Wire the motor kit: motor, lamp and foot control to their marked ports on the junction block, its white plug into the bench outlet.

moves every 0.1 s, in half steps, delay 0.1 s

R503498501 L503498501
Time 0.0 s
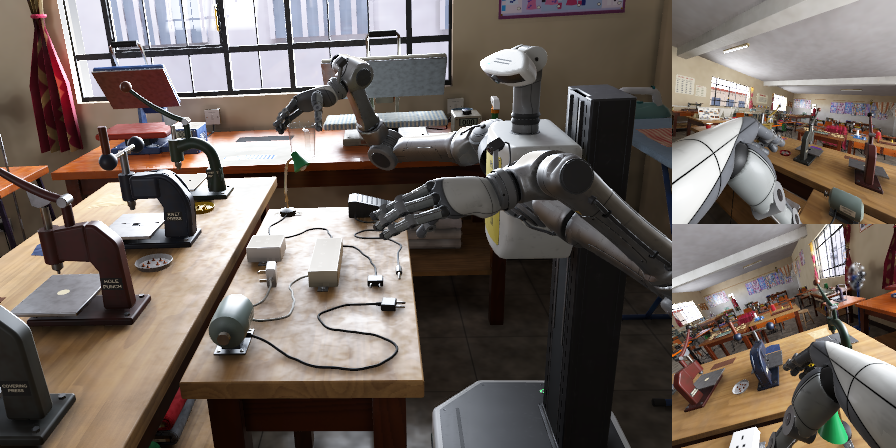C520 R469579666469561427409502541104t509490633i525612635m507613635r489613631e535617739 L521586482425560529559541569104t509510633i525388635m506387635r489387631e640621469

R503494501 L503494501
R502486503e500488500 L502486503e499486498
R502472503e500476500 L502472503e500472500
R504460502e500464500 L504460502e500462500
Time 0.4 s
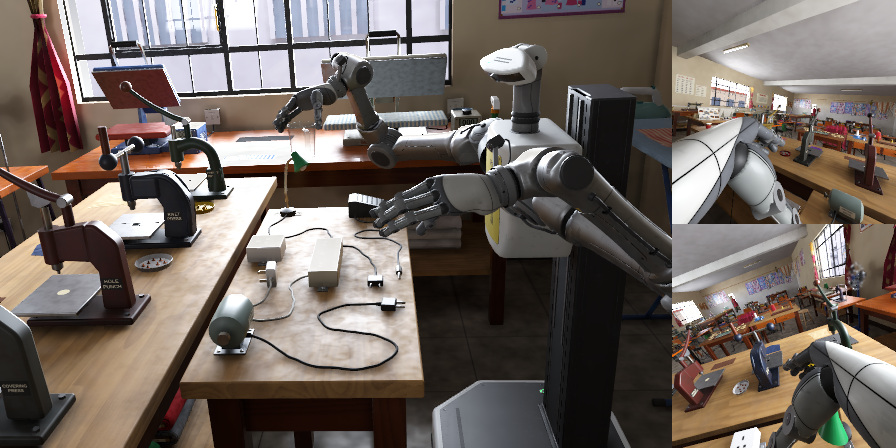C520 R469576666469561427409502541104t509490633i525612635m507613635r489613631e534614739 L521583482425560529560541569104t509510633i525388635m506387635r489387631e640618469

R503452501e500454500 L503452501e496456498
R503446501e497450499 L503446501e495450496
R501450502e497454499 L503450501e496452498
R502458503e500460500 L504456502e499458498
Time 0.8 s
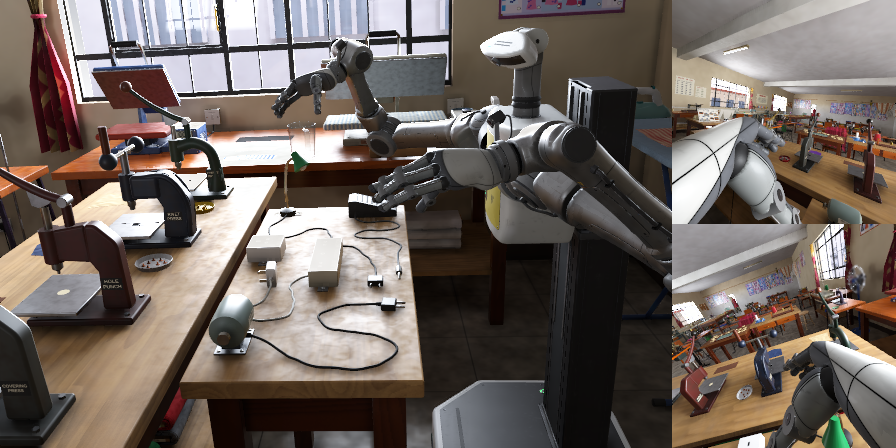C520 R469566666469561427409502541104t509490633i525612635m507613635r489613631e534604738 L521572481425560529560541569104t509510633i525388635m506387635r489387631e639608469

R504462502e500464500 L502460503e499462498
R504464502e500466500 L502462503e497462499
R503464501e500466500 L501464502e500464500
R503460501e500464500 L503460501e500462500
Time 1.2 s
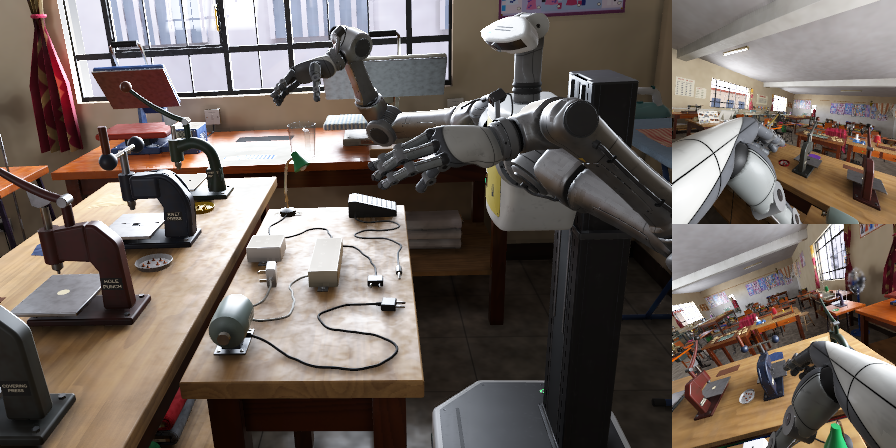C520 R469558666469561427409502541104t509490633i525612635m507613635r489613631e534596739 L521564482425560529560541569104t509510633i525388635m506387635r489387631e639600469

R503460501e500462500 L503458501e500460500
R502456503e500460500 L504454502e497456499
R502456503e500458500 L504454502e499456498
R504460502e500462500 L502460503e500460500
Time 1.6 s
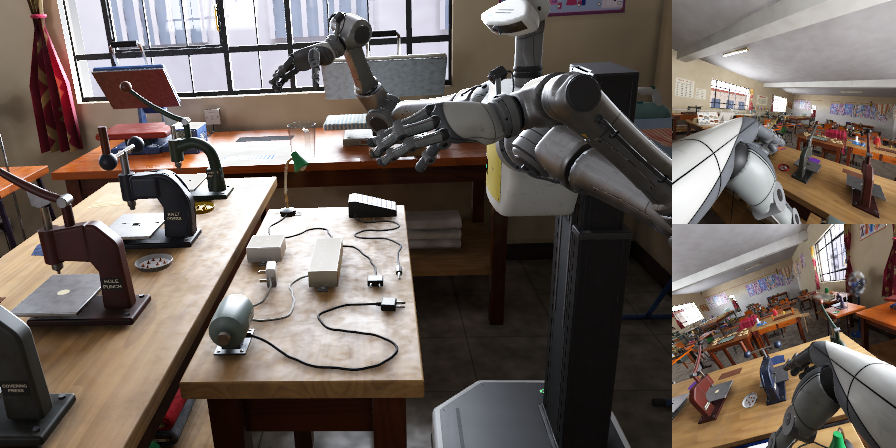C520 R469549666469561427409502541104t509490633i525612635m507613635r489613631e534587739 L521555482425560529560541569104t509510633i525388635m506387635r489387631e639591469

R503460501e500462500 L501460502e500460500
R503458501e500462500 L503458501e500458500
R504464502e503466501 L503464501e501464502
R504476502e503478501 L504476502e502474503
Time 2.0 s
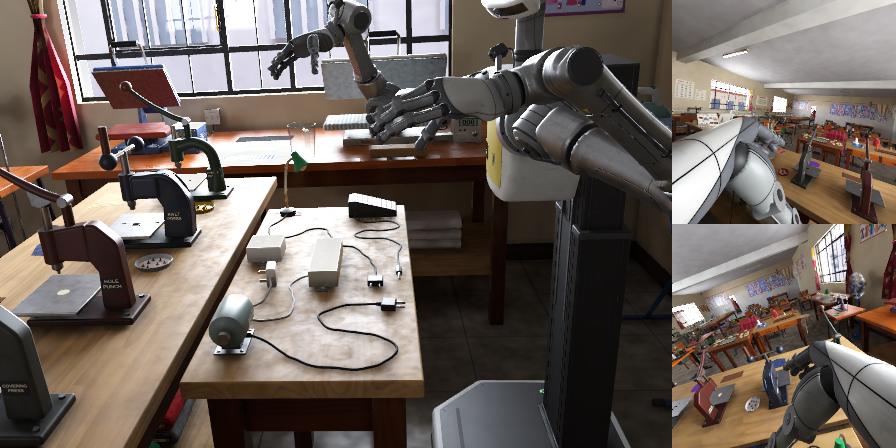C520 R469541666469561427409502541104t509490633i525612635m507613635r489613631e534579739 L521547481425560529560541569104t509510633i525388635m506387635r489387631e640583469

L504488502
hold
hold
hold
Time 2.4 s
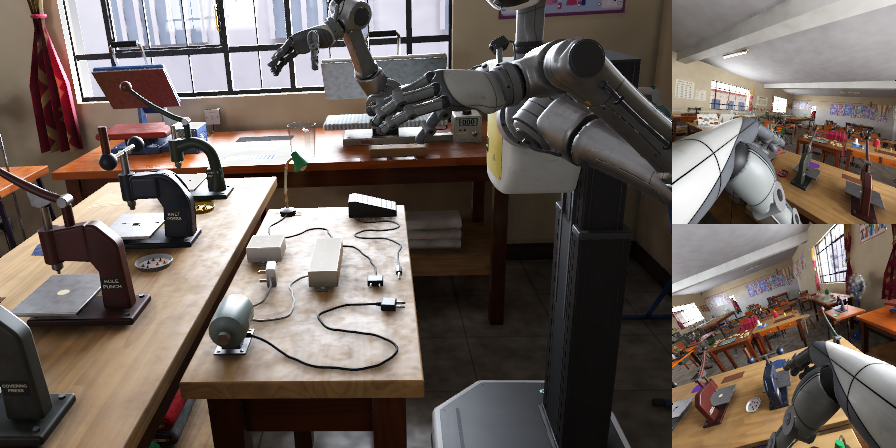C520 R469540666469561427409502541104t509490633i525612635m507613635r489613631e535578739 L521546482425560529560541569104t509510633i525388635m506387635r489387631e640581469

hold
hold
B498505500
B495515500
B491526501
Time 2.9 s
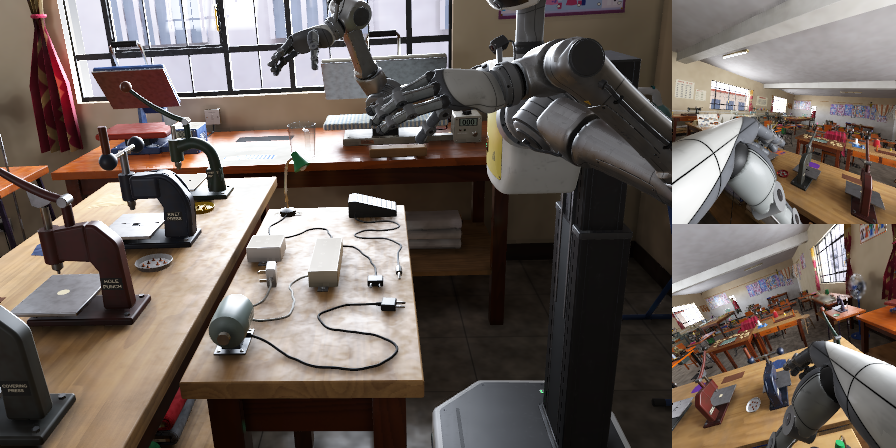C520 R469540666469561427409502541104t509490633i525612635m507613635r489613631e535577736 L521545481425560528560542569104t509510633i525388635m506387635r489387631e641581467

B487536501
B484545502
B482552502
B480557502
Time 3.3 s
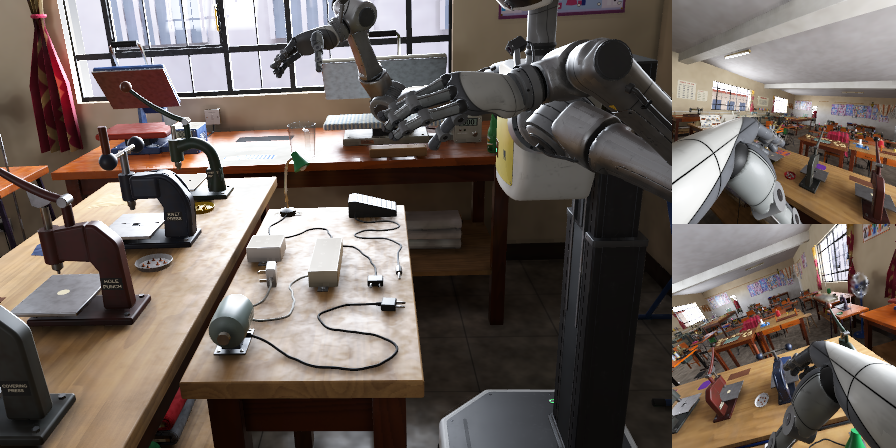C520 R474539647469561427408502540104t509490633i525612635m507613635r489613631e539577716 L527545463425560528559541569104t509510633i525388635m506387635r489387631e646581448

B479561502
B478563502
B478562502
B478560502
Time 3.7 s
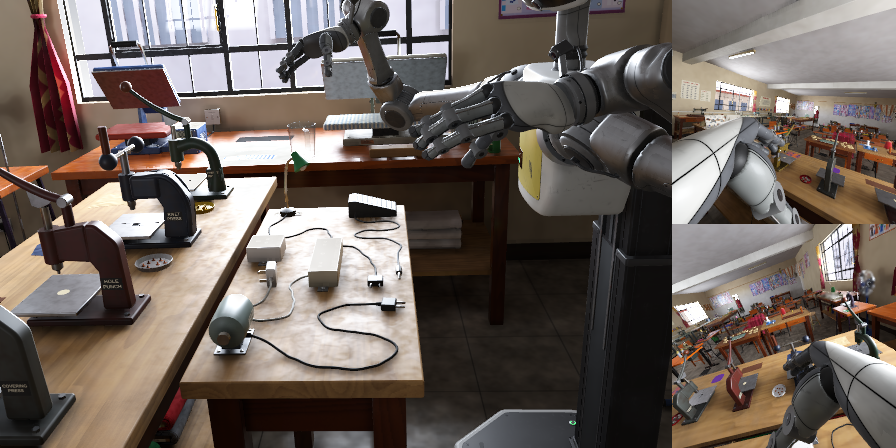C520 R480540619469561427408502540104t509490633i525612635m507613635r489613631e546577688 L534546435425560528559541569104t509510633i525388635m506387635r489387631e654581420

B480557502
B482551502
B485543501
B488535501
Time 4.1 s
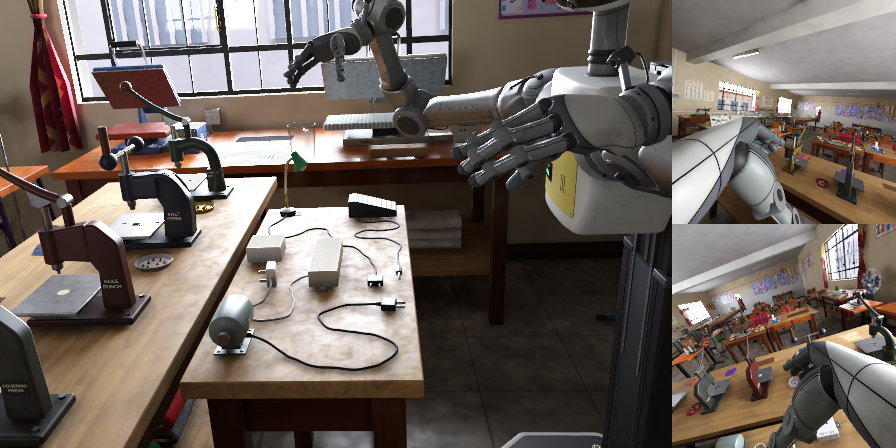C520 R487539593470561427408502539104t509490633i525612635m507613635r489613631e551578665 L541546409425560528558541570104t509510633i525388635m506387635r489387631e661581398

B491525501
B495514501
hold
hold
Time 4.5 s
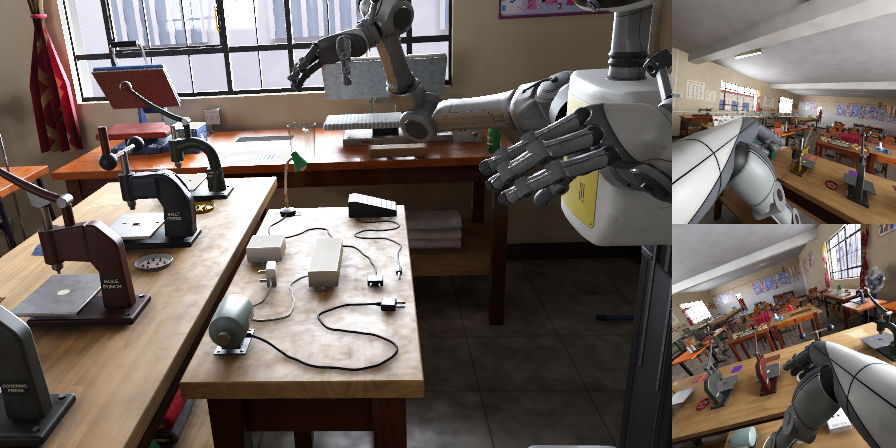C520 R489539583470561427408501539104t509490633i525612635m507613635r489613631e553578658 L544546400425560527558541570104t509510633i525388635m506387635r489387631e663581390

hold
hold
hold
hold
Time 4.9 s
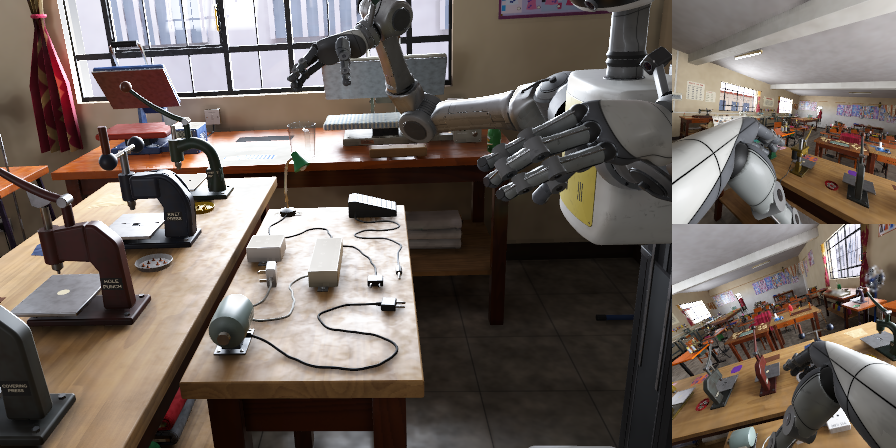C520 R489540584470561427408502539104t509490633i525612635m507613635r489613631e553577658 L544545401425560527558541570104t509510633i525388635m506387635r489387631e663581391

hold
hold
hold
Ri499500500m500496500
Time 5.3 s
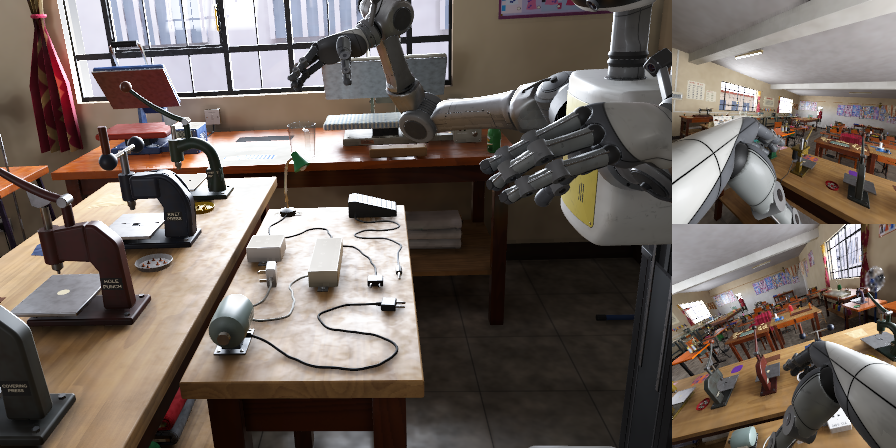C520 R489539584470561427408502539104t509490633i525612635m507613635r489613631e553577658 L544546400425560527558541570104t509510633i525388635m506387635r489387631e663581390

Ri497500500m499475496r499483501
Ri494500500m499446477r499454491
Ri493500499m500444458r500435460
Rm501466455r501452443
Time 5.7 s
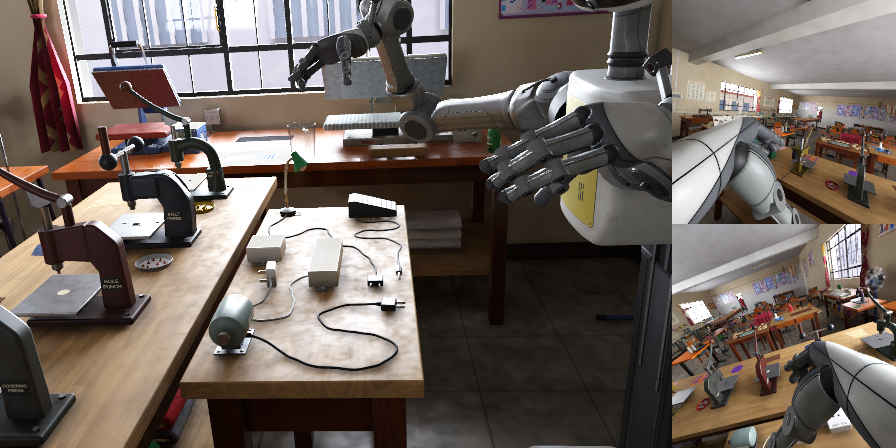C520 R489539584470561427408502539085t509490633i520612635m506569622r488578627e553577658 L544546400425560527558541570104t509510633i525388635m506387635r489387631e663581390

Rm501488473r502480454
Rm501497490
Rm500499494r501500494
hold
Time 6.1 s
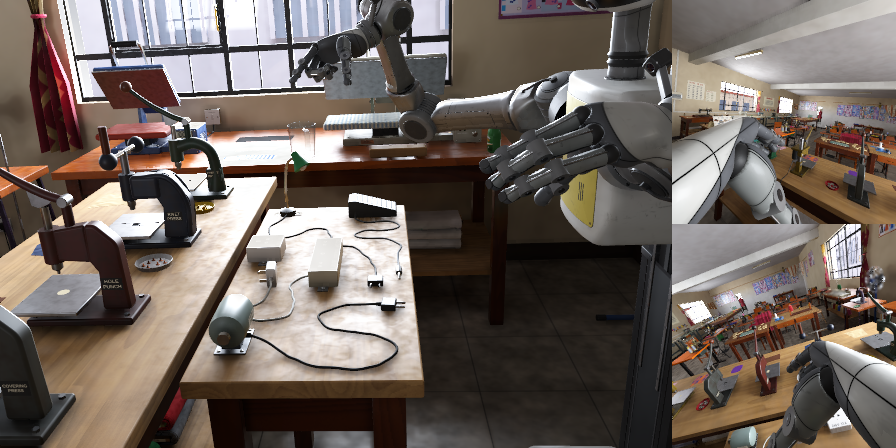C520 R489539584470561427408502539074t509490633i517612634m507547585r489543573e553577658 L544546400425560527558541570104t509510633i525388635m506387635r489387631e663581390

R503504498501502497500t501505501i500492502m500500496
R508518490504508491500t501508501i499488502
R512530481506514483500t502510500i500487501
R513538474509518476500t502510500i500489500e486464492
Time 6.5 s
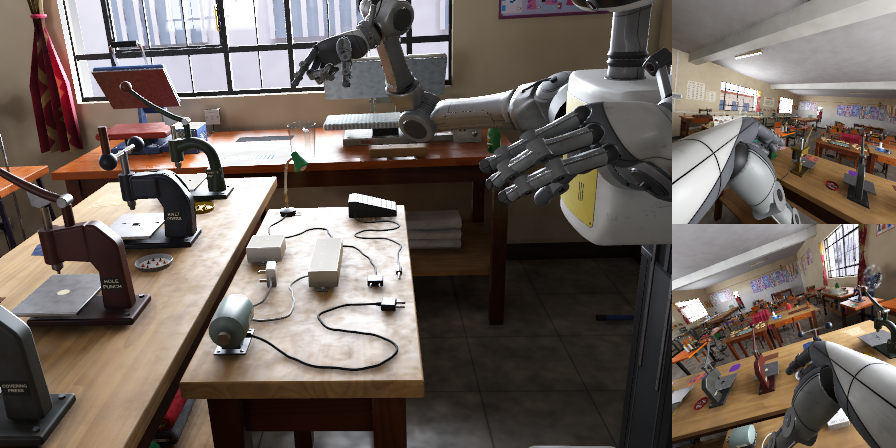C520 R489542582470564429410505543062t510496634i516603636m507547580r490543572e551575657 L544546400425560527558541570104t509510633i525388635m506387635r489387631e663581390

R513544471510520473500t502510500i500490500e489446497
R516548472512520472500t502510500i500491500e492440502
R516550472512520472500t502510500i500496500e489434493
R513548471512522472500t501504500i500497500e484436484 Le499500498
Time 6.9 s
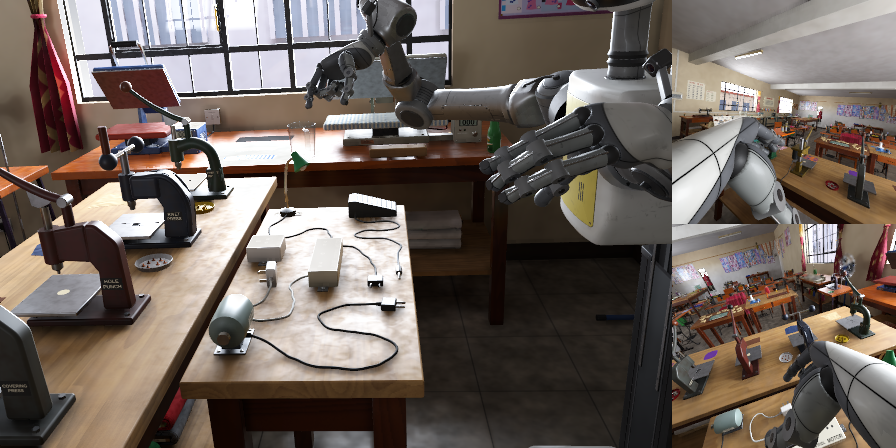C520 R492553576474574438420519557043t512509634i516590636m507547580r490543572e549563656 L544546400425560527558541570104t509510633i525388635m506387635r489387631e663581390

R515550470511522471500t501503500e480438474
R515550470511522471500t500506500i500491500m500500499r500500499e479446473
R513548471511520471500t500499500i500500499m500499500e477448465
R513548471511520471500t500500501i500501500m500500501e475450457
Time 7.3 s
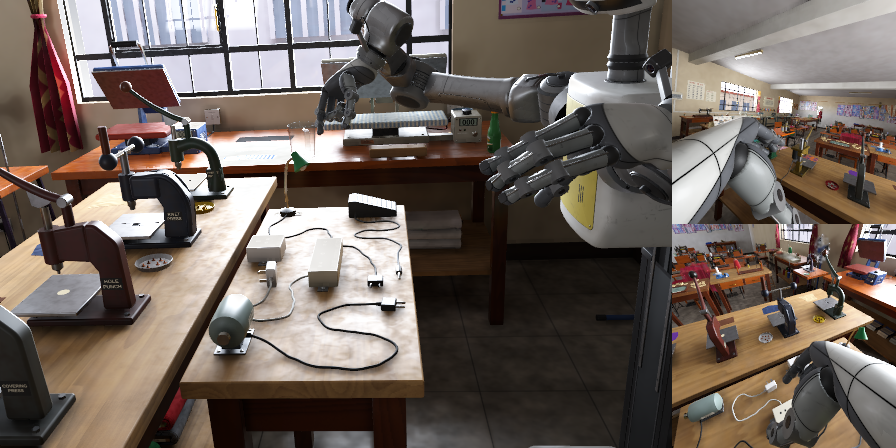C520 R495565569481583448436529571034t513515634i516584636m507547580r490543571e545551650 L544545400425560527558541570104t509510633i525388635m506387635r489387631e663581390

R512552470511520471500t500499500m500500501e474456452
R512550470512522472500i500501500e474458448
R513550471512522472500e475466450
R513550471511520471500e476470447
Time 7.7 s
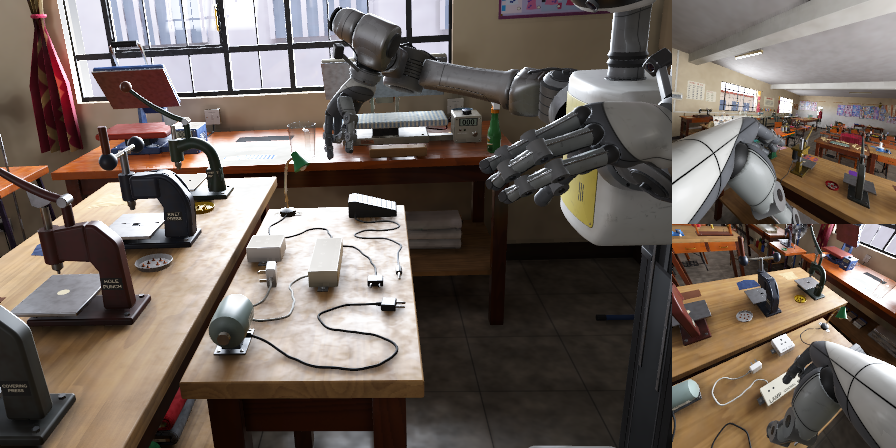C520 R498577563492590458456535583037t513514634i516587635m507547581r490543571e539542640 L544546400425560527558541570104t509510633i525388635m506387635r489387631e663581390

R512550470509520472500e478474446
R512552470509522472500e478478443
R513552471512522472500e478482439
R513550471512522472500e480484438
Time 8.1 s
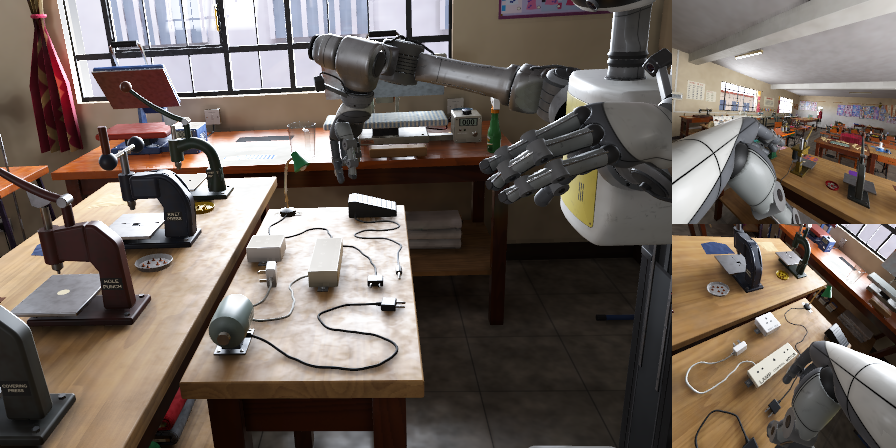C520 R500588556506593465478536591037t513515634i516588635m507547581r490543571e534537628 L544546400425560527558541570104t509510633i525388635m506387635r489387631e663581390

R513550471509522472500e480488435
R512552472509520472500e482492434
R512554472510520473500e483500431
R512552472510522473500e485504430
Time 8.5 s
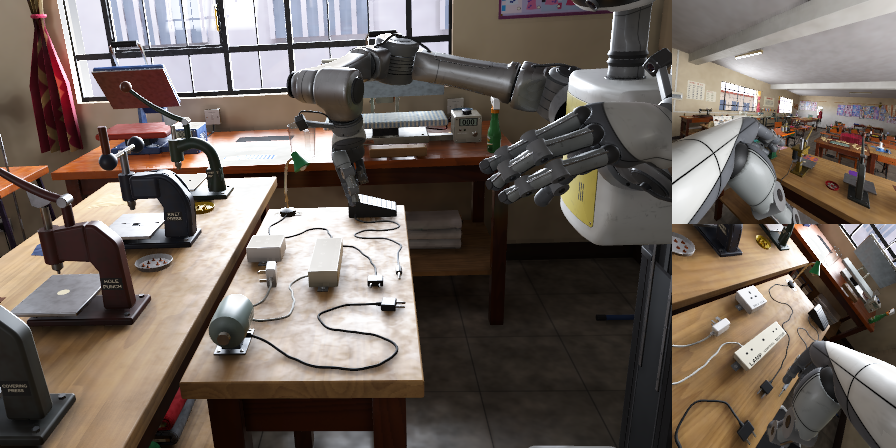C520 R503600550521593470500530595037t513515634i516588635m507547581r490543571e531535614 L544546400425560527558541570104t509510633i525388635m506387635r489387631e663581390

R512552472509522472500e484510426
R512552472509522472500e485520427
R513554471510522473500e487528426
R512554472510520473500e489542430
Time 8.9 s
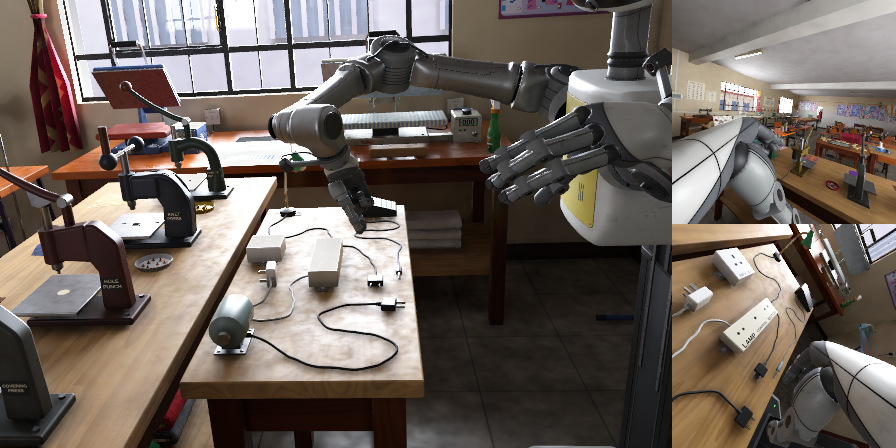C520 R506612543536589473522520595037t513515634i516588635m507547581r490543571e528539598 L544546400425560527558541570104t509510633i525388635m506387635r489387631e663581390

R512552472510520473500e491554433
R513552474510520473500e496558438
R512546477507520477500
R510538482505516481500
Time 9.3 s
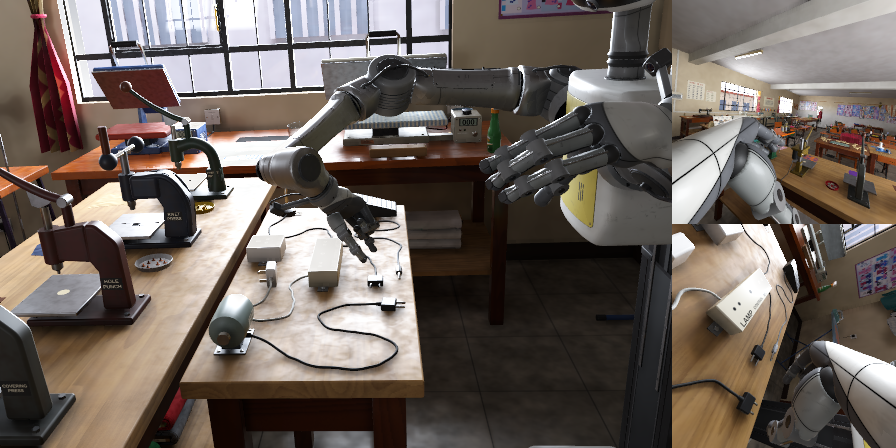C520 R508623537549583473539507592037t513515634i516588635m507547581r490543571e526551586 L544546400425560527558541570104t509510633i525388635m506387635r489387631e663581390

R507526489504510486500
R506514494503506494500
R506506499
R503502501500500500500
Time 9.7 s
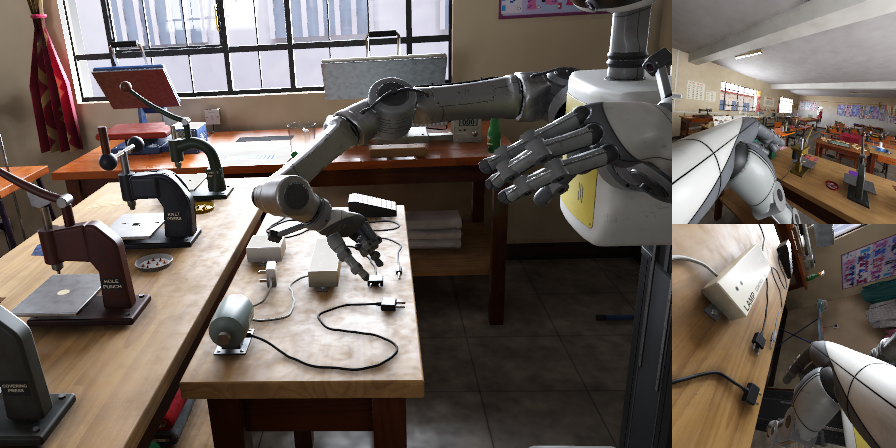C520 R510628534554579472546500589037t513515634i516588635m507547581r490543571e526558582 L544546400425560527558541570104t509510633i525388635m506387635r489387631e663581390

hold
hold
R504498502
hold
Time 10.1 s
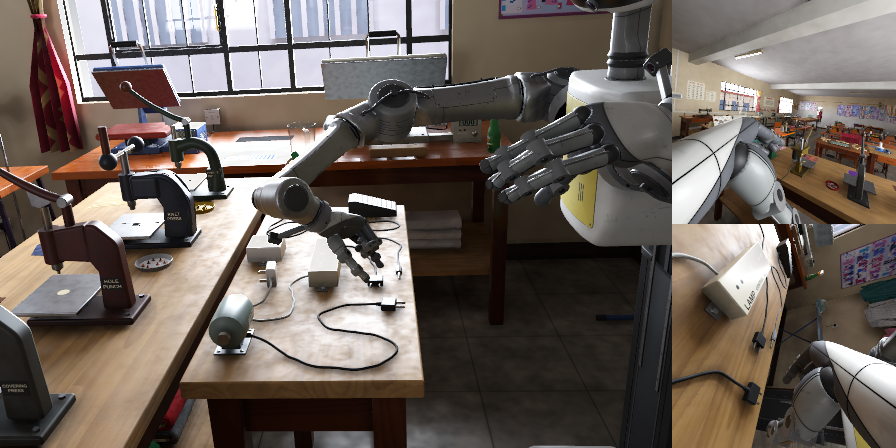C520 R510628534555579472546500589037t513515634i516588635m507547581r490543571e526558582 L544546400425560527558541570104t509510633i525388635m506387635r489387631e663581390

hold
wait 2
R504496502
hold
hold
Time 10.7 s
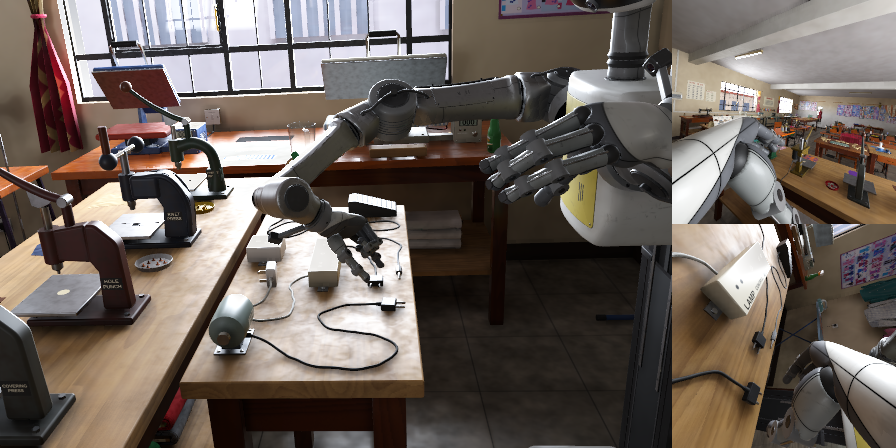C520 R510628534555579472546500589037t513515634i516588635m507547581r490543571e526558582 L544546400425560527558541570104t509510633i525388635m506387635r489387631e663581390

hold
R509512507502500503500
R516528511505500509500
R521538513505498513500
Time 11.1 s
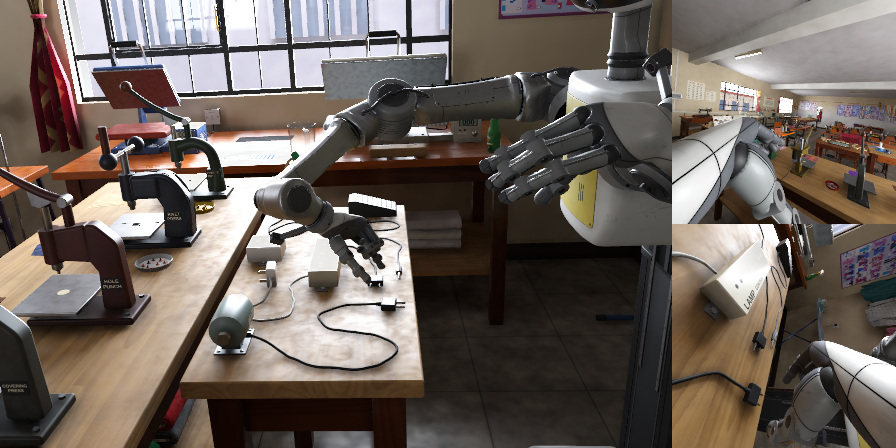C520 R511631535552581473546500589037t513515634i516588635m507547581r490543571e526558584 L544546400425560527558541570104t509510633i525388635m506387635r489387631e663581390

R523542512505498513500
R521542508506498510500
R517540506505500509500
R515536503
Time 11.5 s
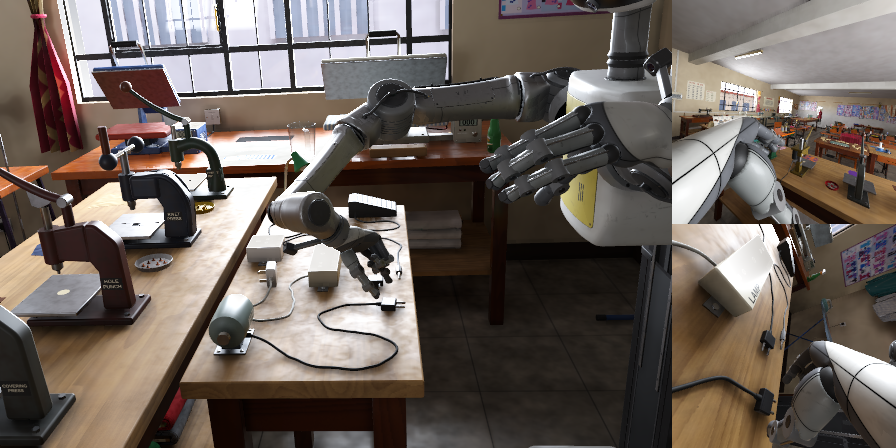C520 R515641537546586477545500589037t513515634i516588635m507547581r490543571e526559585 L544546400425560527558541570104t509510633i525388635m506387635r489387631e663581390

R514530501501500502500
R509524499
R506518499
R504510500
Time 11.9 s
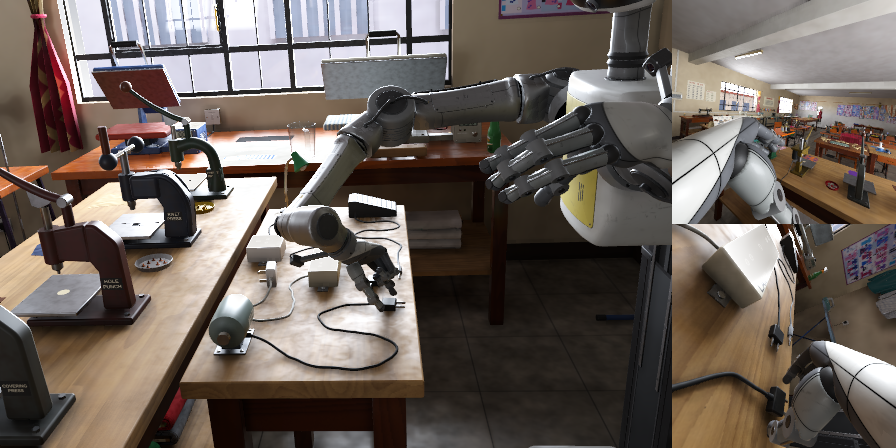C520 R517647536545586478545500589037t513515634i516588635m507547581r490543571e526563585 L544546400425560527558541570104t509510633i525388635m506387635r489387631e663581390

R505504501
R504500502
Rt500502500i500496500
Rt501503500i500495500
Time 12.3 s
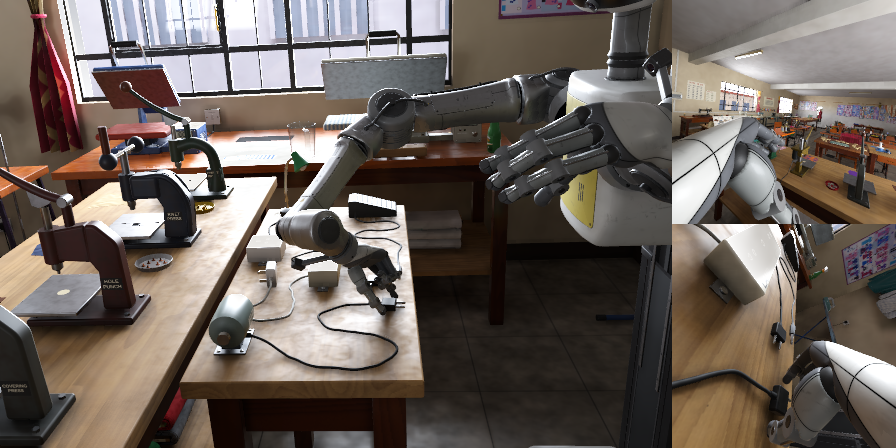C520 R517648536545586478545500589036t513515634i516587635m507547581r490543571e526563585 L544546400425560527558541570104t509510633i525388635m506387635r489387631e663581390

Ri500495500
Ri500495500
Rt501502500i500495500
Rt501503500i500496500
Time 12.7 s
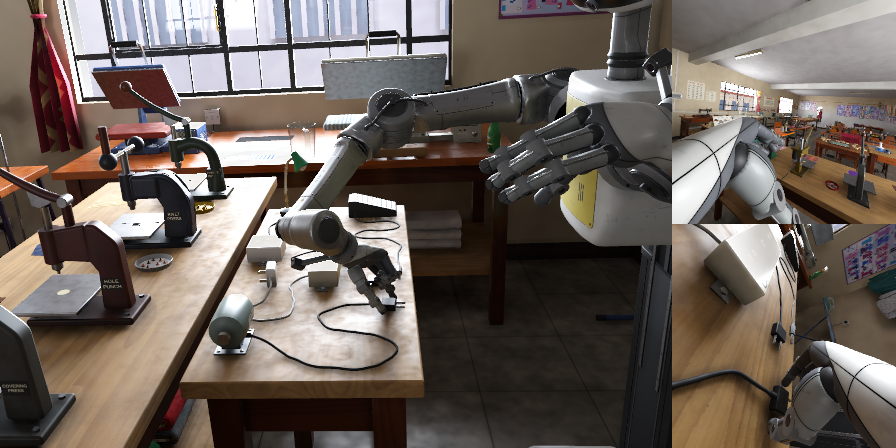C520 R517648536545586478545500589030t513518634i516580635m507547581r490543571e526563585 L544546400425560527558541570104t509510633i525388635m506387635r489387631e663581390

Rt501503500i500496500
Rt501504500i500496500
Rt501504500i500496500
Rt501504500i500496500
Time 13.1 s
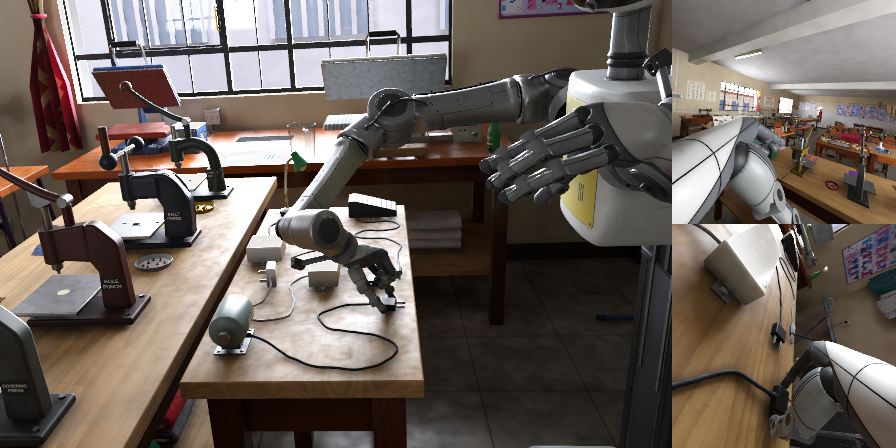C520 R517647536545586478545500589023t514522634i517576635m507547580r490543571e526563585 L544546400425560527558541570104t509510633i525388635m506387635r489387631e663581390

Rt501504500i500495500
Rt501504500
Rt500508499i500492498m500500499
Rt502524494i503477492m500500497r499500497
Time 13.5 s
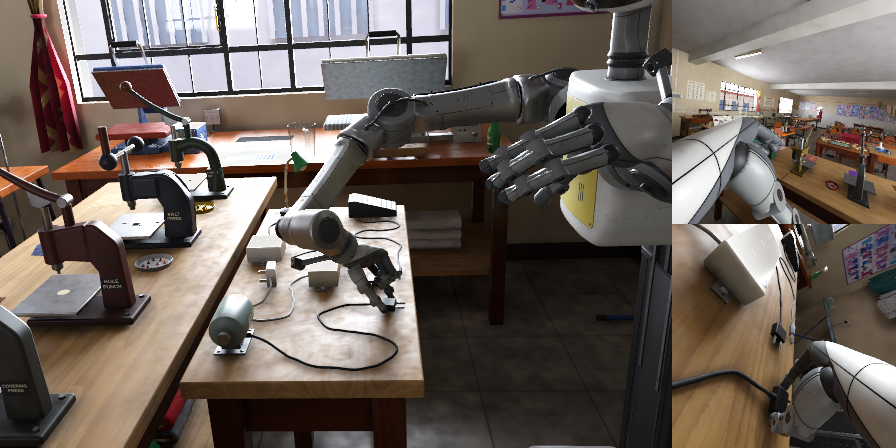C520 R517647536545586478545500589020t514524634i516573636m507547580r490543571e526563585 L544546400425560527558541570104t509510633i525388635m506387635r489387631e663581390

Rt504538486i506463484m500500496
Rt504541483i507461481r500500497
Rt504542483i507460481m500500497r500500497
Rt505541483i507460480m500500497r500500497
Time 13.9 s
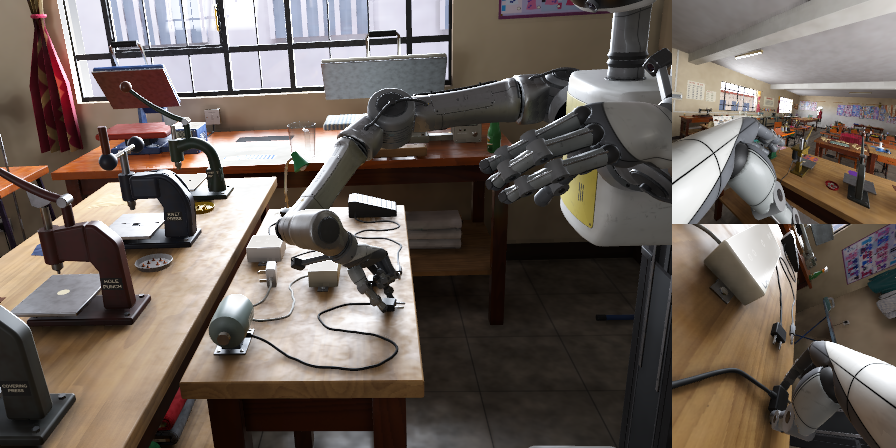C520 R517647536545586478545500589016t515527634i517572635m507547576r489543567e526563585 L544546400425560527558541570104t509510633i525388635m506387635r489387631e663581390

Rt504540483i507459480m500500497r500500497
Rt504540483m500500497r500501497
Rt504540483m500500497r500501497
R502488503t504540483m500500497r500501497
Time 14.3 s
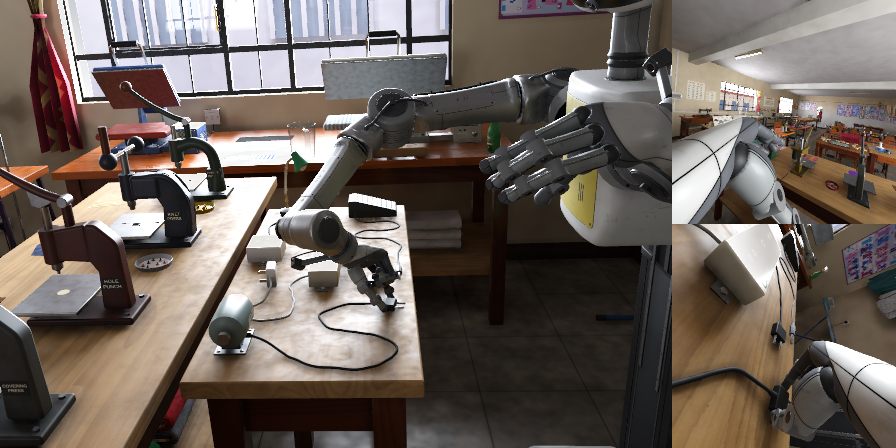C520 R517648536545586478545500589016t515527634i516572635m507547572r489544563e526563585 L544546400425560527558541570104t509510633i525388635m506387635r489387631e663581390

R501472506499500503500t504540483m500500497r500501498
R498458513501500509500t504540483m500501497r500501498
R495450524504500514500t504540483r500502499
R491448536502500520500t504540483
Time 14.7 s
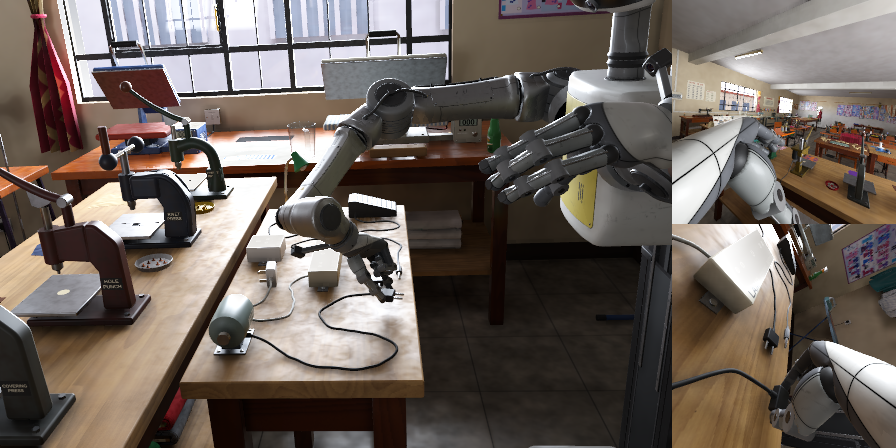C520 R516640539540589479545501589017t515527634i516572635m507548568r489546561e526555589 L544546400425560527558541570104t509510633i525388635m506387635r489387631e663581390

R487450545502500527500t504540483m500501499e504424539
R483452554505498532500t504540483
R482454557505498536500t504540483
R482460557505498536500t504540483
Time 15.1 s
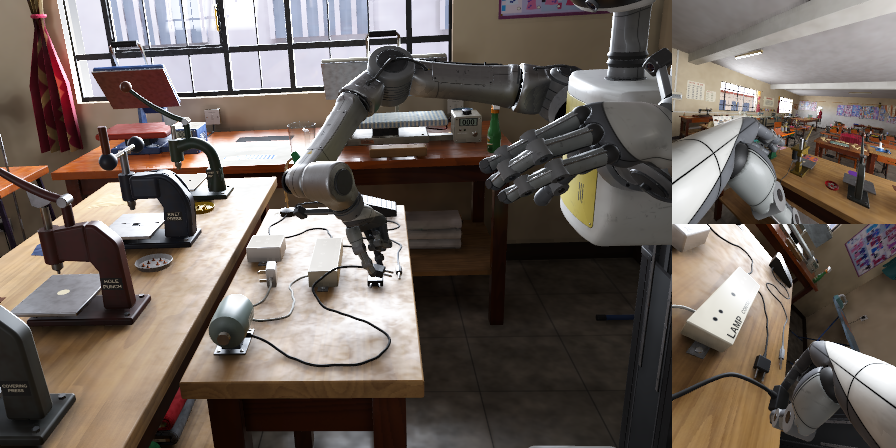C520 R511630550518597481543510590017t515527634i516572635m507549567r489547561e528538599 L544546400425560527558541570104t509510633i525388635m506387635r489387631e663581390

R482468557504498535500t504540483
R480478558504498535500t503540483
R480486558505498536500t503540483
R482494557505498536500t503540483
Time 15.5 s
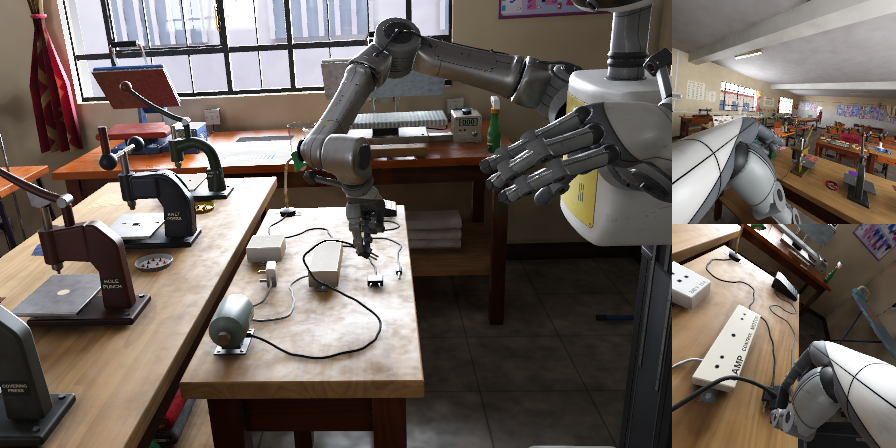C520 R506626562491598484537518591017t515527634i516572635m507549567r489547561e532526608 L544546400425560527558541570104t509510633i525388635m506387635r489387631e663581390

R482498557505498536500t503540483
R482498557505498536500t503540483
R482500557505498536500t503540483
R483500558505498536500t503540483e513472506
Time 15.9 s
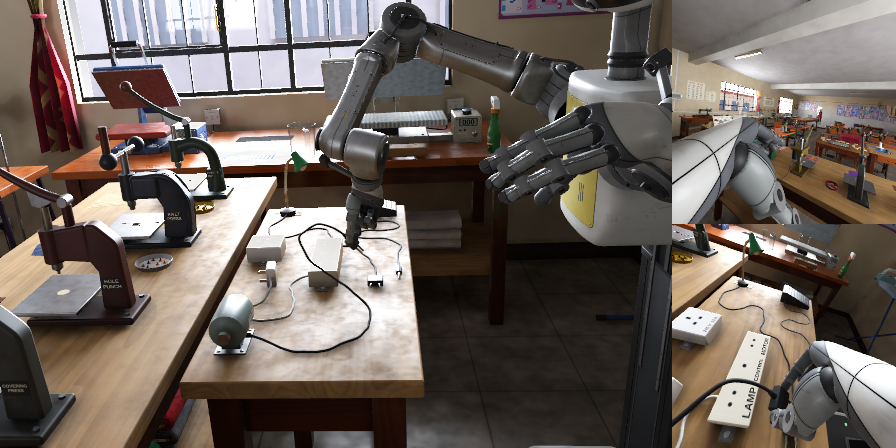C520 R500626574465593487530524592017t515527634i516572635m507549567r489547561e536519614 L544546400425560527558541570104t509510633i525388635m506387635r489387631e663581390

R483500558505500536500t503540483e511476503
R482498557506500538500t503540483
R480498558505498536500t503540483
R480496558505498536500t503540483
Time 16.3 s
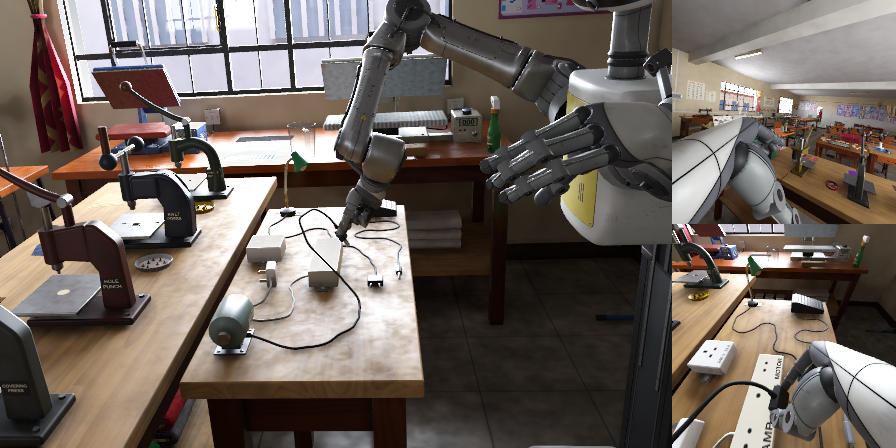C520 R495625587441580490521528594017t515527634i516572635m507549567r489547561e539515616 L544546400425560527558541570104t509510633i525388635m506387635r489387631e663581390

R480496558505500536500t503540483e501514525
R480496558505500536500t503540483e498526532
R482498557507500535500t502540483e495526524
R485502550505500532500t502540483e493526511
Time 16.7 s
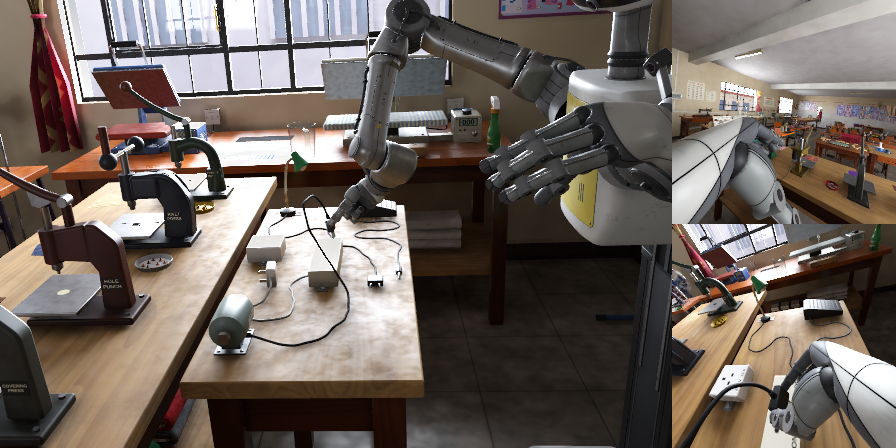C520 R489624599422562491513529595017t515527634i516572635m507549567r489547561e539518622 L544545400425560527558541570104t509510633i525388635m506387635r489387631e663581390

R487510538503500526500t502540483
R493516527504500519500t502540483
R496518516503500512500t502540483
R499516510t502540483
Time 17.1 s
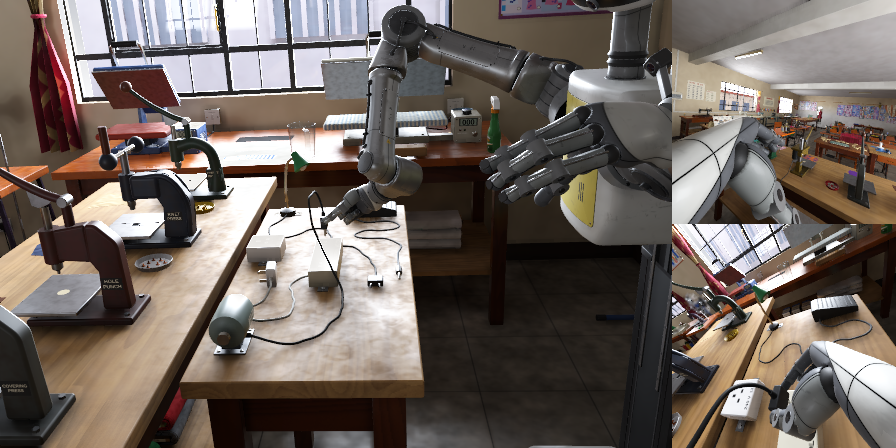C520 R487627605414551492508529596017t515527634i516572635m507549567r489547561e537524623 L544546400425560527558541570104t509510633i525388635m506387635r489387631e663581390

R501510506t502540483
R504504502t502540483
R503500501t502540483
Rt502540483
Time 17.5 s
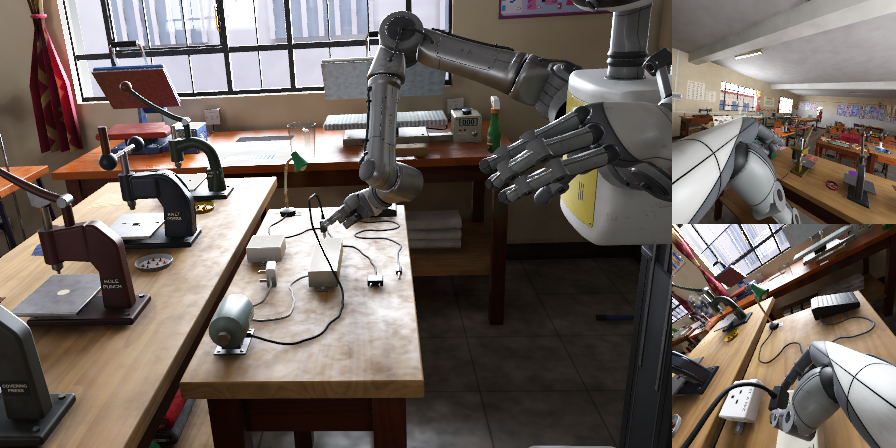C520 R487628605414550492508528596017t515527634i516572635m507549567r489547561e536525623 L544546400425560527558541570104t509510633i525388635m506387635r489387631e663581390

Rt502540483
Rt502540483
Rt502540483
Rt501540483
Rt501540483
Rt501540483
R503500501503500501500t501540483
R503504501511500503500t501540483
R502508499514498504500t501540483
R502510499509498504500t501540483
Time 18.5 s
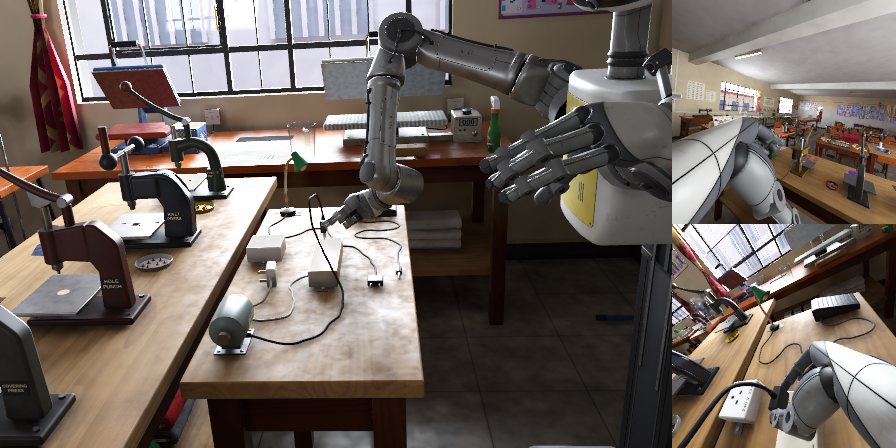C520 R487629605413550494507524597017t515527634i516572635m507549567r489547561e534527619 L544546400425560527558541570104t509510633i525388635m506387635r489387631e663581390

R504512500505500501500t501540483
R504516502t501540483
R501516502t501540483
R501516502t501540483
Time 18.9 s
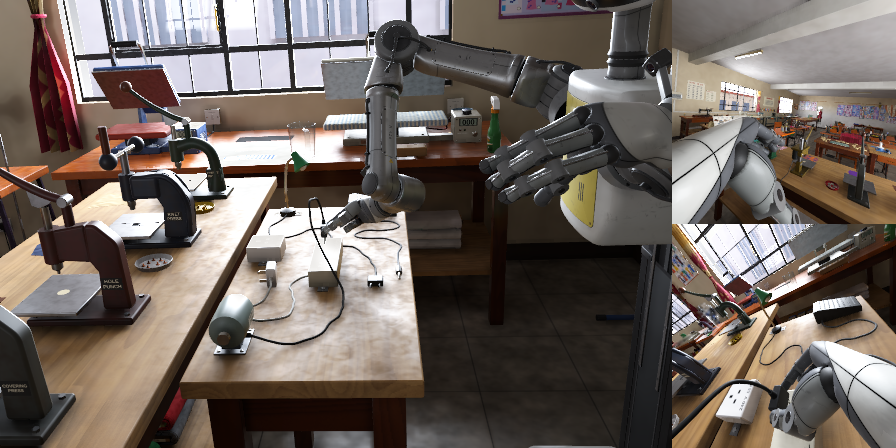C520 R487632605413549496507520598017t515527634i516572635m507549567r489547561e533531618 L544546400425560527558541570104t509510633i525388635m506387635r489387631e663581390

R504514502t501540483
R504510502t500540483
Rt500540483
Rt500540483
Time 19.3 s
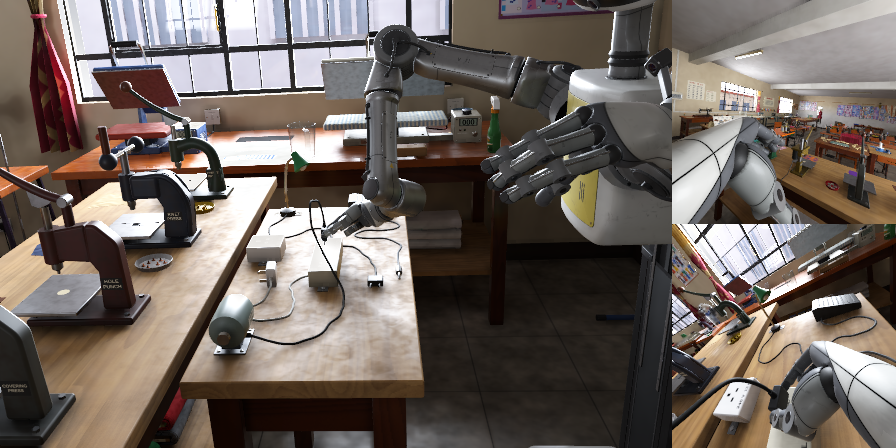C520 R487633605413548496507520598017t515527634i516572635m507549567r489547561e532532618 L544546400425560527558541570104t509510633i525388635m506387635r489387631e663581390

Rt500540483
Rt500540483
Rt500540483
R501512502t500540483
R501518502t500540483
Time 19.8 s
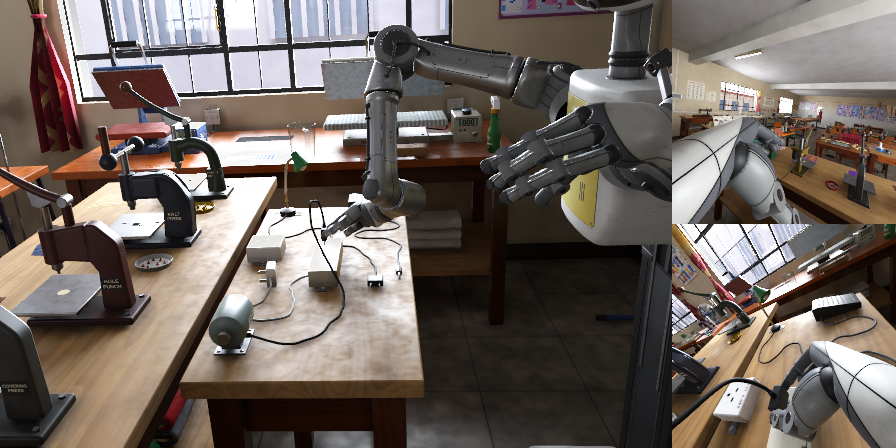C520 R487634605413549496507520598017t515527633i516572635m507549567r489547561e532533617 L544546400425560527558541570104t509510633i525388635m506387635r489387631e663581390

R499522503t500540483
R502524503t500540483
R503526501t500540483i507459480e493520488
R502526499t505542483i506461481
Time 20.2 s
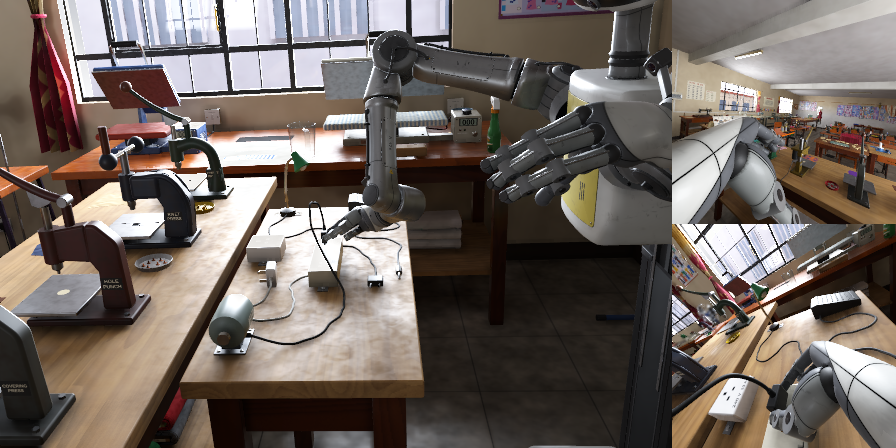C520 R487637605412548497507520598017t515526634i518570634m507549567r489547561e531536616 L544546400425560527558541570104t509510633i525388635m506387635r489387631e663581390

R502522499t505542483
Rt505542483
R501520502t505542483
Rt505542483
Rt505542483
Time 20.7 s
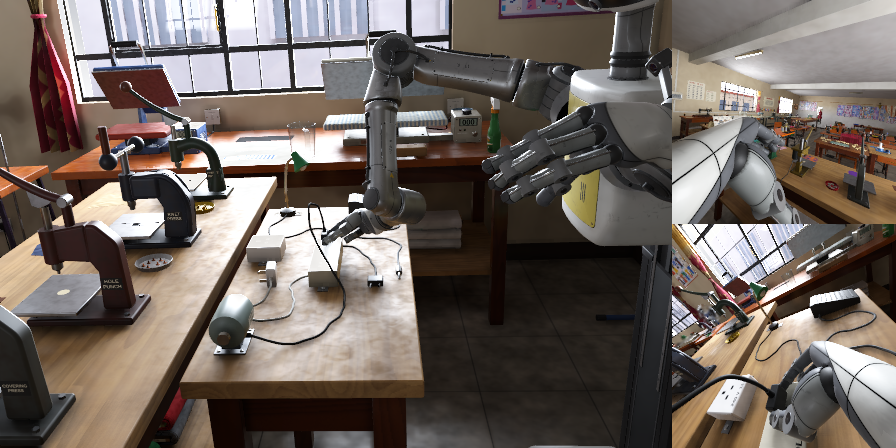C520 R487638605412548497507520598017t515526634i519570634m507549567r489547561e531537616 L544546400425560527558541570104t509510633i525388635m506387635r489387631e663581390

Rt505542483
Rt505542483
R501512502t505542483
R501506502t505542483
R501500502t505542483
R503496501t505542483
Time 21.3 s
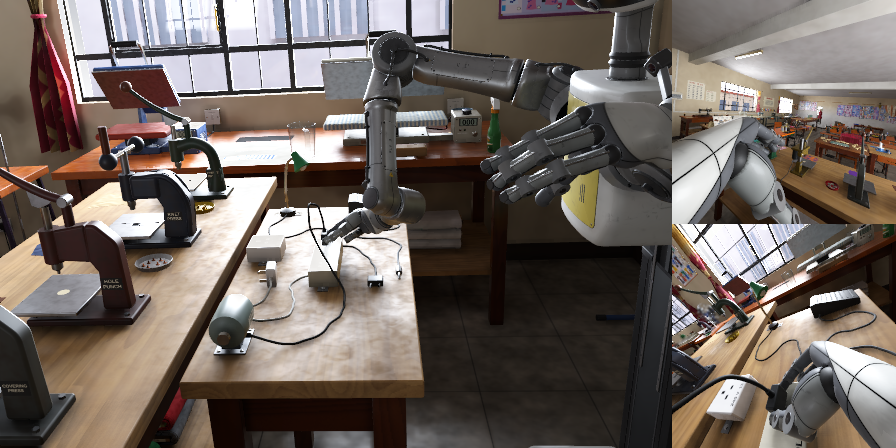C520 R487638605413549497507520598018t515526634i519570634m507549567r489547561e531536616 L544546400425560527558541570104t509510633i525388635m506387635r489387631e663581390

R503496501t505542483
Rt505542483
Rt505542483
Rt505542483
Rt504535488i504468487
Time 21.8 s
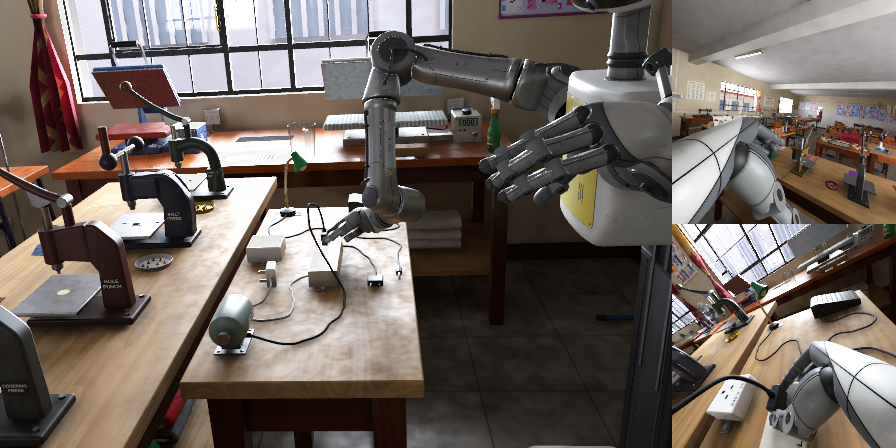C520 R487637605413549497507519598019t514525634i517570634m507549567r489547561e531535616 L544545400425560527558541570104t509510633i525388635m506387635r489387631e663581390

Rt501514497i501487496
Rt500500499i501500500
Rt500500499i501501500
hold
Rt500500501i500500499
Rt500498500i501501500
Rt499494500i500507500m500499503r500499503
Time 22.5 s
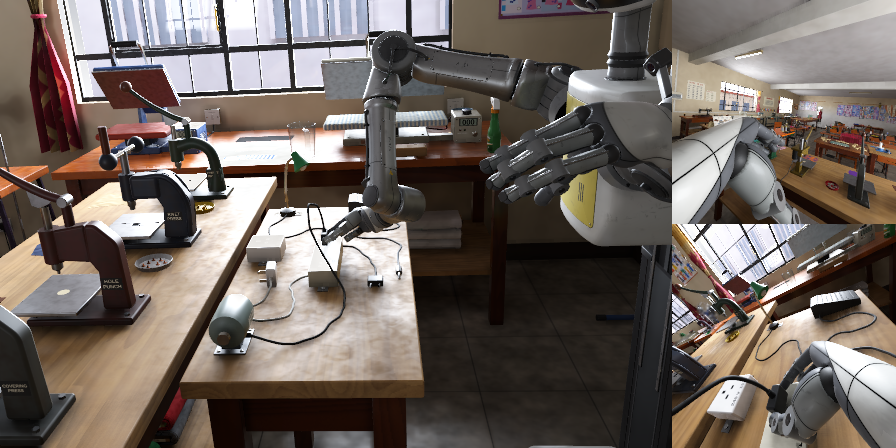C520 R487637605413549496507520598022t514523634i518573634m507549567r489547561e531535616 L544546400425560527558541570104t509510633i525388635m506387635r489387631e663581390

Rt500496500i499509501m500499506r500498506
Rt500499501i498507501m500499506r500497507
R503496501t500499500i498504500m500500507r500498506
R514486504t500499500i498504500m500500506r500499505
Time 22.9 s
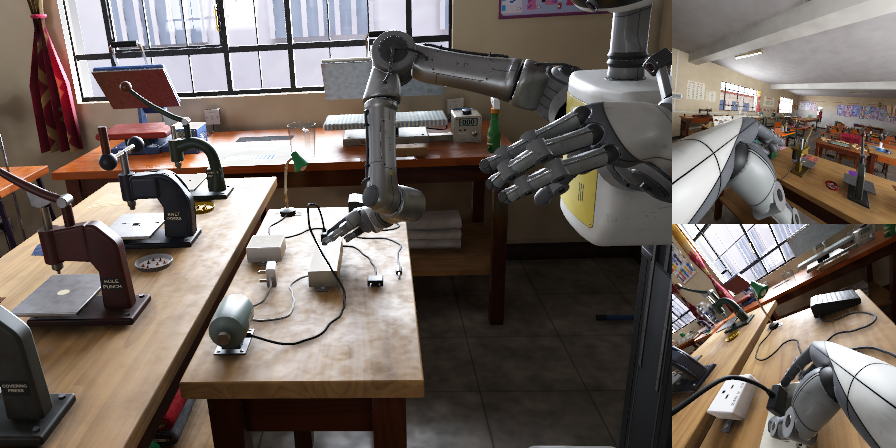C520 R487637605413549496507520598029t513519634i517581635m507548573r489544567e531535616 L544546400425560527558541570104t509510633i525388635m506387635r489387631e663581390

R528472504t500499500m500499505
R536462502496502498500i500501500
R536460498493504495500t499498500i500501500m500500502
R529466494488508491500t499497500i500502500
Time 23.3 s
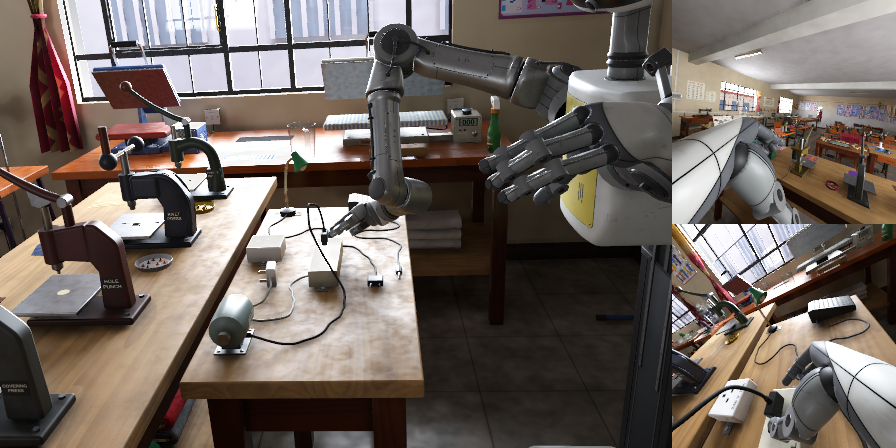C520 R493631605414550496508522597031t513518634i516584635m507547579r489543571e534528619 L544546400425560527558541570104t509510633i525388635m506387635r489387631e663581390

R524474493485512486500
R516478488479514484500i500502500
R513484486474516480500t500499500e524472533
R510486485473518478500e524474533
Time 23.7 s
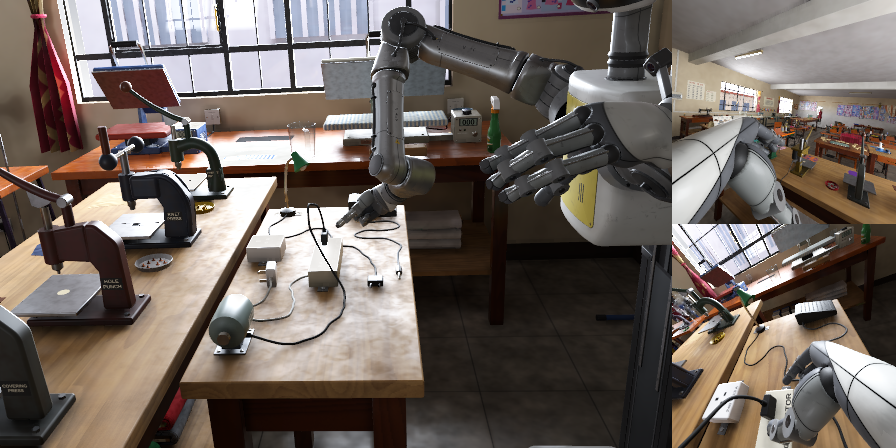C520 R497626602419558496519533592035t513516634i516586635m507547580r489543571e539521626 L544546400425560527558541570104t509510633i525388635m506387635r489387631e663581390

R510486485473516478500
R509488483473516478500
R509488483472518477500
R508490486472518477500
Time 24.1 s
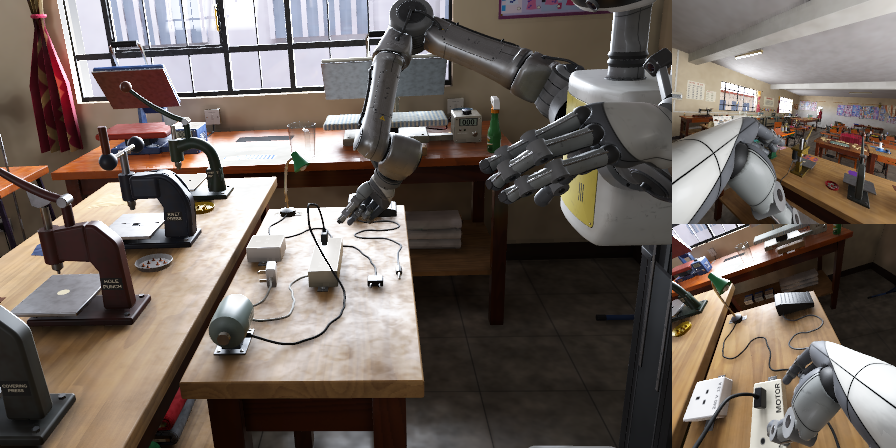C520 R499624598429570494537545581036t513515634i516587635m507547580r489543571e544518633 L544546400425560527558541570104t509510633i525388635m506387635r489387631e663581390

R508492486472516479500
R509496488472516479500
R509498488473518478500
R509498488473518478500
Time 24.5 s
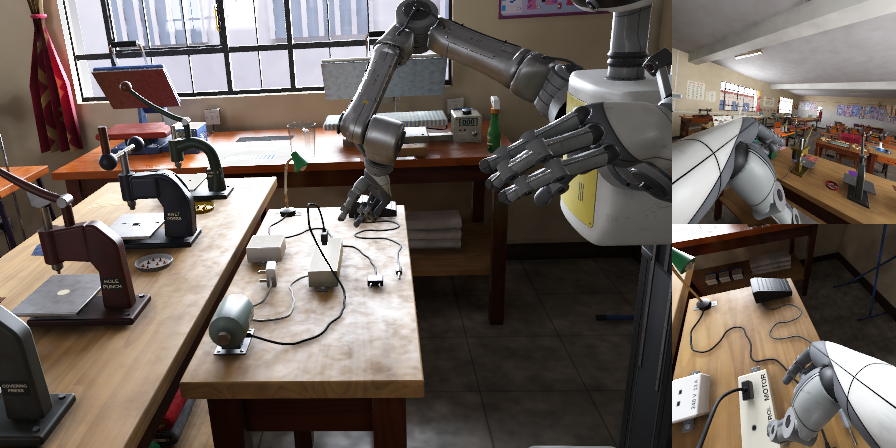C520 R502623595439579488555553565036t513515634i516587635m507547580r489543571e548520642 L544546400425560527558541570104t509510633i525388635m506387635r489387631e663581390

R510498485473516478500
R508498486472516479500
R509500488472518479500
R509500488473518478500
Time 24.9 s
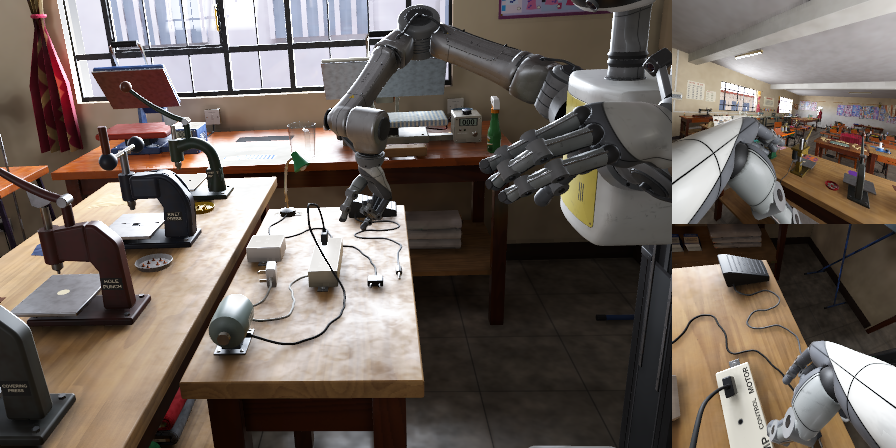C520 R504623591450584479571553546036t513515634i516587635m507547580r489543571e550525648 L544546400425560527558541570104t509510633i525388635m506387635r489387631e663581390

R511500487473516478500
R511500487472516479500
R511500487472516479500
R510502489473518478500
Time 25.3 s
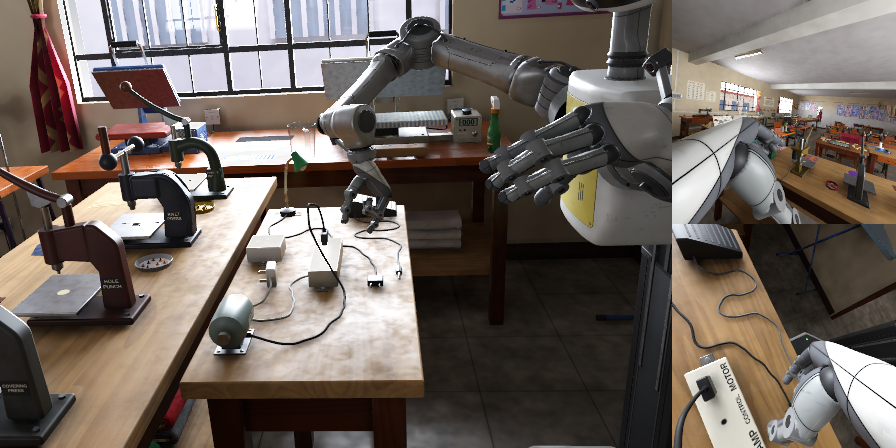C520 R506623587461586468584548525036t513515634i516587635m507547580r489543571e552532654 L544546400425560527558541570104t509510633i525388635m506387635r489387631e663581390

R510504489473518478500
R511510487472518479500e507536519
R511514487472518479500
R512520488472518479500
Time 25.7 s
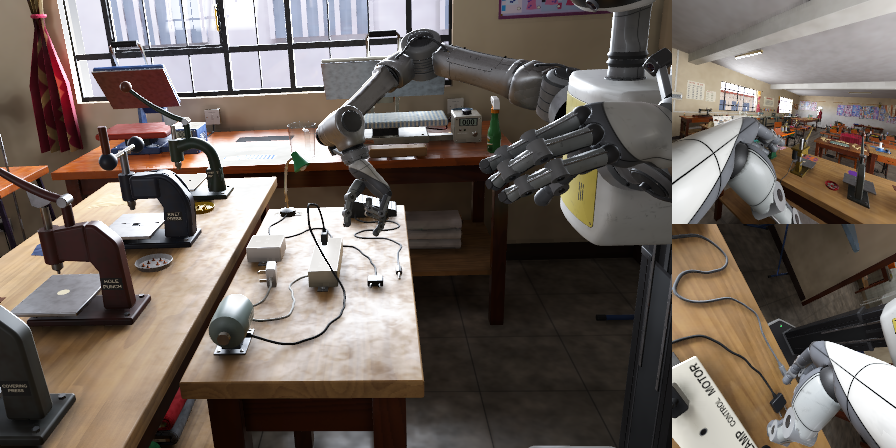C520 R508625583469584456593536504036t513515634i516587635m507547580r489543571e553540658 L544546400425560527558541570104t509510633i525388635m506387635r489387631e663581390

R512524488472516479500
R511526487474516480500
R511528487474518480500
R511526487474518480500
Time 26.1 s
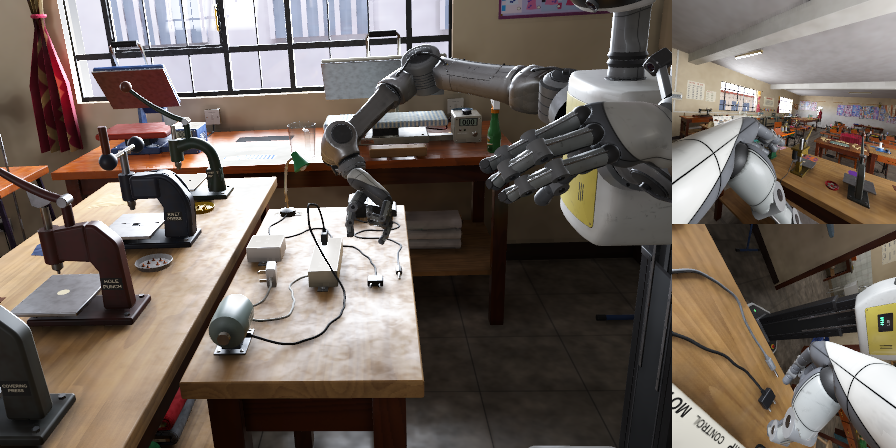C520 R510630579476579443597520487036t513515634i516587635m507547580r489543571e554552661 L544546400425560527558541570104t509510633i525388635m506387635r489387631e663581390

R512524488474516480500
R511522491478514485500
R508516493482510490500
R507510496489506493500
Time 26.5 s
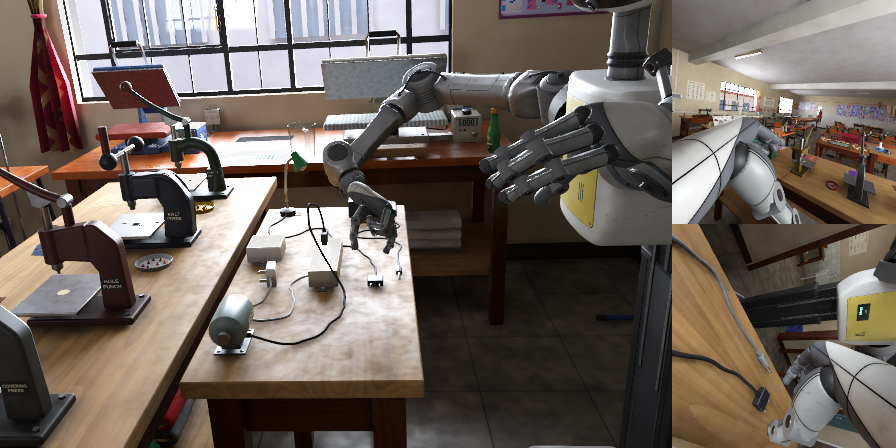C520 R512635576479571433596504473036t513515634i516587635m507547580r489543571e557562664 L544546400425560527558541570104t509510633i525388635m506387635r489387631e663581390

R505504497495504496500
hold
hold
hold
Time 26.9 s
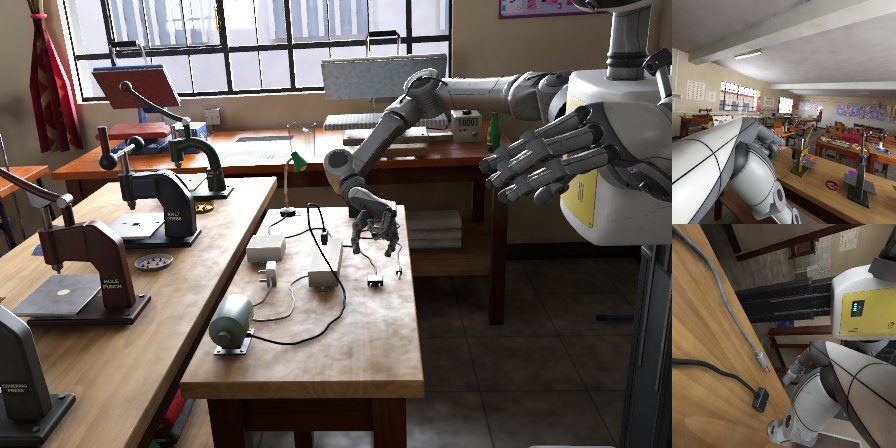C520 R513636575479570431596500471036t513515634i516587635m507547580r489543571e557563664 L544546400425560527558541570104t509510633i525388635m506387635r489387631e663581390

R505508488506498499500
R506520475514498496500
R507526468517498497500
R506530471515498498500
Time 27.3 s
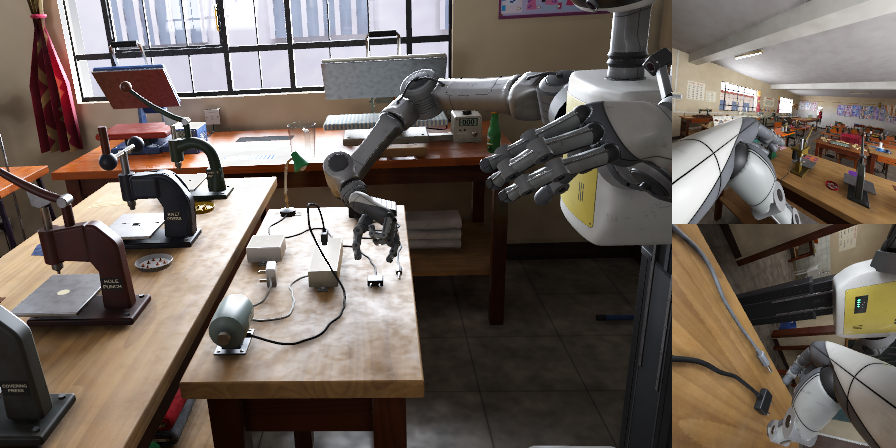C520 R513640571481575437596500472036t513515634i516587635m507547580r489543571e553563660 L544546400425560527558541570104t509510633i525388635m506387635r489387631e663581390

R505530476511498498500
R502528483
R501524490502500499500
R500518496
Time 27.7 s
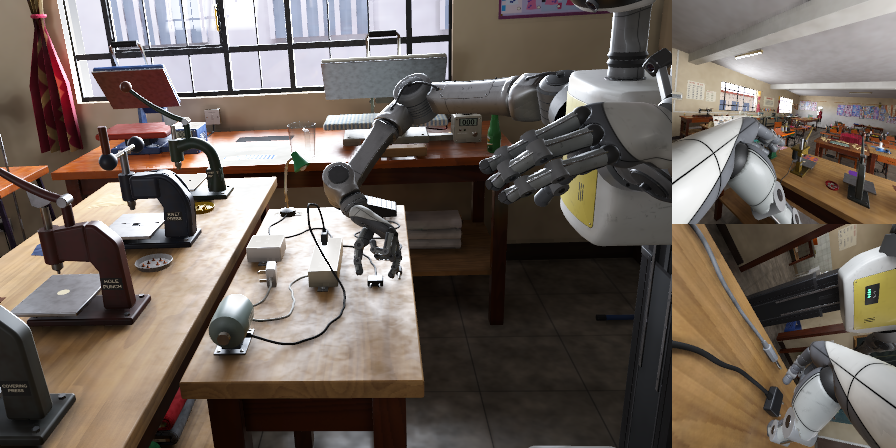C520 R514646567483579441596500473036t513515634i516587635m507547580r489543571e549566655 L544546400425560527558541570104t509510633i525388635m506387635r489387631e663581390

R501510497
R502504499
hold
Rt500501500i500498500
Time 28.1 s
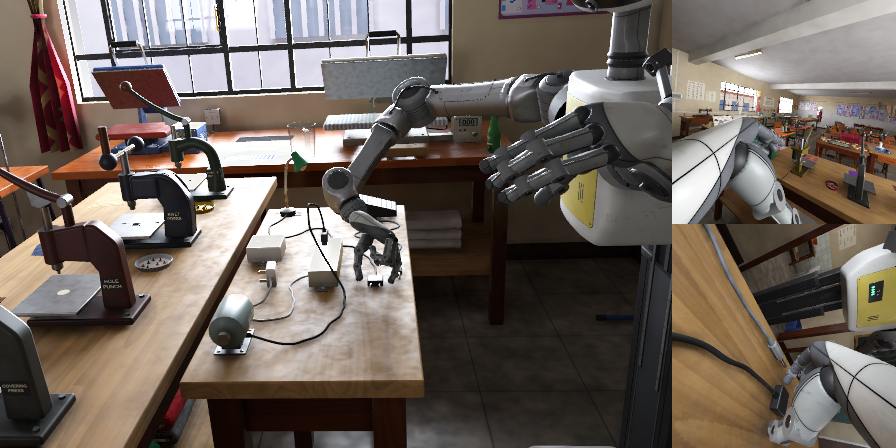C520 R513648566483579441596500473036t513515634i516587635m507547580r489543571e548567655 L544546400425560527558541570104t509510633i525388635m506387635r489387631e663581390

Rt501504500i500495500
hold
Ri500495500
Rt500502500i500495500
Rt500502500
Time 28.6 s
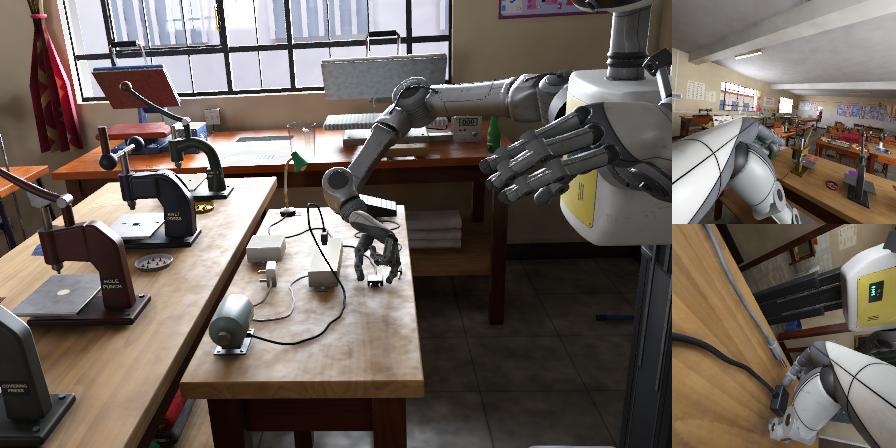C520 R513648567483579441596500473029t513519634i516581635m507547580r489543571e548567655 L544546400425560527558541570104t509510633i525388635m506387635r489387631e663581390

Rt500503500i500496500
Rt501504500i500496500
Rt501504500i500496500
Rt501504500i500496500
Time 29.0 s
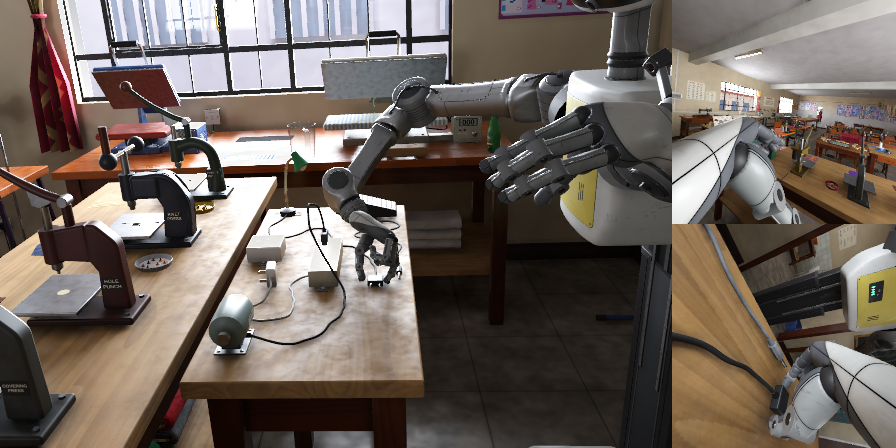C520 R513648567483579441596500473023t514522634i516576635m507547580r489543571e548567655 L544546400425560527558541570104t509510633i525388635m506387635r489387631e663581390

Rt501504500i500495500
Rt501504500i500495500
Rt501514497i502486496m500500498r500500499
Rt503530490i505471489m500500496r500500497
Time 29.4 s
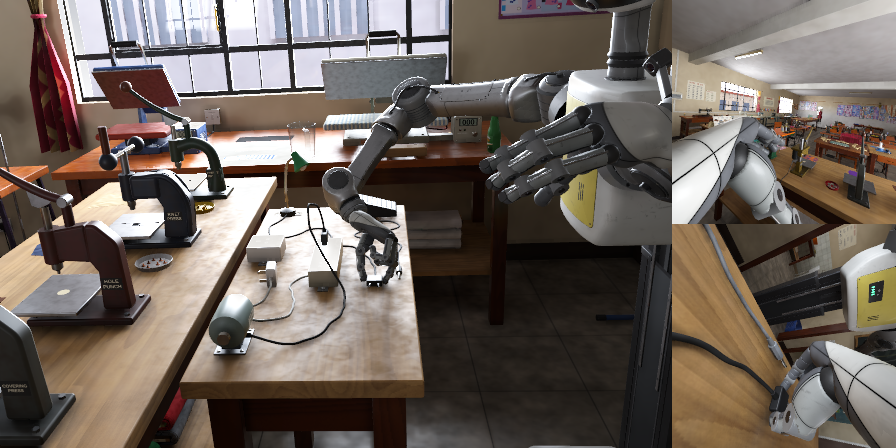C520 R513648567483579441596500473019t514525634i516573636m507547580r489543571e548567655 L544546400425560527558541570104t509510633i525388635m506387635r489387631e663581390

Rt505542483i507460481
Rt504541483m500500497r500500497
Rt505541483i506460480m500500497r500500497
Rt505541482m500500497r500500497
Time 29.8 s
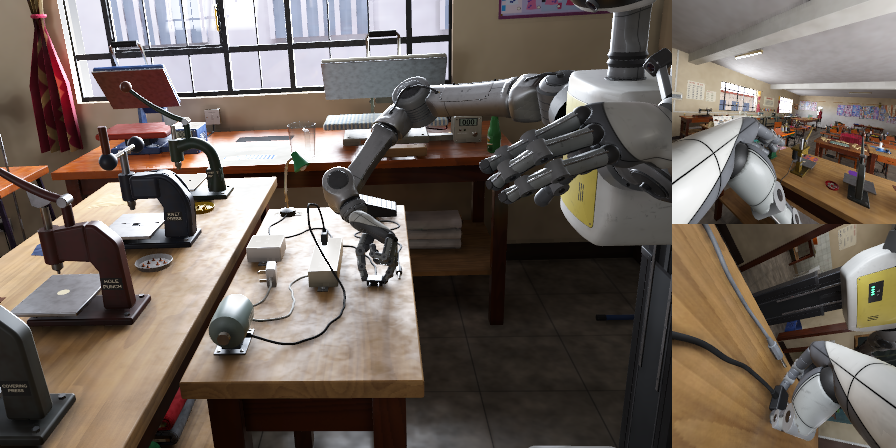C520 R513648567483579441596500473016t515528634i517572635m507548575r489543567e548567655 L544546400425560527558541570104t509510633i525388635m506387635r489387631e663581390

R503500501t505541482m500500497r500501497
Rt505541482i507459480m500500497r500501497
Rt505540483m500500497r500501497
R501490502t504540483m500500497r500501497
R501474502501498502500t504540483m500500497
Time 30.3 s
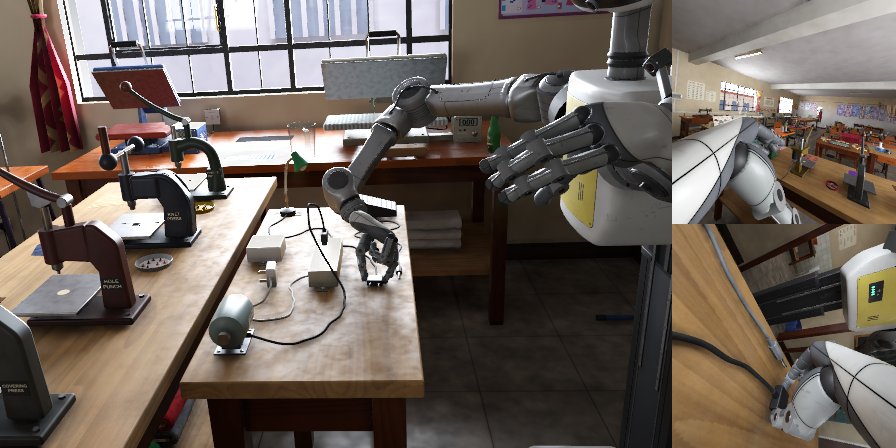C520 R513648567483579441596500473016t515528634i517572635m507548571r489545562e548567655 L544546400425560527558541570104t509510633i525388635m506387635r489387631e663581390

R498460501505496504500t504540483m500501497r500501498e496464498
R497454502510492508500t504540483r500502499e490452492
R490454503513488514500t504540483e488446484
R488458503516484516500t504540483e484444477
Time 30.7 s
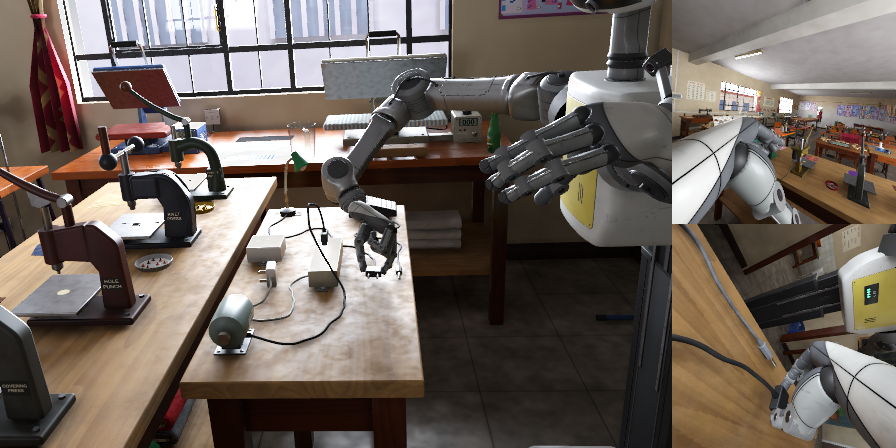C520 R512639567482581444597506477016t515528634i517572635m507549568r489547560e547557653 L544545400425560527558541570104t509510633i525388635m506387635r489387631e663581390

R486464504521480516500t504540483
R485464502523478519500t504540483
R485466502524478521500t504540483
R485468502523478519500t504540483
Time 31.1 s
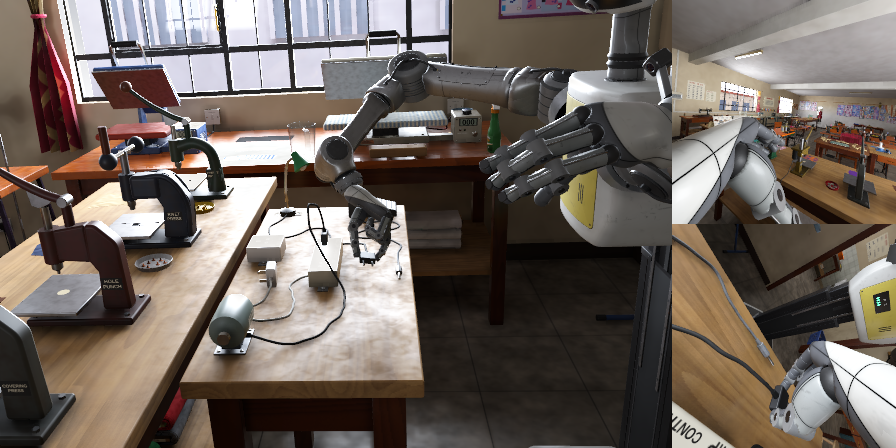C520 R509632567478586453597522494016t515528634i517572635m507549568r489547560e543545647 L544546400425560527558541570104t509510633i525388635m506387635r489387631e663581390

R486470504524480518500t504540483
R488474503526480520500t504540483
R487482501524478521500t504540483
R487488501523478519500t504540483
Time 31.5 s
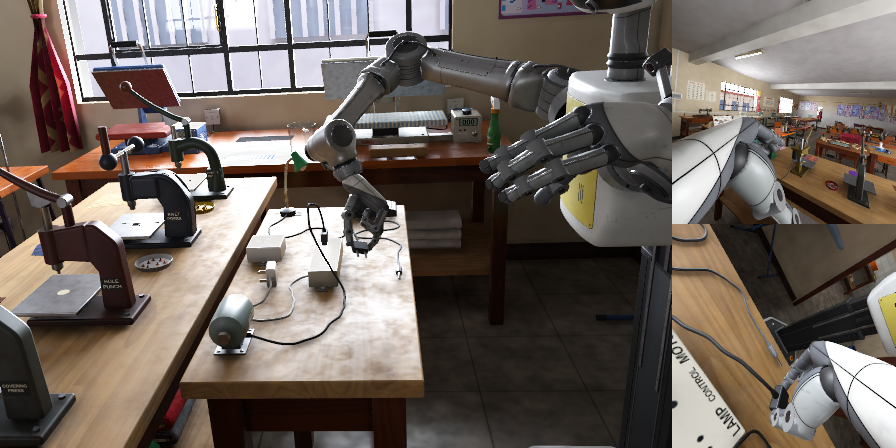C520 R505627568471589465593535514016t515528634i517572635m507549568r489547560e541535639 L544546400425560527558541570104t509510633i525388635m506387635r489387631e663581390

R486492504523480519500t504540483
R486496504524480521500t504540483
R488498503524478521500t504540483
R488500503526478520500t504540483
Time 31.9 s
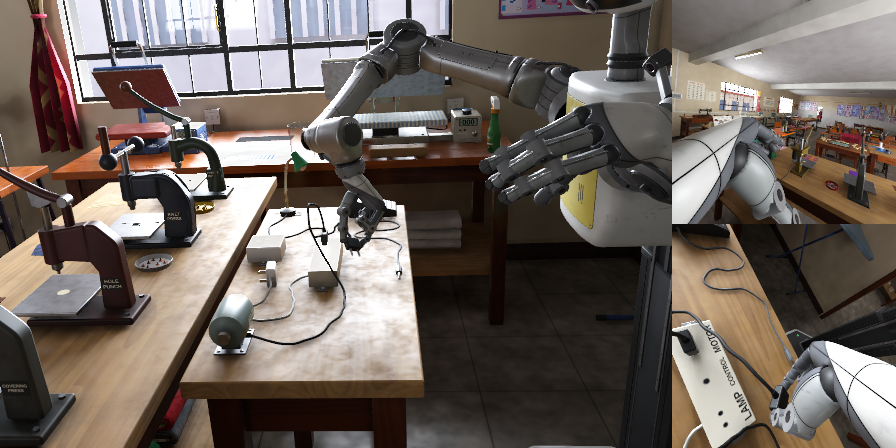C520 R501626569463590475583544535016t515528634i517572635m507549568r489547560e538528630 L544546400425560527558541570104t509510633i525388635m506387635r489387631e663581390

R486498504524480518500t504540483
R486498504524480521500t504540483
R489500504524480521500t504540483
R489500504523478519500t504540483
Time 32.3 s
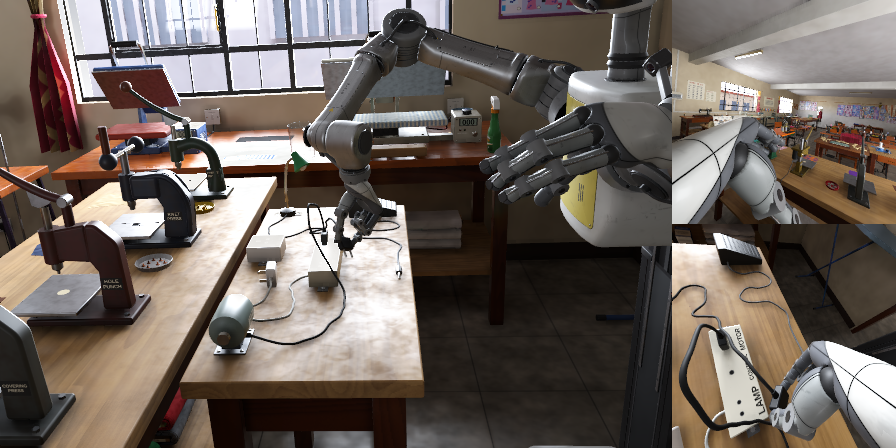C520 R497626570453587485568547556016t515528634i517572635m507549568r489547560e537522620 L544546400425560527558541570104t509510633i525388635m506387635r489387631e663581390

R488498503523478519500t504540483
R488498503524480521500t504540483e494476439
R488498503524480521500t504540483
R486496504524480521500t504540483
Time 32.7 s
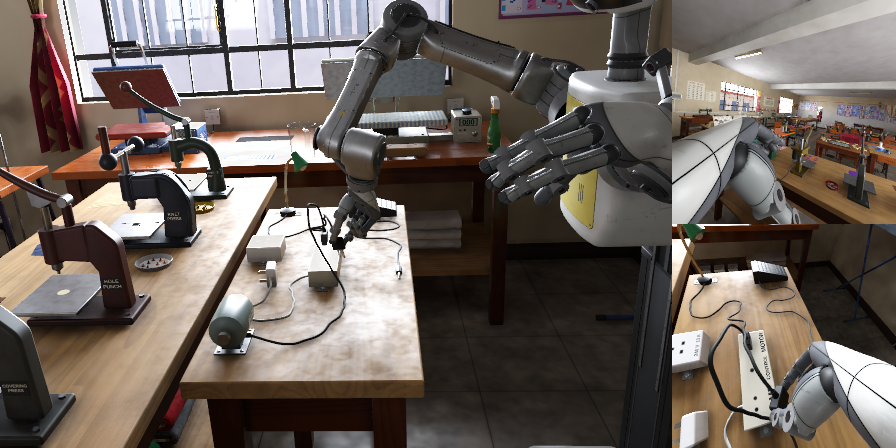C520 R493626570442581491551544574016t515528634i517572635m507549568r489547560e536517608 L544545400425560527558541570104t509510633i525388635m506387635r489387631e663581390

R487496505524480521500t504540483
R487494505524480521500t504540483
R487494505523480519500t504540483
R489492504523478519500t504540483
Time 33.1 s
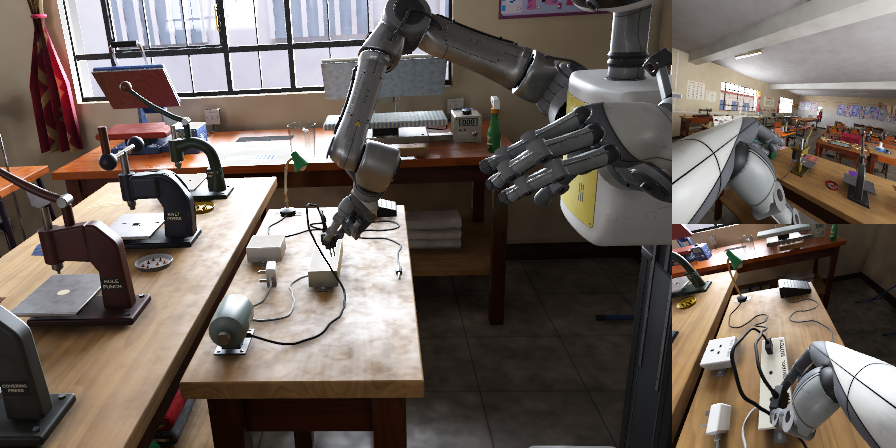C520 R489625571432573495532536587016t515528634i517572635m507549568r489547560e536515597 L544546400425560527558541570104t509510633i525388635m506387635r489387631e663581390

R490494506524480521500t504540483
R490496506523480519500t504540483e493516465
R489502504521482516500t504540483e488526479
R491510505515486514500t504540483
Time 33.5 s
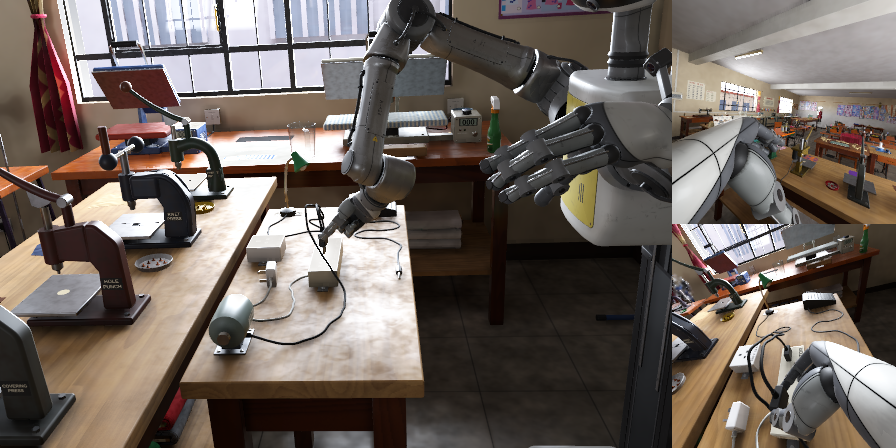C520 R486624572423564495513524596016t515528634i517572635m507549568r489547560e535517589 L544546400425560527558541570104t509510633i525388635m506387635r489387631e663581390

R496516505512492512500t504540483
R499518503507496508500t504540483
R500514500504498502500t504540483
R501508502t504540483
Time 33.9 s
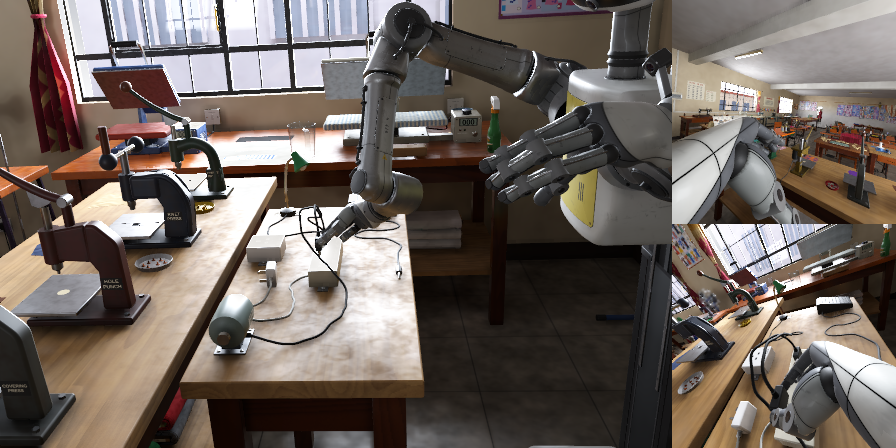C520 R484627572420559495506517598016t515528634i517572635m507549568r489547560e533521585 L544546400425560527558541570104t509510633i525388635m506387635r489387631e663581390

R502504503t504540483
Rt504540483
Rt504540483
Rt504540483
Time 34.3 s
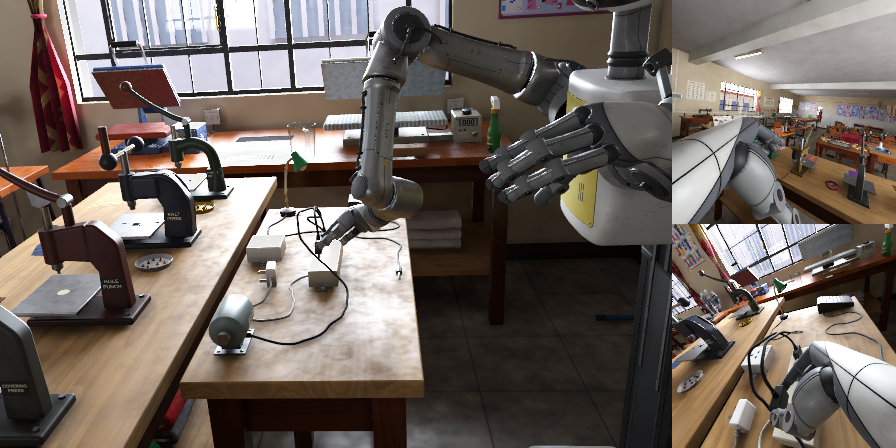C520 R484628572420559495506517598016t515528634i517572635m507549568r489547560e533522585 L544546400425560527558541570104t509510633i525388635m506387635r489387631e663581390

Rt504540483
Rt504540483
Rt504540483
Rt504540483
Rt504540483
R504500502t504540483
R504502502502500499500t504540483
R503506501503500498500t504540483
R501508502503500498500t503540483e495514503
R501512502t503540483e491522512
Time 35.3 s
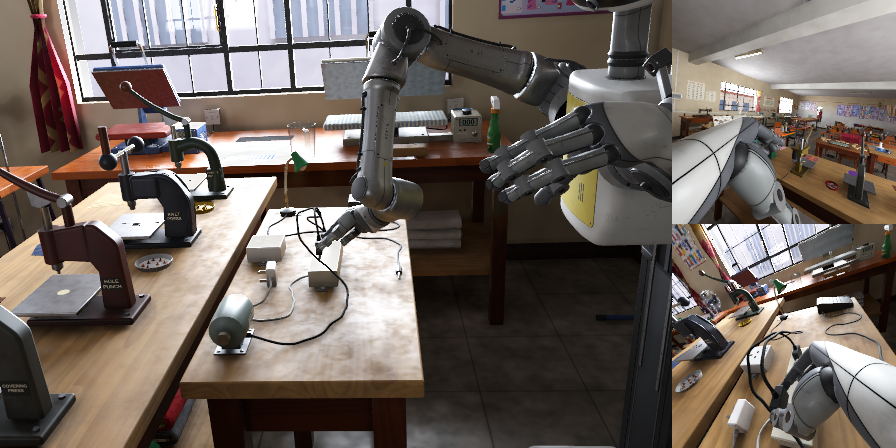C520 R485629572420560496506515599016t515528634i517572635m507549568r489547560e532523585 L544546400425560527558541570104t509510633i525388635m506387635r489387631e663581390

R501514502t503540483e490526515
R503516501t503540483e492524510
R504516502t503540483
R504512502t503540483
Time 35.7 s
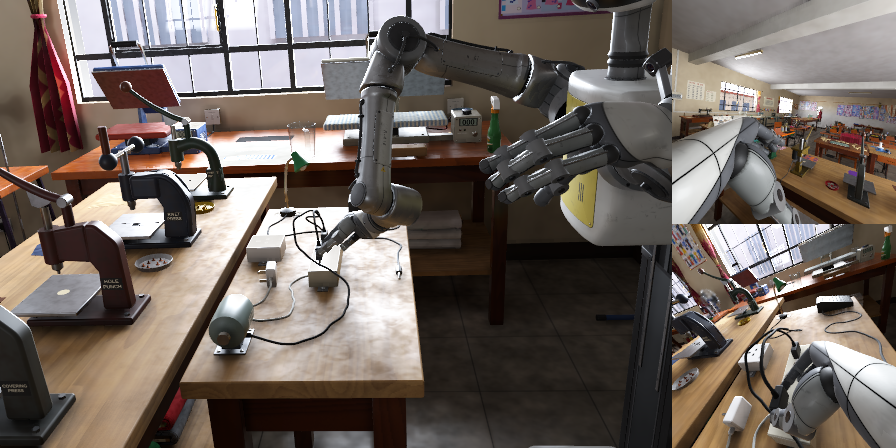C520 R484632573420561496506515599016t515528634i517572635m507549568r489547560e531528587 L544546400425560527558541570104t509510633i525388635m506387635r489387631e663581390

Rt503540483
Rt504540483
R499506503t504540483
Rt504540483
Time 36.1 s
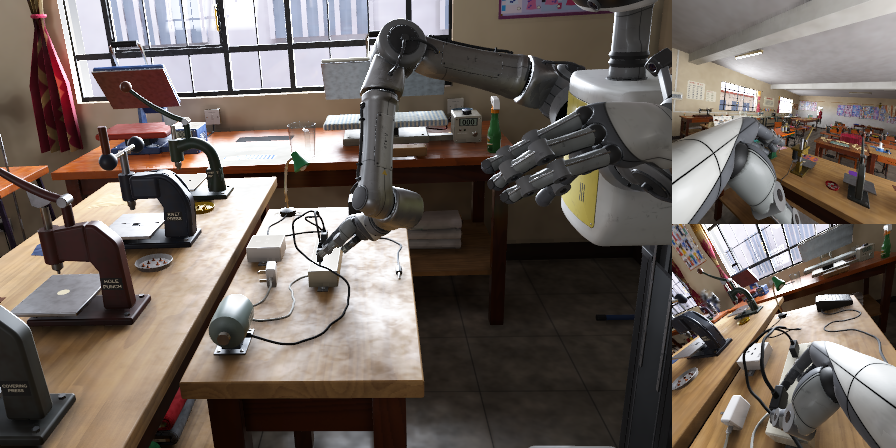C520 R485633572420560496506515599016t515528634i517572635m507549568r489547560e530528587 L544546400425560527558541570104t509510633i525388635m506387635r489387631e663581390

R501502502t504540483
R501490502t503540483
R501482502t503540483
R503476501t505543481i508457479
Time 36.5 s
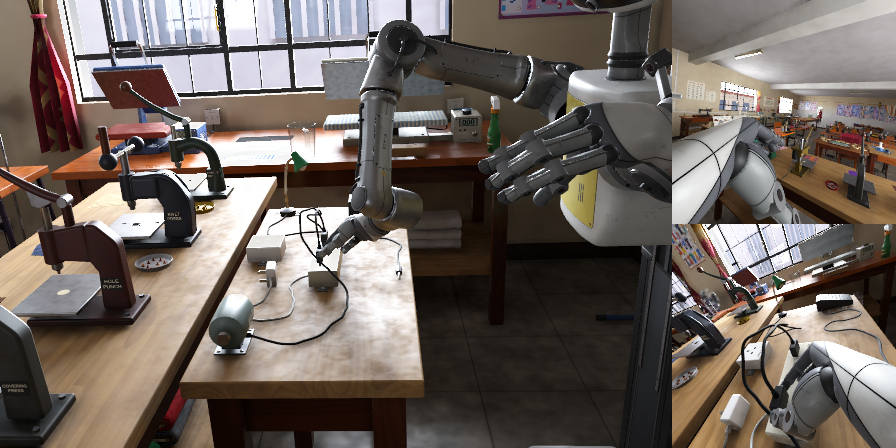C520 R484633573421561496506515599016t515528634i516572635m507549568r489547560e531527587 L544546400425560527558541570104t509510633i525388635m506387635r489387631e663581390

R504480500t505543481
Rt505543481
R496498498t505543481
R493502492t505543481
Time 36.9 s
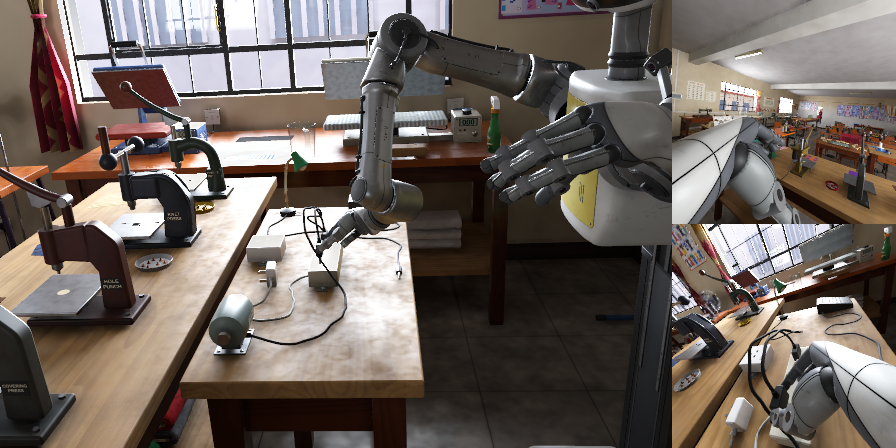C520 R484630572420561496506515599016t515528634i516573635m507549568r489547560e531525588 L544546400425560527558541570104t509510633i525388635m506387635r489387631e663581390

R491502484t505542481
R487500478t505542481
R487498482t505542481
Rt505542482
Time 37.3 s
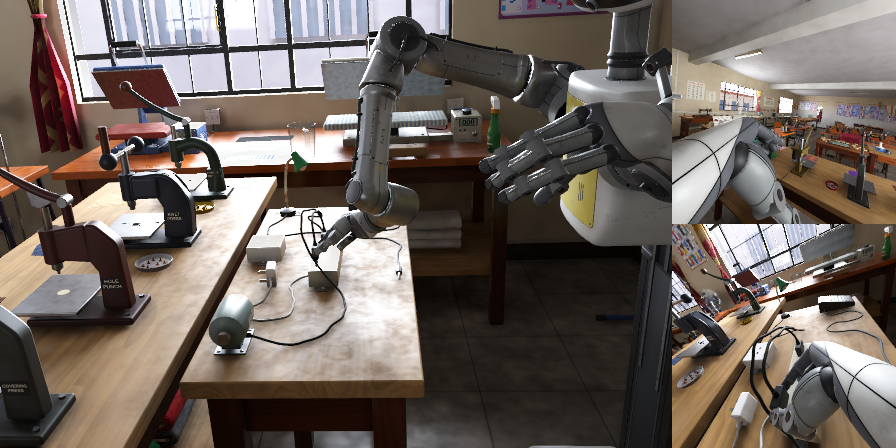C520 R482630568421561496506515599016t515529634i516573635m507549568r489547560e531527585 L544546400425560527558541570104t509510633i525388635m506387635r489387631e663581390

R508496509t505542482
R520492526t505542482
R522492529t505542482
R515494521t505542482
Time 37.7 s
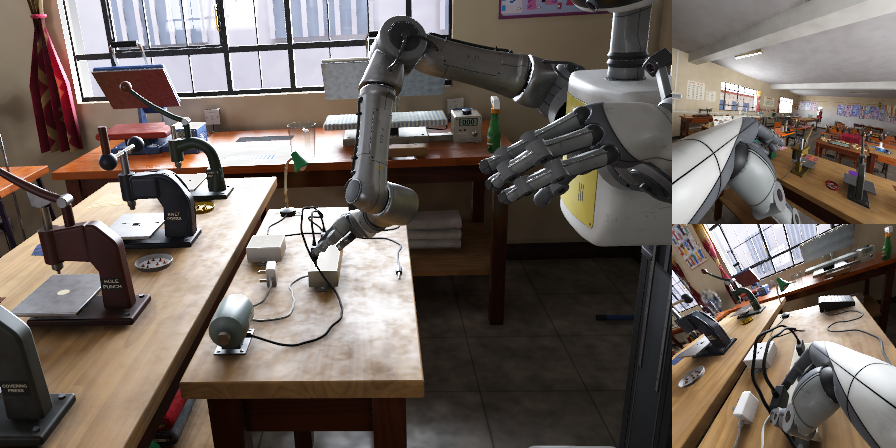C520 R483629571421561496506515599016t515529634i516573635m507549568r489547560e531525588 L544546400425560527558541570104t509510633i525388635m506387635r489387631e663581390

R508496509t505542482
Rt505542482
Rt505542482
R501498502500502500500t505542482
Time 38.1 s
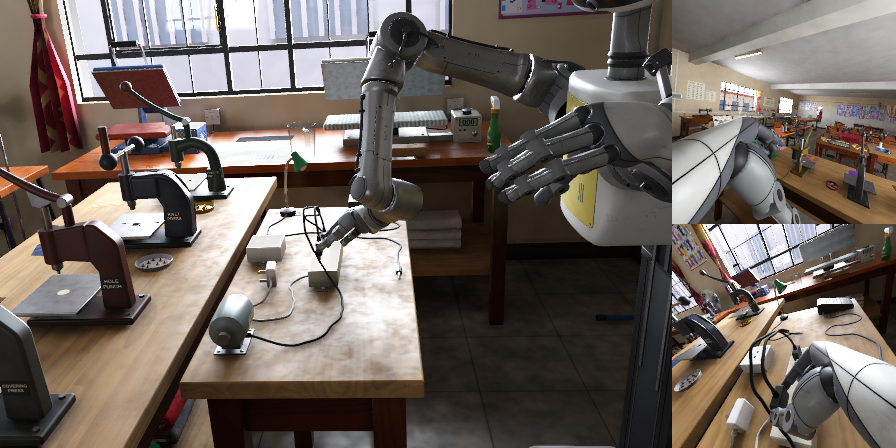C520 R485629572420561496506515599016t515529634i516573635m507549568r489547560e531525588 L544546400425560527558541570104t509510633i525388635m506387635r489387631e663581390

Rt505542482
Rt505542482
Rt505542482
Rt505542482
Rt505542482
R503500501t505542482
R503502501503498501500t505542482
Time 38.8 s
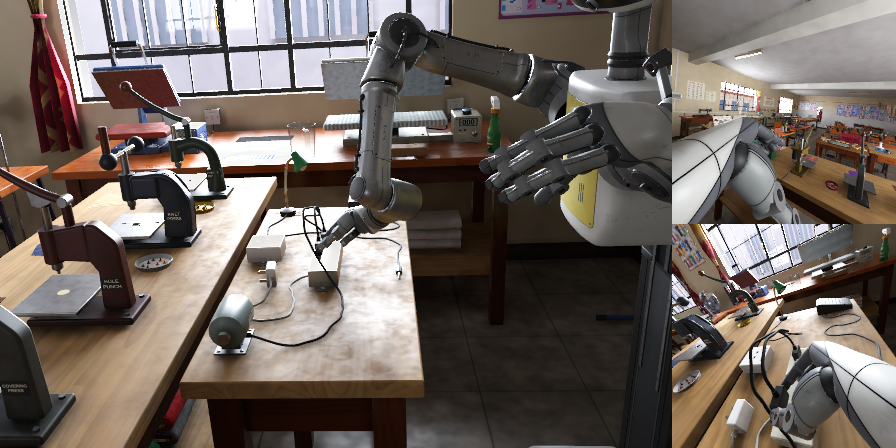C520 R484629573421561497507515599016t515529634i516573635m507549568r489547560e531525588 L544546400425560527558541570104t509510633i525388635m506387635r489387631e663581390

R503504501504498500500t505542482
R503506501t505542482
R503510501t505542482
R503512501t505542482
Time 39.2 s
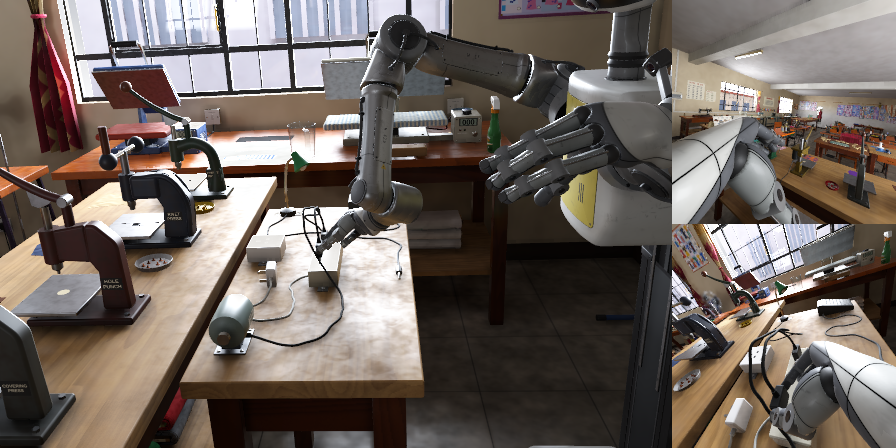C520 R485630572421561497506513599016t515529634i516573635m507549568r489547560e531526587 L544546400425560527558541570104t509510633i525388635m506387635r489387631e663581390

R501514502t505542482
R501514502t505542482
R504512502t505542481
R504508502502500499500t505542481
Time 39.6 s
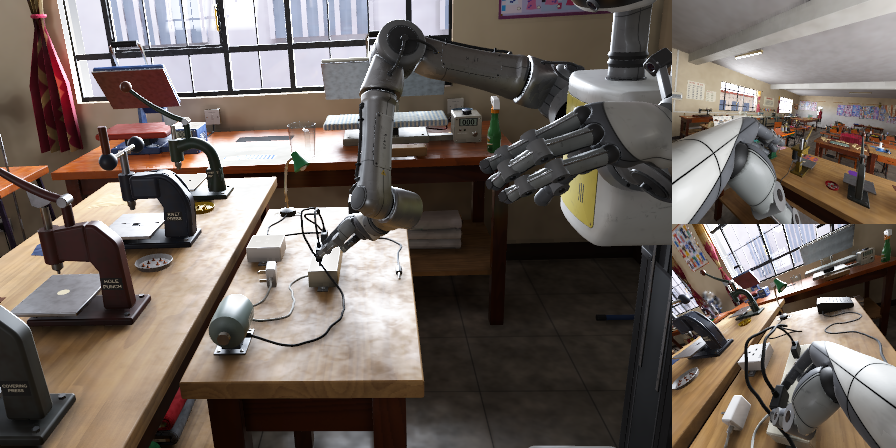C520 R485633572420561497506513599016t515529634i516573635m507549568r489547560e530529586 L544546400425560527558541570104t509510633i525388635m506387635r489387631e663581390

Rt505542482
R499504503500500500500t505542482
R501502502t505542482
Rt505542481
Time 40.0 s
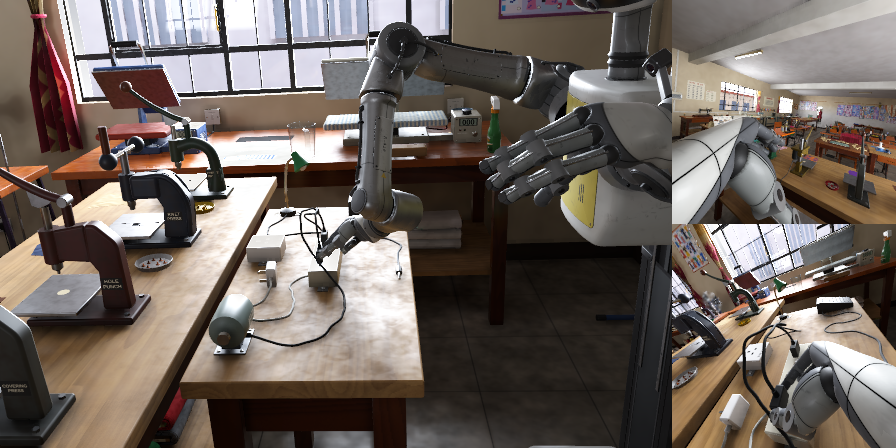C520 R484634572421561498506512599016t515529634i516573635m507549568r489547560e530529586 L544546400425560527558541570104t509510633i525388635m506387635r489387631e663581390

Rt505542481
Rt505542482
R501504502t505542482
R501512502t505542482
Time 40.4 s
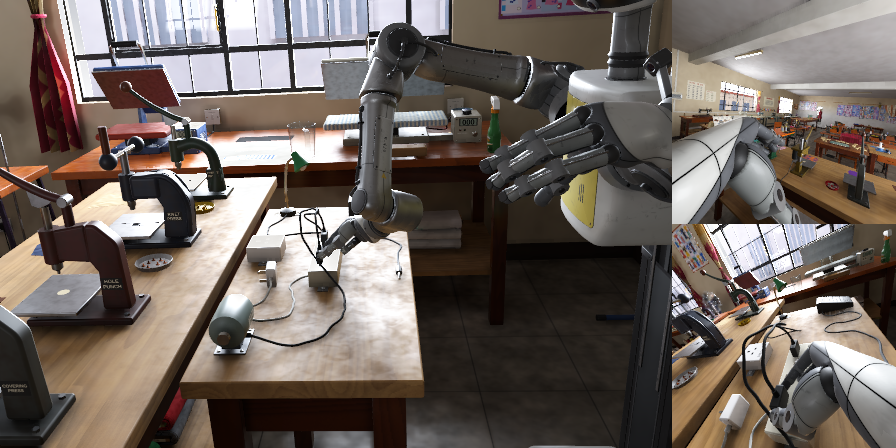C520 R485634572421561498506512599016t515529634i516573635m507549568r489547560e530530586 L544546400425560527558541570104t509510633i525388635m506387635r489387631e663581390

R501518502t505542481
R504524502t505542481
R502528503t505542482
R501530502t505542482
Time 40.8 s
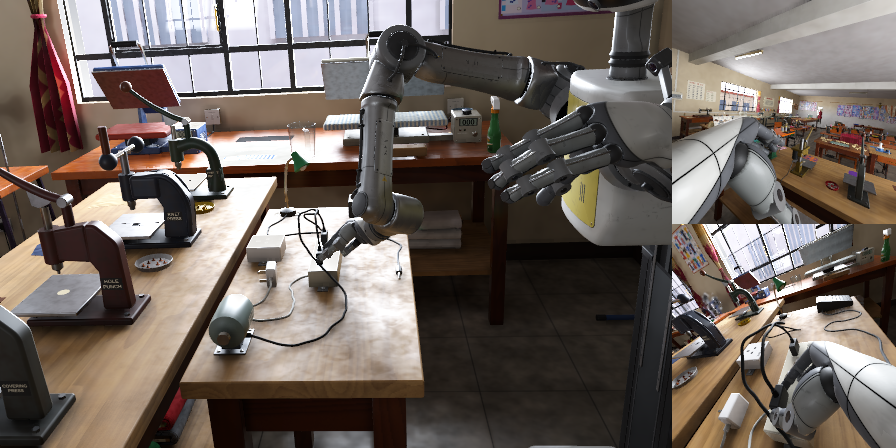C520 R485636572420560498506512599016t515529634i517573635m507549568r489547560e529533585 L544546400425560527558541570104t509510633i525388635m506387635r489387631e663581390

R498518501t505542482
Rt505542482
Rt505542482
Rt505542482
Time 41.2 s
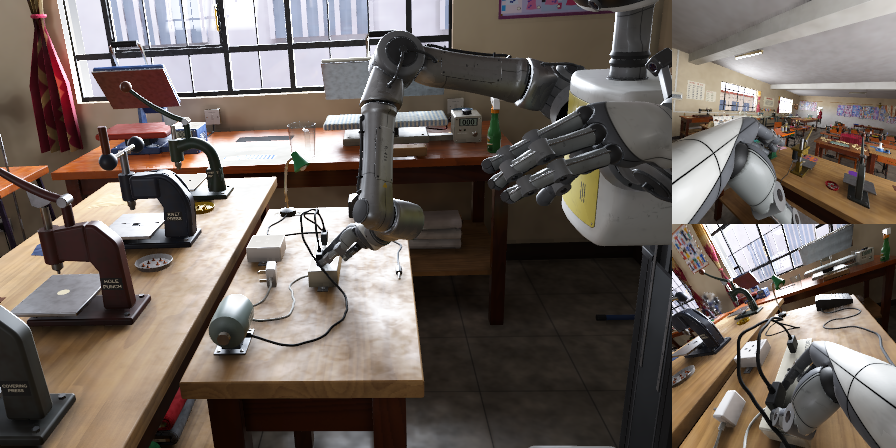C520 R485638572420560498507511599016t515528634i517572635m507549568r489547560e529534585 L544546400425560527558541570104t509510633i525388635m506387635r489387631e663581390

Rt505542482
Rt505542482
Rt505541483i507459481
R498508501t504536487i505463485
R500500500t504533488i505466487
R500498500t502527492i503473491m500500502r500499502
Rt501510497i501490497m500499506r500497506
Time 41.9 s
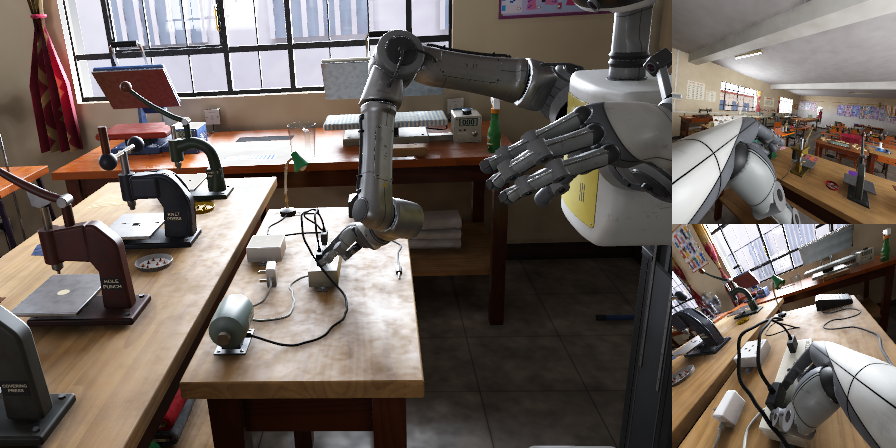C520 R485637573421561498507511599017t515528634i516572635m507549568r489547561e529533585 L544546400425560527558541570104t509510633i525388635m506387635r489387631e663581390

Rt499496500i500505500m500499511r500499507
Rt499493500i500509500r500497508
Rt499492500i500509500r500499505
Rt499495500i499508500m499500502r500499504
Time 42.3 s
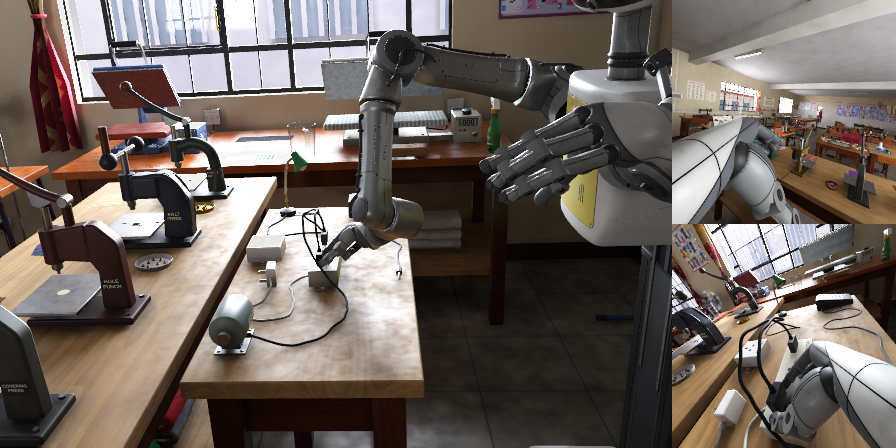C520 R485638572421561498506512599025t514522634i517578635m507547579r489543570e529533585 L544546400425560527558541570104t509510633i525388635m506387635r489387631e663581390

Rt500499500i499507500m499500502
Ri499506501r500500501
Rm500500501
R501498502
R499488503504500500500
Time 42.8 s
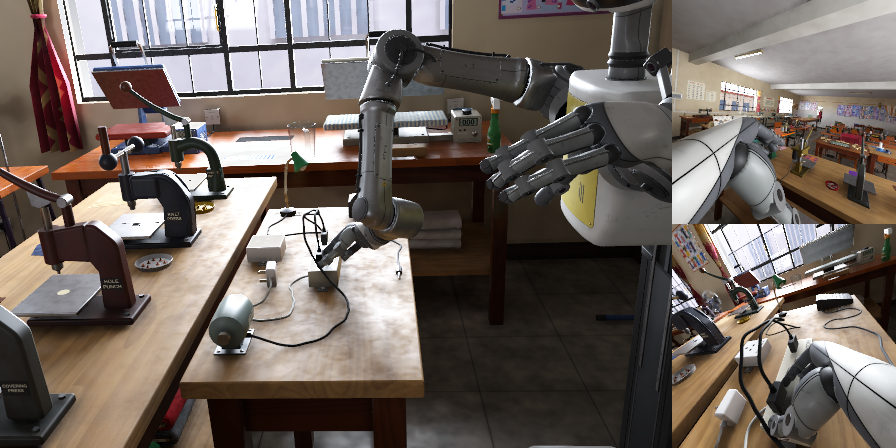C520 R485637572421561498506512599028t514521634i517582635m506547580r489544572e529533585 L544546400425560527558541570104t509510633i525388635m506387635r489387631e663581390

R498474504511500498500i498504500
R498464504515500498500i499499500e508476479
R500462504516500500500i500496500
R501474502510500501500
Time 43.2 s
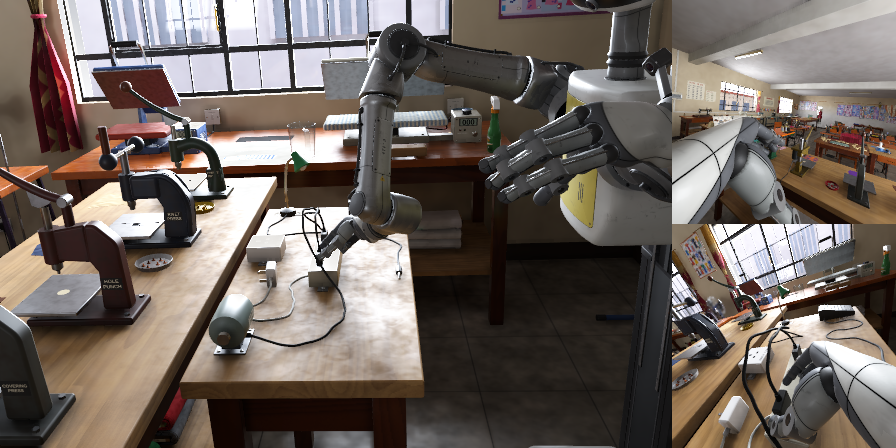C520 R484631573421562504506502600029t514521634i516584636m506547580r489544572e531528582 L544546400425560527558541570104t509510633i525388635m506387635r489387631e663581390

R503490501
L502498503
Ri500498500
Rt500503500i500494499
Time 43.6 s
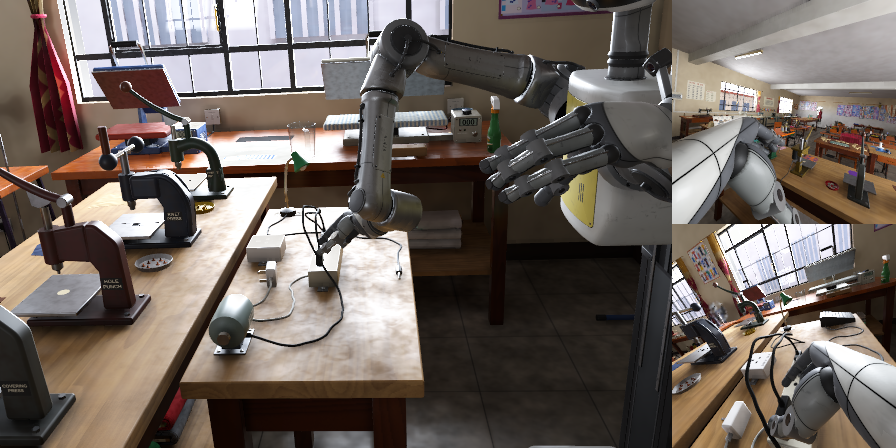C520 R484630573421561505506500600028t514521634i516581636m506547580r489544572e531528581 L544546400425560527558541570104t509510633i525388635m506387635r489387631e663581390

Rt500504500
Ri500494500
Rt501504500
Ri500496500
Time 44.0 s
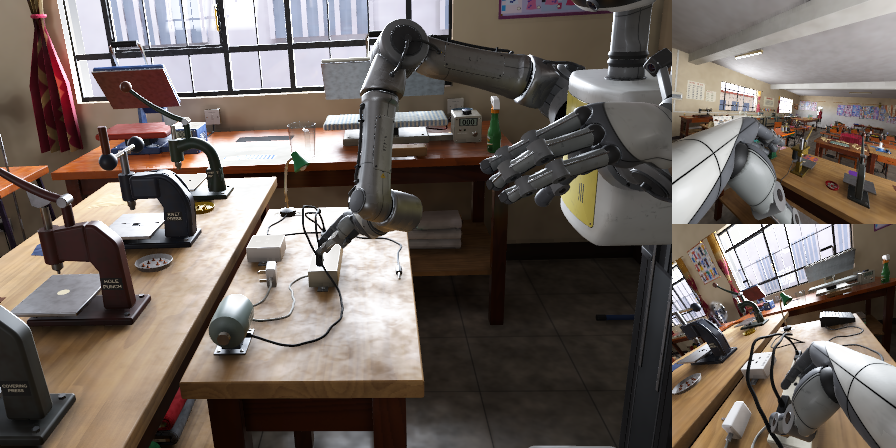C520 R484630573421561505506500600020t514525634i516575636m507547580r489544572e531528581 L544546400425560527558541570104t509510633i525388635m506387635r489387631e663581390

Rt501503500i500495500
Rt501503500i500495500
Rt501503500i500495500
Rt500504500i500495500
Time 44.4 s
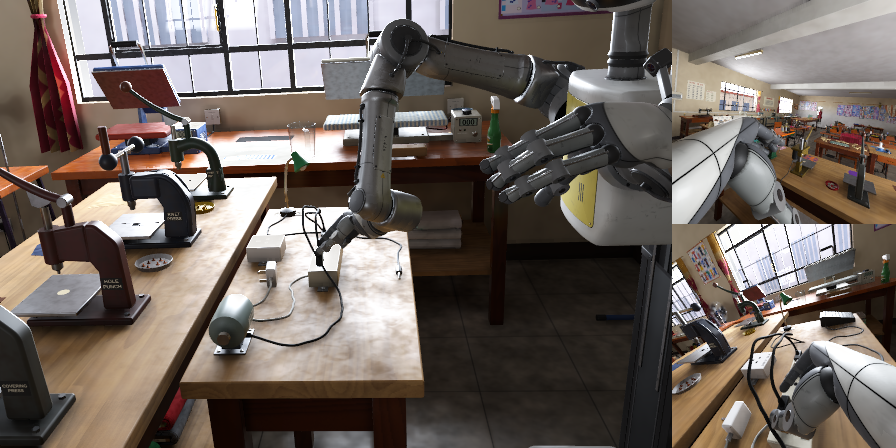C520 R484630573421561505506500600014t515528634i517570636m507547580r489544572e531528581 L544546400425560527558541570104t509510633i525388635m506387635r489387631e663581390

Ri500495500
Rt500504500i500495500
Rt501504500i501494500
Ri501494500
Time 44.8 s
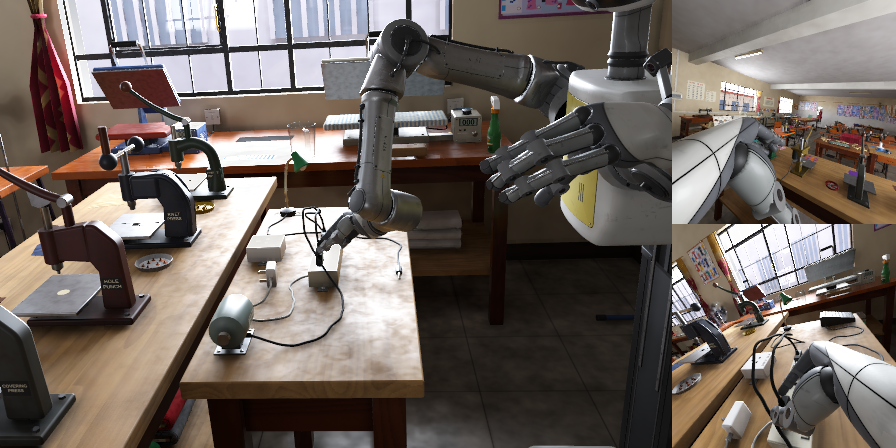C520 R484630573421561505506500600006t516533634i517563636m507547580r489544572e531528581 L544546400425560527558541570104t509510633i525388635m506387635r489387631e663581390

Rt501504500i501494500
Ri501494500
Rt501504500i500499499
Rt501504500i500500499
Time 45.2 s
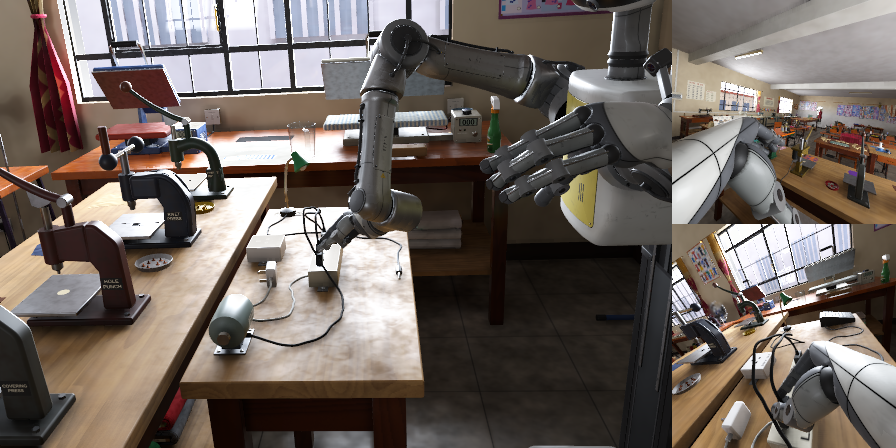C520 R484630573421561505506500600000t516537634i518560637m506547580r489544572e531528581 L544546400425560527558541570104t509510633i525388635m506387635r489387631e663581390

Ri500500499
R501506502t500499500i500499499
R501514502t501506498i502488496m500500499r500500499
R503520501t501515495i503481493m500500496r500500497
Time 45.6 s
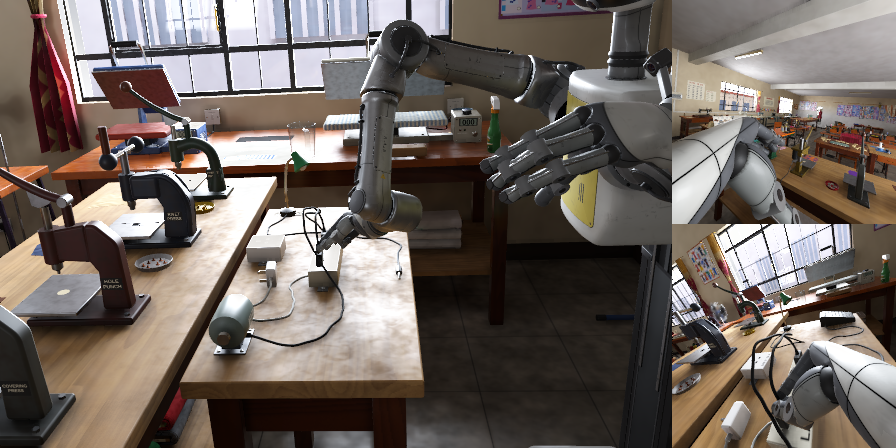C520 R484630573421561505506500600000t516537634i518557636m506547580r489544571e531528581 L544546400425560527558541570104t509510633i525388635m506387635r489387631e663581390

R503526501t502523492i504475489
R501528502501500497500t502523492m500500497r500500497
R501528502t502523492m500500497r500500497
Rt502522492m500500497r500500497
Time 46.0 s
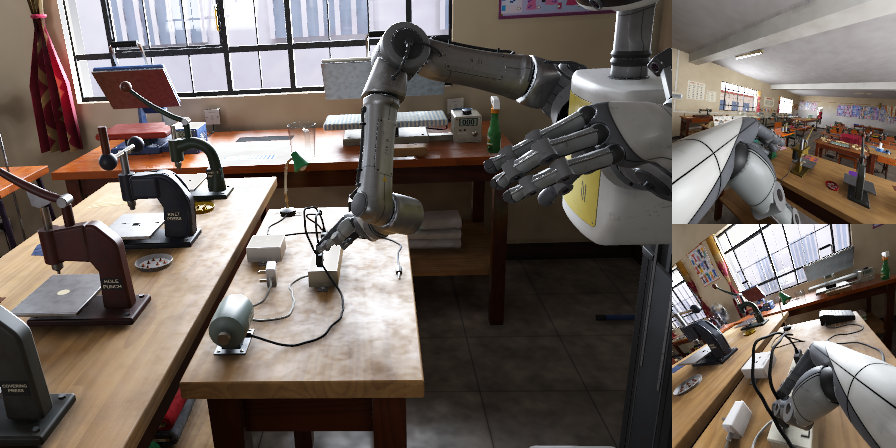C520 R484631572420559505507501600000t517539634i519557636m507547576r489544567e530530581 L545546400425560527558541570104t509510633i525388635m506387635r489387631e663581390

Rt502521492m500500497r500500497
R500528504t502521492m500500497r500501497
Rt502521492m500500497r500501497
Rt502521492m500500497r500501497
R500522504t502521492m500500497r500501497
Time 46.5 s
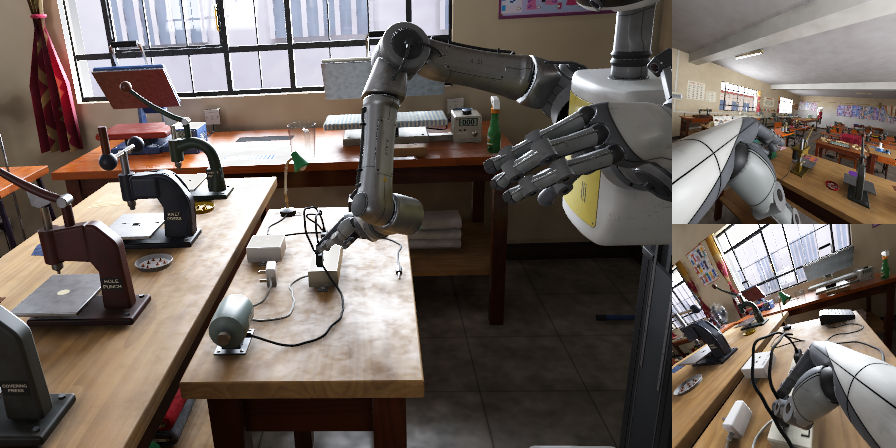C520 R484631572420559505507501600000t517539634i519557636m507547571r489545563e530530581 L545546400425560527558541570104t509510633i525388635m506387635r489387631e663581390

R500512504t502521492m500501497
R501504502t502521492r500501499
R501496502t502521492r500501499
R501494502t502521492
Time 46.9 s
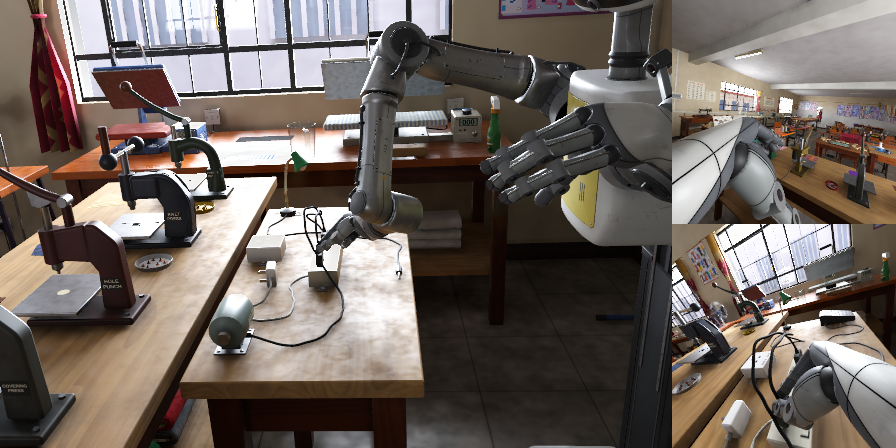C520 R484631573421561505506501600000t517539634i519557636m507548568r489546560e531528582 L544546400425560527558541570104t509510633i525388635m506387635r489387631e663581390

Rt502521492
Rt502521492
Rt502521492
Rt502521492
Rt502517494i503481492m500500502r500500502
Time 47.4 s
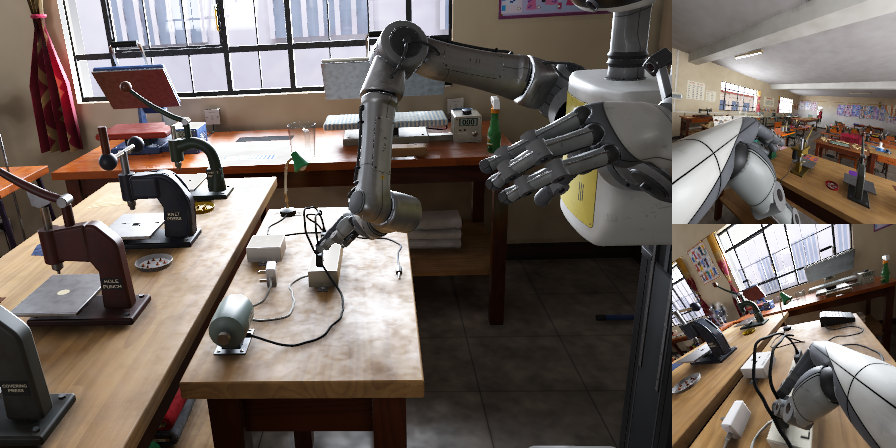C520 R484630573421561505506500600000t517539634i518557636m507548568r489546560e531528581 L544546400425560527558541570104t509510633i525388635m506387635r489387631e663581390

Rt500505498i500496497m500499506r500499506
Rt499496500i499509499m500497509r500496508
Rt499494500i499512499m500499506r500497508
Rt499493501i499512500m500500503r500499506
Rt499496501i499507501m500500502
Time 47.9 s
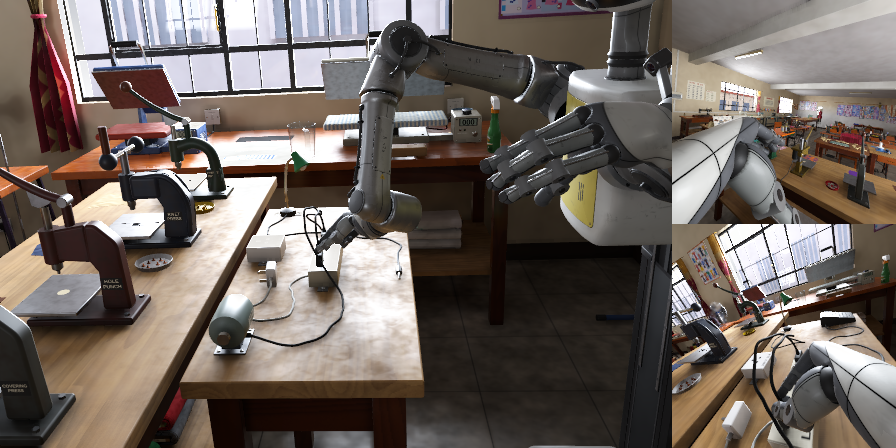C520 R484630573421561505506500600005t516535634i517566635m507546576r489543569e531528581 L544546400425560527558541570104t509510633i525388635m506387635r489387631e663581390

R502500503t500499500i500501500m500500502
R504498502i500499500m500500502
R515480503m500501502
R531460501
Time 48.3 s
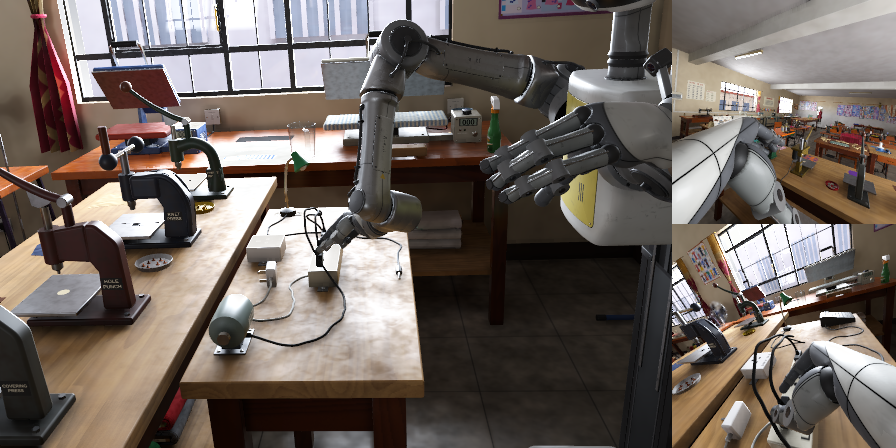C520 R484630573421561505506500600009t516533634i517569635m507547579r489543571e531526582 L544546400425560527558541570104t509510633i525388635m506387635r489387631e663581390

R538450498
R537452499m500500501
R524470502
R510490501
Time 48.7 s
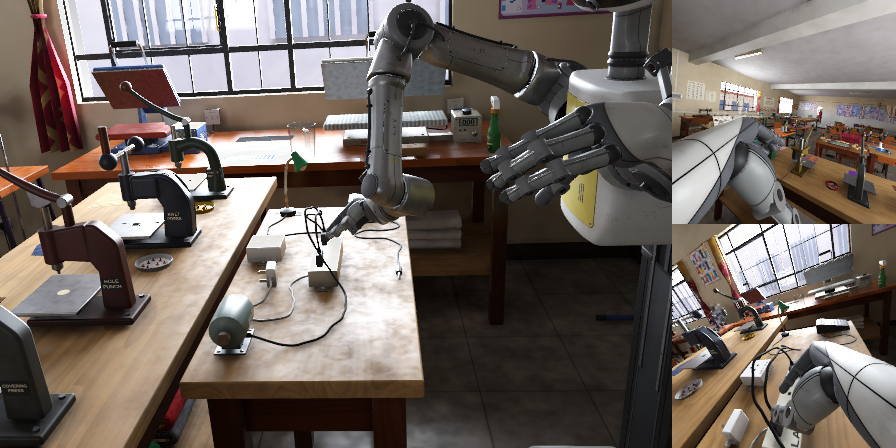C520 R492620572421561505506500600009t516533634i517569635m507547580r489543571e534518583 L544546400425560527558541570104t509510633i525388635m506387635r489387631e663581390

hold
hold
hold
Rt499497501i499504501
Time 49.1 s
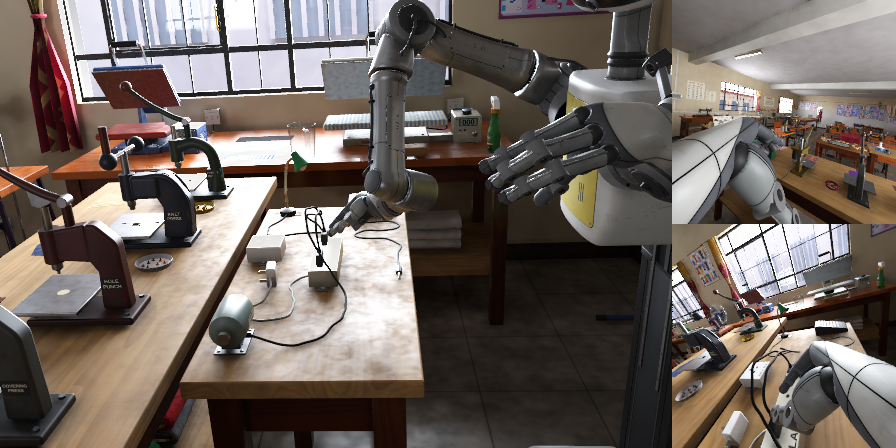C520 R492620572421561505506500600009t516533634i517569635m507547580r489543571e534518582 L544546400425560527558541570104t509510633i525388635m506387635r489387631e663581390

Rt497486503i498517503
Rt495471502i499532502
Rt494464498i500536498
Rt496472496i501525496
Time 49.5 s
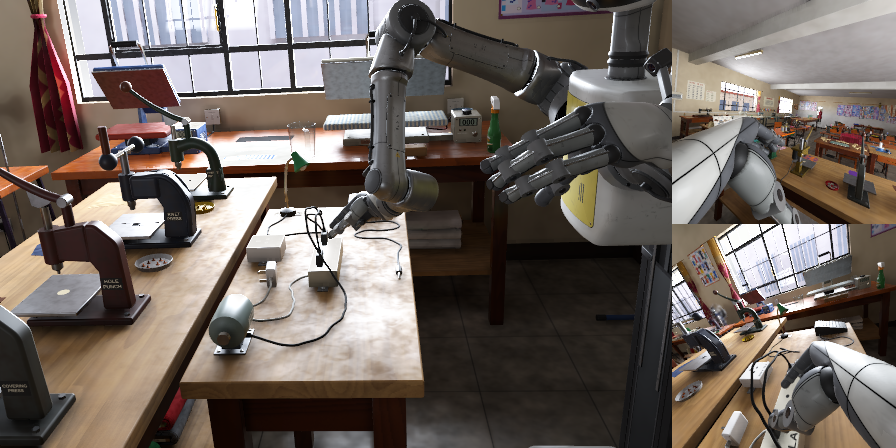C520 R492619572421561505506500600043t512512637i515594638m507547580r489543571e534518582 L544546400425560527558541570104t509510633i525388635m506387635r489387631e663581390

hold
hold
hold
Rt500499500
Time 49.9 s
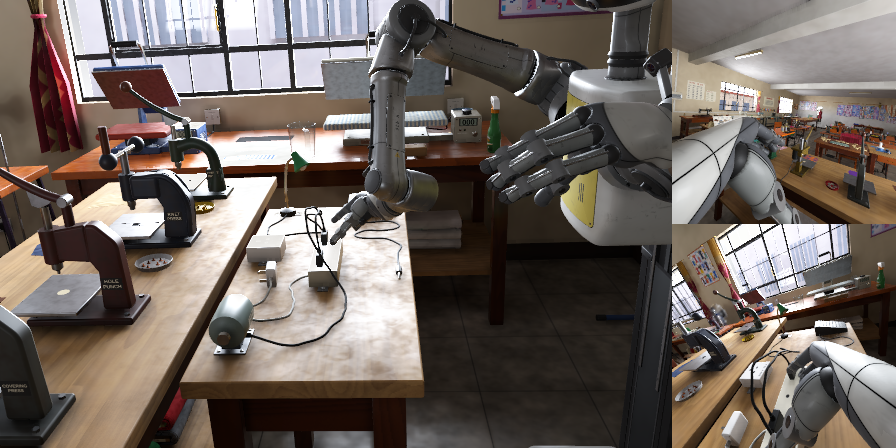C520 R492620572421561505506500600073t509490633i516612634m507547580r489543571e534518582 L544546400425560527558541570104t509510633i525388635m506387635r489387631e663581390

Rt501504501i500495501
R506498503494504494500t501507501i500492501
R511500507487510489500t502510501i500490501
R513502511481514483500t502510500i500490500
R516504511479514480500t502509500i500490499
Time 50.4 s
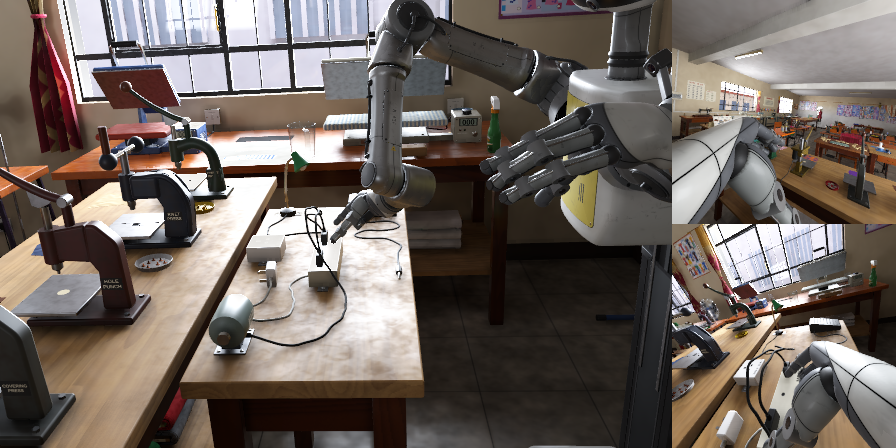C520 R494620573426567505513507599057t510501634i516600636m507547580r489543571e535517589 L544546400425560527558541570104t509510633i525388635m506387635r489387631e663581390

R518504510476516479500t502509497i500489495
R518504510474518480500t502509494i500490492
R518504510473518478500t502510491i500490490e506498561
R519504512475516477500t502510491i500491493
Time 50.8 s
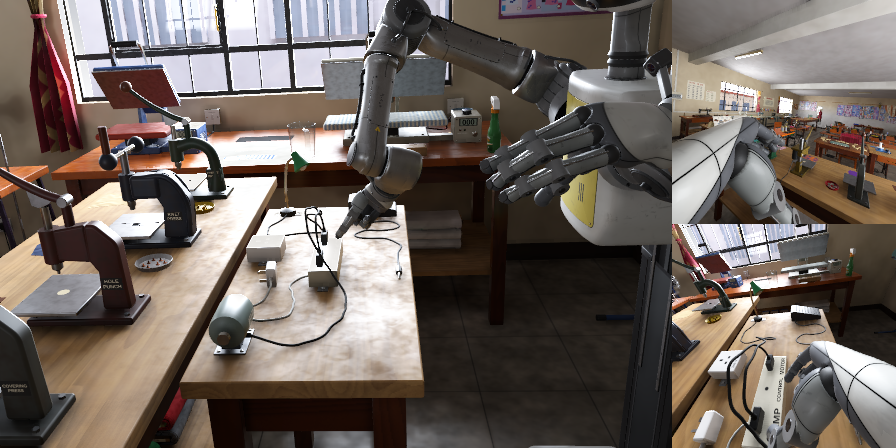C520 R498622575438578500528522593036t513514628i516585627m507547580r489543571e536516602 L544546400425560527558541570104t509510633i525388635m506387635r489387631e663581390

R519502512475516477500t502510494i501491497
R517502513475516477500t502509497i501491499
R517502513473516478500i501494500
R517502513475518477500
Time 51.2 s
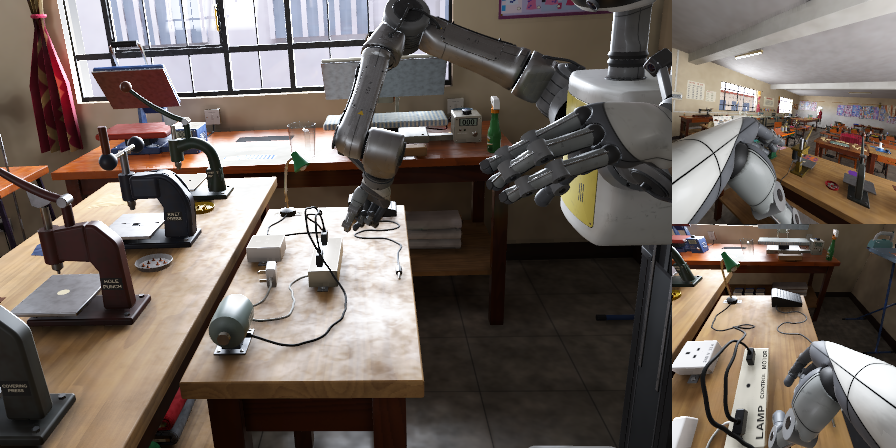C520 R502623577451587492544533584020t515525622i517574624m507547580r489543571e538517617 L544546400425560527558541570104t509510633i525388635m506387635r489387631e663581390

R517498513475518477500t500503500i500499500
R519498512473516478500t499496501i501496498
R519498512473516478500t500510497i502485494m500500497r500500498
R518498515475518477500t501502500i500501500m499500500r501500500
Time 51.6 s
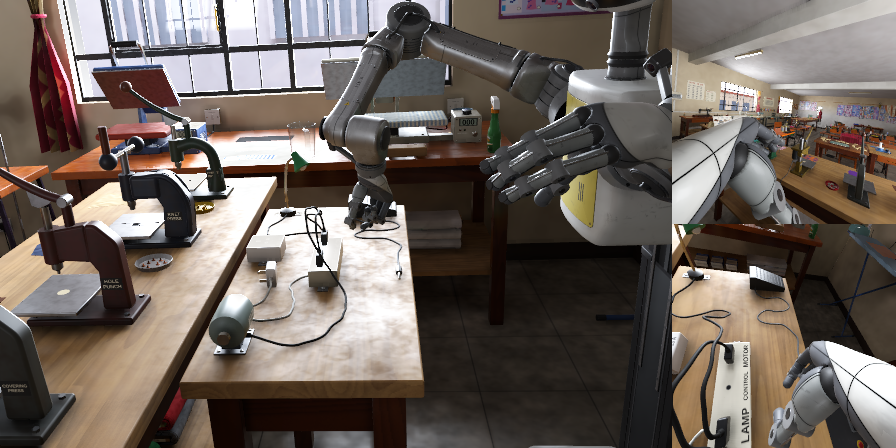C520 R506623578464591480560539570016t516526622i518568622m507547580r489543571e541522631 L544546400425560527558541570104t509510633i525388635m506387635r489387631e663581390

R518500515475518477500i499505502m500500501r500500501
R517500513476516479500r500500501
R519500512474516480500t500499500
R519500512473518478500
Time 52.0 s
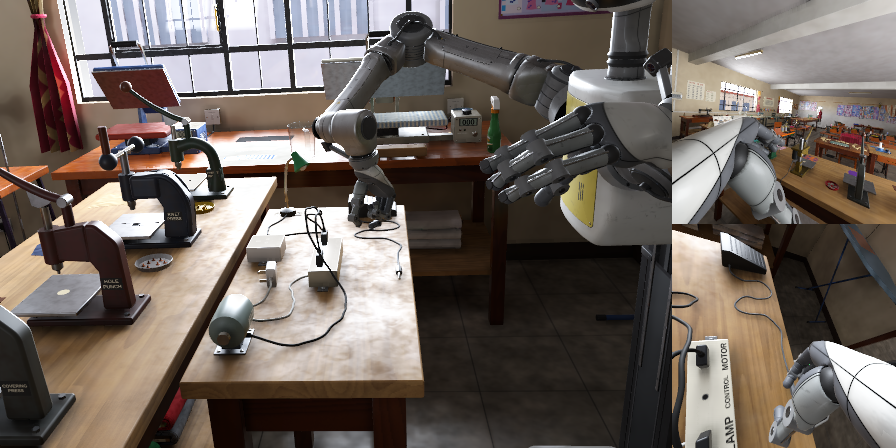C520 R510623580475591467574539554016t516528622i518573624m507547580r489543572e545528643 L544546400425560527558541570104t509510633i525388635m506387635r489387631e663581390

R520500514475518477500
R518500515475516477500
R520504514473516478500
R520510514473518478500
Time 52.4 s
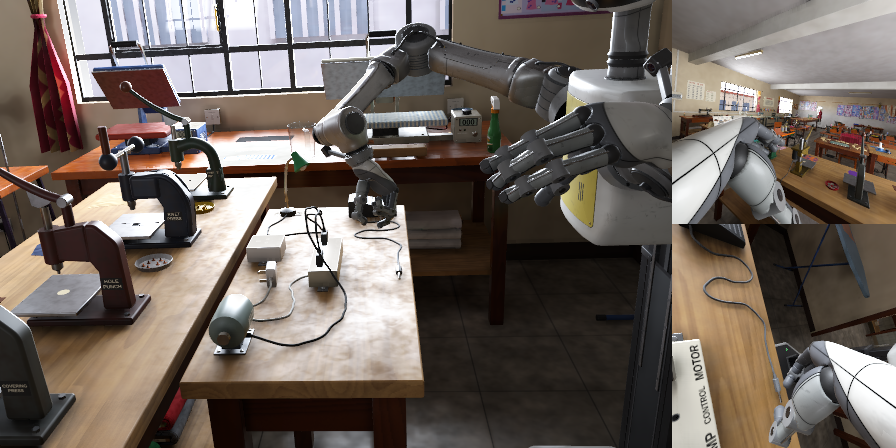C520 R514623582485587453587534536016t516528622i518573624m507547580r489543571e550536653 L544546400425560527558541570104t509510633i525388635m506387635r489387631e663581390

R520516514473518478500
R520522514476516479500
R519526512476516479500
R519530512473518478500e519546528
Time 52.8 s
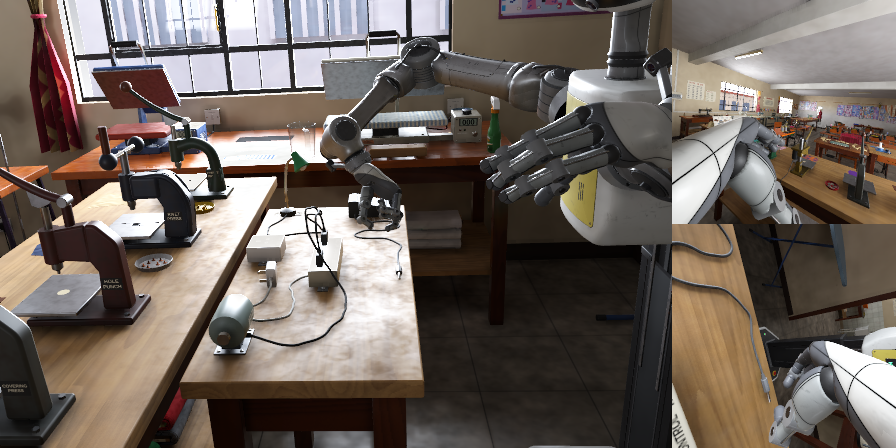C520 R518627584492579439595524519016t516528622i518573624m507547580r489543571e554545660 L544546400425560527558541570104t509510633i525388635m506387635r489387631e663581390

R520534514473518478500
R521534513476518479500
R521532513476518479500
R519530512477516481500
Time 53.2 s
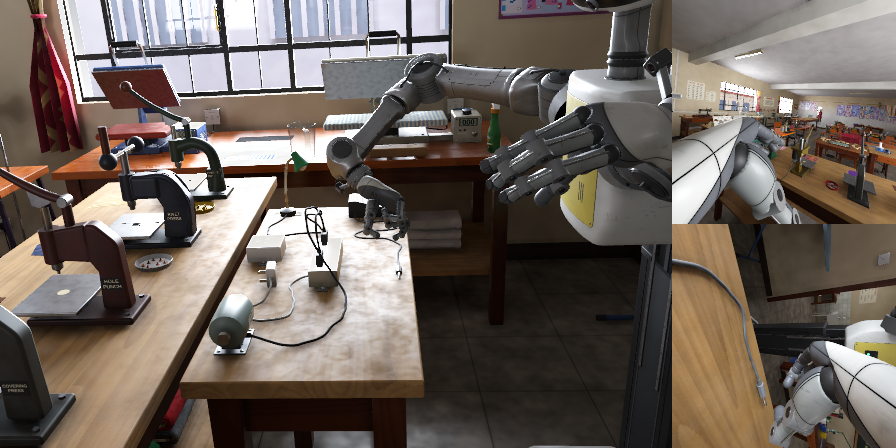C520 R522634586495568427599510502016t516528622i518573624m507547580r489543571e559556666 L544546400425560527558541570104t509510633i525388635m506387635r489387631e663581391

R517526509479512484500
R513520506484510489500
R509512504491506493500
R506506503495504496500
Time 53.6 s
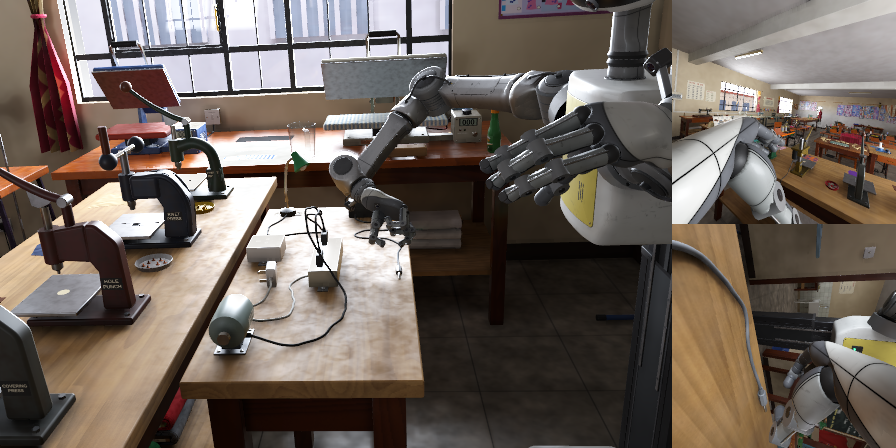C520 R525639587495559420600501494016t516528622i518573624m507547580r489543571e562563668 L544546400425560527558541570104t509510633i525388635m506387635r489387631e663581390

hold
hold
hold
R507510489
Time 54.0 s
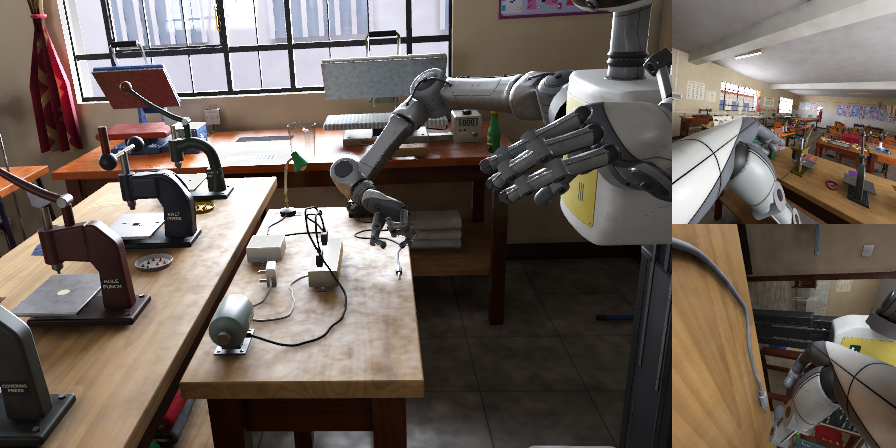C520 R525639587495559419600500493016t516528622i518573624m507547580r489543571e562564668 L544546400425560527558541570104t509510633i525388635m506387635r489387631e663581390

R513520479501498502500
R514528473
R512530472
R509530476
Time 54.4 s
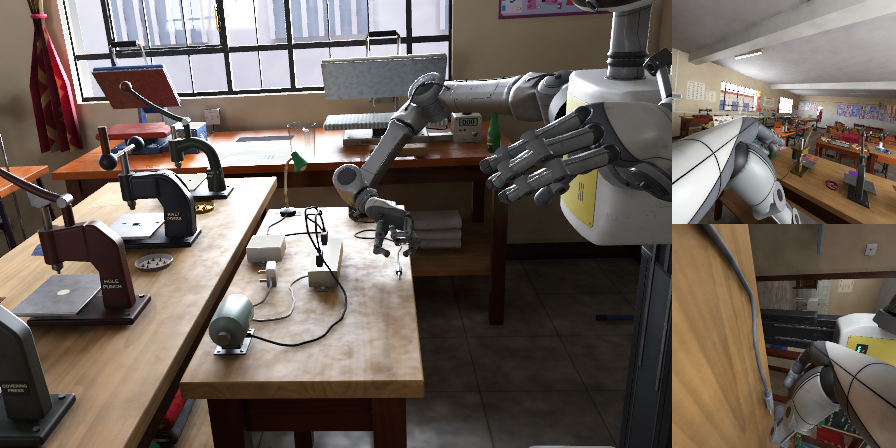C520 R527645582495559419600500494016t516528622i518573624m507547580r489543571e560568666 L544546400425560527558541570104t509510633i525388635m506387635r489387631e663581390

R505528481
R504522486
R501516490
R501510495
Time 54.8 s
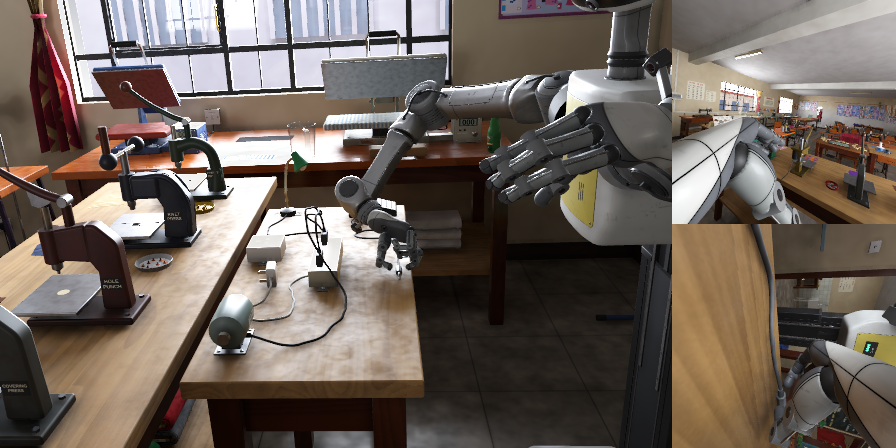C520 R528650578495559419600500494016t516528622i518573624m507547580r489543571e558572664 L544546400425560527558541570104t509510633i525388635m506387635r489387631e663581390

hold
Rt500502500i500499500
Rt501505500i501496501
hold
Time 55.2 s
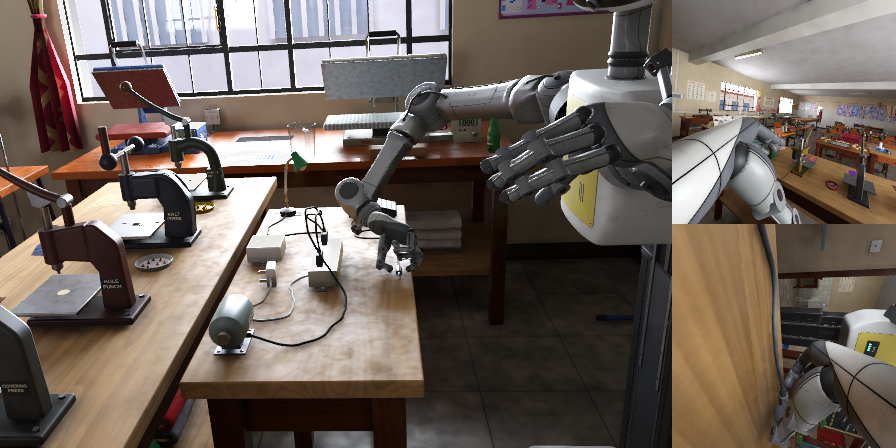C520 R528650578495559419600500494014t516530622i518572623m507547580r489543571e558572664 L544546400425560527558541570104t509510633i525388635m506387635r489387631e663581390

Rt501505500
Rt501505500i501495500
Rt501505500i501495500
Rt501505500i501495500
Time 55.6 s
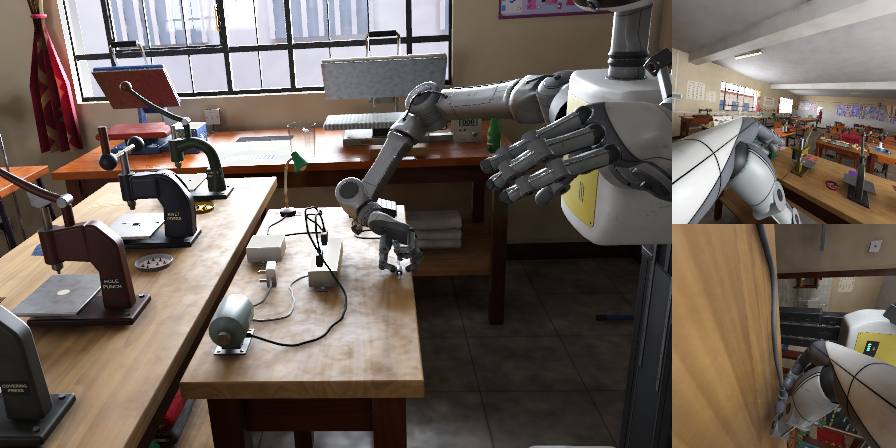C520 R528650578495559419600500494007t517536622i518570624m507547580r489543571e558572664 L544546400425560527558541570104t509510633i525388635m506387635r489387631e663581390

Rt501505500i501494500
Rt501505500
Rt501505500i501494499
Rt500502500i501493499
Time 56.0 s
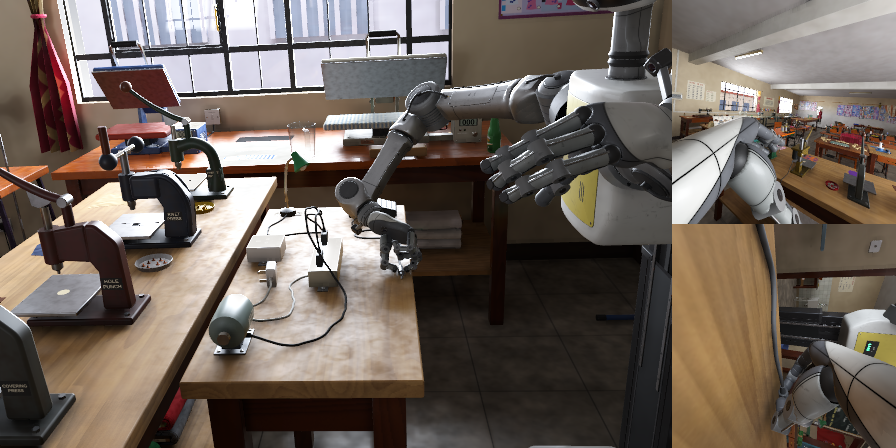C520 R528650578495559419600500494002t518539623i518568625m507547580r489543571e558572664 L544546400425560527558541570104t509510633i525388635m506387635r489387631e663581390

Rt501506498i502492497m500500499r500500499
Rt501513495i503486493m500500496r500500497
Rt502519491i504481489r500500497
Rt502517492m500500496r500500497
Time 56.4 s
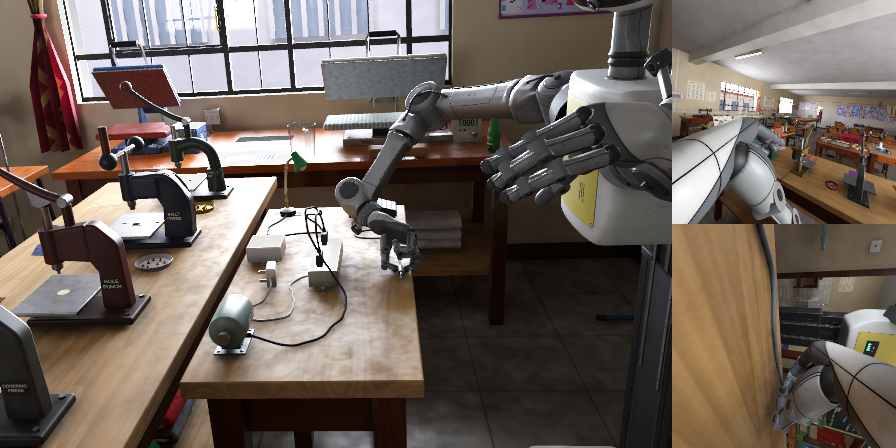C520 R528650577495559419600500494000t518541622i519566623m507547577r489544569e558572664 L544546400425560527558541570104t509510633i525388635m506387635r489387631e663581390

Rt501517493i503482491m500500497r500500497
Rt502517493m500500497r500500497
Rt501517493m500500497r500500497
Rt501517493m500500497r500501497
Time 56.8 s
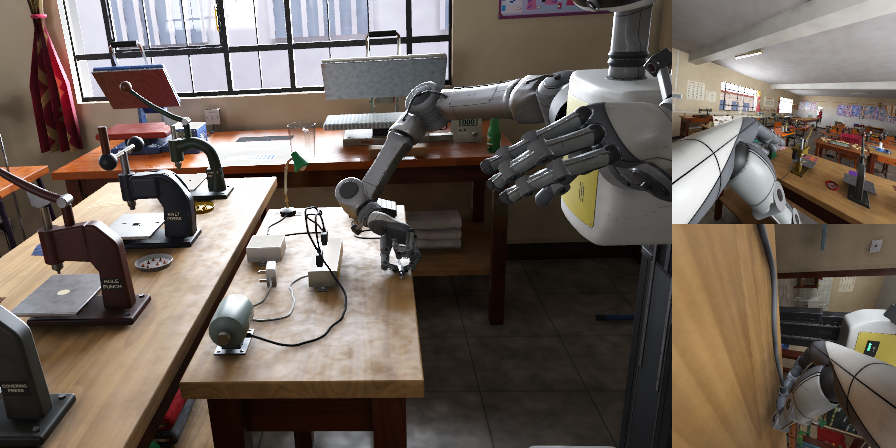C520 R528650577495559419600500494000t518541621i518566623m507547573r489544565e558572664 L544546400425560527558541570104t509510633i525388635m506387635r489387631e663581390

R500502504t501517493m500500497r500501497
R499488503501500502500t501517493m500500497r500501497
R499468503502498503500t501517493m500501497e496474500
R497454502504492507500t501515494i503485493r500501498e492456498
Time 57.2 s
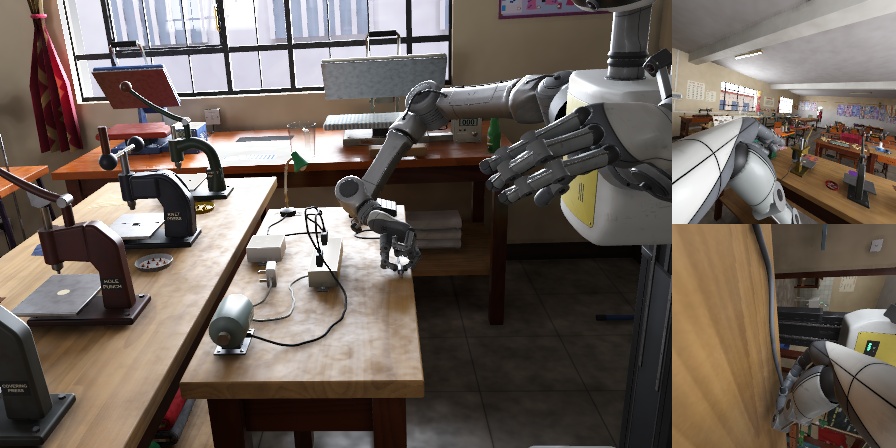C520 R527647578495559420600502495000t518541622i518566623m507547569r489545562e558569664 L544546400425560527558541570104t509510633i525388635m506387635r489387631e663581390

R494450501508488509500t501510496i502490496m500501498e490456494
R487454501511484515500t500508497i501492497r500501499e484458489
R483458503516480519500t500508497r500501499
R480462505518478522500t500508497
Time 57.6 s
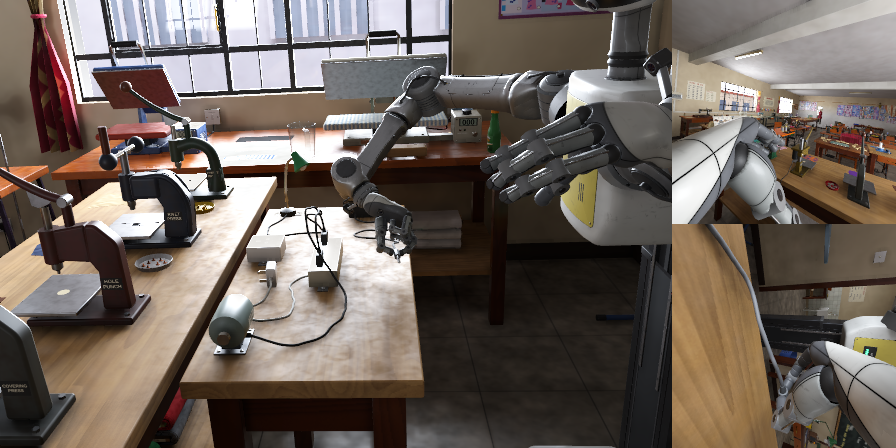C520 R525638578497565424599512507001t518540622i518566624m507548567r489546560e555559662 L544546400425560527558541570104t509510633i525388635m506387635r489387631e663581390

R480462505518476522500t501508497
R480462505518476522500t501508497
R480464505519476524500t501509497i502491497
R480468505519476524500t501508497
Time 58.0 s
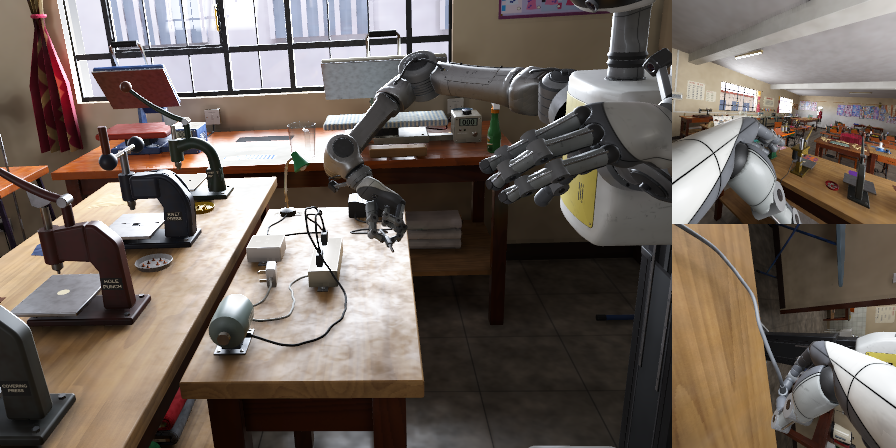C520 R520630579497575433593527526001t518540622i518566624m507548567r489546560e552548658 L544546400425560527558541570104t509510633i525388635m506387635r489387631e663581390

R481472504520476523500t501509497
R481478504520476523500t501508497
R481484504518476522500t501510496i501490495
R480490505518476522500t501512495i501488494
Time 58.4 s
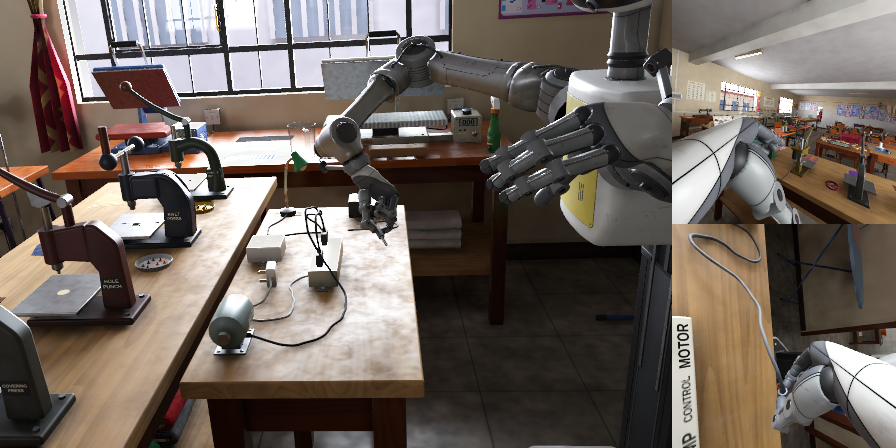C520 R515626580495583444581537547001t518541622i519566624m507548567r489546560e549540652 L544546400425560527558541570104t509510633i525388635m506387635r489387631e663581390

R480494505519476524500t501510496i501489495e484462465
R481498504519476524500t501512496i502488495e484464465
R482498506519476524500t501514495i502487494e486470469
R482498506520476523500t502515494i503485493e487474470
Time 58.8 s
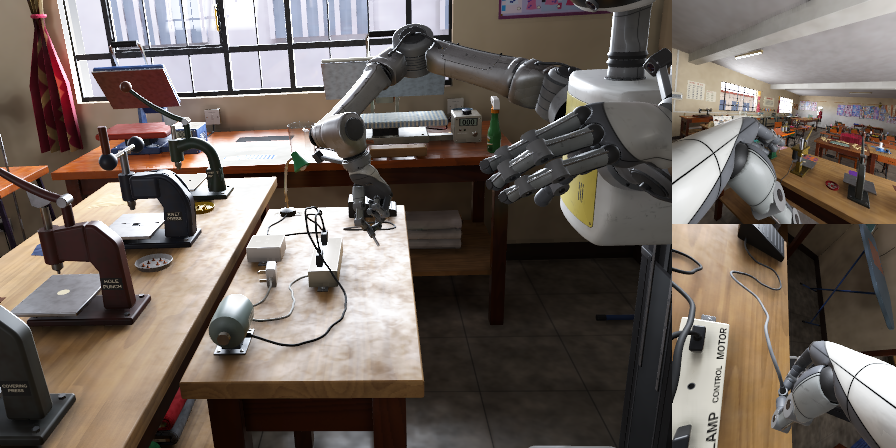C520 R510626582490588454563541565000t518541622i518566624m507548567r489546560e546532646 L544546400425560527558541570104t509510633i525388635m506387635r489387631e663581391

R482496506520476523500t502517493i503483492
R481498504519476524500t502518492i504482491
R481498504519476524500t502518492
R482498506519478524500t502517492i503482491
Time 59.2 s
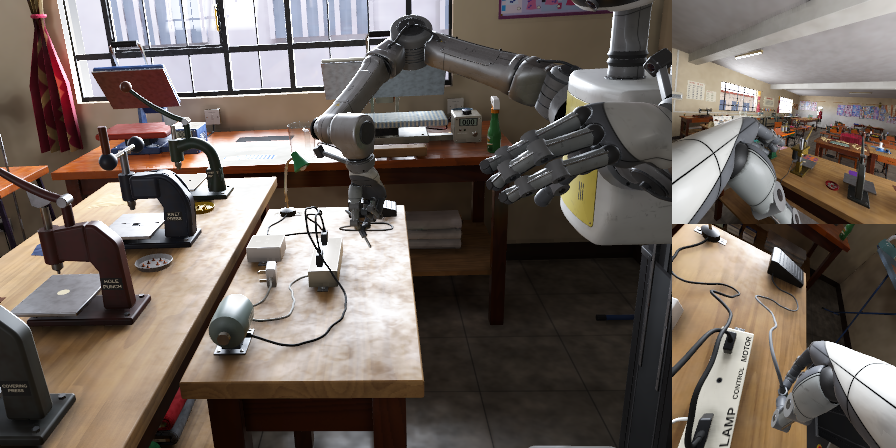C520 R505626583481592464543540581000t518542622i522566624m507548567r489546560e544527640 L544546400425560527558541570104t509510633i525388635m506387635r489387631e663581391

R482498506519478524500t502517493
R482498506519476524500t502517493
R482498506519476524500
R482498506519476524500
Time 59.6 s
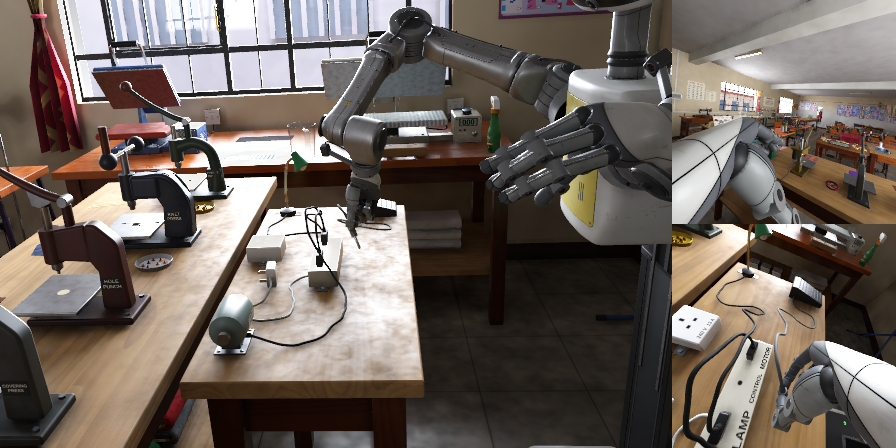C520 R500626584471592473521534592000t518541622i521566624m507548567r489546560e542523634 L544546400425560527558541570104t509510633i525388635m506387635r489387631e663581391

R485498506519476524500
R483498507519478524500
R482500506519478524500e490486464
R482500506519476524500e490488459
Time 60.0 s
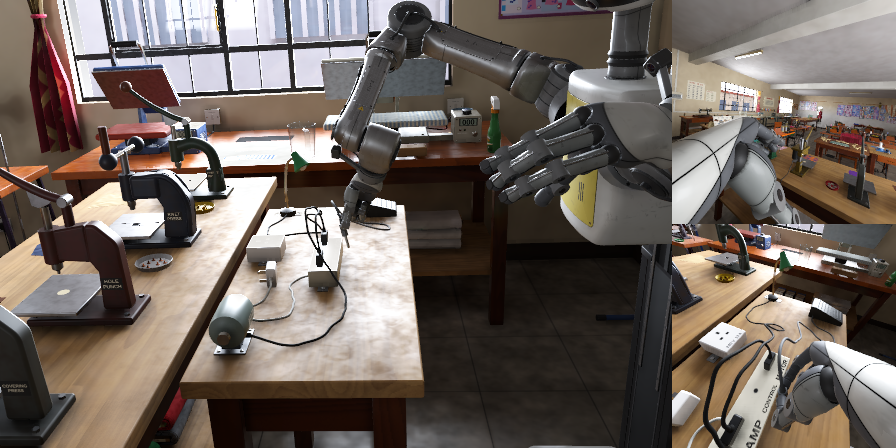C520 R496626586459589479498523597000t518541622i521566624m507548567r489546560e541519628 L544546400425560527558541570104t509510633i525388635m506387635r489387631e663581391

R483498507519476524500
R483498507519478521500
R481500507518480522500
R476502507514482520500
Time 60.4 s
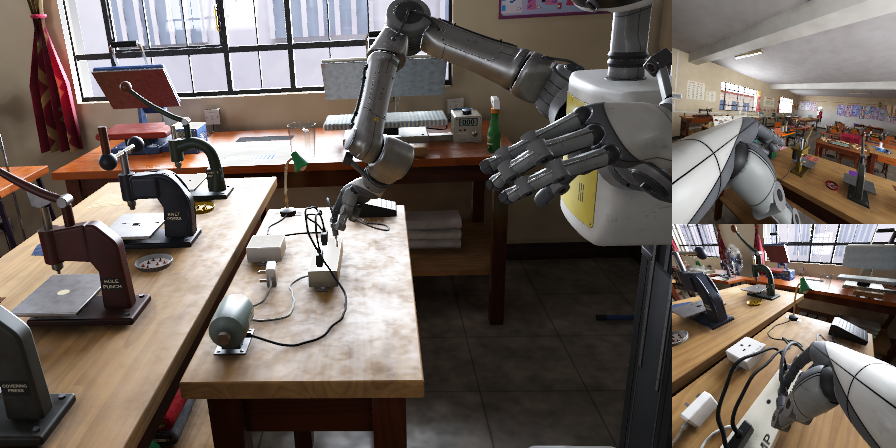C520 R491625587448584482479507597000t518541622i521566624m507548567r489546560e539518622 L544546400425560527558541570104t509510633i525388635m506387635r489387631e663581390

R475504505511486515500
R475504505508492509500
R480502505505496504500t504515493i501484492
R486500504t503510496i499490495
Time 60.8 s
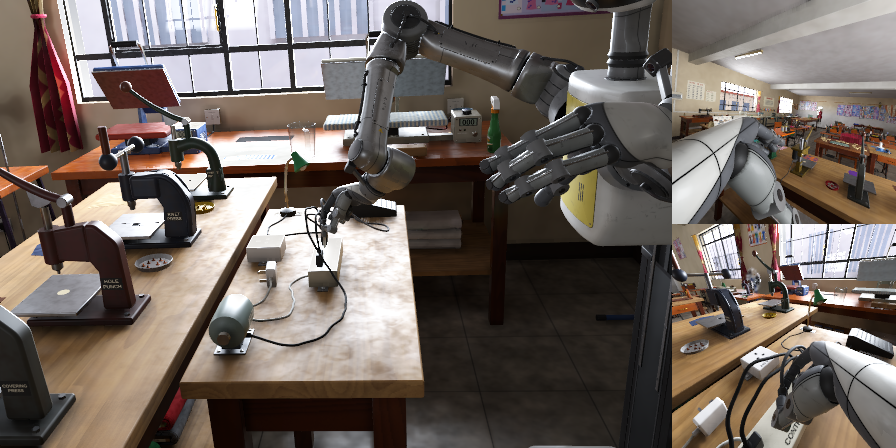C520 R485626588444581483471500596000t518541622i521566624m507548567r489546560e537520619 L544546400425560527558541570104t509510633i525388635m506387635r489387631e663581390

R494500501499500503500t500507497i499491496
Rt500507497
R501498502t501508497
Rt501508497
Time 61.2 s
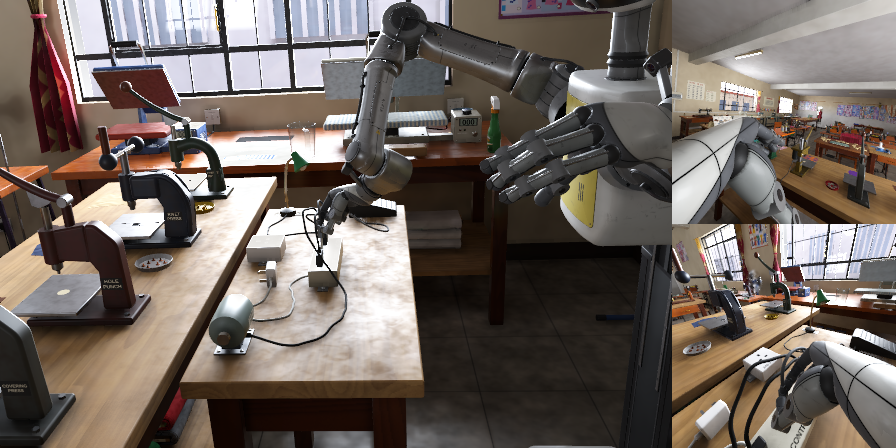C520 R484627588443580483471500596001t518540622i518566624m507548567r489546560e537521619 L544546400425560527558541570104t509510633i525388635m506387635r489387631e663581390

hold
hold
R504500502499500498500
R504504502
R504508502499500498500
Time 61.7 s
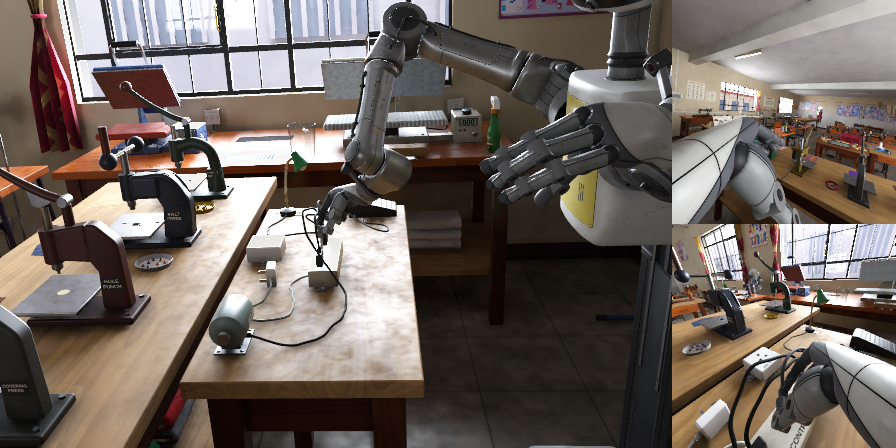C520 R484627588444581483471500596001t518540622i518566624m507548567r489546560e537521620 L544546400425560527558541570104t509510633i525388635m506387635r489387631e663581390

R503512501497500499500
R503518501
R501522502
R501522502
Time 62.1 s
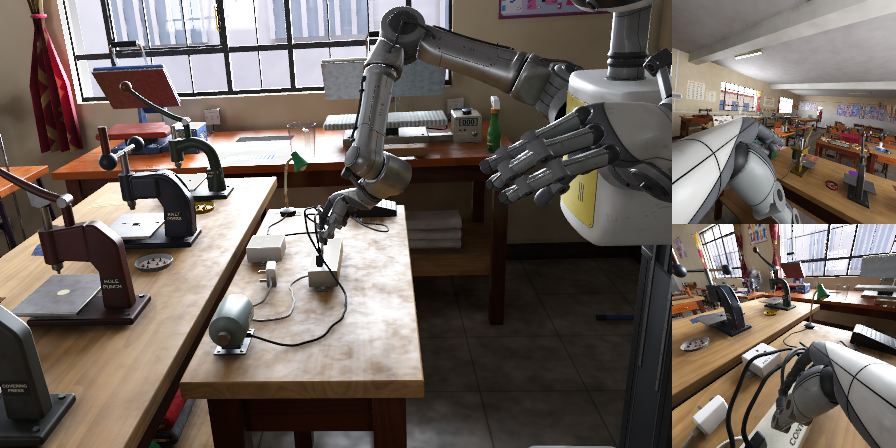C520 R484631588444581482471501596001t518540622i518566624m507548567r489546560e536524619 L544546400425560527558541570104t509510633i525388635m506387635r489387631e663581390

R503520501
R504512502
Rt501510497i502489496
Rt501512496i502487495
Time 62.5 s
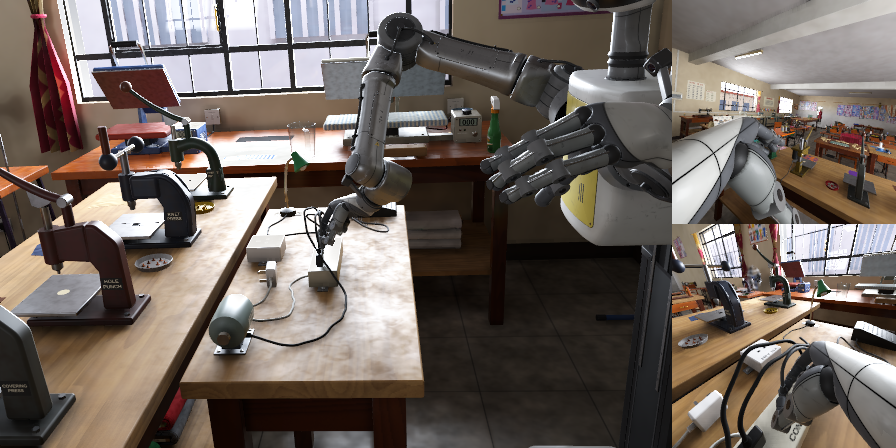C520 R484634588444581482471501596001t518540622i518566624m507548567r489546560e535526619 L544546400425560527558541570104t509510633i525388635m506387635r489387631e663581390

Rt501514495i502486494
R501502502t501517493i503483492
R501508502t502518492i504482490
R503514501t502518493i504482491
R503518501t502518493
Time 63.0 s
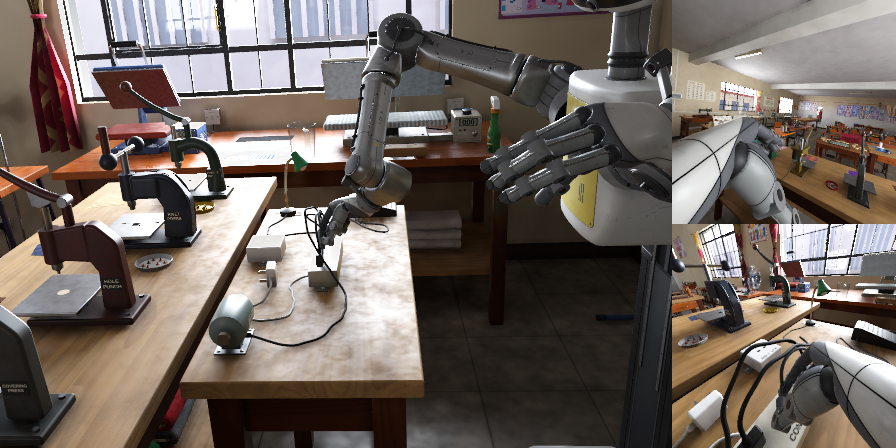C520 R484634588444581482471501596000t518541622i521565623m507548567r489546560e534527619 L544546400425560527558541570104t509510633i525388635m506387635r489387631e663581390

R501520502t502518493e492514491
R499524503t502518493e491514484
R499524503e492516491
R499520503
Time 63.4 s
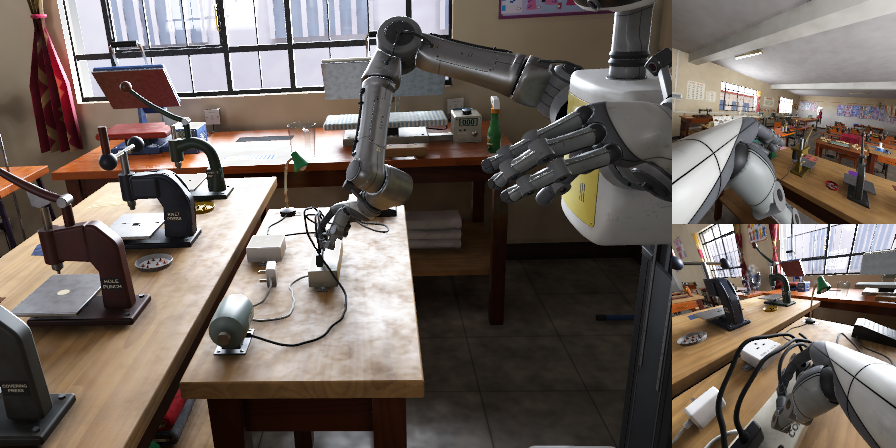C520 R484637588444581482471501596000t518540622i524565623m507548567r489546560e533529618 L544546400425560527558541570104t509510633i525388635m506387635r489387631e663581390

hold
hold
hold
R498502501
R500494500t504519492
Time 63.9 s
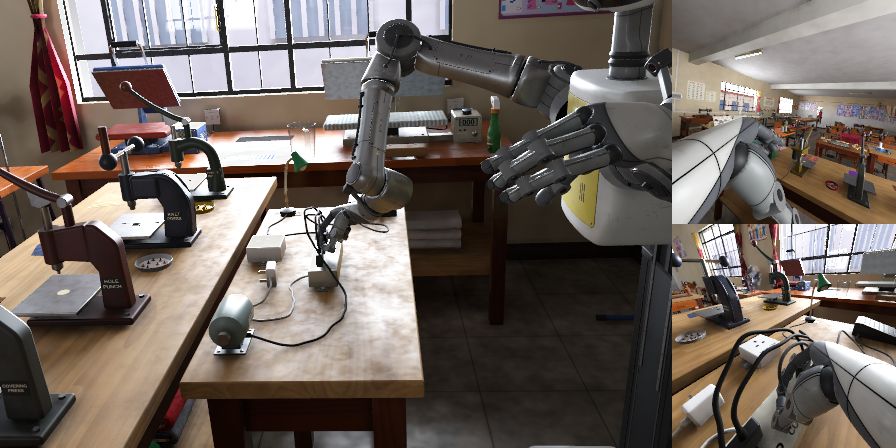C520 R484638588444581482471501596000t518540622i524565623m507548567r489546560e533529618 L544546400425560527558541570104t509510633i525388635m506387635r489387631e663581390

hold
Rt505519491
Rt506519491
R498496501t506519491
Rt504515494i497486493
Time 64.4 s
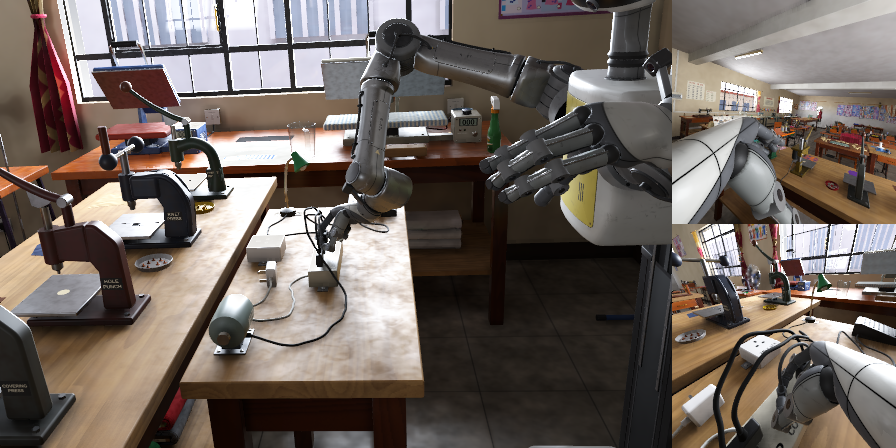C520 R484638588444581482471502596000t518541622i524565623m507548567r489546560e533529618 L544546400425560527558541570104t509510633i525388635m506387635r489387631e663581390

Rt502505498i499495498
Rt500499500i501500500
Ri503500500
Ri501501500
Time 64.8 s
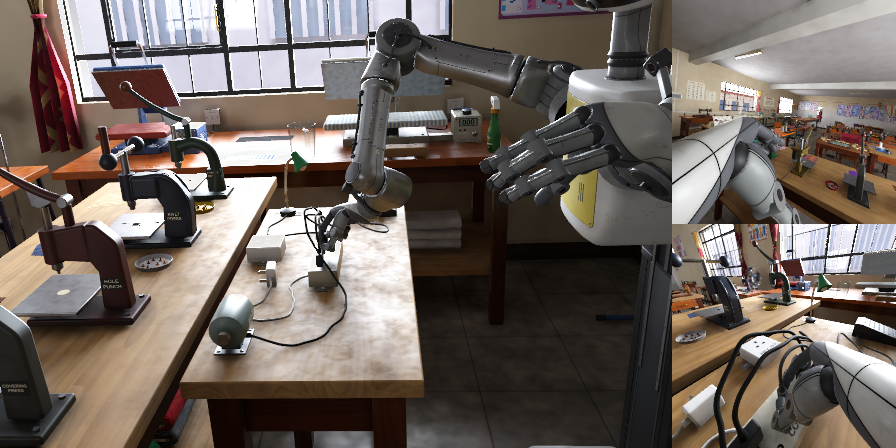C520 R484638588444581482471501596002t518539622i524566624m507548567r489546560e533529618 L544546400425560527558541570104t509510633i525388635m506387635r489387631e663581390

Rt500499500i501501500
Rt500497500i500503500m500500501r500499501
Rt499495500i500504500
Ri499503500m500499502r500499502
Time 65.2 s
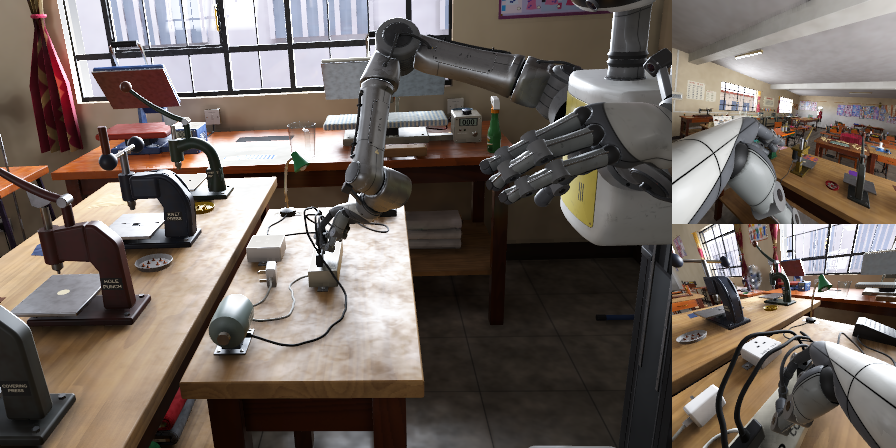C520 R484637587444581482471501596006t517537622i524569624m507548568r489546560e533529618 L544546400425560527558541570104t509510633i525388635m506387635r489387631e663581390

Rt499497500i497501500m500499506r500499506
R504496502i497499500m500500506r500498507
R510482506t500499500i496498500m500500507r500498507
R517464506i497499500m500500506r500499505
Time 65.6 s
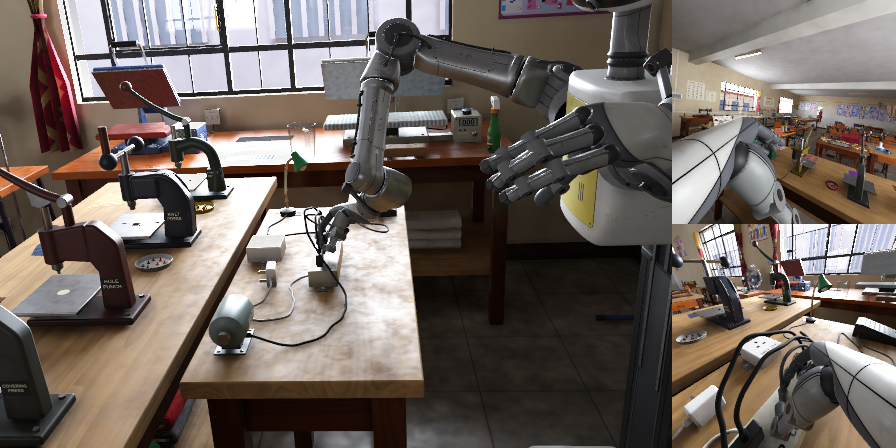C520 R484637588444581482471501596010t517533622i521570624m507548574r489544567e534528618 L544546400425560527558541570104t509510633i525388635m506387635r489387631e663581390

R519450505m500499505
R513440502502502499500t500498500i499501500
R502432496501504497500t499495500i498505500r500500501
R490426487501506497500t498491500i498508500
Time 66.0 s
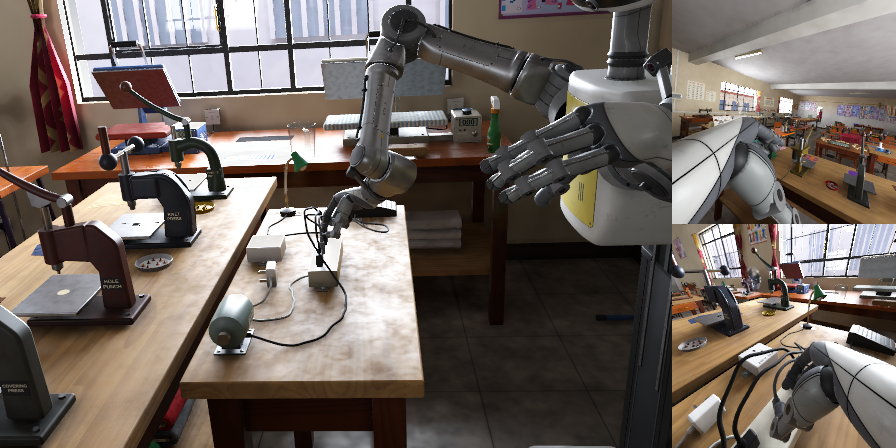C520 R487626588444581483472501596010t517532622i519570624m507547580r489543571e539518621 L544546400425560527558541570104t509510633i525388635m506387635r489387631e663581390

R472428477501510497500t498489500i498510500e515456482
R457438467500512496500t498489502i499510502e506468466
R445456458500514493500t498489505i499511505e492494458
R439478455501516495500t498491507i500509507e478518450
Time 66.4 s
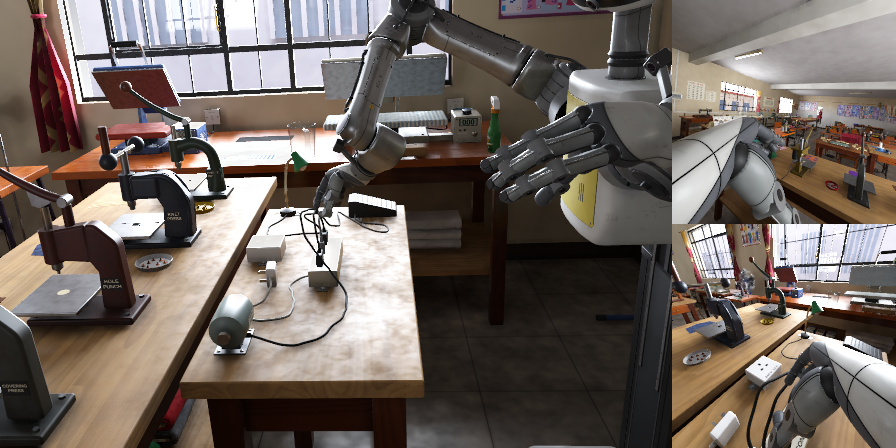C520 R480612582446583488480501598029t514519624i516582625m507547580r489543571e540512615 L544546400425560527558541570104t509510633i525388635m506387635r489387631e663581390

R440508456501516495500e467540440
R444534459501514495500i500502502
R452554466501512497500
R463562473499510498500
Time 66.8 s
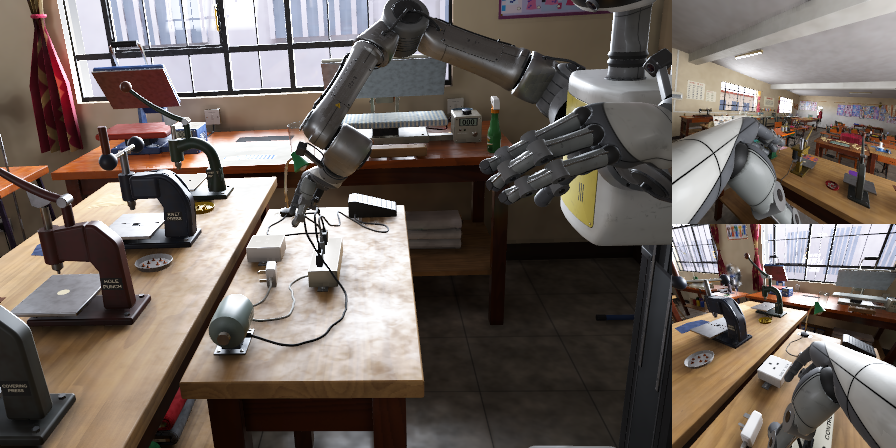C520 R466615573449586495492501600040t513512630i516590631m507547580r489543571e533523602 L544546400425560527558541570104t509510633i525388635m506387635r489387631e663581390

R474558480499506498500
R483546487500504500500
R491528493
R497512499
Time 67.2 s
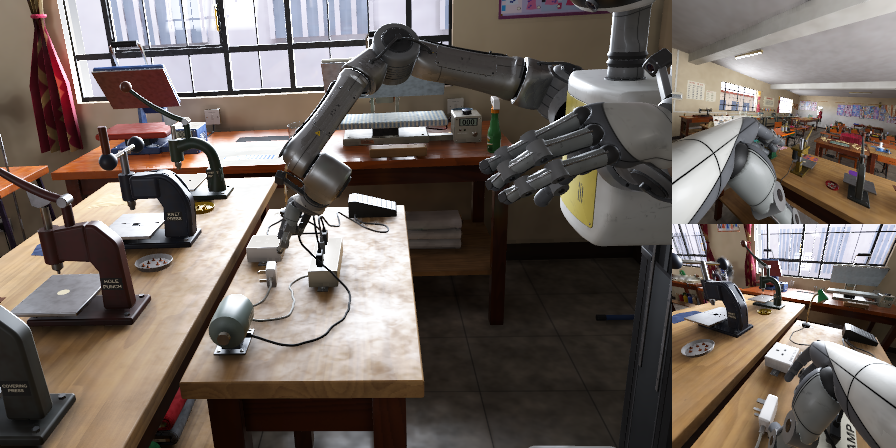C520 R461627569450587498497501600040t513512630i516590631m507547580r489543571e529533596 L544546400425560527558541570104t509510633i525388635m506387635r489387631e663581390

R501504502
R501502502500500500500
hold
hold
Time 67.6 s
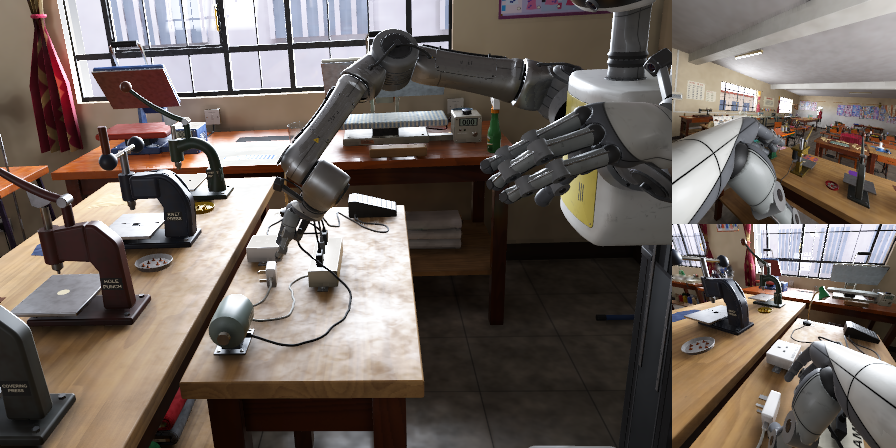C520 R460628569450587498497500600040t513512630i516590631m507547580r489543571e529534596 L544546400425560527558541570104t509510633i525388635m506387635r489387631e663581390

R495512507
R487526514
R484534516
R485536514501502502500
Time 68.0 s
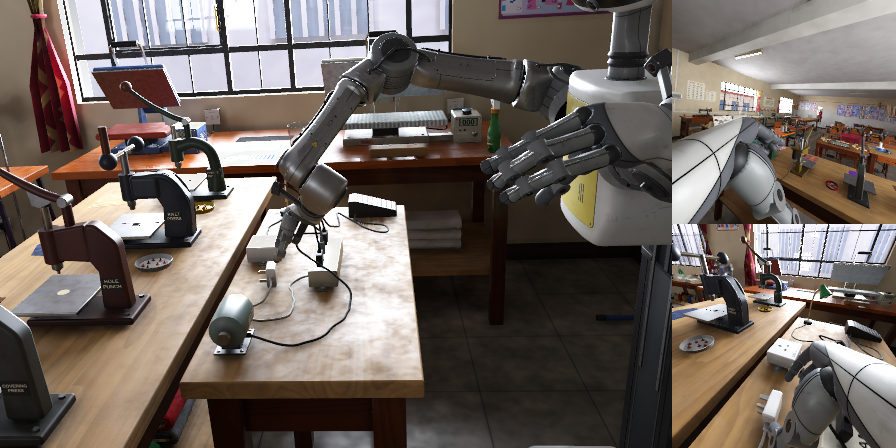C520 R458632570450587498497500600040t513512630i516590631m507547580r489543571e528538596 L544546400425560527558541570104t509510633i525388635m506387635r489387631e663581390

R489536509
R491532505
R493524504
R497518502
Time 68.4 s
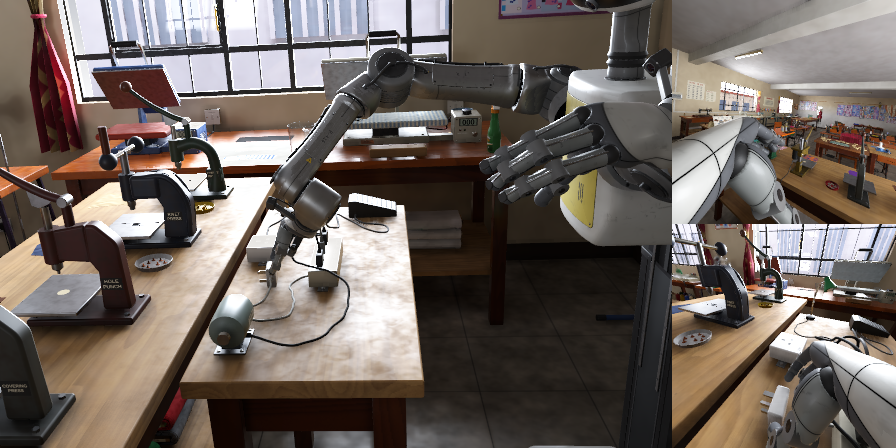C520 R455640572450587499497500600040t513512630i516590631m507547580r489543571e527545594 L544546400425560527558541570104t509510633i525388635m506387635r489387631e663581390

R498512501
hold
R501500502
Rt500501498i500498498
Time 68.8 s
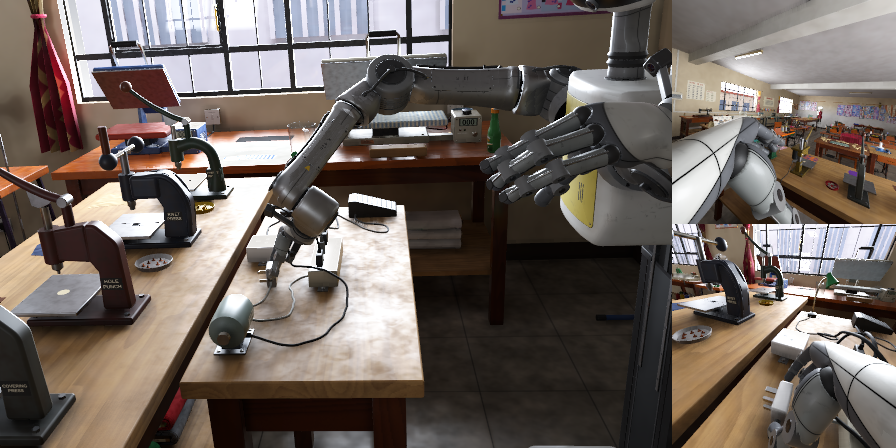C520 R454642572450586499497500600040t513512630i516590631m507547580r489543571e526546594 L544546400425560527558541570104t509510633i525388635m506387635r489387631e663581390

Rt501504495i500495495
Ri500495495
Rt501504495i500496495
Rt501503497i501496497
Ri501496498
Rt500502499i500496499
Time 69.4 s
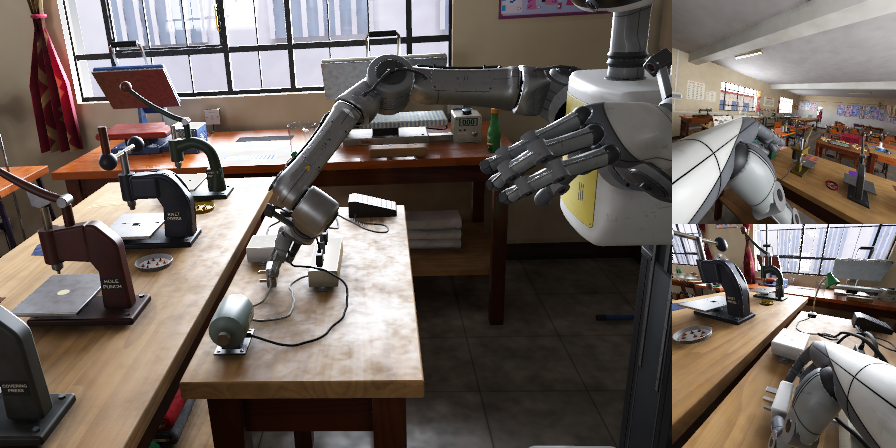C520 R454642572450586499497500600031t514518623i517582624m507547580r489543571e526546594 L544546400425560527558541570104t509510633i525388635m506387635r489387631e663581390

Rt500503500i500495500
Rt500500501i500499500
Rt500507500i501492498m500500499r500500499
Rt501516497i502485495m500500497r500500497
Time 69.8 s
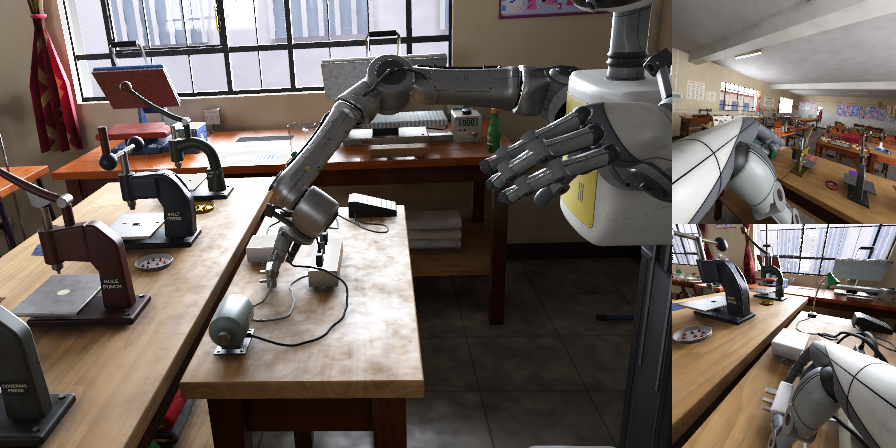C520 R454642572450586499497500600029t514518623i517580624m507547580r489543571e526546594 L544546400425560527558541570104t509510633i525388635m506387635r489387631e663581390

Rt501521495i503480493m500500496
Rt501521495r500500497
Rt501520495i503481493m500500497r500500497
Rt501520495m500500497r500500497
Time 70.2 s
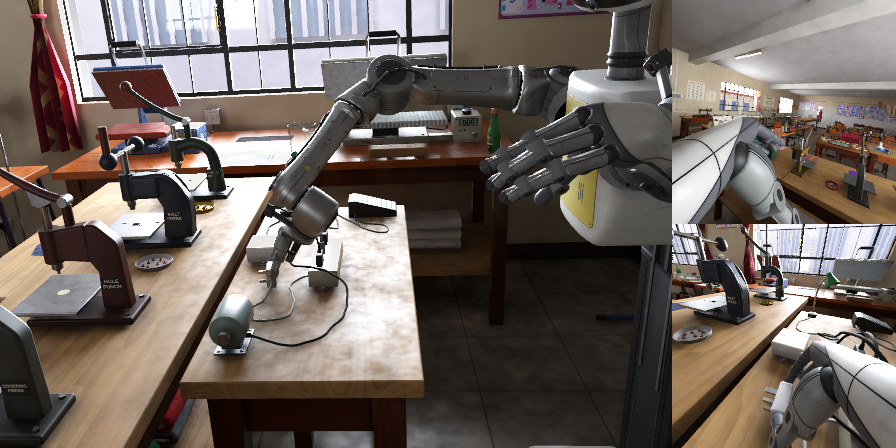C520 R454642572450586499497500600026t515520623i517578623m507547575r489543567e526546594 L544546400425560527558541570104t509510633i525388635m506387635r489387631e663581390

Rt501521495i503480493m500500497r500500497
Rt501521495m500500497r500501497
Rt501521495m500500497r500501497
Rt501521495m500500497r500501497
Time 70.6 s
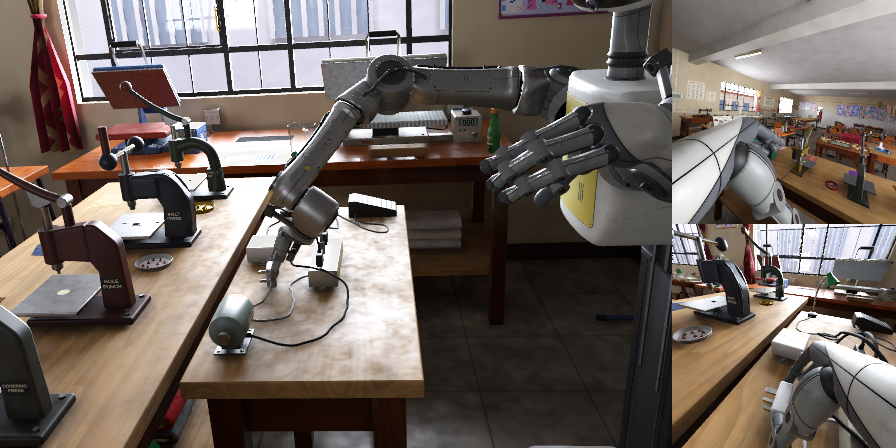C520 R454642572450586499497500600026t515520622i517578623m507547571r489544563e526546594 L544546400425560527558541570104t509510633i525388635m506387635r489387631e663581390

R502492503t501521495m500501497
R502476503502498499500t501521495r500501498
R501462506502496496500t501521495
R499458510507494491500t501521495m500501499r500502499
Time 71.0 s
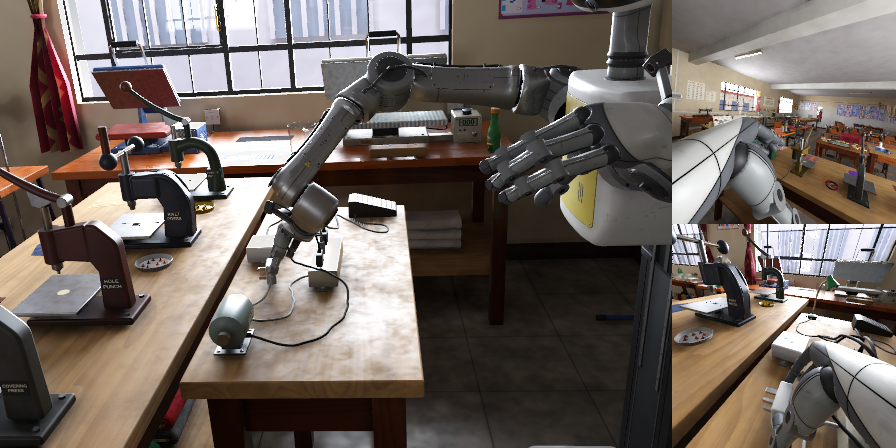C520 R454638572451587499496499600027t515520622i517578623m507548568r489545561e527543595 L544546400425560527558541570104t509510633i525388635m506387635r489387631e663581390

R497460515512490488500t501521495
R495466519516484484500t501521495
R493472523518482480500t501521495
R494474525522480478500t501521495
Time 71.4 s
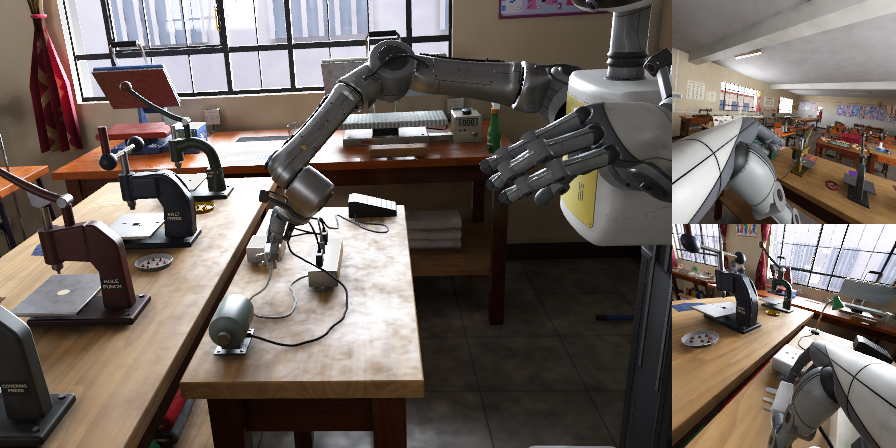C520 R453631576462592504485489598027t515520622i517578623m507549568r489547560e528538596 L544546400425560527558541570104t509510633i525388635m506387635r489387631e663581390

R494476525522478478500t501521495
R493478523522478478500t501521495
R493480523522480478500t501521495
R495484524523480480500t501521495
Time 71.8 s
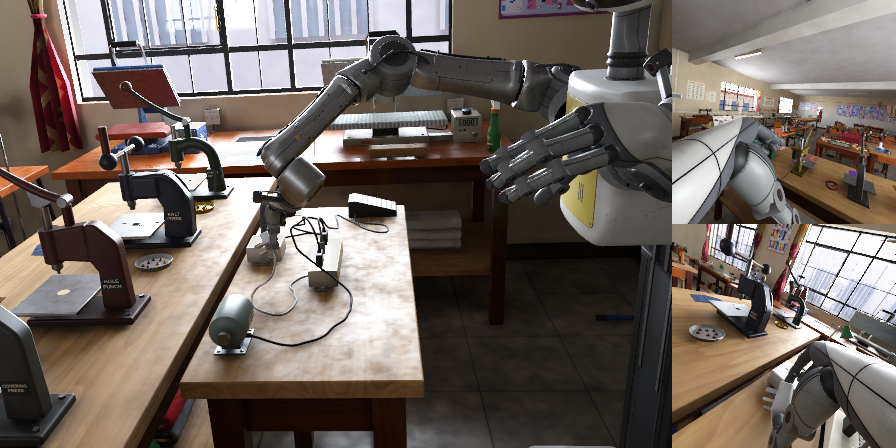C520 R452627581477596515466477591027t515520622i517578623m507549568r489547560e528536596 L544546400425560527558541570104t509510633i525388635m506387635r489387631e663581390

R494490525523478480500t501521495
R494494525522478478500t501521495
R494496525522480478500t501521495
R494498525522480478500t501521495
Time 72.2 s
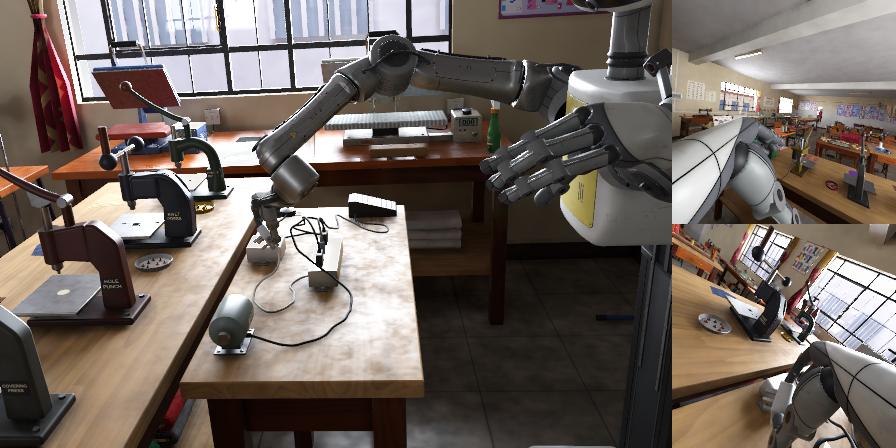C520 R451626587489595529448470580027t515520622i517578623m507549568r489547560e528537595 L544546400425560527558541570104t509510633i525388635m506387635r489387631e663581390

R494500522522478478500t501521495
R494498522520478479500t501521495
R496500521520478479500t501521495
R495500524522478478500t501521495
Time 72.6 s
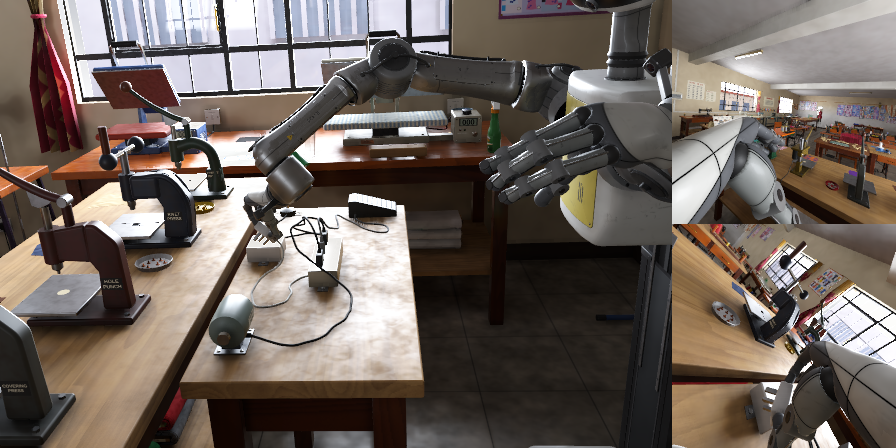C520 R449626592499591542431469565027t515520622i517578623m507549568r489547560e528538594 L544546400425560527558541570104t509510633i525388635m506387635r489387631e663581391

R495500524523478480500t501521495e497514499
R495500524523480480500t501521495e498518504
R495500524522480478500t501521495
R495500524522478478500t501520495
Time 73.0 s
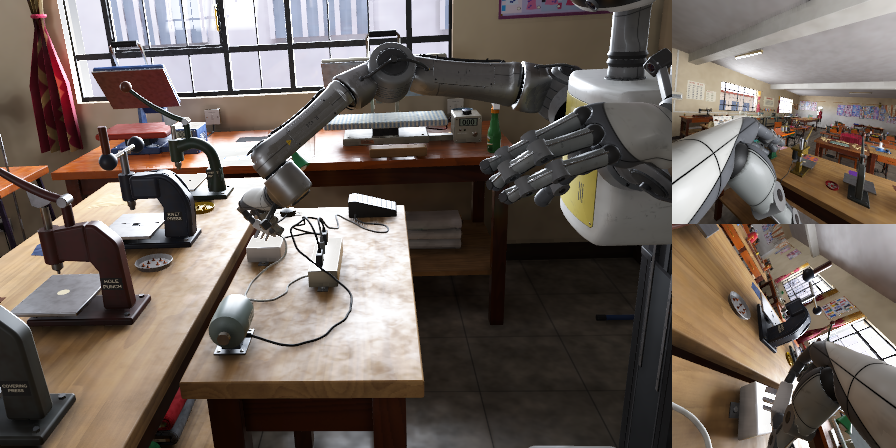C520 R448626597506581558417472548027t515520622i517578623m507549568r489547560e527541594 L544546400425560527558541570104t509510633i525388635m506387635r489387631e663581391

R497498523522478478500t501520495
R497498523522480478500t501520496e499514505
R495498524522480478500t501520496e498518513
R496500525522478478500t501520496
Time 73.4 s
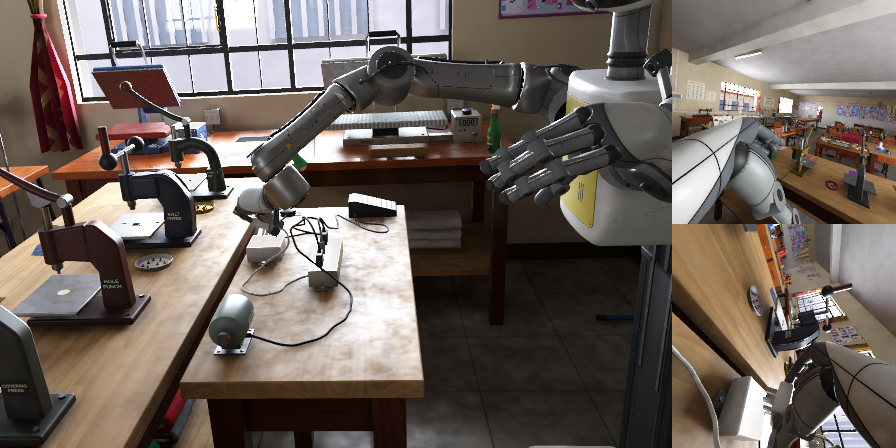C520 R447625602509569571407481530027t515520622i517578623m507549568r489547560e527543596 L544546400425560527558541570104t509510633i525388635m506387635r489387631e663581391

R498498524520478479500t501521495
R499500522520480479500t501521495
R498502520519482482500t501521495
R498510517516484484500t501521495e496522509
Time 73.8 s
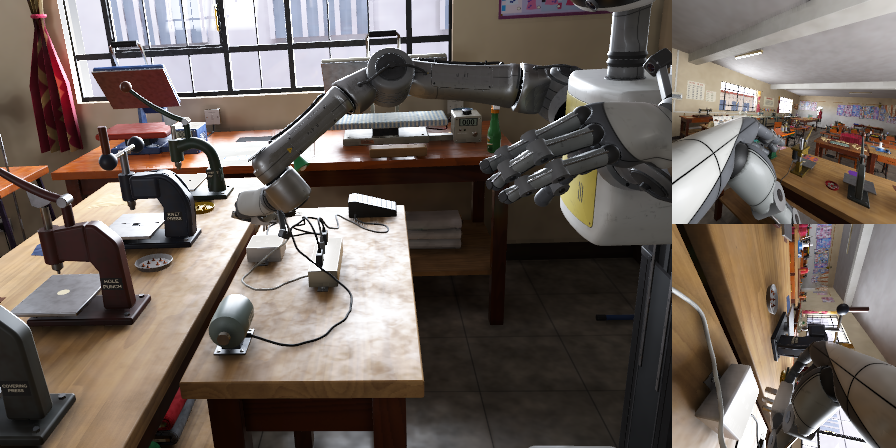C520 R446625608507556582401493513027t515520622i517578623m507549568r489547560e527543596 L544546400425560527558541570104t509510633i525388635m506387635r489387631e663581391

R499516514512488488500t501521496e498526517
R502520511508492493500t501521496
R502518508t501521496
R504512502t501521495
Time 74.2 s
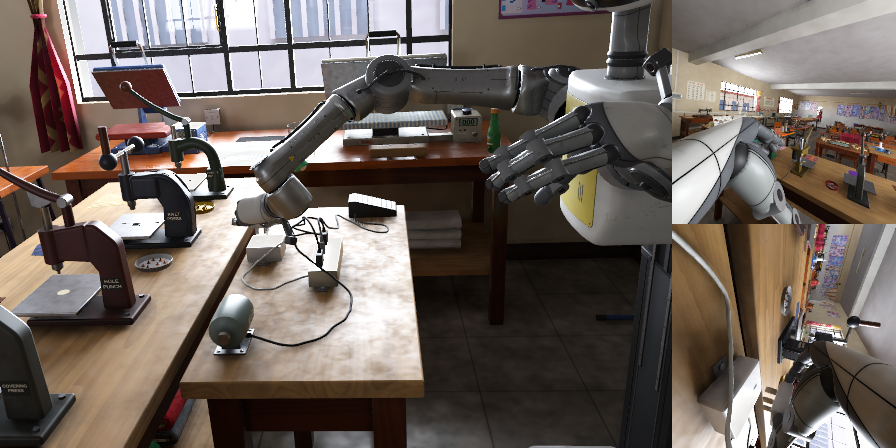C520 R445629610506550586400499507027t515520622i517578623m507549568r489547560e526547599 L544546400425560527558541570104t509510633i525388635m506387635r489387631e663581391

R503504501t501521495
Rt501521495
Rt501521495
Rt501520495
Rt501520495
Rt501520495
Rt501520496
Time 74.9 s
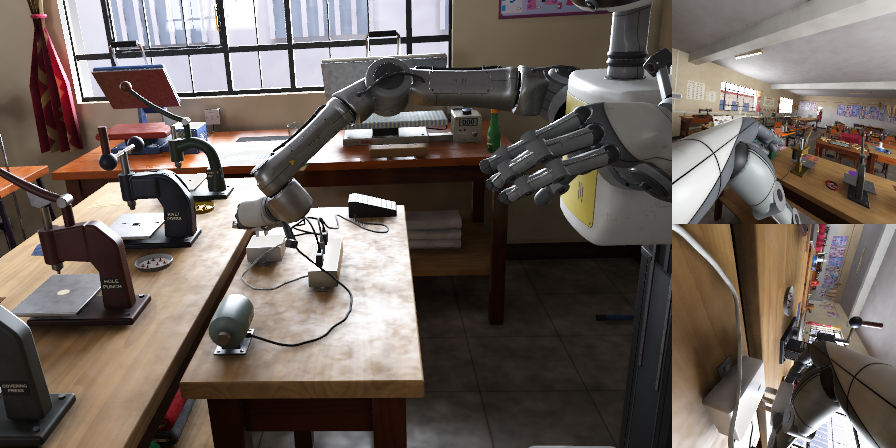C520 R445630610505551586400499507027t515520622i517578623m507549568r489547560e526548599 L544546400425560527558541570104t509510633i525388635m506387635r489387631e663581391

Rt501520496
Rt501520496
R503498501502498499500t501521495
R504502502503498498500t501521495
R504506502504498500500t501521495
R504510502t501520495
R504512502t501520495
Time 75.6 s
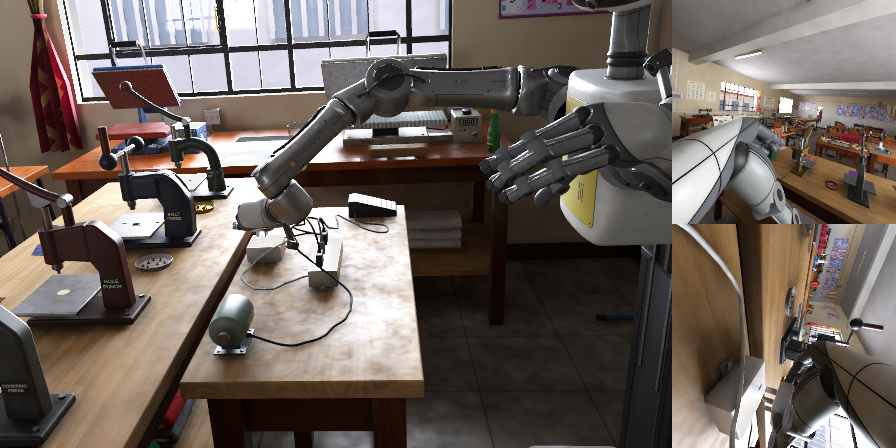C520 R446631610505548587400499506027t515520622i517578623m507549568r489547560e526549598 L544546400425560527558541570104t509510633i525388635m506387635r489387631e663581391

R502514503t501520496
R502518503t501520496
R503518501t501520496
R503514501t501520495
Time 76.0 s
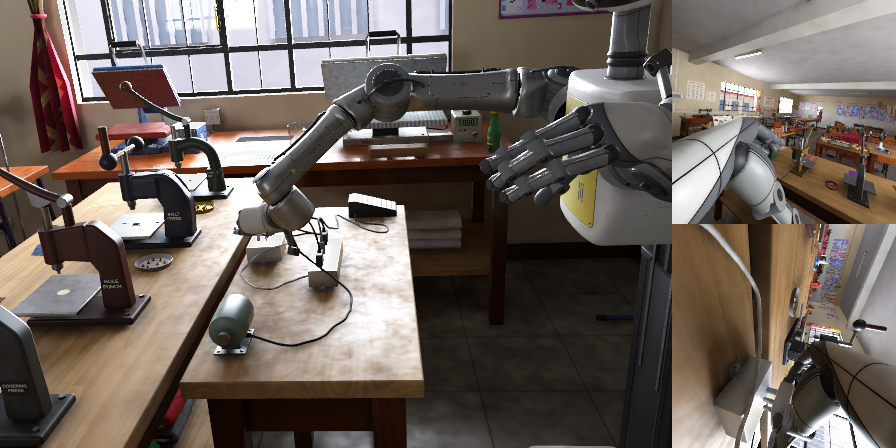C520 R446635610505548587400499506027t515520622i517578623m507549568r489547560e526552597 L544546400425560527558541570104t509510633i525388635m506387635r489387631e663581391

R504508502t501521495
Rt501520495
Rt501520496
Rt501520496
Rt501512498i502487497
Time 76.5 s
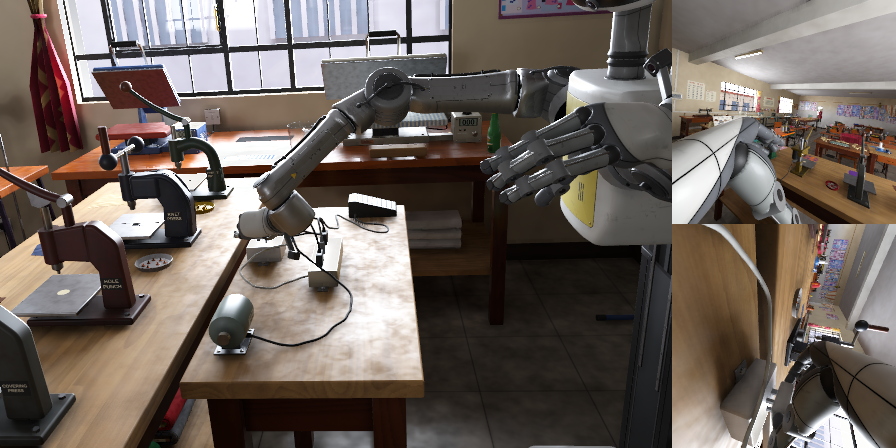C520 R446636610504548587400499506027t515520622i517578623m507549568r489547560e526553597 L544546400425560527558541570104t509510633i525388635m506387635r489387631e663581391

Rt500502500i500498500
Rt500499500i500501500
hold
Rt500499500
R502500503i500500499
Rt499496504i500503501
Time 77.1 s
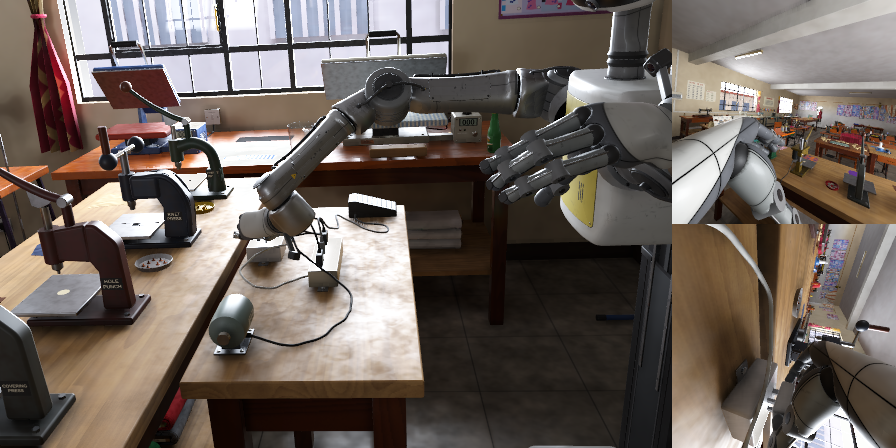C520 R446636610505548587400499506030t514518622i517580623m507549568r489547560e526553597 L544546400425560527558541570104t509510633i525388635m506387635r489387631e663581391

Rt499496504i500504502
hold
Rt500501500m500499504r500499503
R501494495t500500501i500503503m500499506r500499505
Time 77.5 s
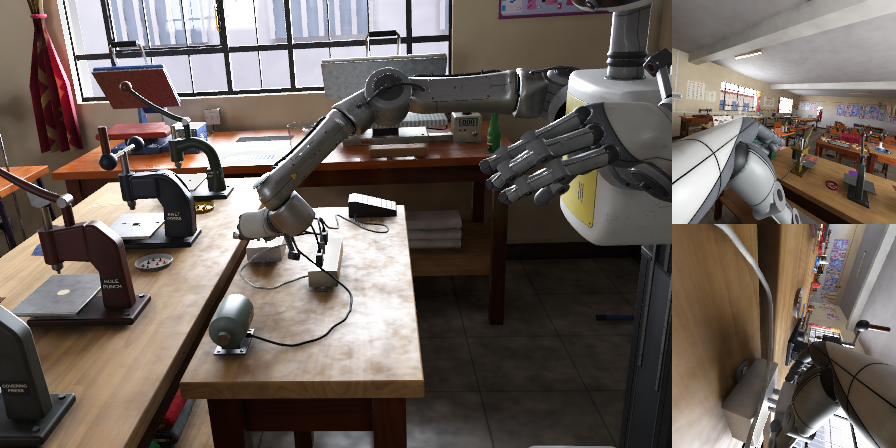C520 R446637610505548587400499506036t513514626i517584625m507549568r489547560e526553597 L544546400425560527558541570104t509510633i525388635m506387635r489387631e663581391

R500482477m500500506r500499506
R499470470m500500507r500499506
R493460488i500501501m500500506r500499505
R485462514m500499505r500498504
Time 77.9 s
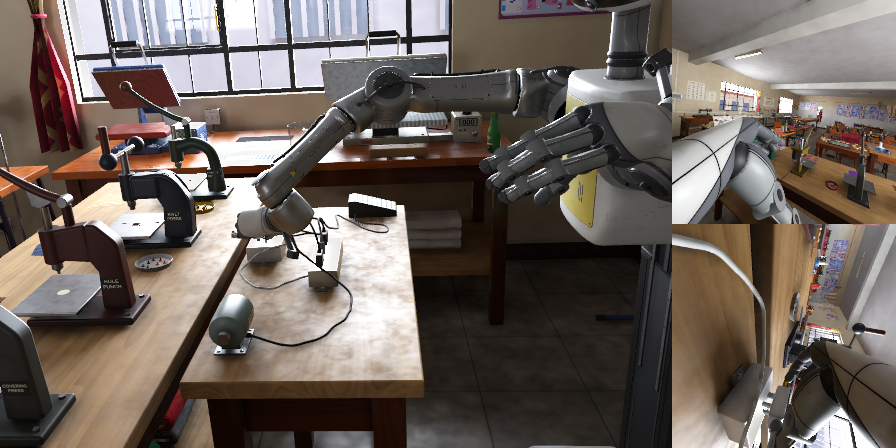C520 R445632605504548587400499505037t513514627i517587628m507548577r489545568e526550595 L544546400425560527558541570104t509510633i525388635m506387635r489387631e663581391

R475478533
R469498539
R474510534r500500501
R481516523
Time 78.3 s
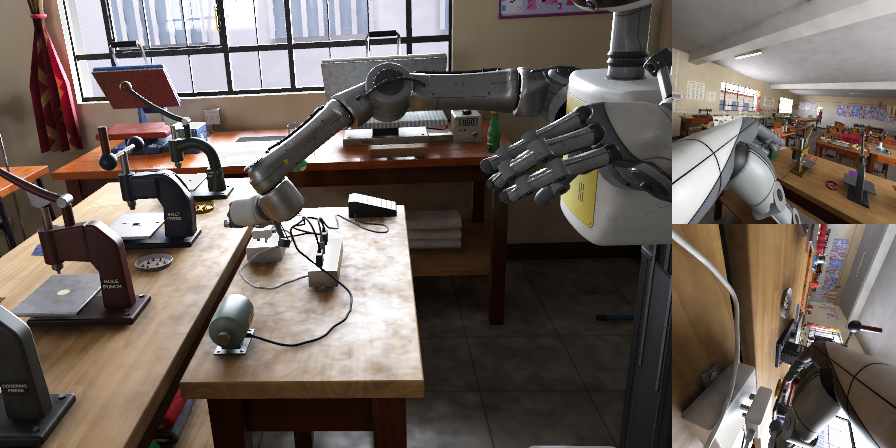C520 R439629612505548587400500506037t513514627i516588628m507547580r489543571e526553596 L544546400425560527558541570104t509510633i525388635m506387635r489387631e663581391

R493520511
R499522503
R503526501
R504534502
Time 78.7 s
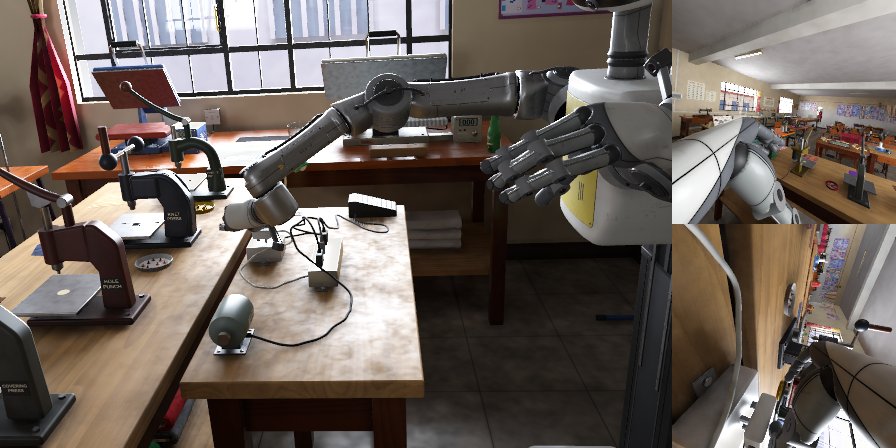C520 R437632613505548588400500506040t513511627i516588628m507547580r489543571e526558595 L544546400425560527558541570104t509510633i525388635m506387635r489387631e663581391

R504538502t501504501
R503544501t501505501
R503546501t501506501
R502546503
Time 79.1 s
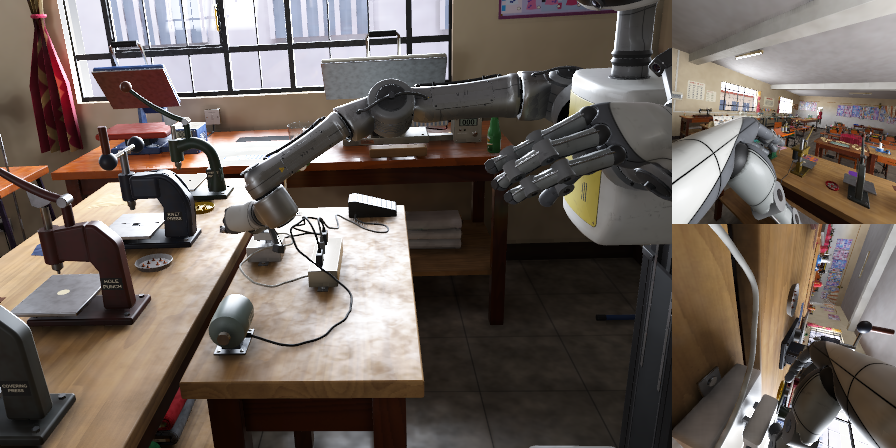C520 R437633613506547588400502506040t513511627i516588628m507547580r489543571e526560594 L545546400425560527558541570104t509510633i525388635m506387635r489387631e663581390

R496506505500500500500t501506500
Rt501507500
hold
Rt501506500
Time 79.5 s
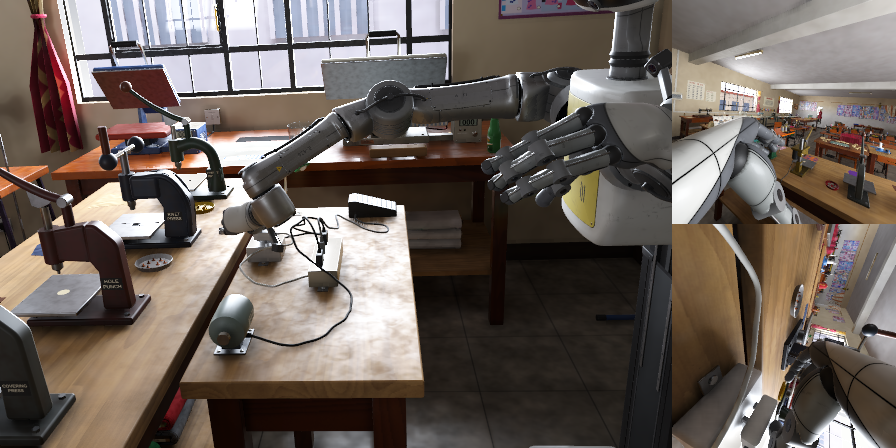C520 R436633614507546589400505506039t513512627i516588628m507547580r489543571e526560594 L543546401425560527558541570104t509510633i525388635m506387635r489387631e663581390

Rt501507500
R501502502
R501502502t501506500
hold
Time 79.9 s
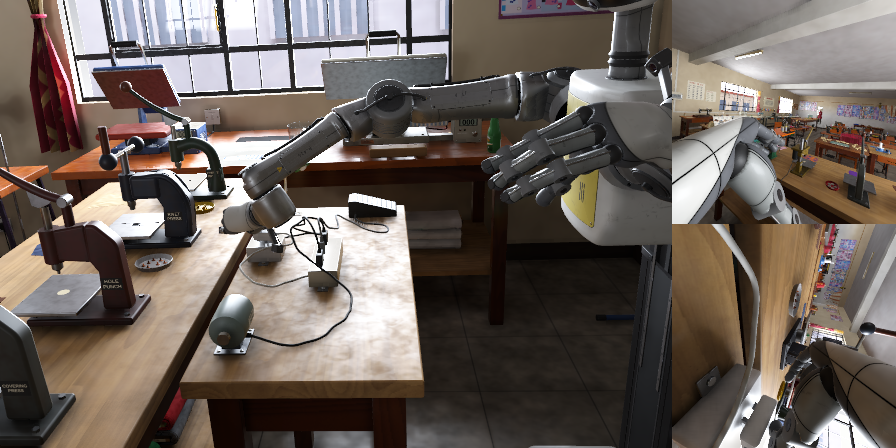C520 R436633614506546588400503506038t513513628i516588628m507547580r489543571e526560594 L544546400425560527558541570104t509510633i525388635m506387635r489387631e663581390

R504506502498500504500t501506499
R503514501
R503522501499500505500
R503528498497500506500
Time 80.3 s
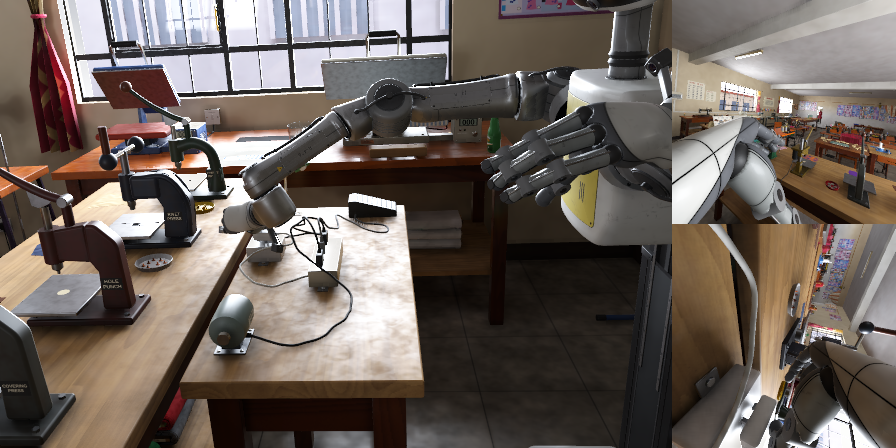C520 R436633614506547588400502506037t513515627i516588628m507547580r489543571e526560594 L544545400425560527558541570104t509510633i525388635m506387635r489387631e663581390

R503530498
R505536497496500505500
R503532498
R503534498496500505500
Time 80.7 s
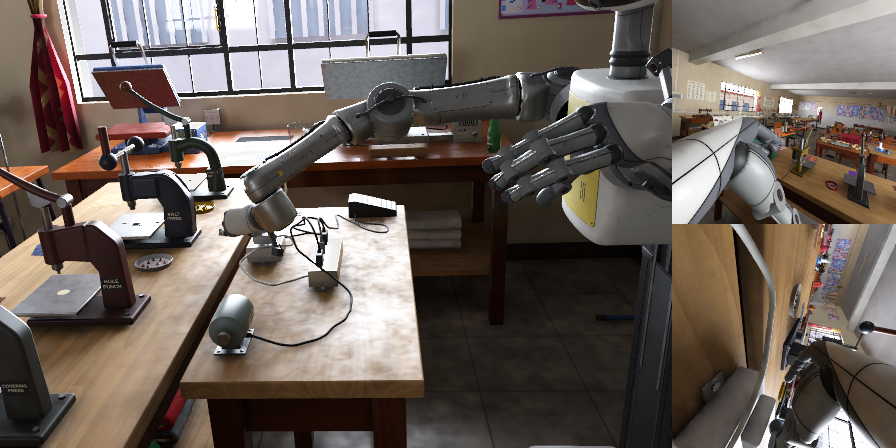C520 R436635614505547588400500506037t513514626i517588628m507547580r489543571e526562594 L545546400425560527558541570104t509510633i525388635m506387635r489387631e663581390

Rt501505501
hold
hold
R505520497
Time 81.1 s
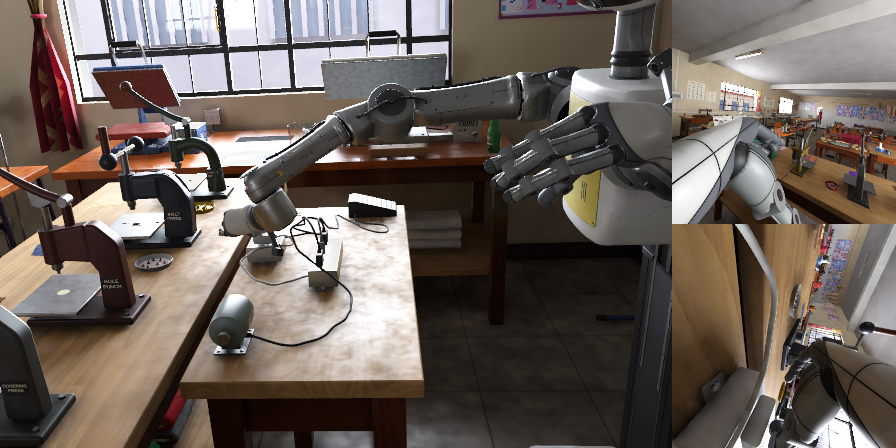C520 R436635613505547588400501505037t513514627i517588628m507547580r489543571e526562594 L545546400425560527558541570104t509510633i525388635m506387635r489387631e663581390

R506504494t501504503i500501502
R504486486t499499506i500505505
R503464477t499495507i500508506 L501498502
R505440474
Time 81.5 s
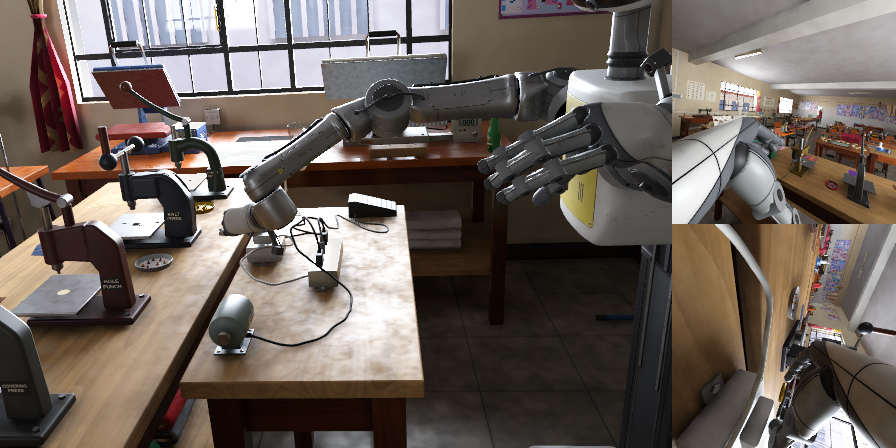C520 R436632611505548587400500505041t513513633i516594633m507547580r489543571e526557594 L543546401425560527558541570104t509510633i525388635m506387635r489387631e663581390

R509428481t499495501
R513428495t499495500i500500501
R515434514
R518444531
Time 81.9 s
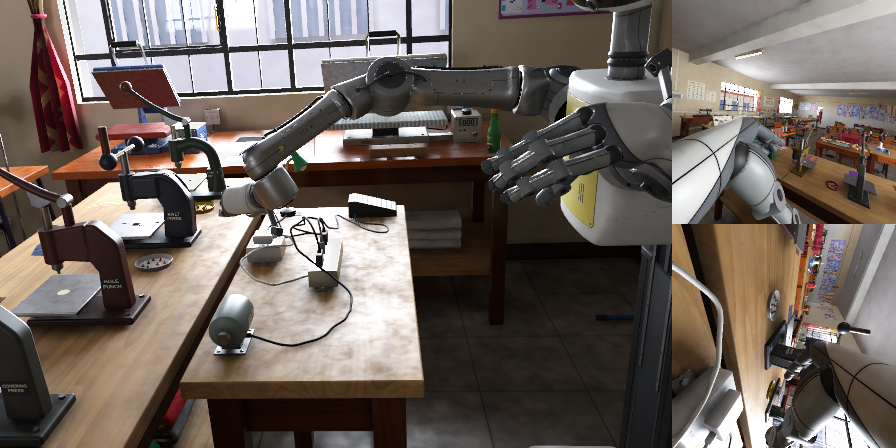C520 R438617609504548587400498505049t511507634i516596635m507547580r489543571e527544597 L544546400425560527558541570104t509510633i525388635m506387635r489387631e663581391

R522452545t500499499
R523464547
R520476542
R512488525
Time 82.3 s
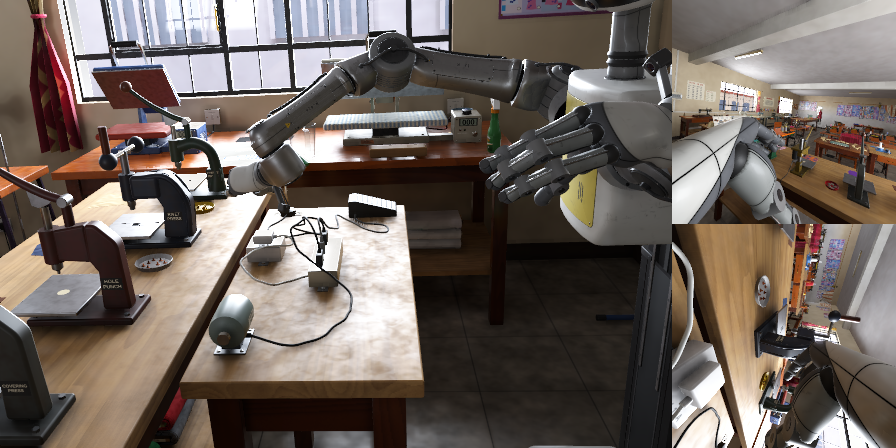C520 R442609618504549587400498505049t511506634i516596636m507547580r489543571e529534605 L544546400425560527558541570104t509510633i525388635m506387635r489387631e663581391

R506496510
hold
hold
hold
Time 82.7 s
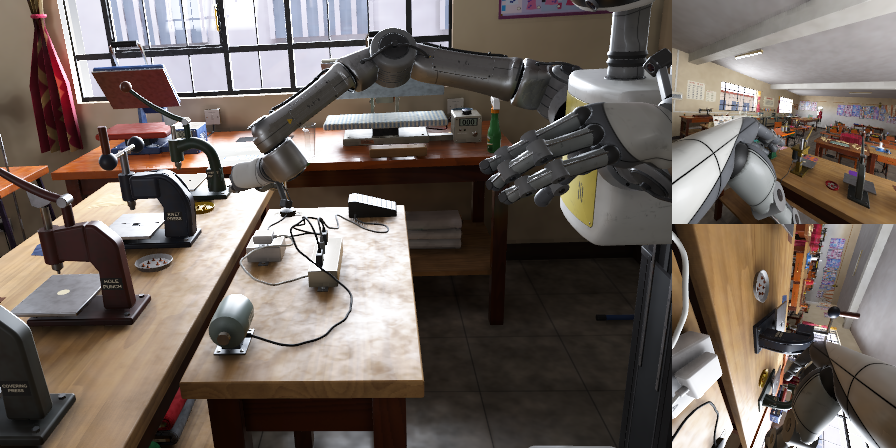C520 R443609619504549587400498506049t511506634i516596636m507547580r489543571e530533606 L544546400425560527558541570104t509510633i525388635m506387635r489387631e663581391

hold
hold
hold
hold
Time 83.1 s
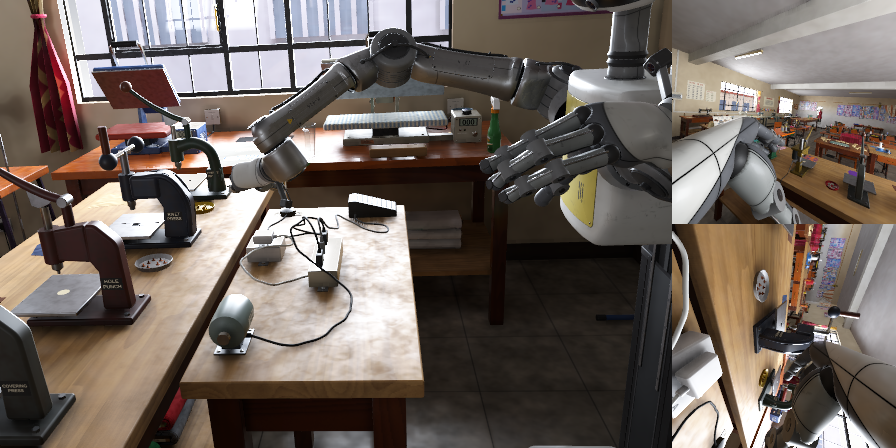C520 R443609619504549587400498506049t511506634i516596636m507547580r489543571e530533606 L544546400425560527558541570104t509510633i525388635m506387635r489387631e663581391

hold
hold
hold
hold
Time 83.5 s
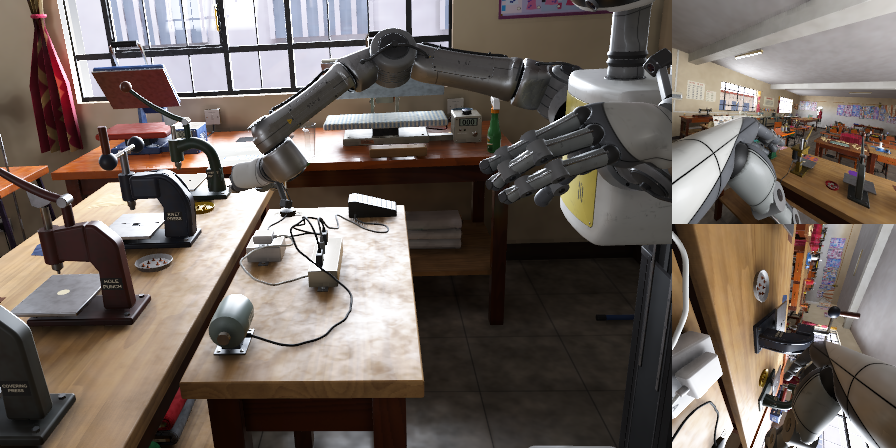C520 R443609619504549587400498506049t511506634i516596636m507547580r489543571e530533606 L544546400425560527558541570104t509510633i525388635m506387635r489387631e663581391

done
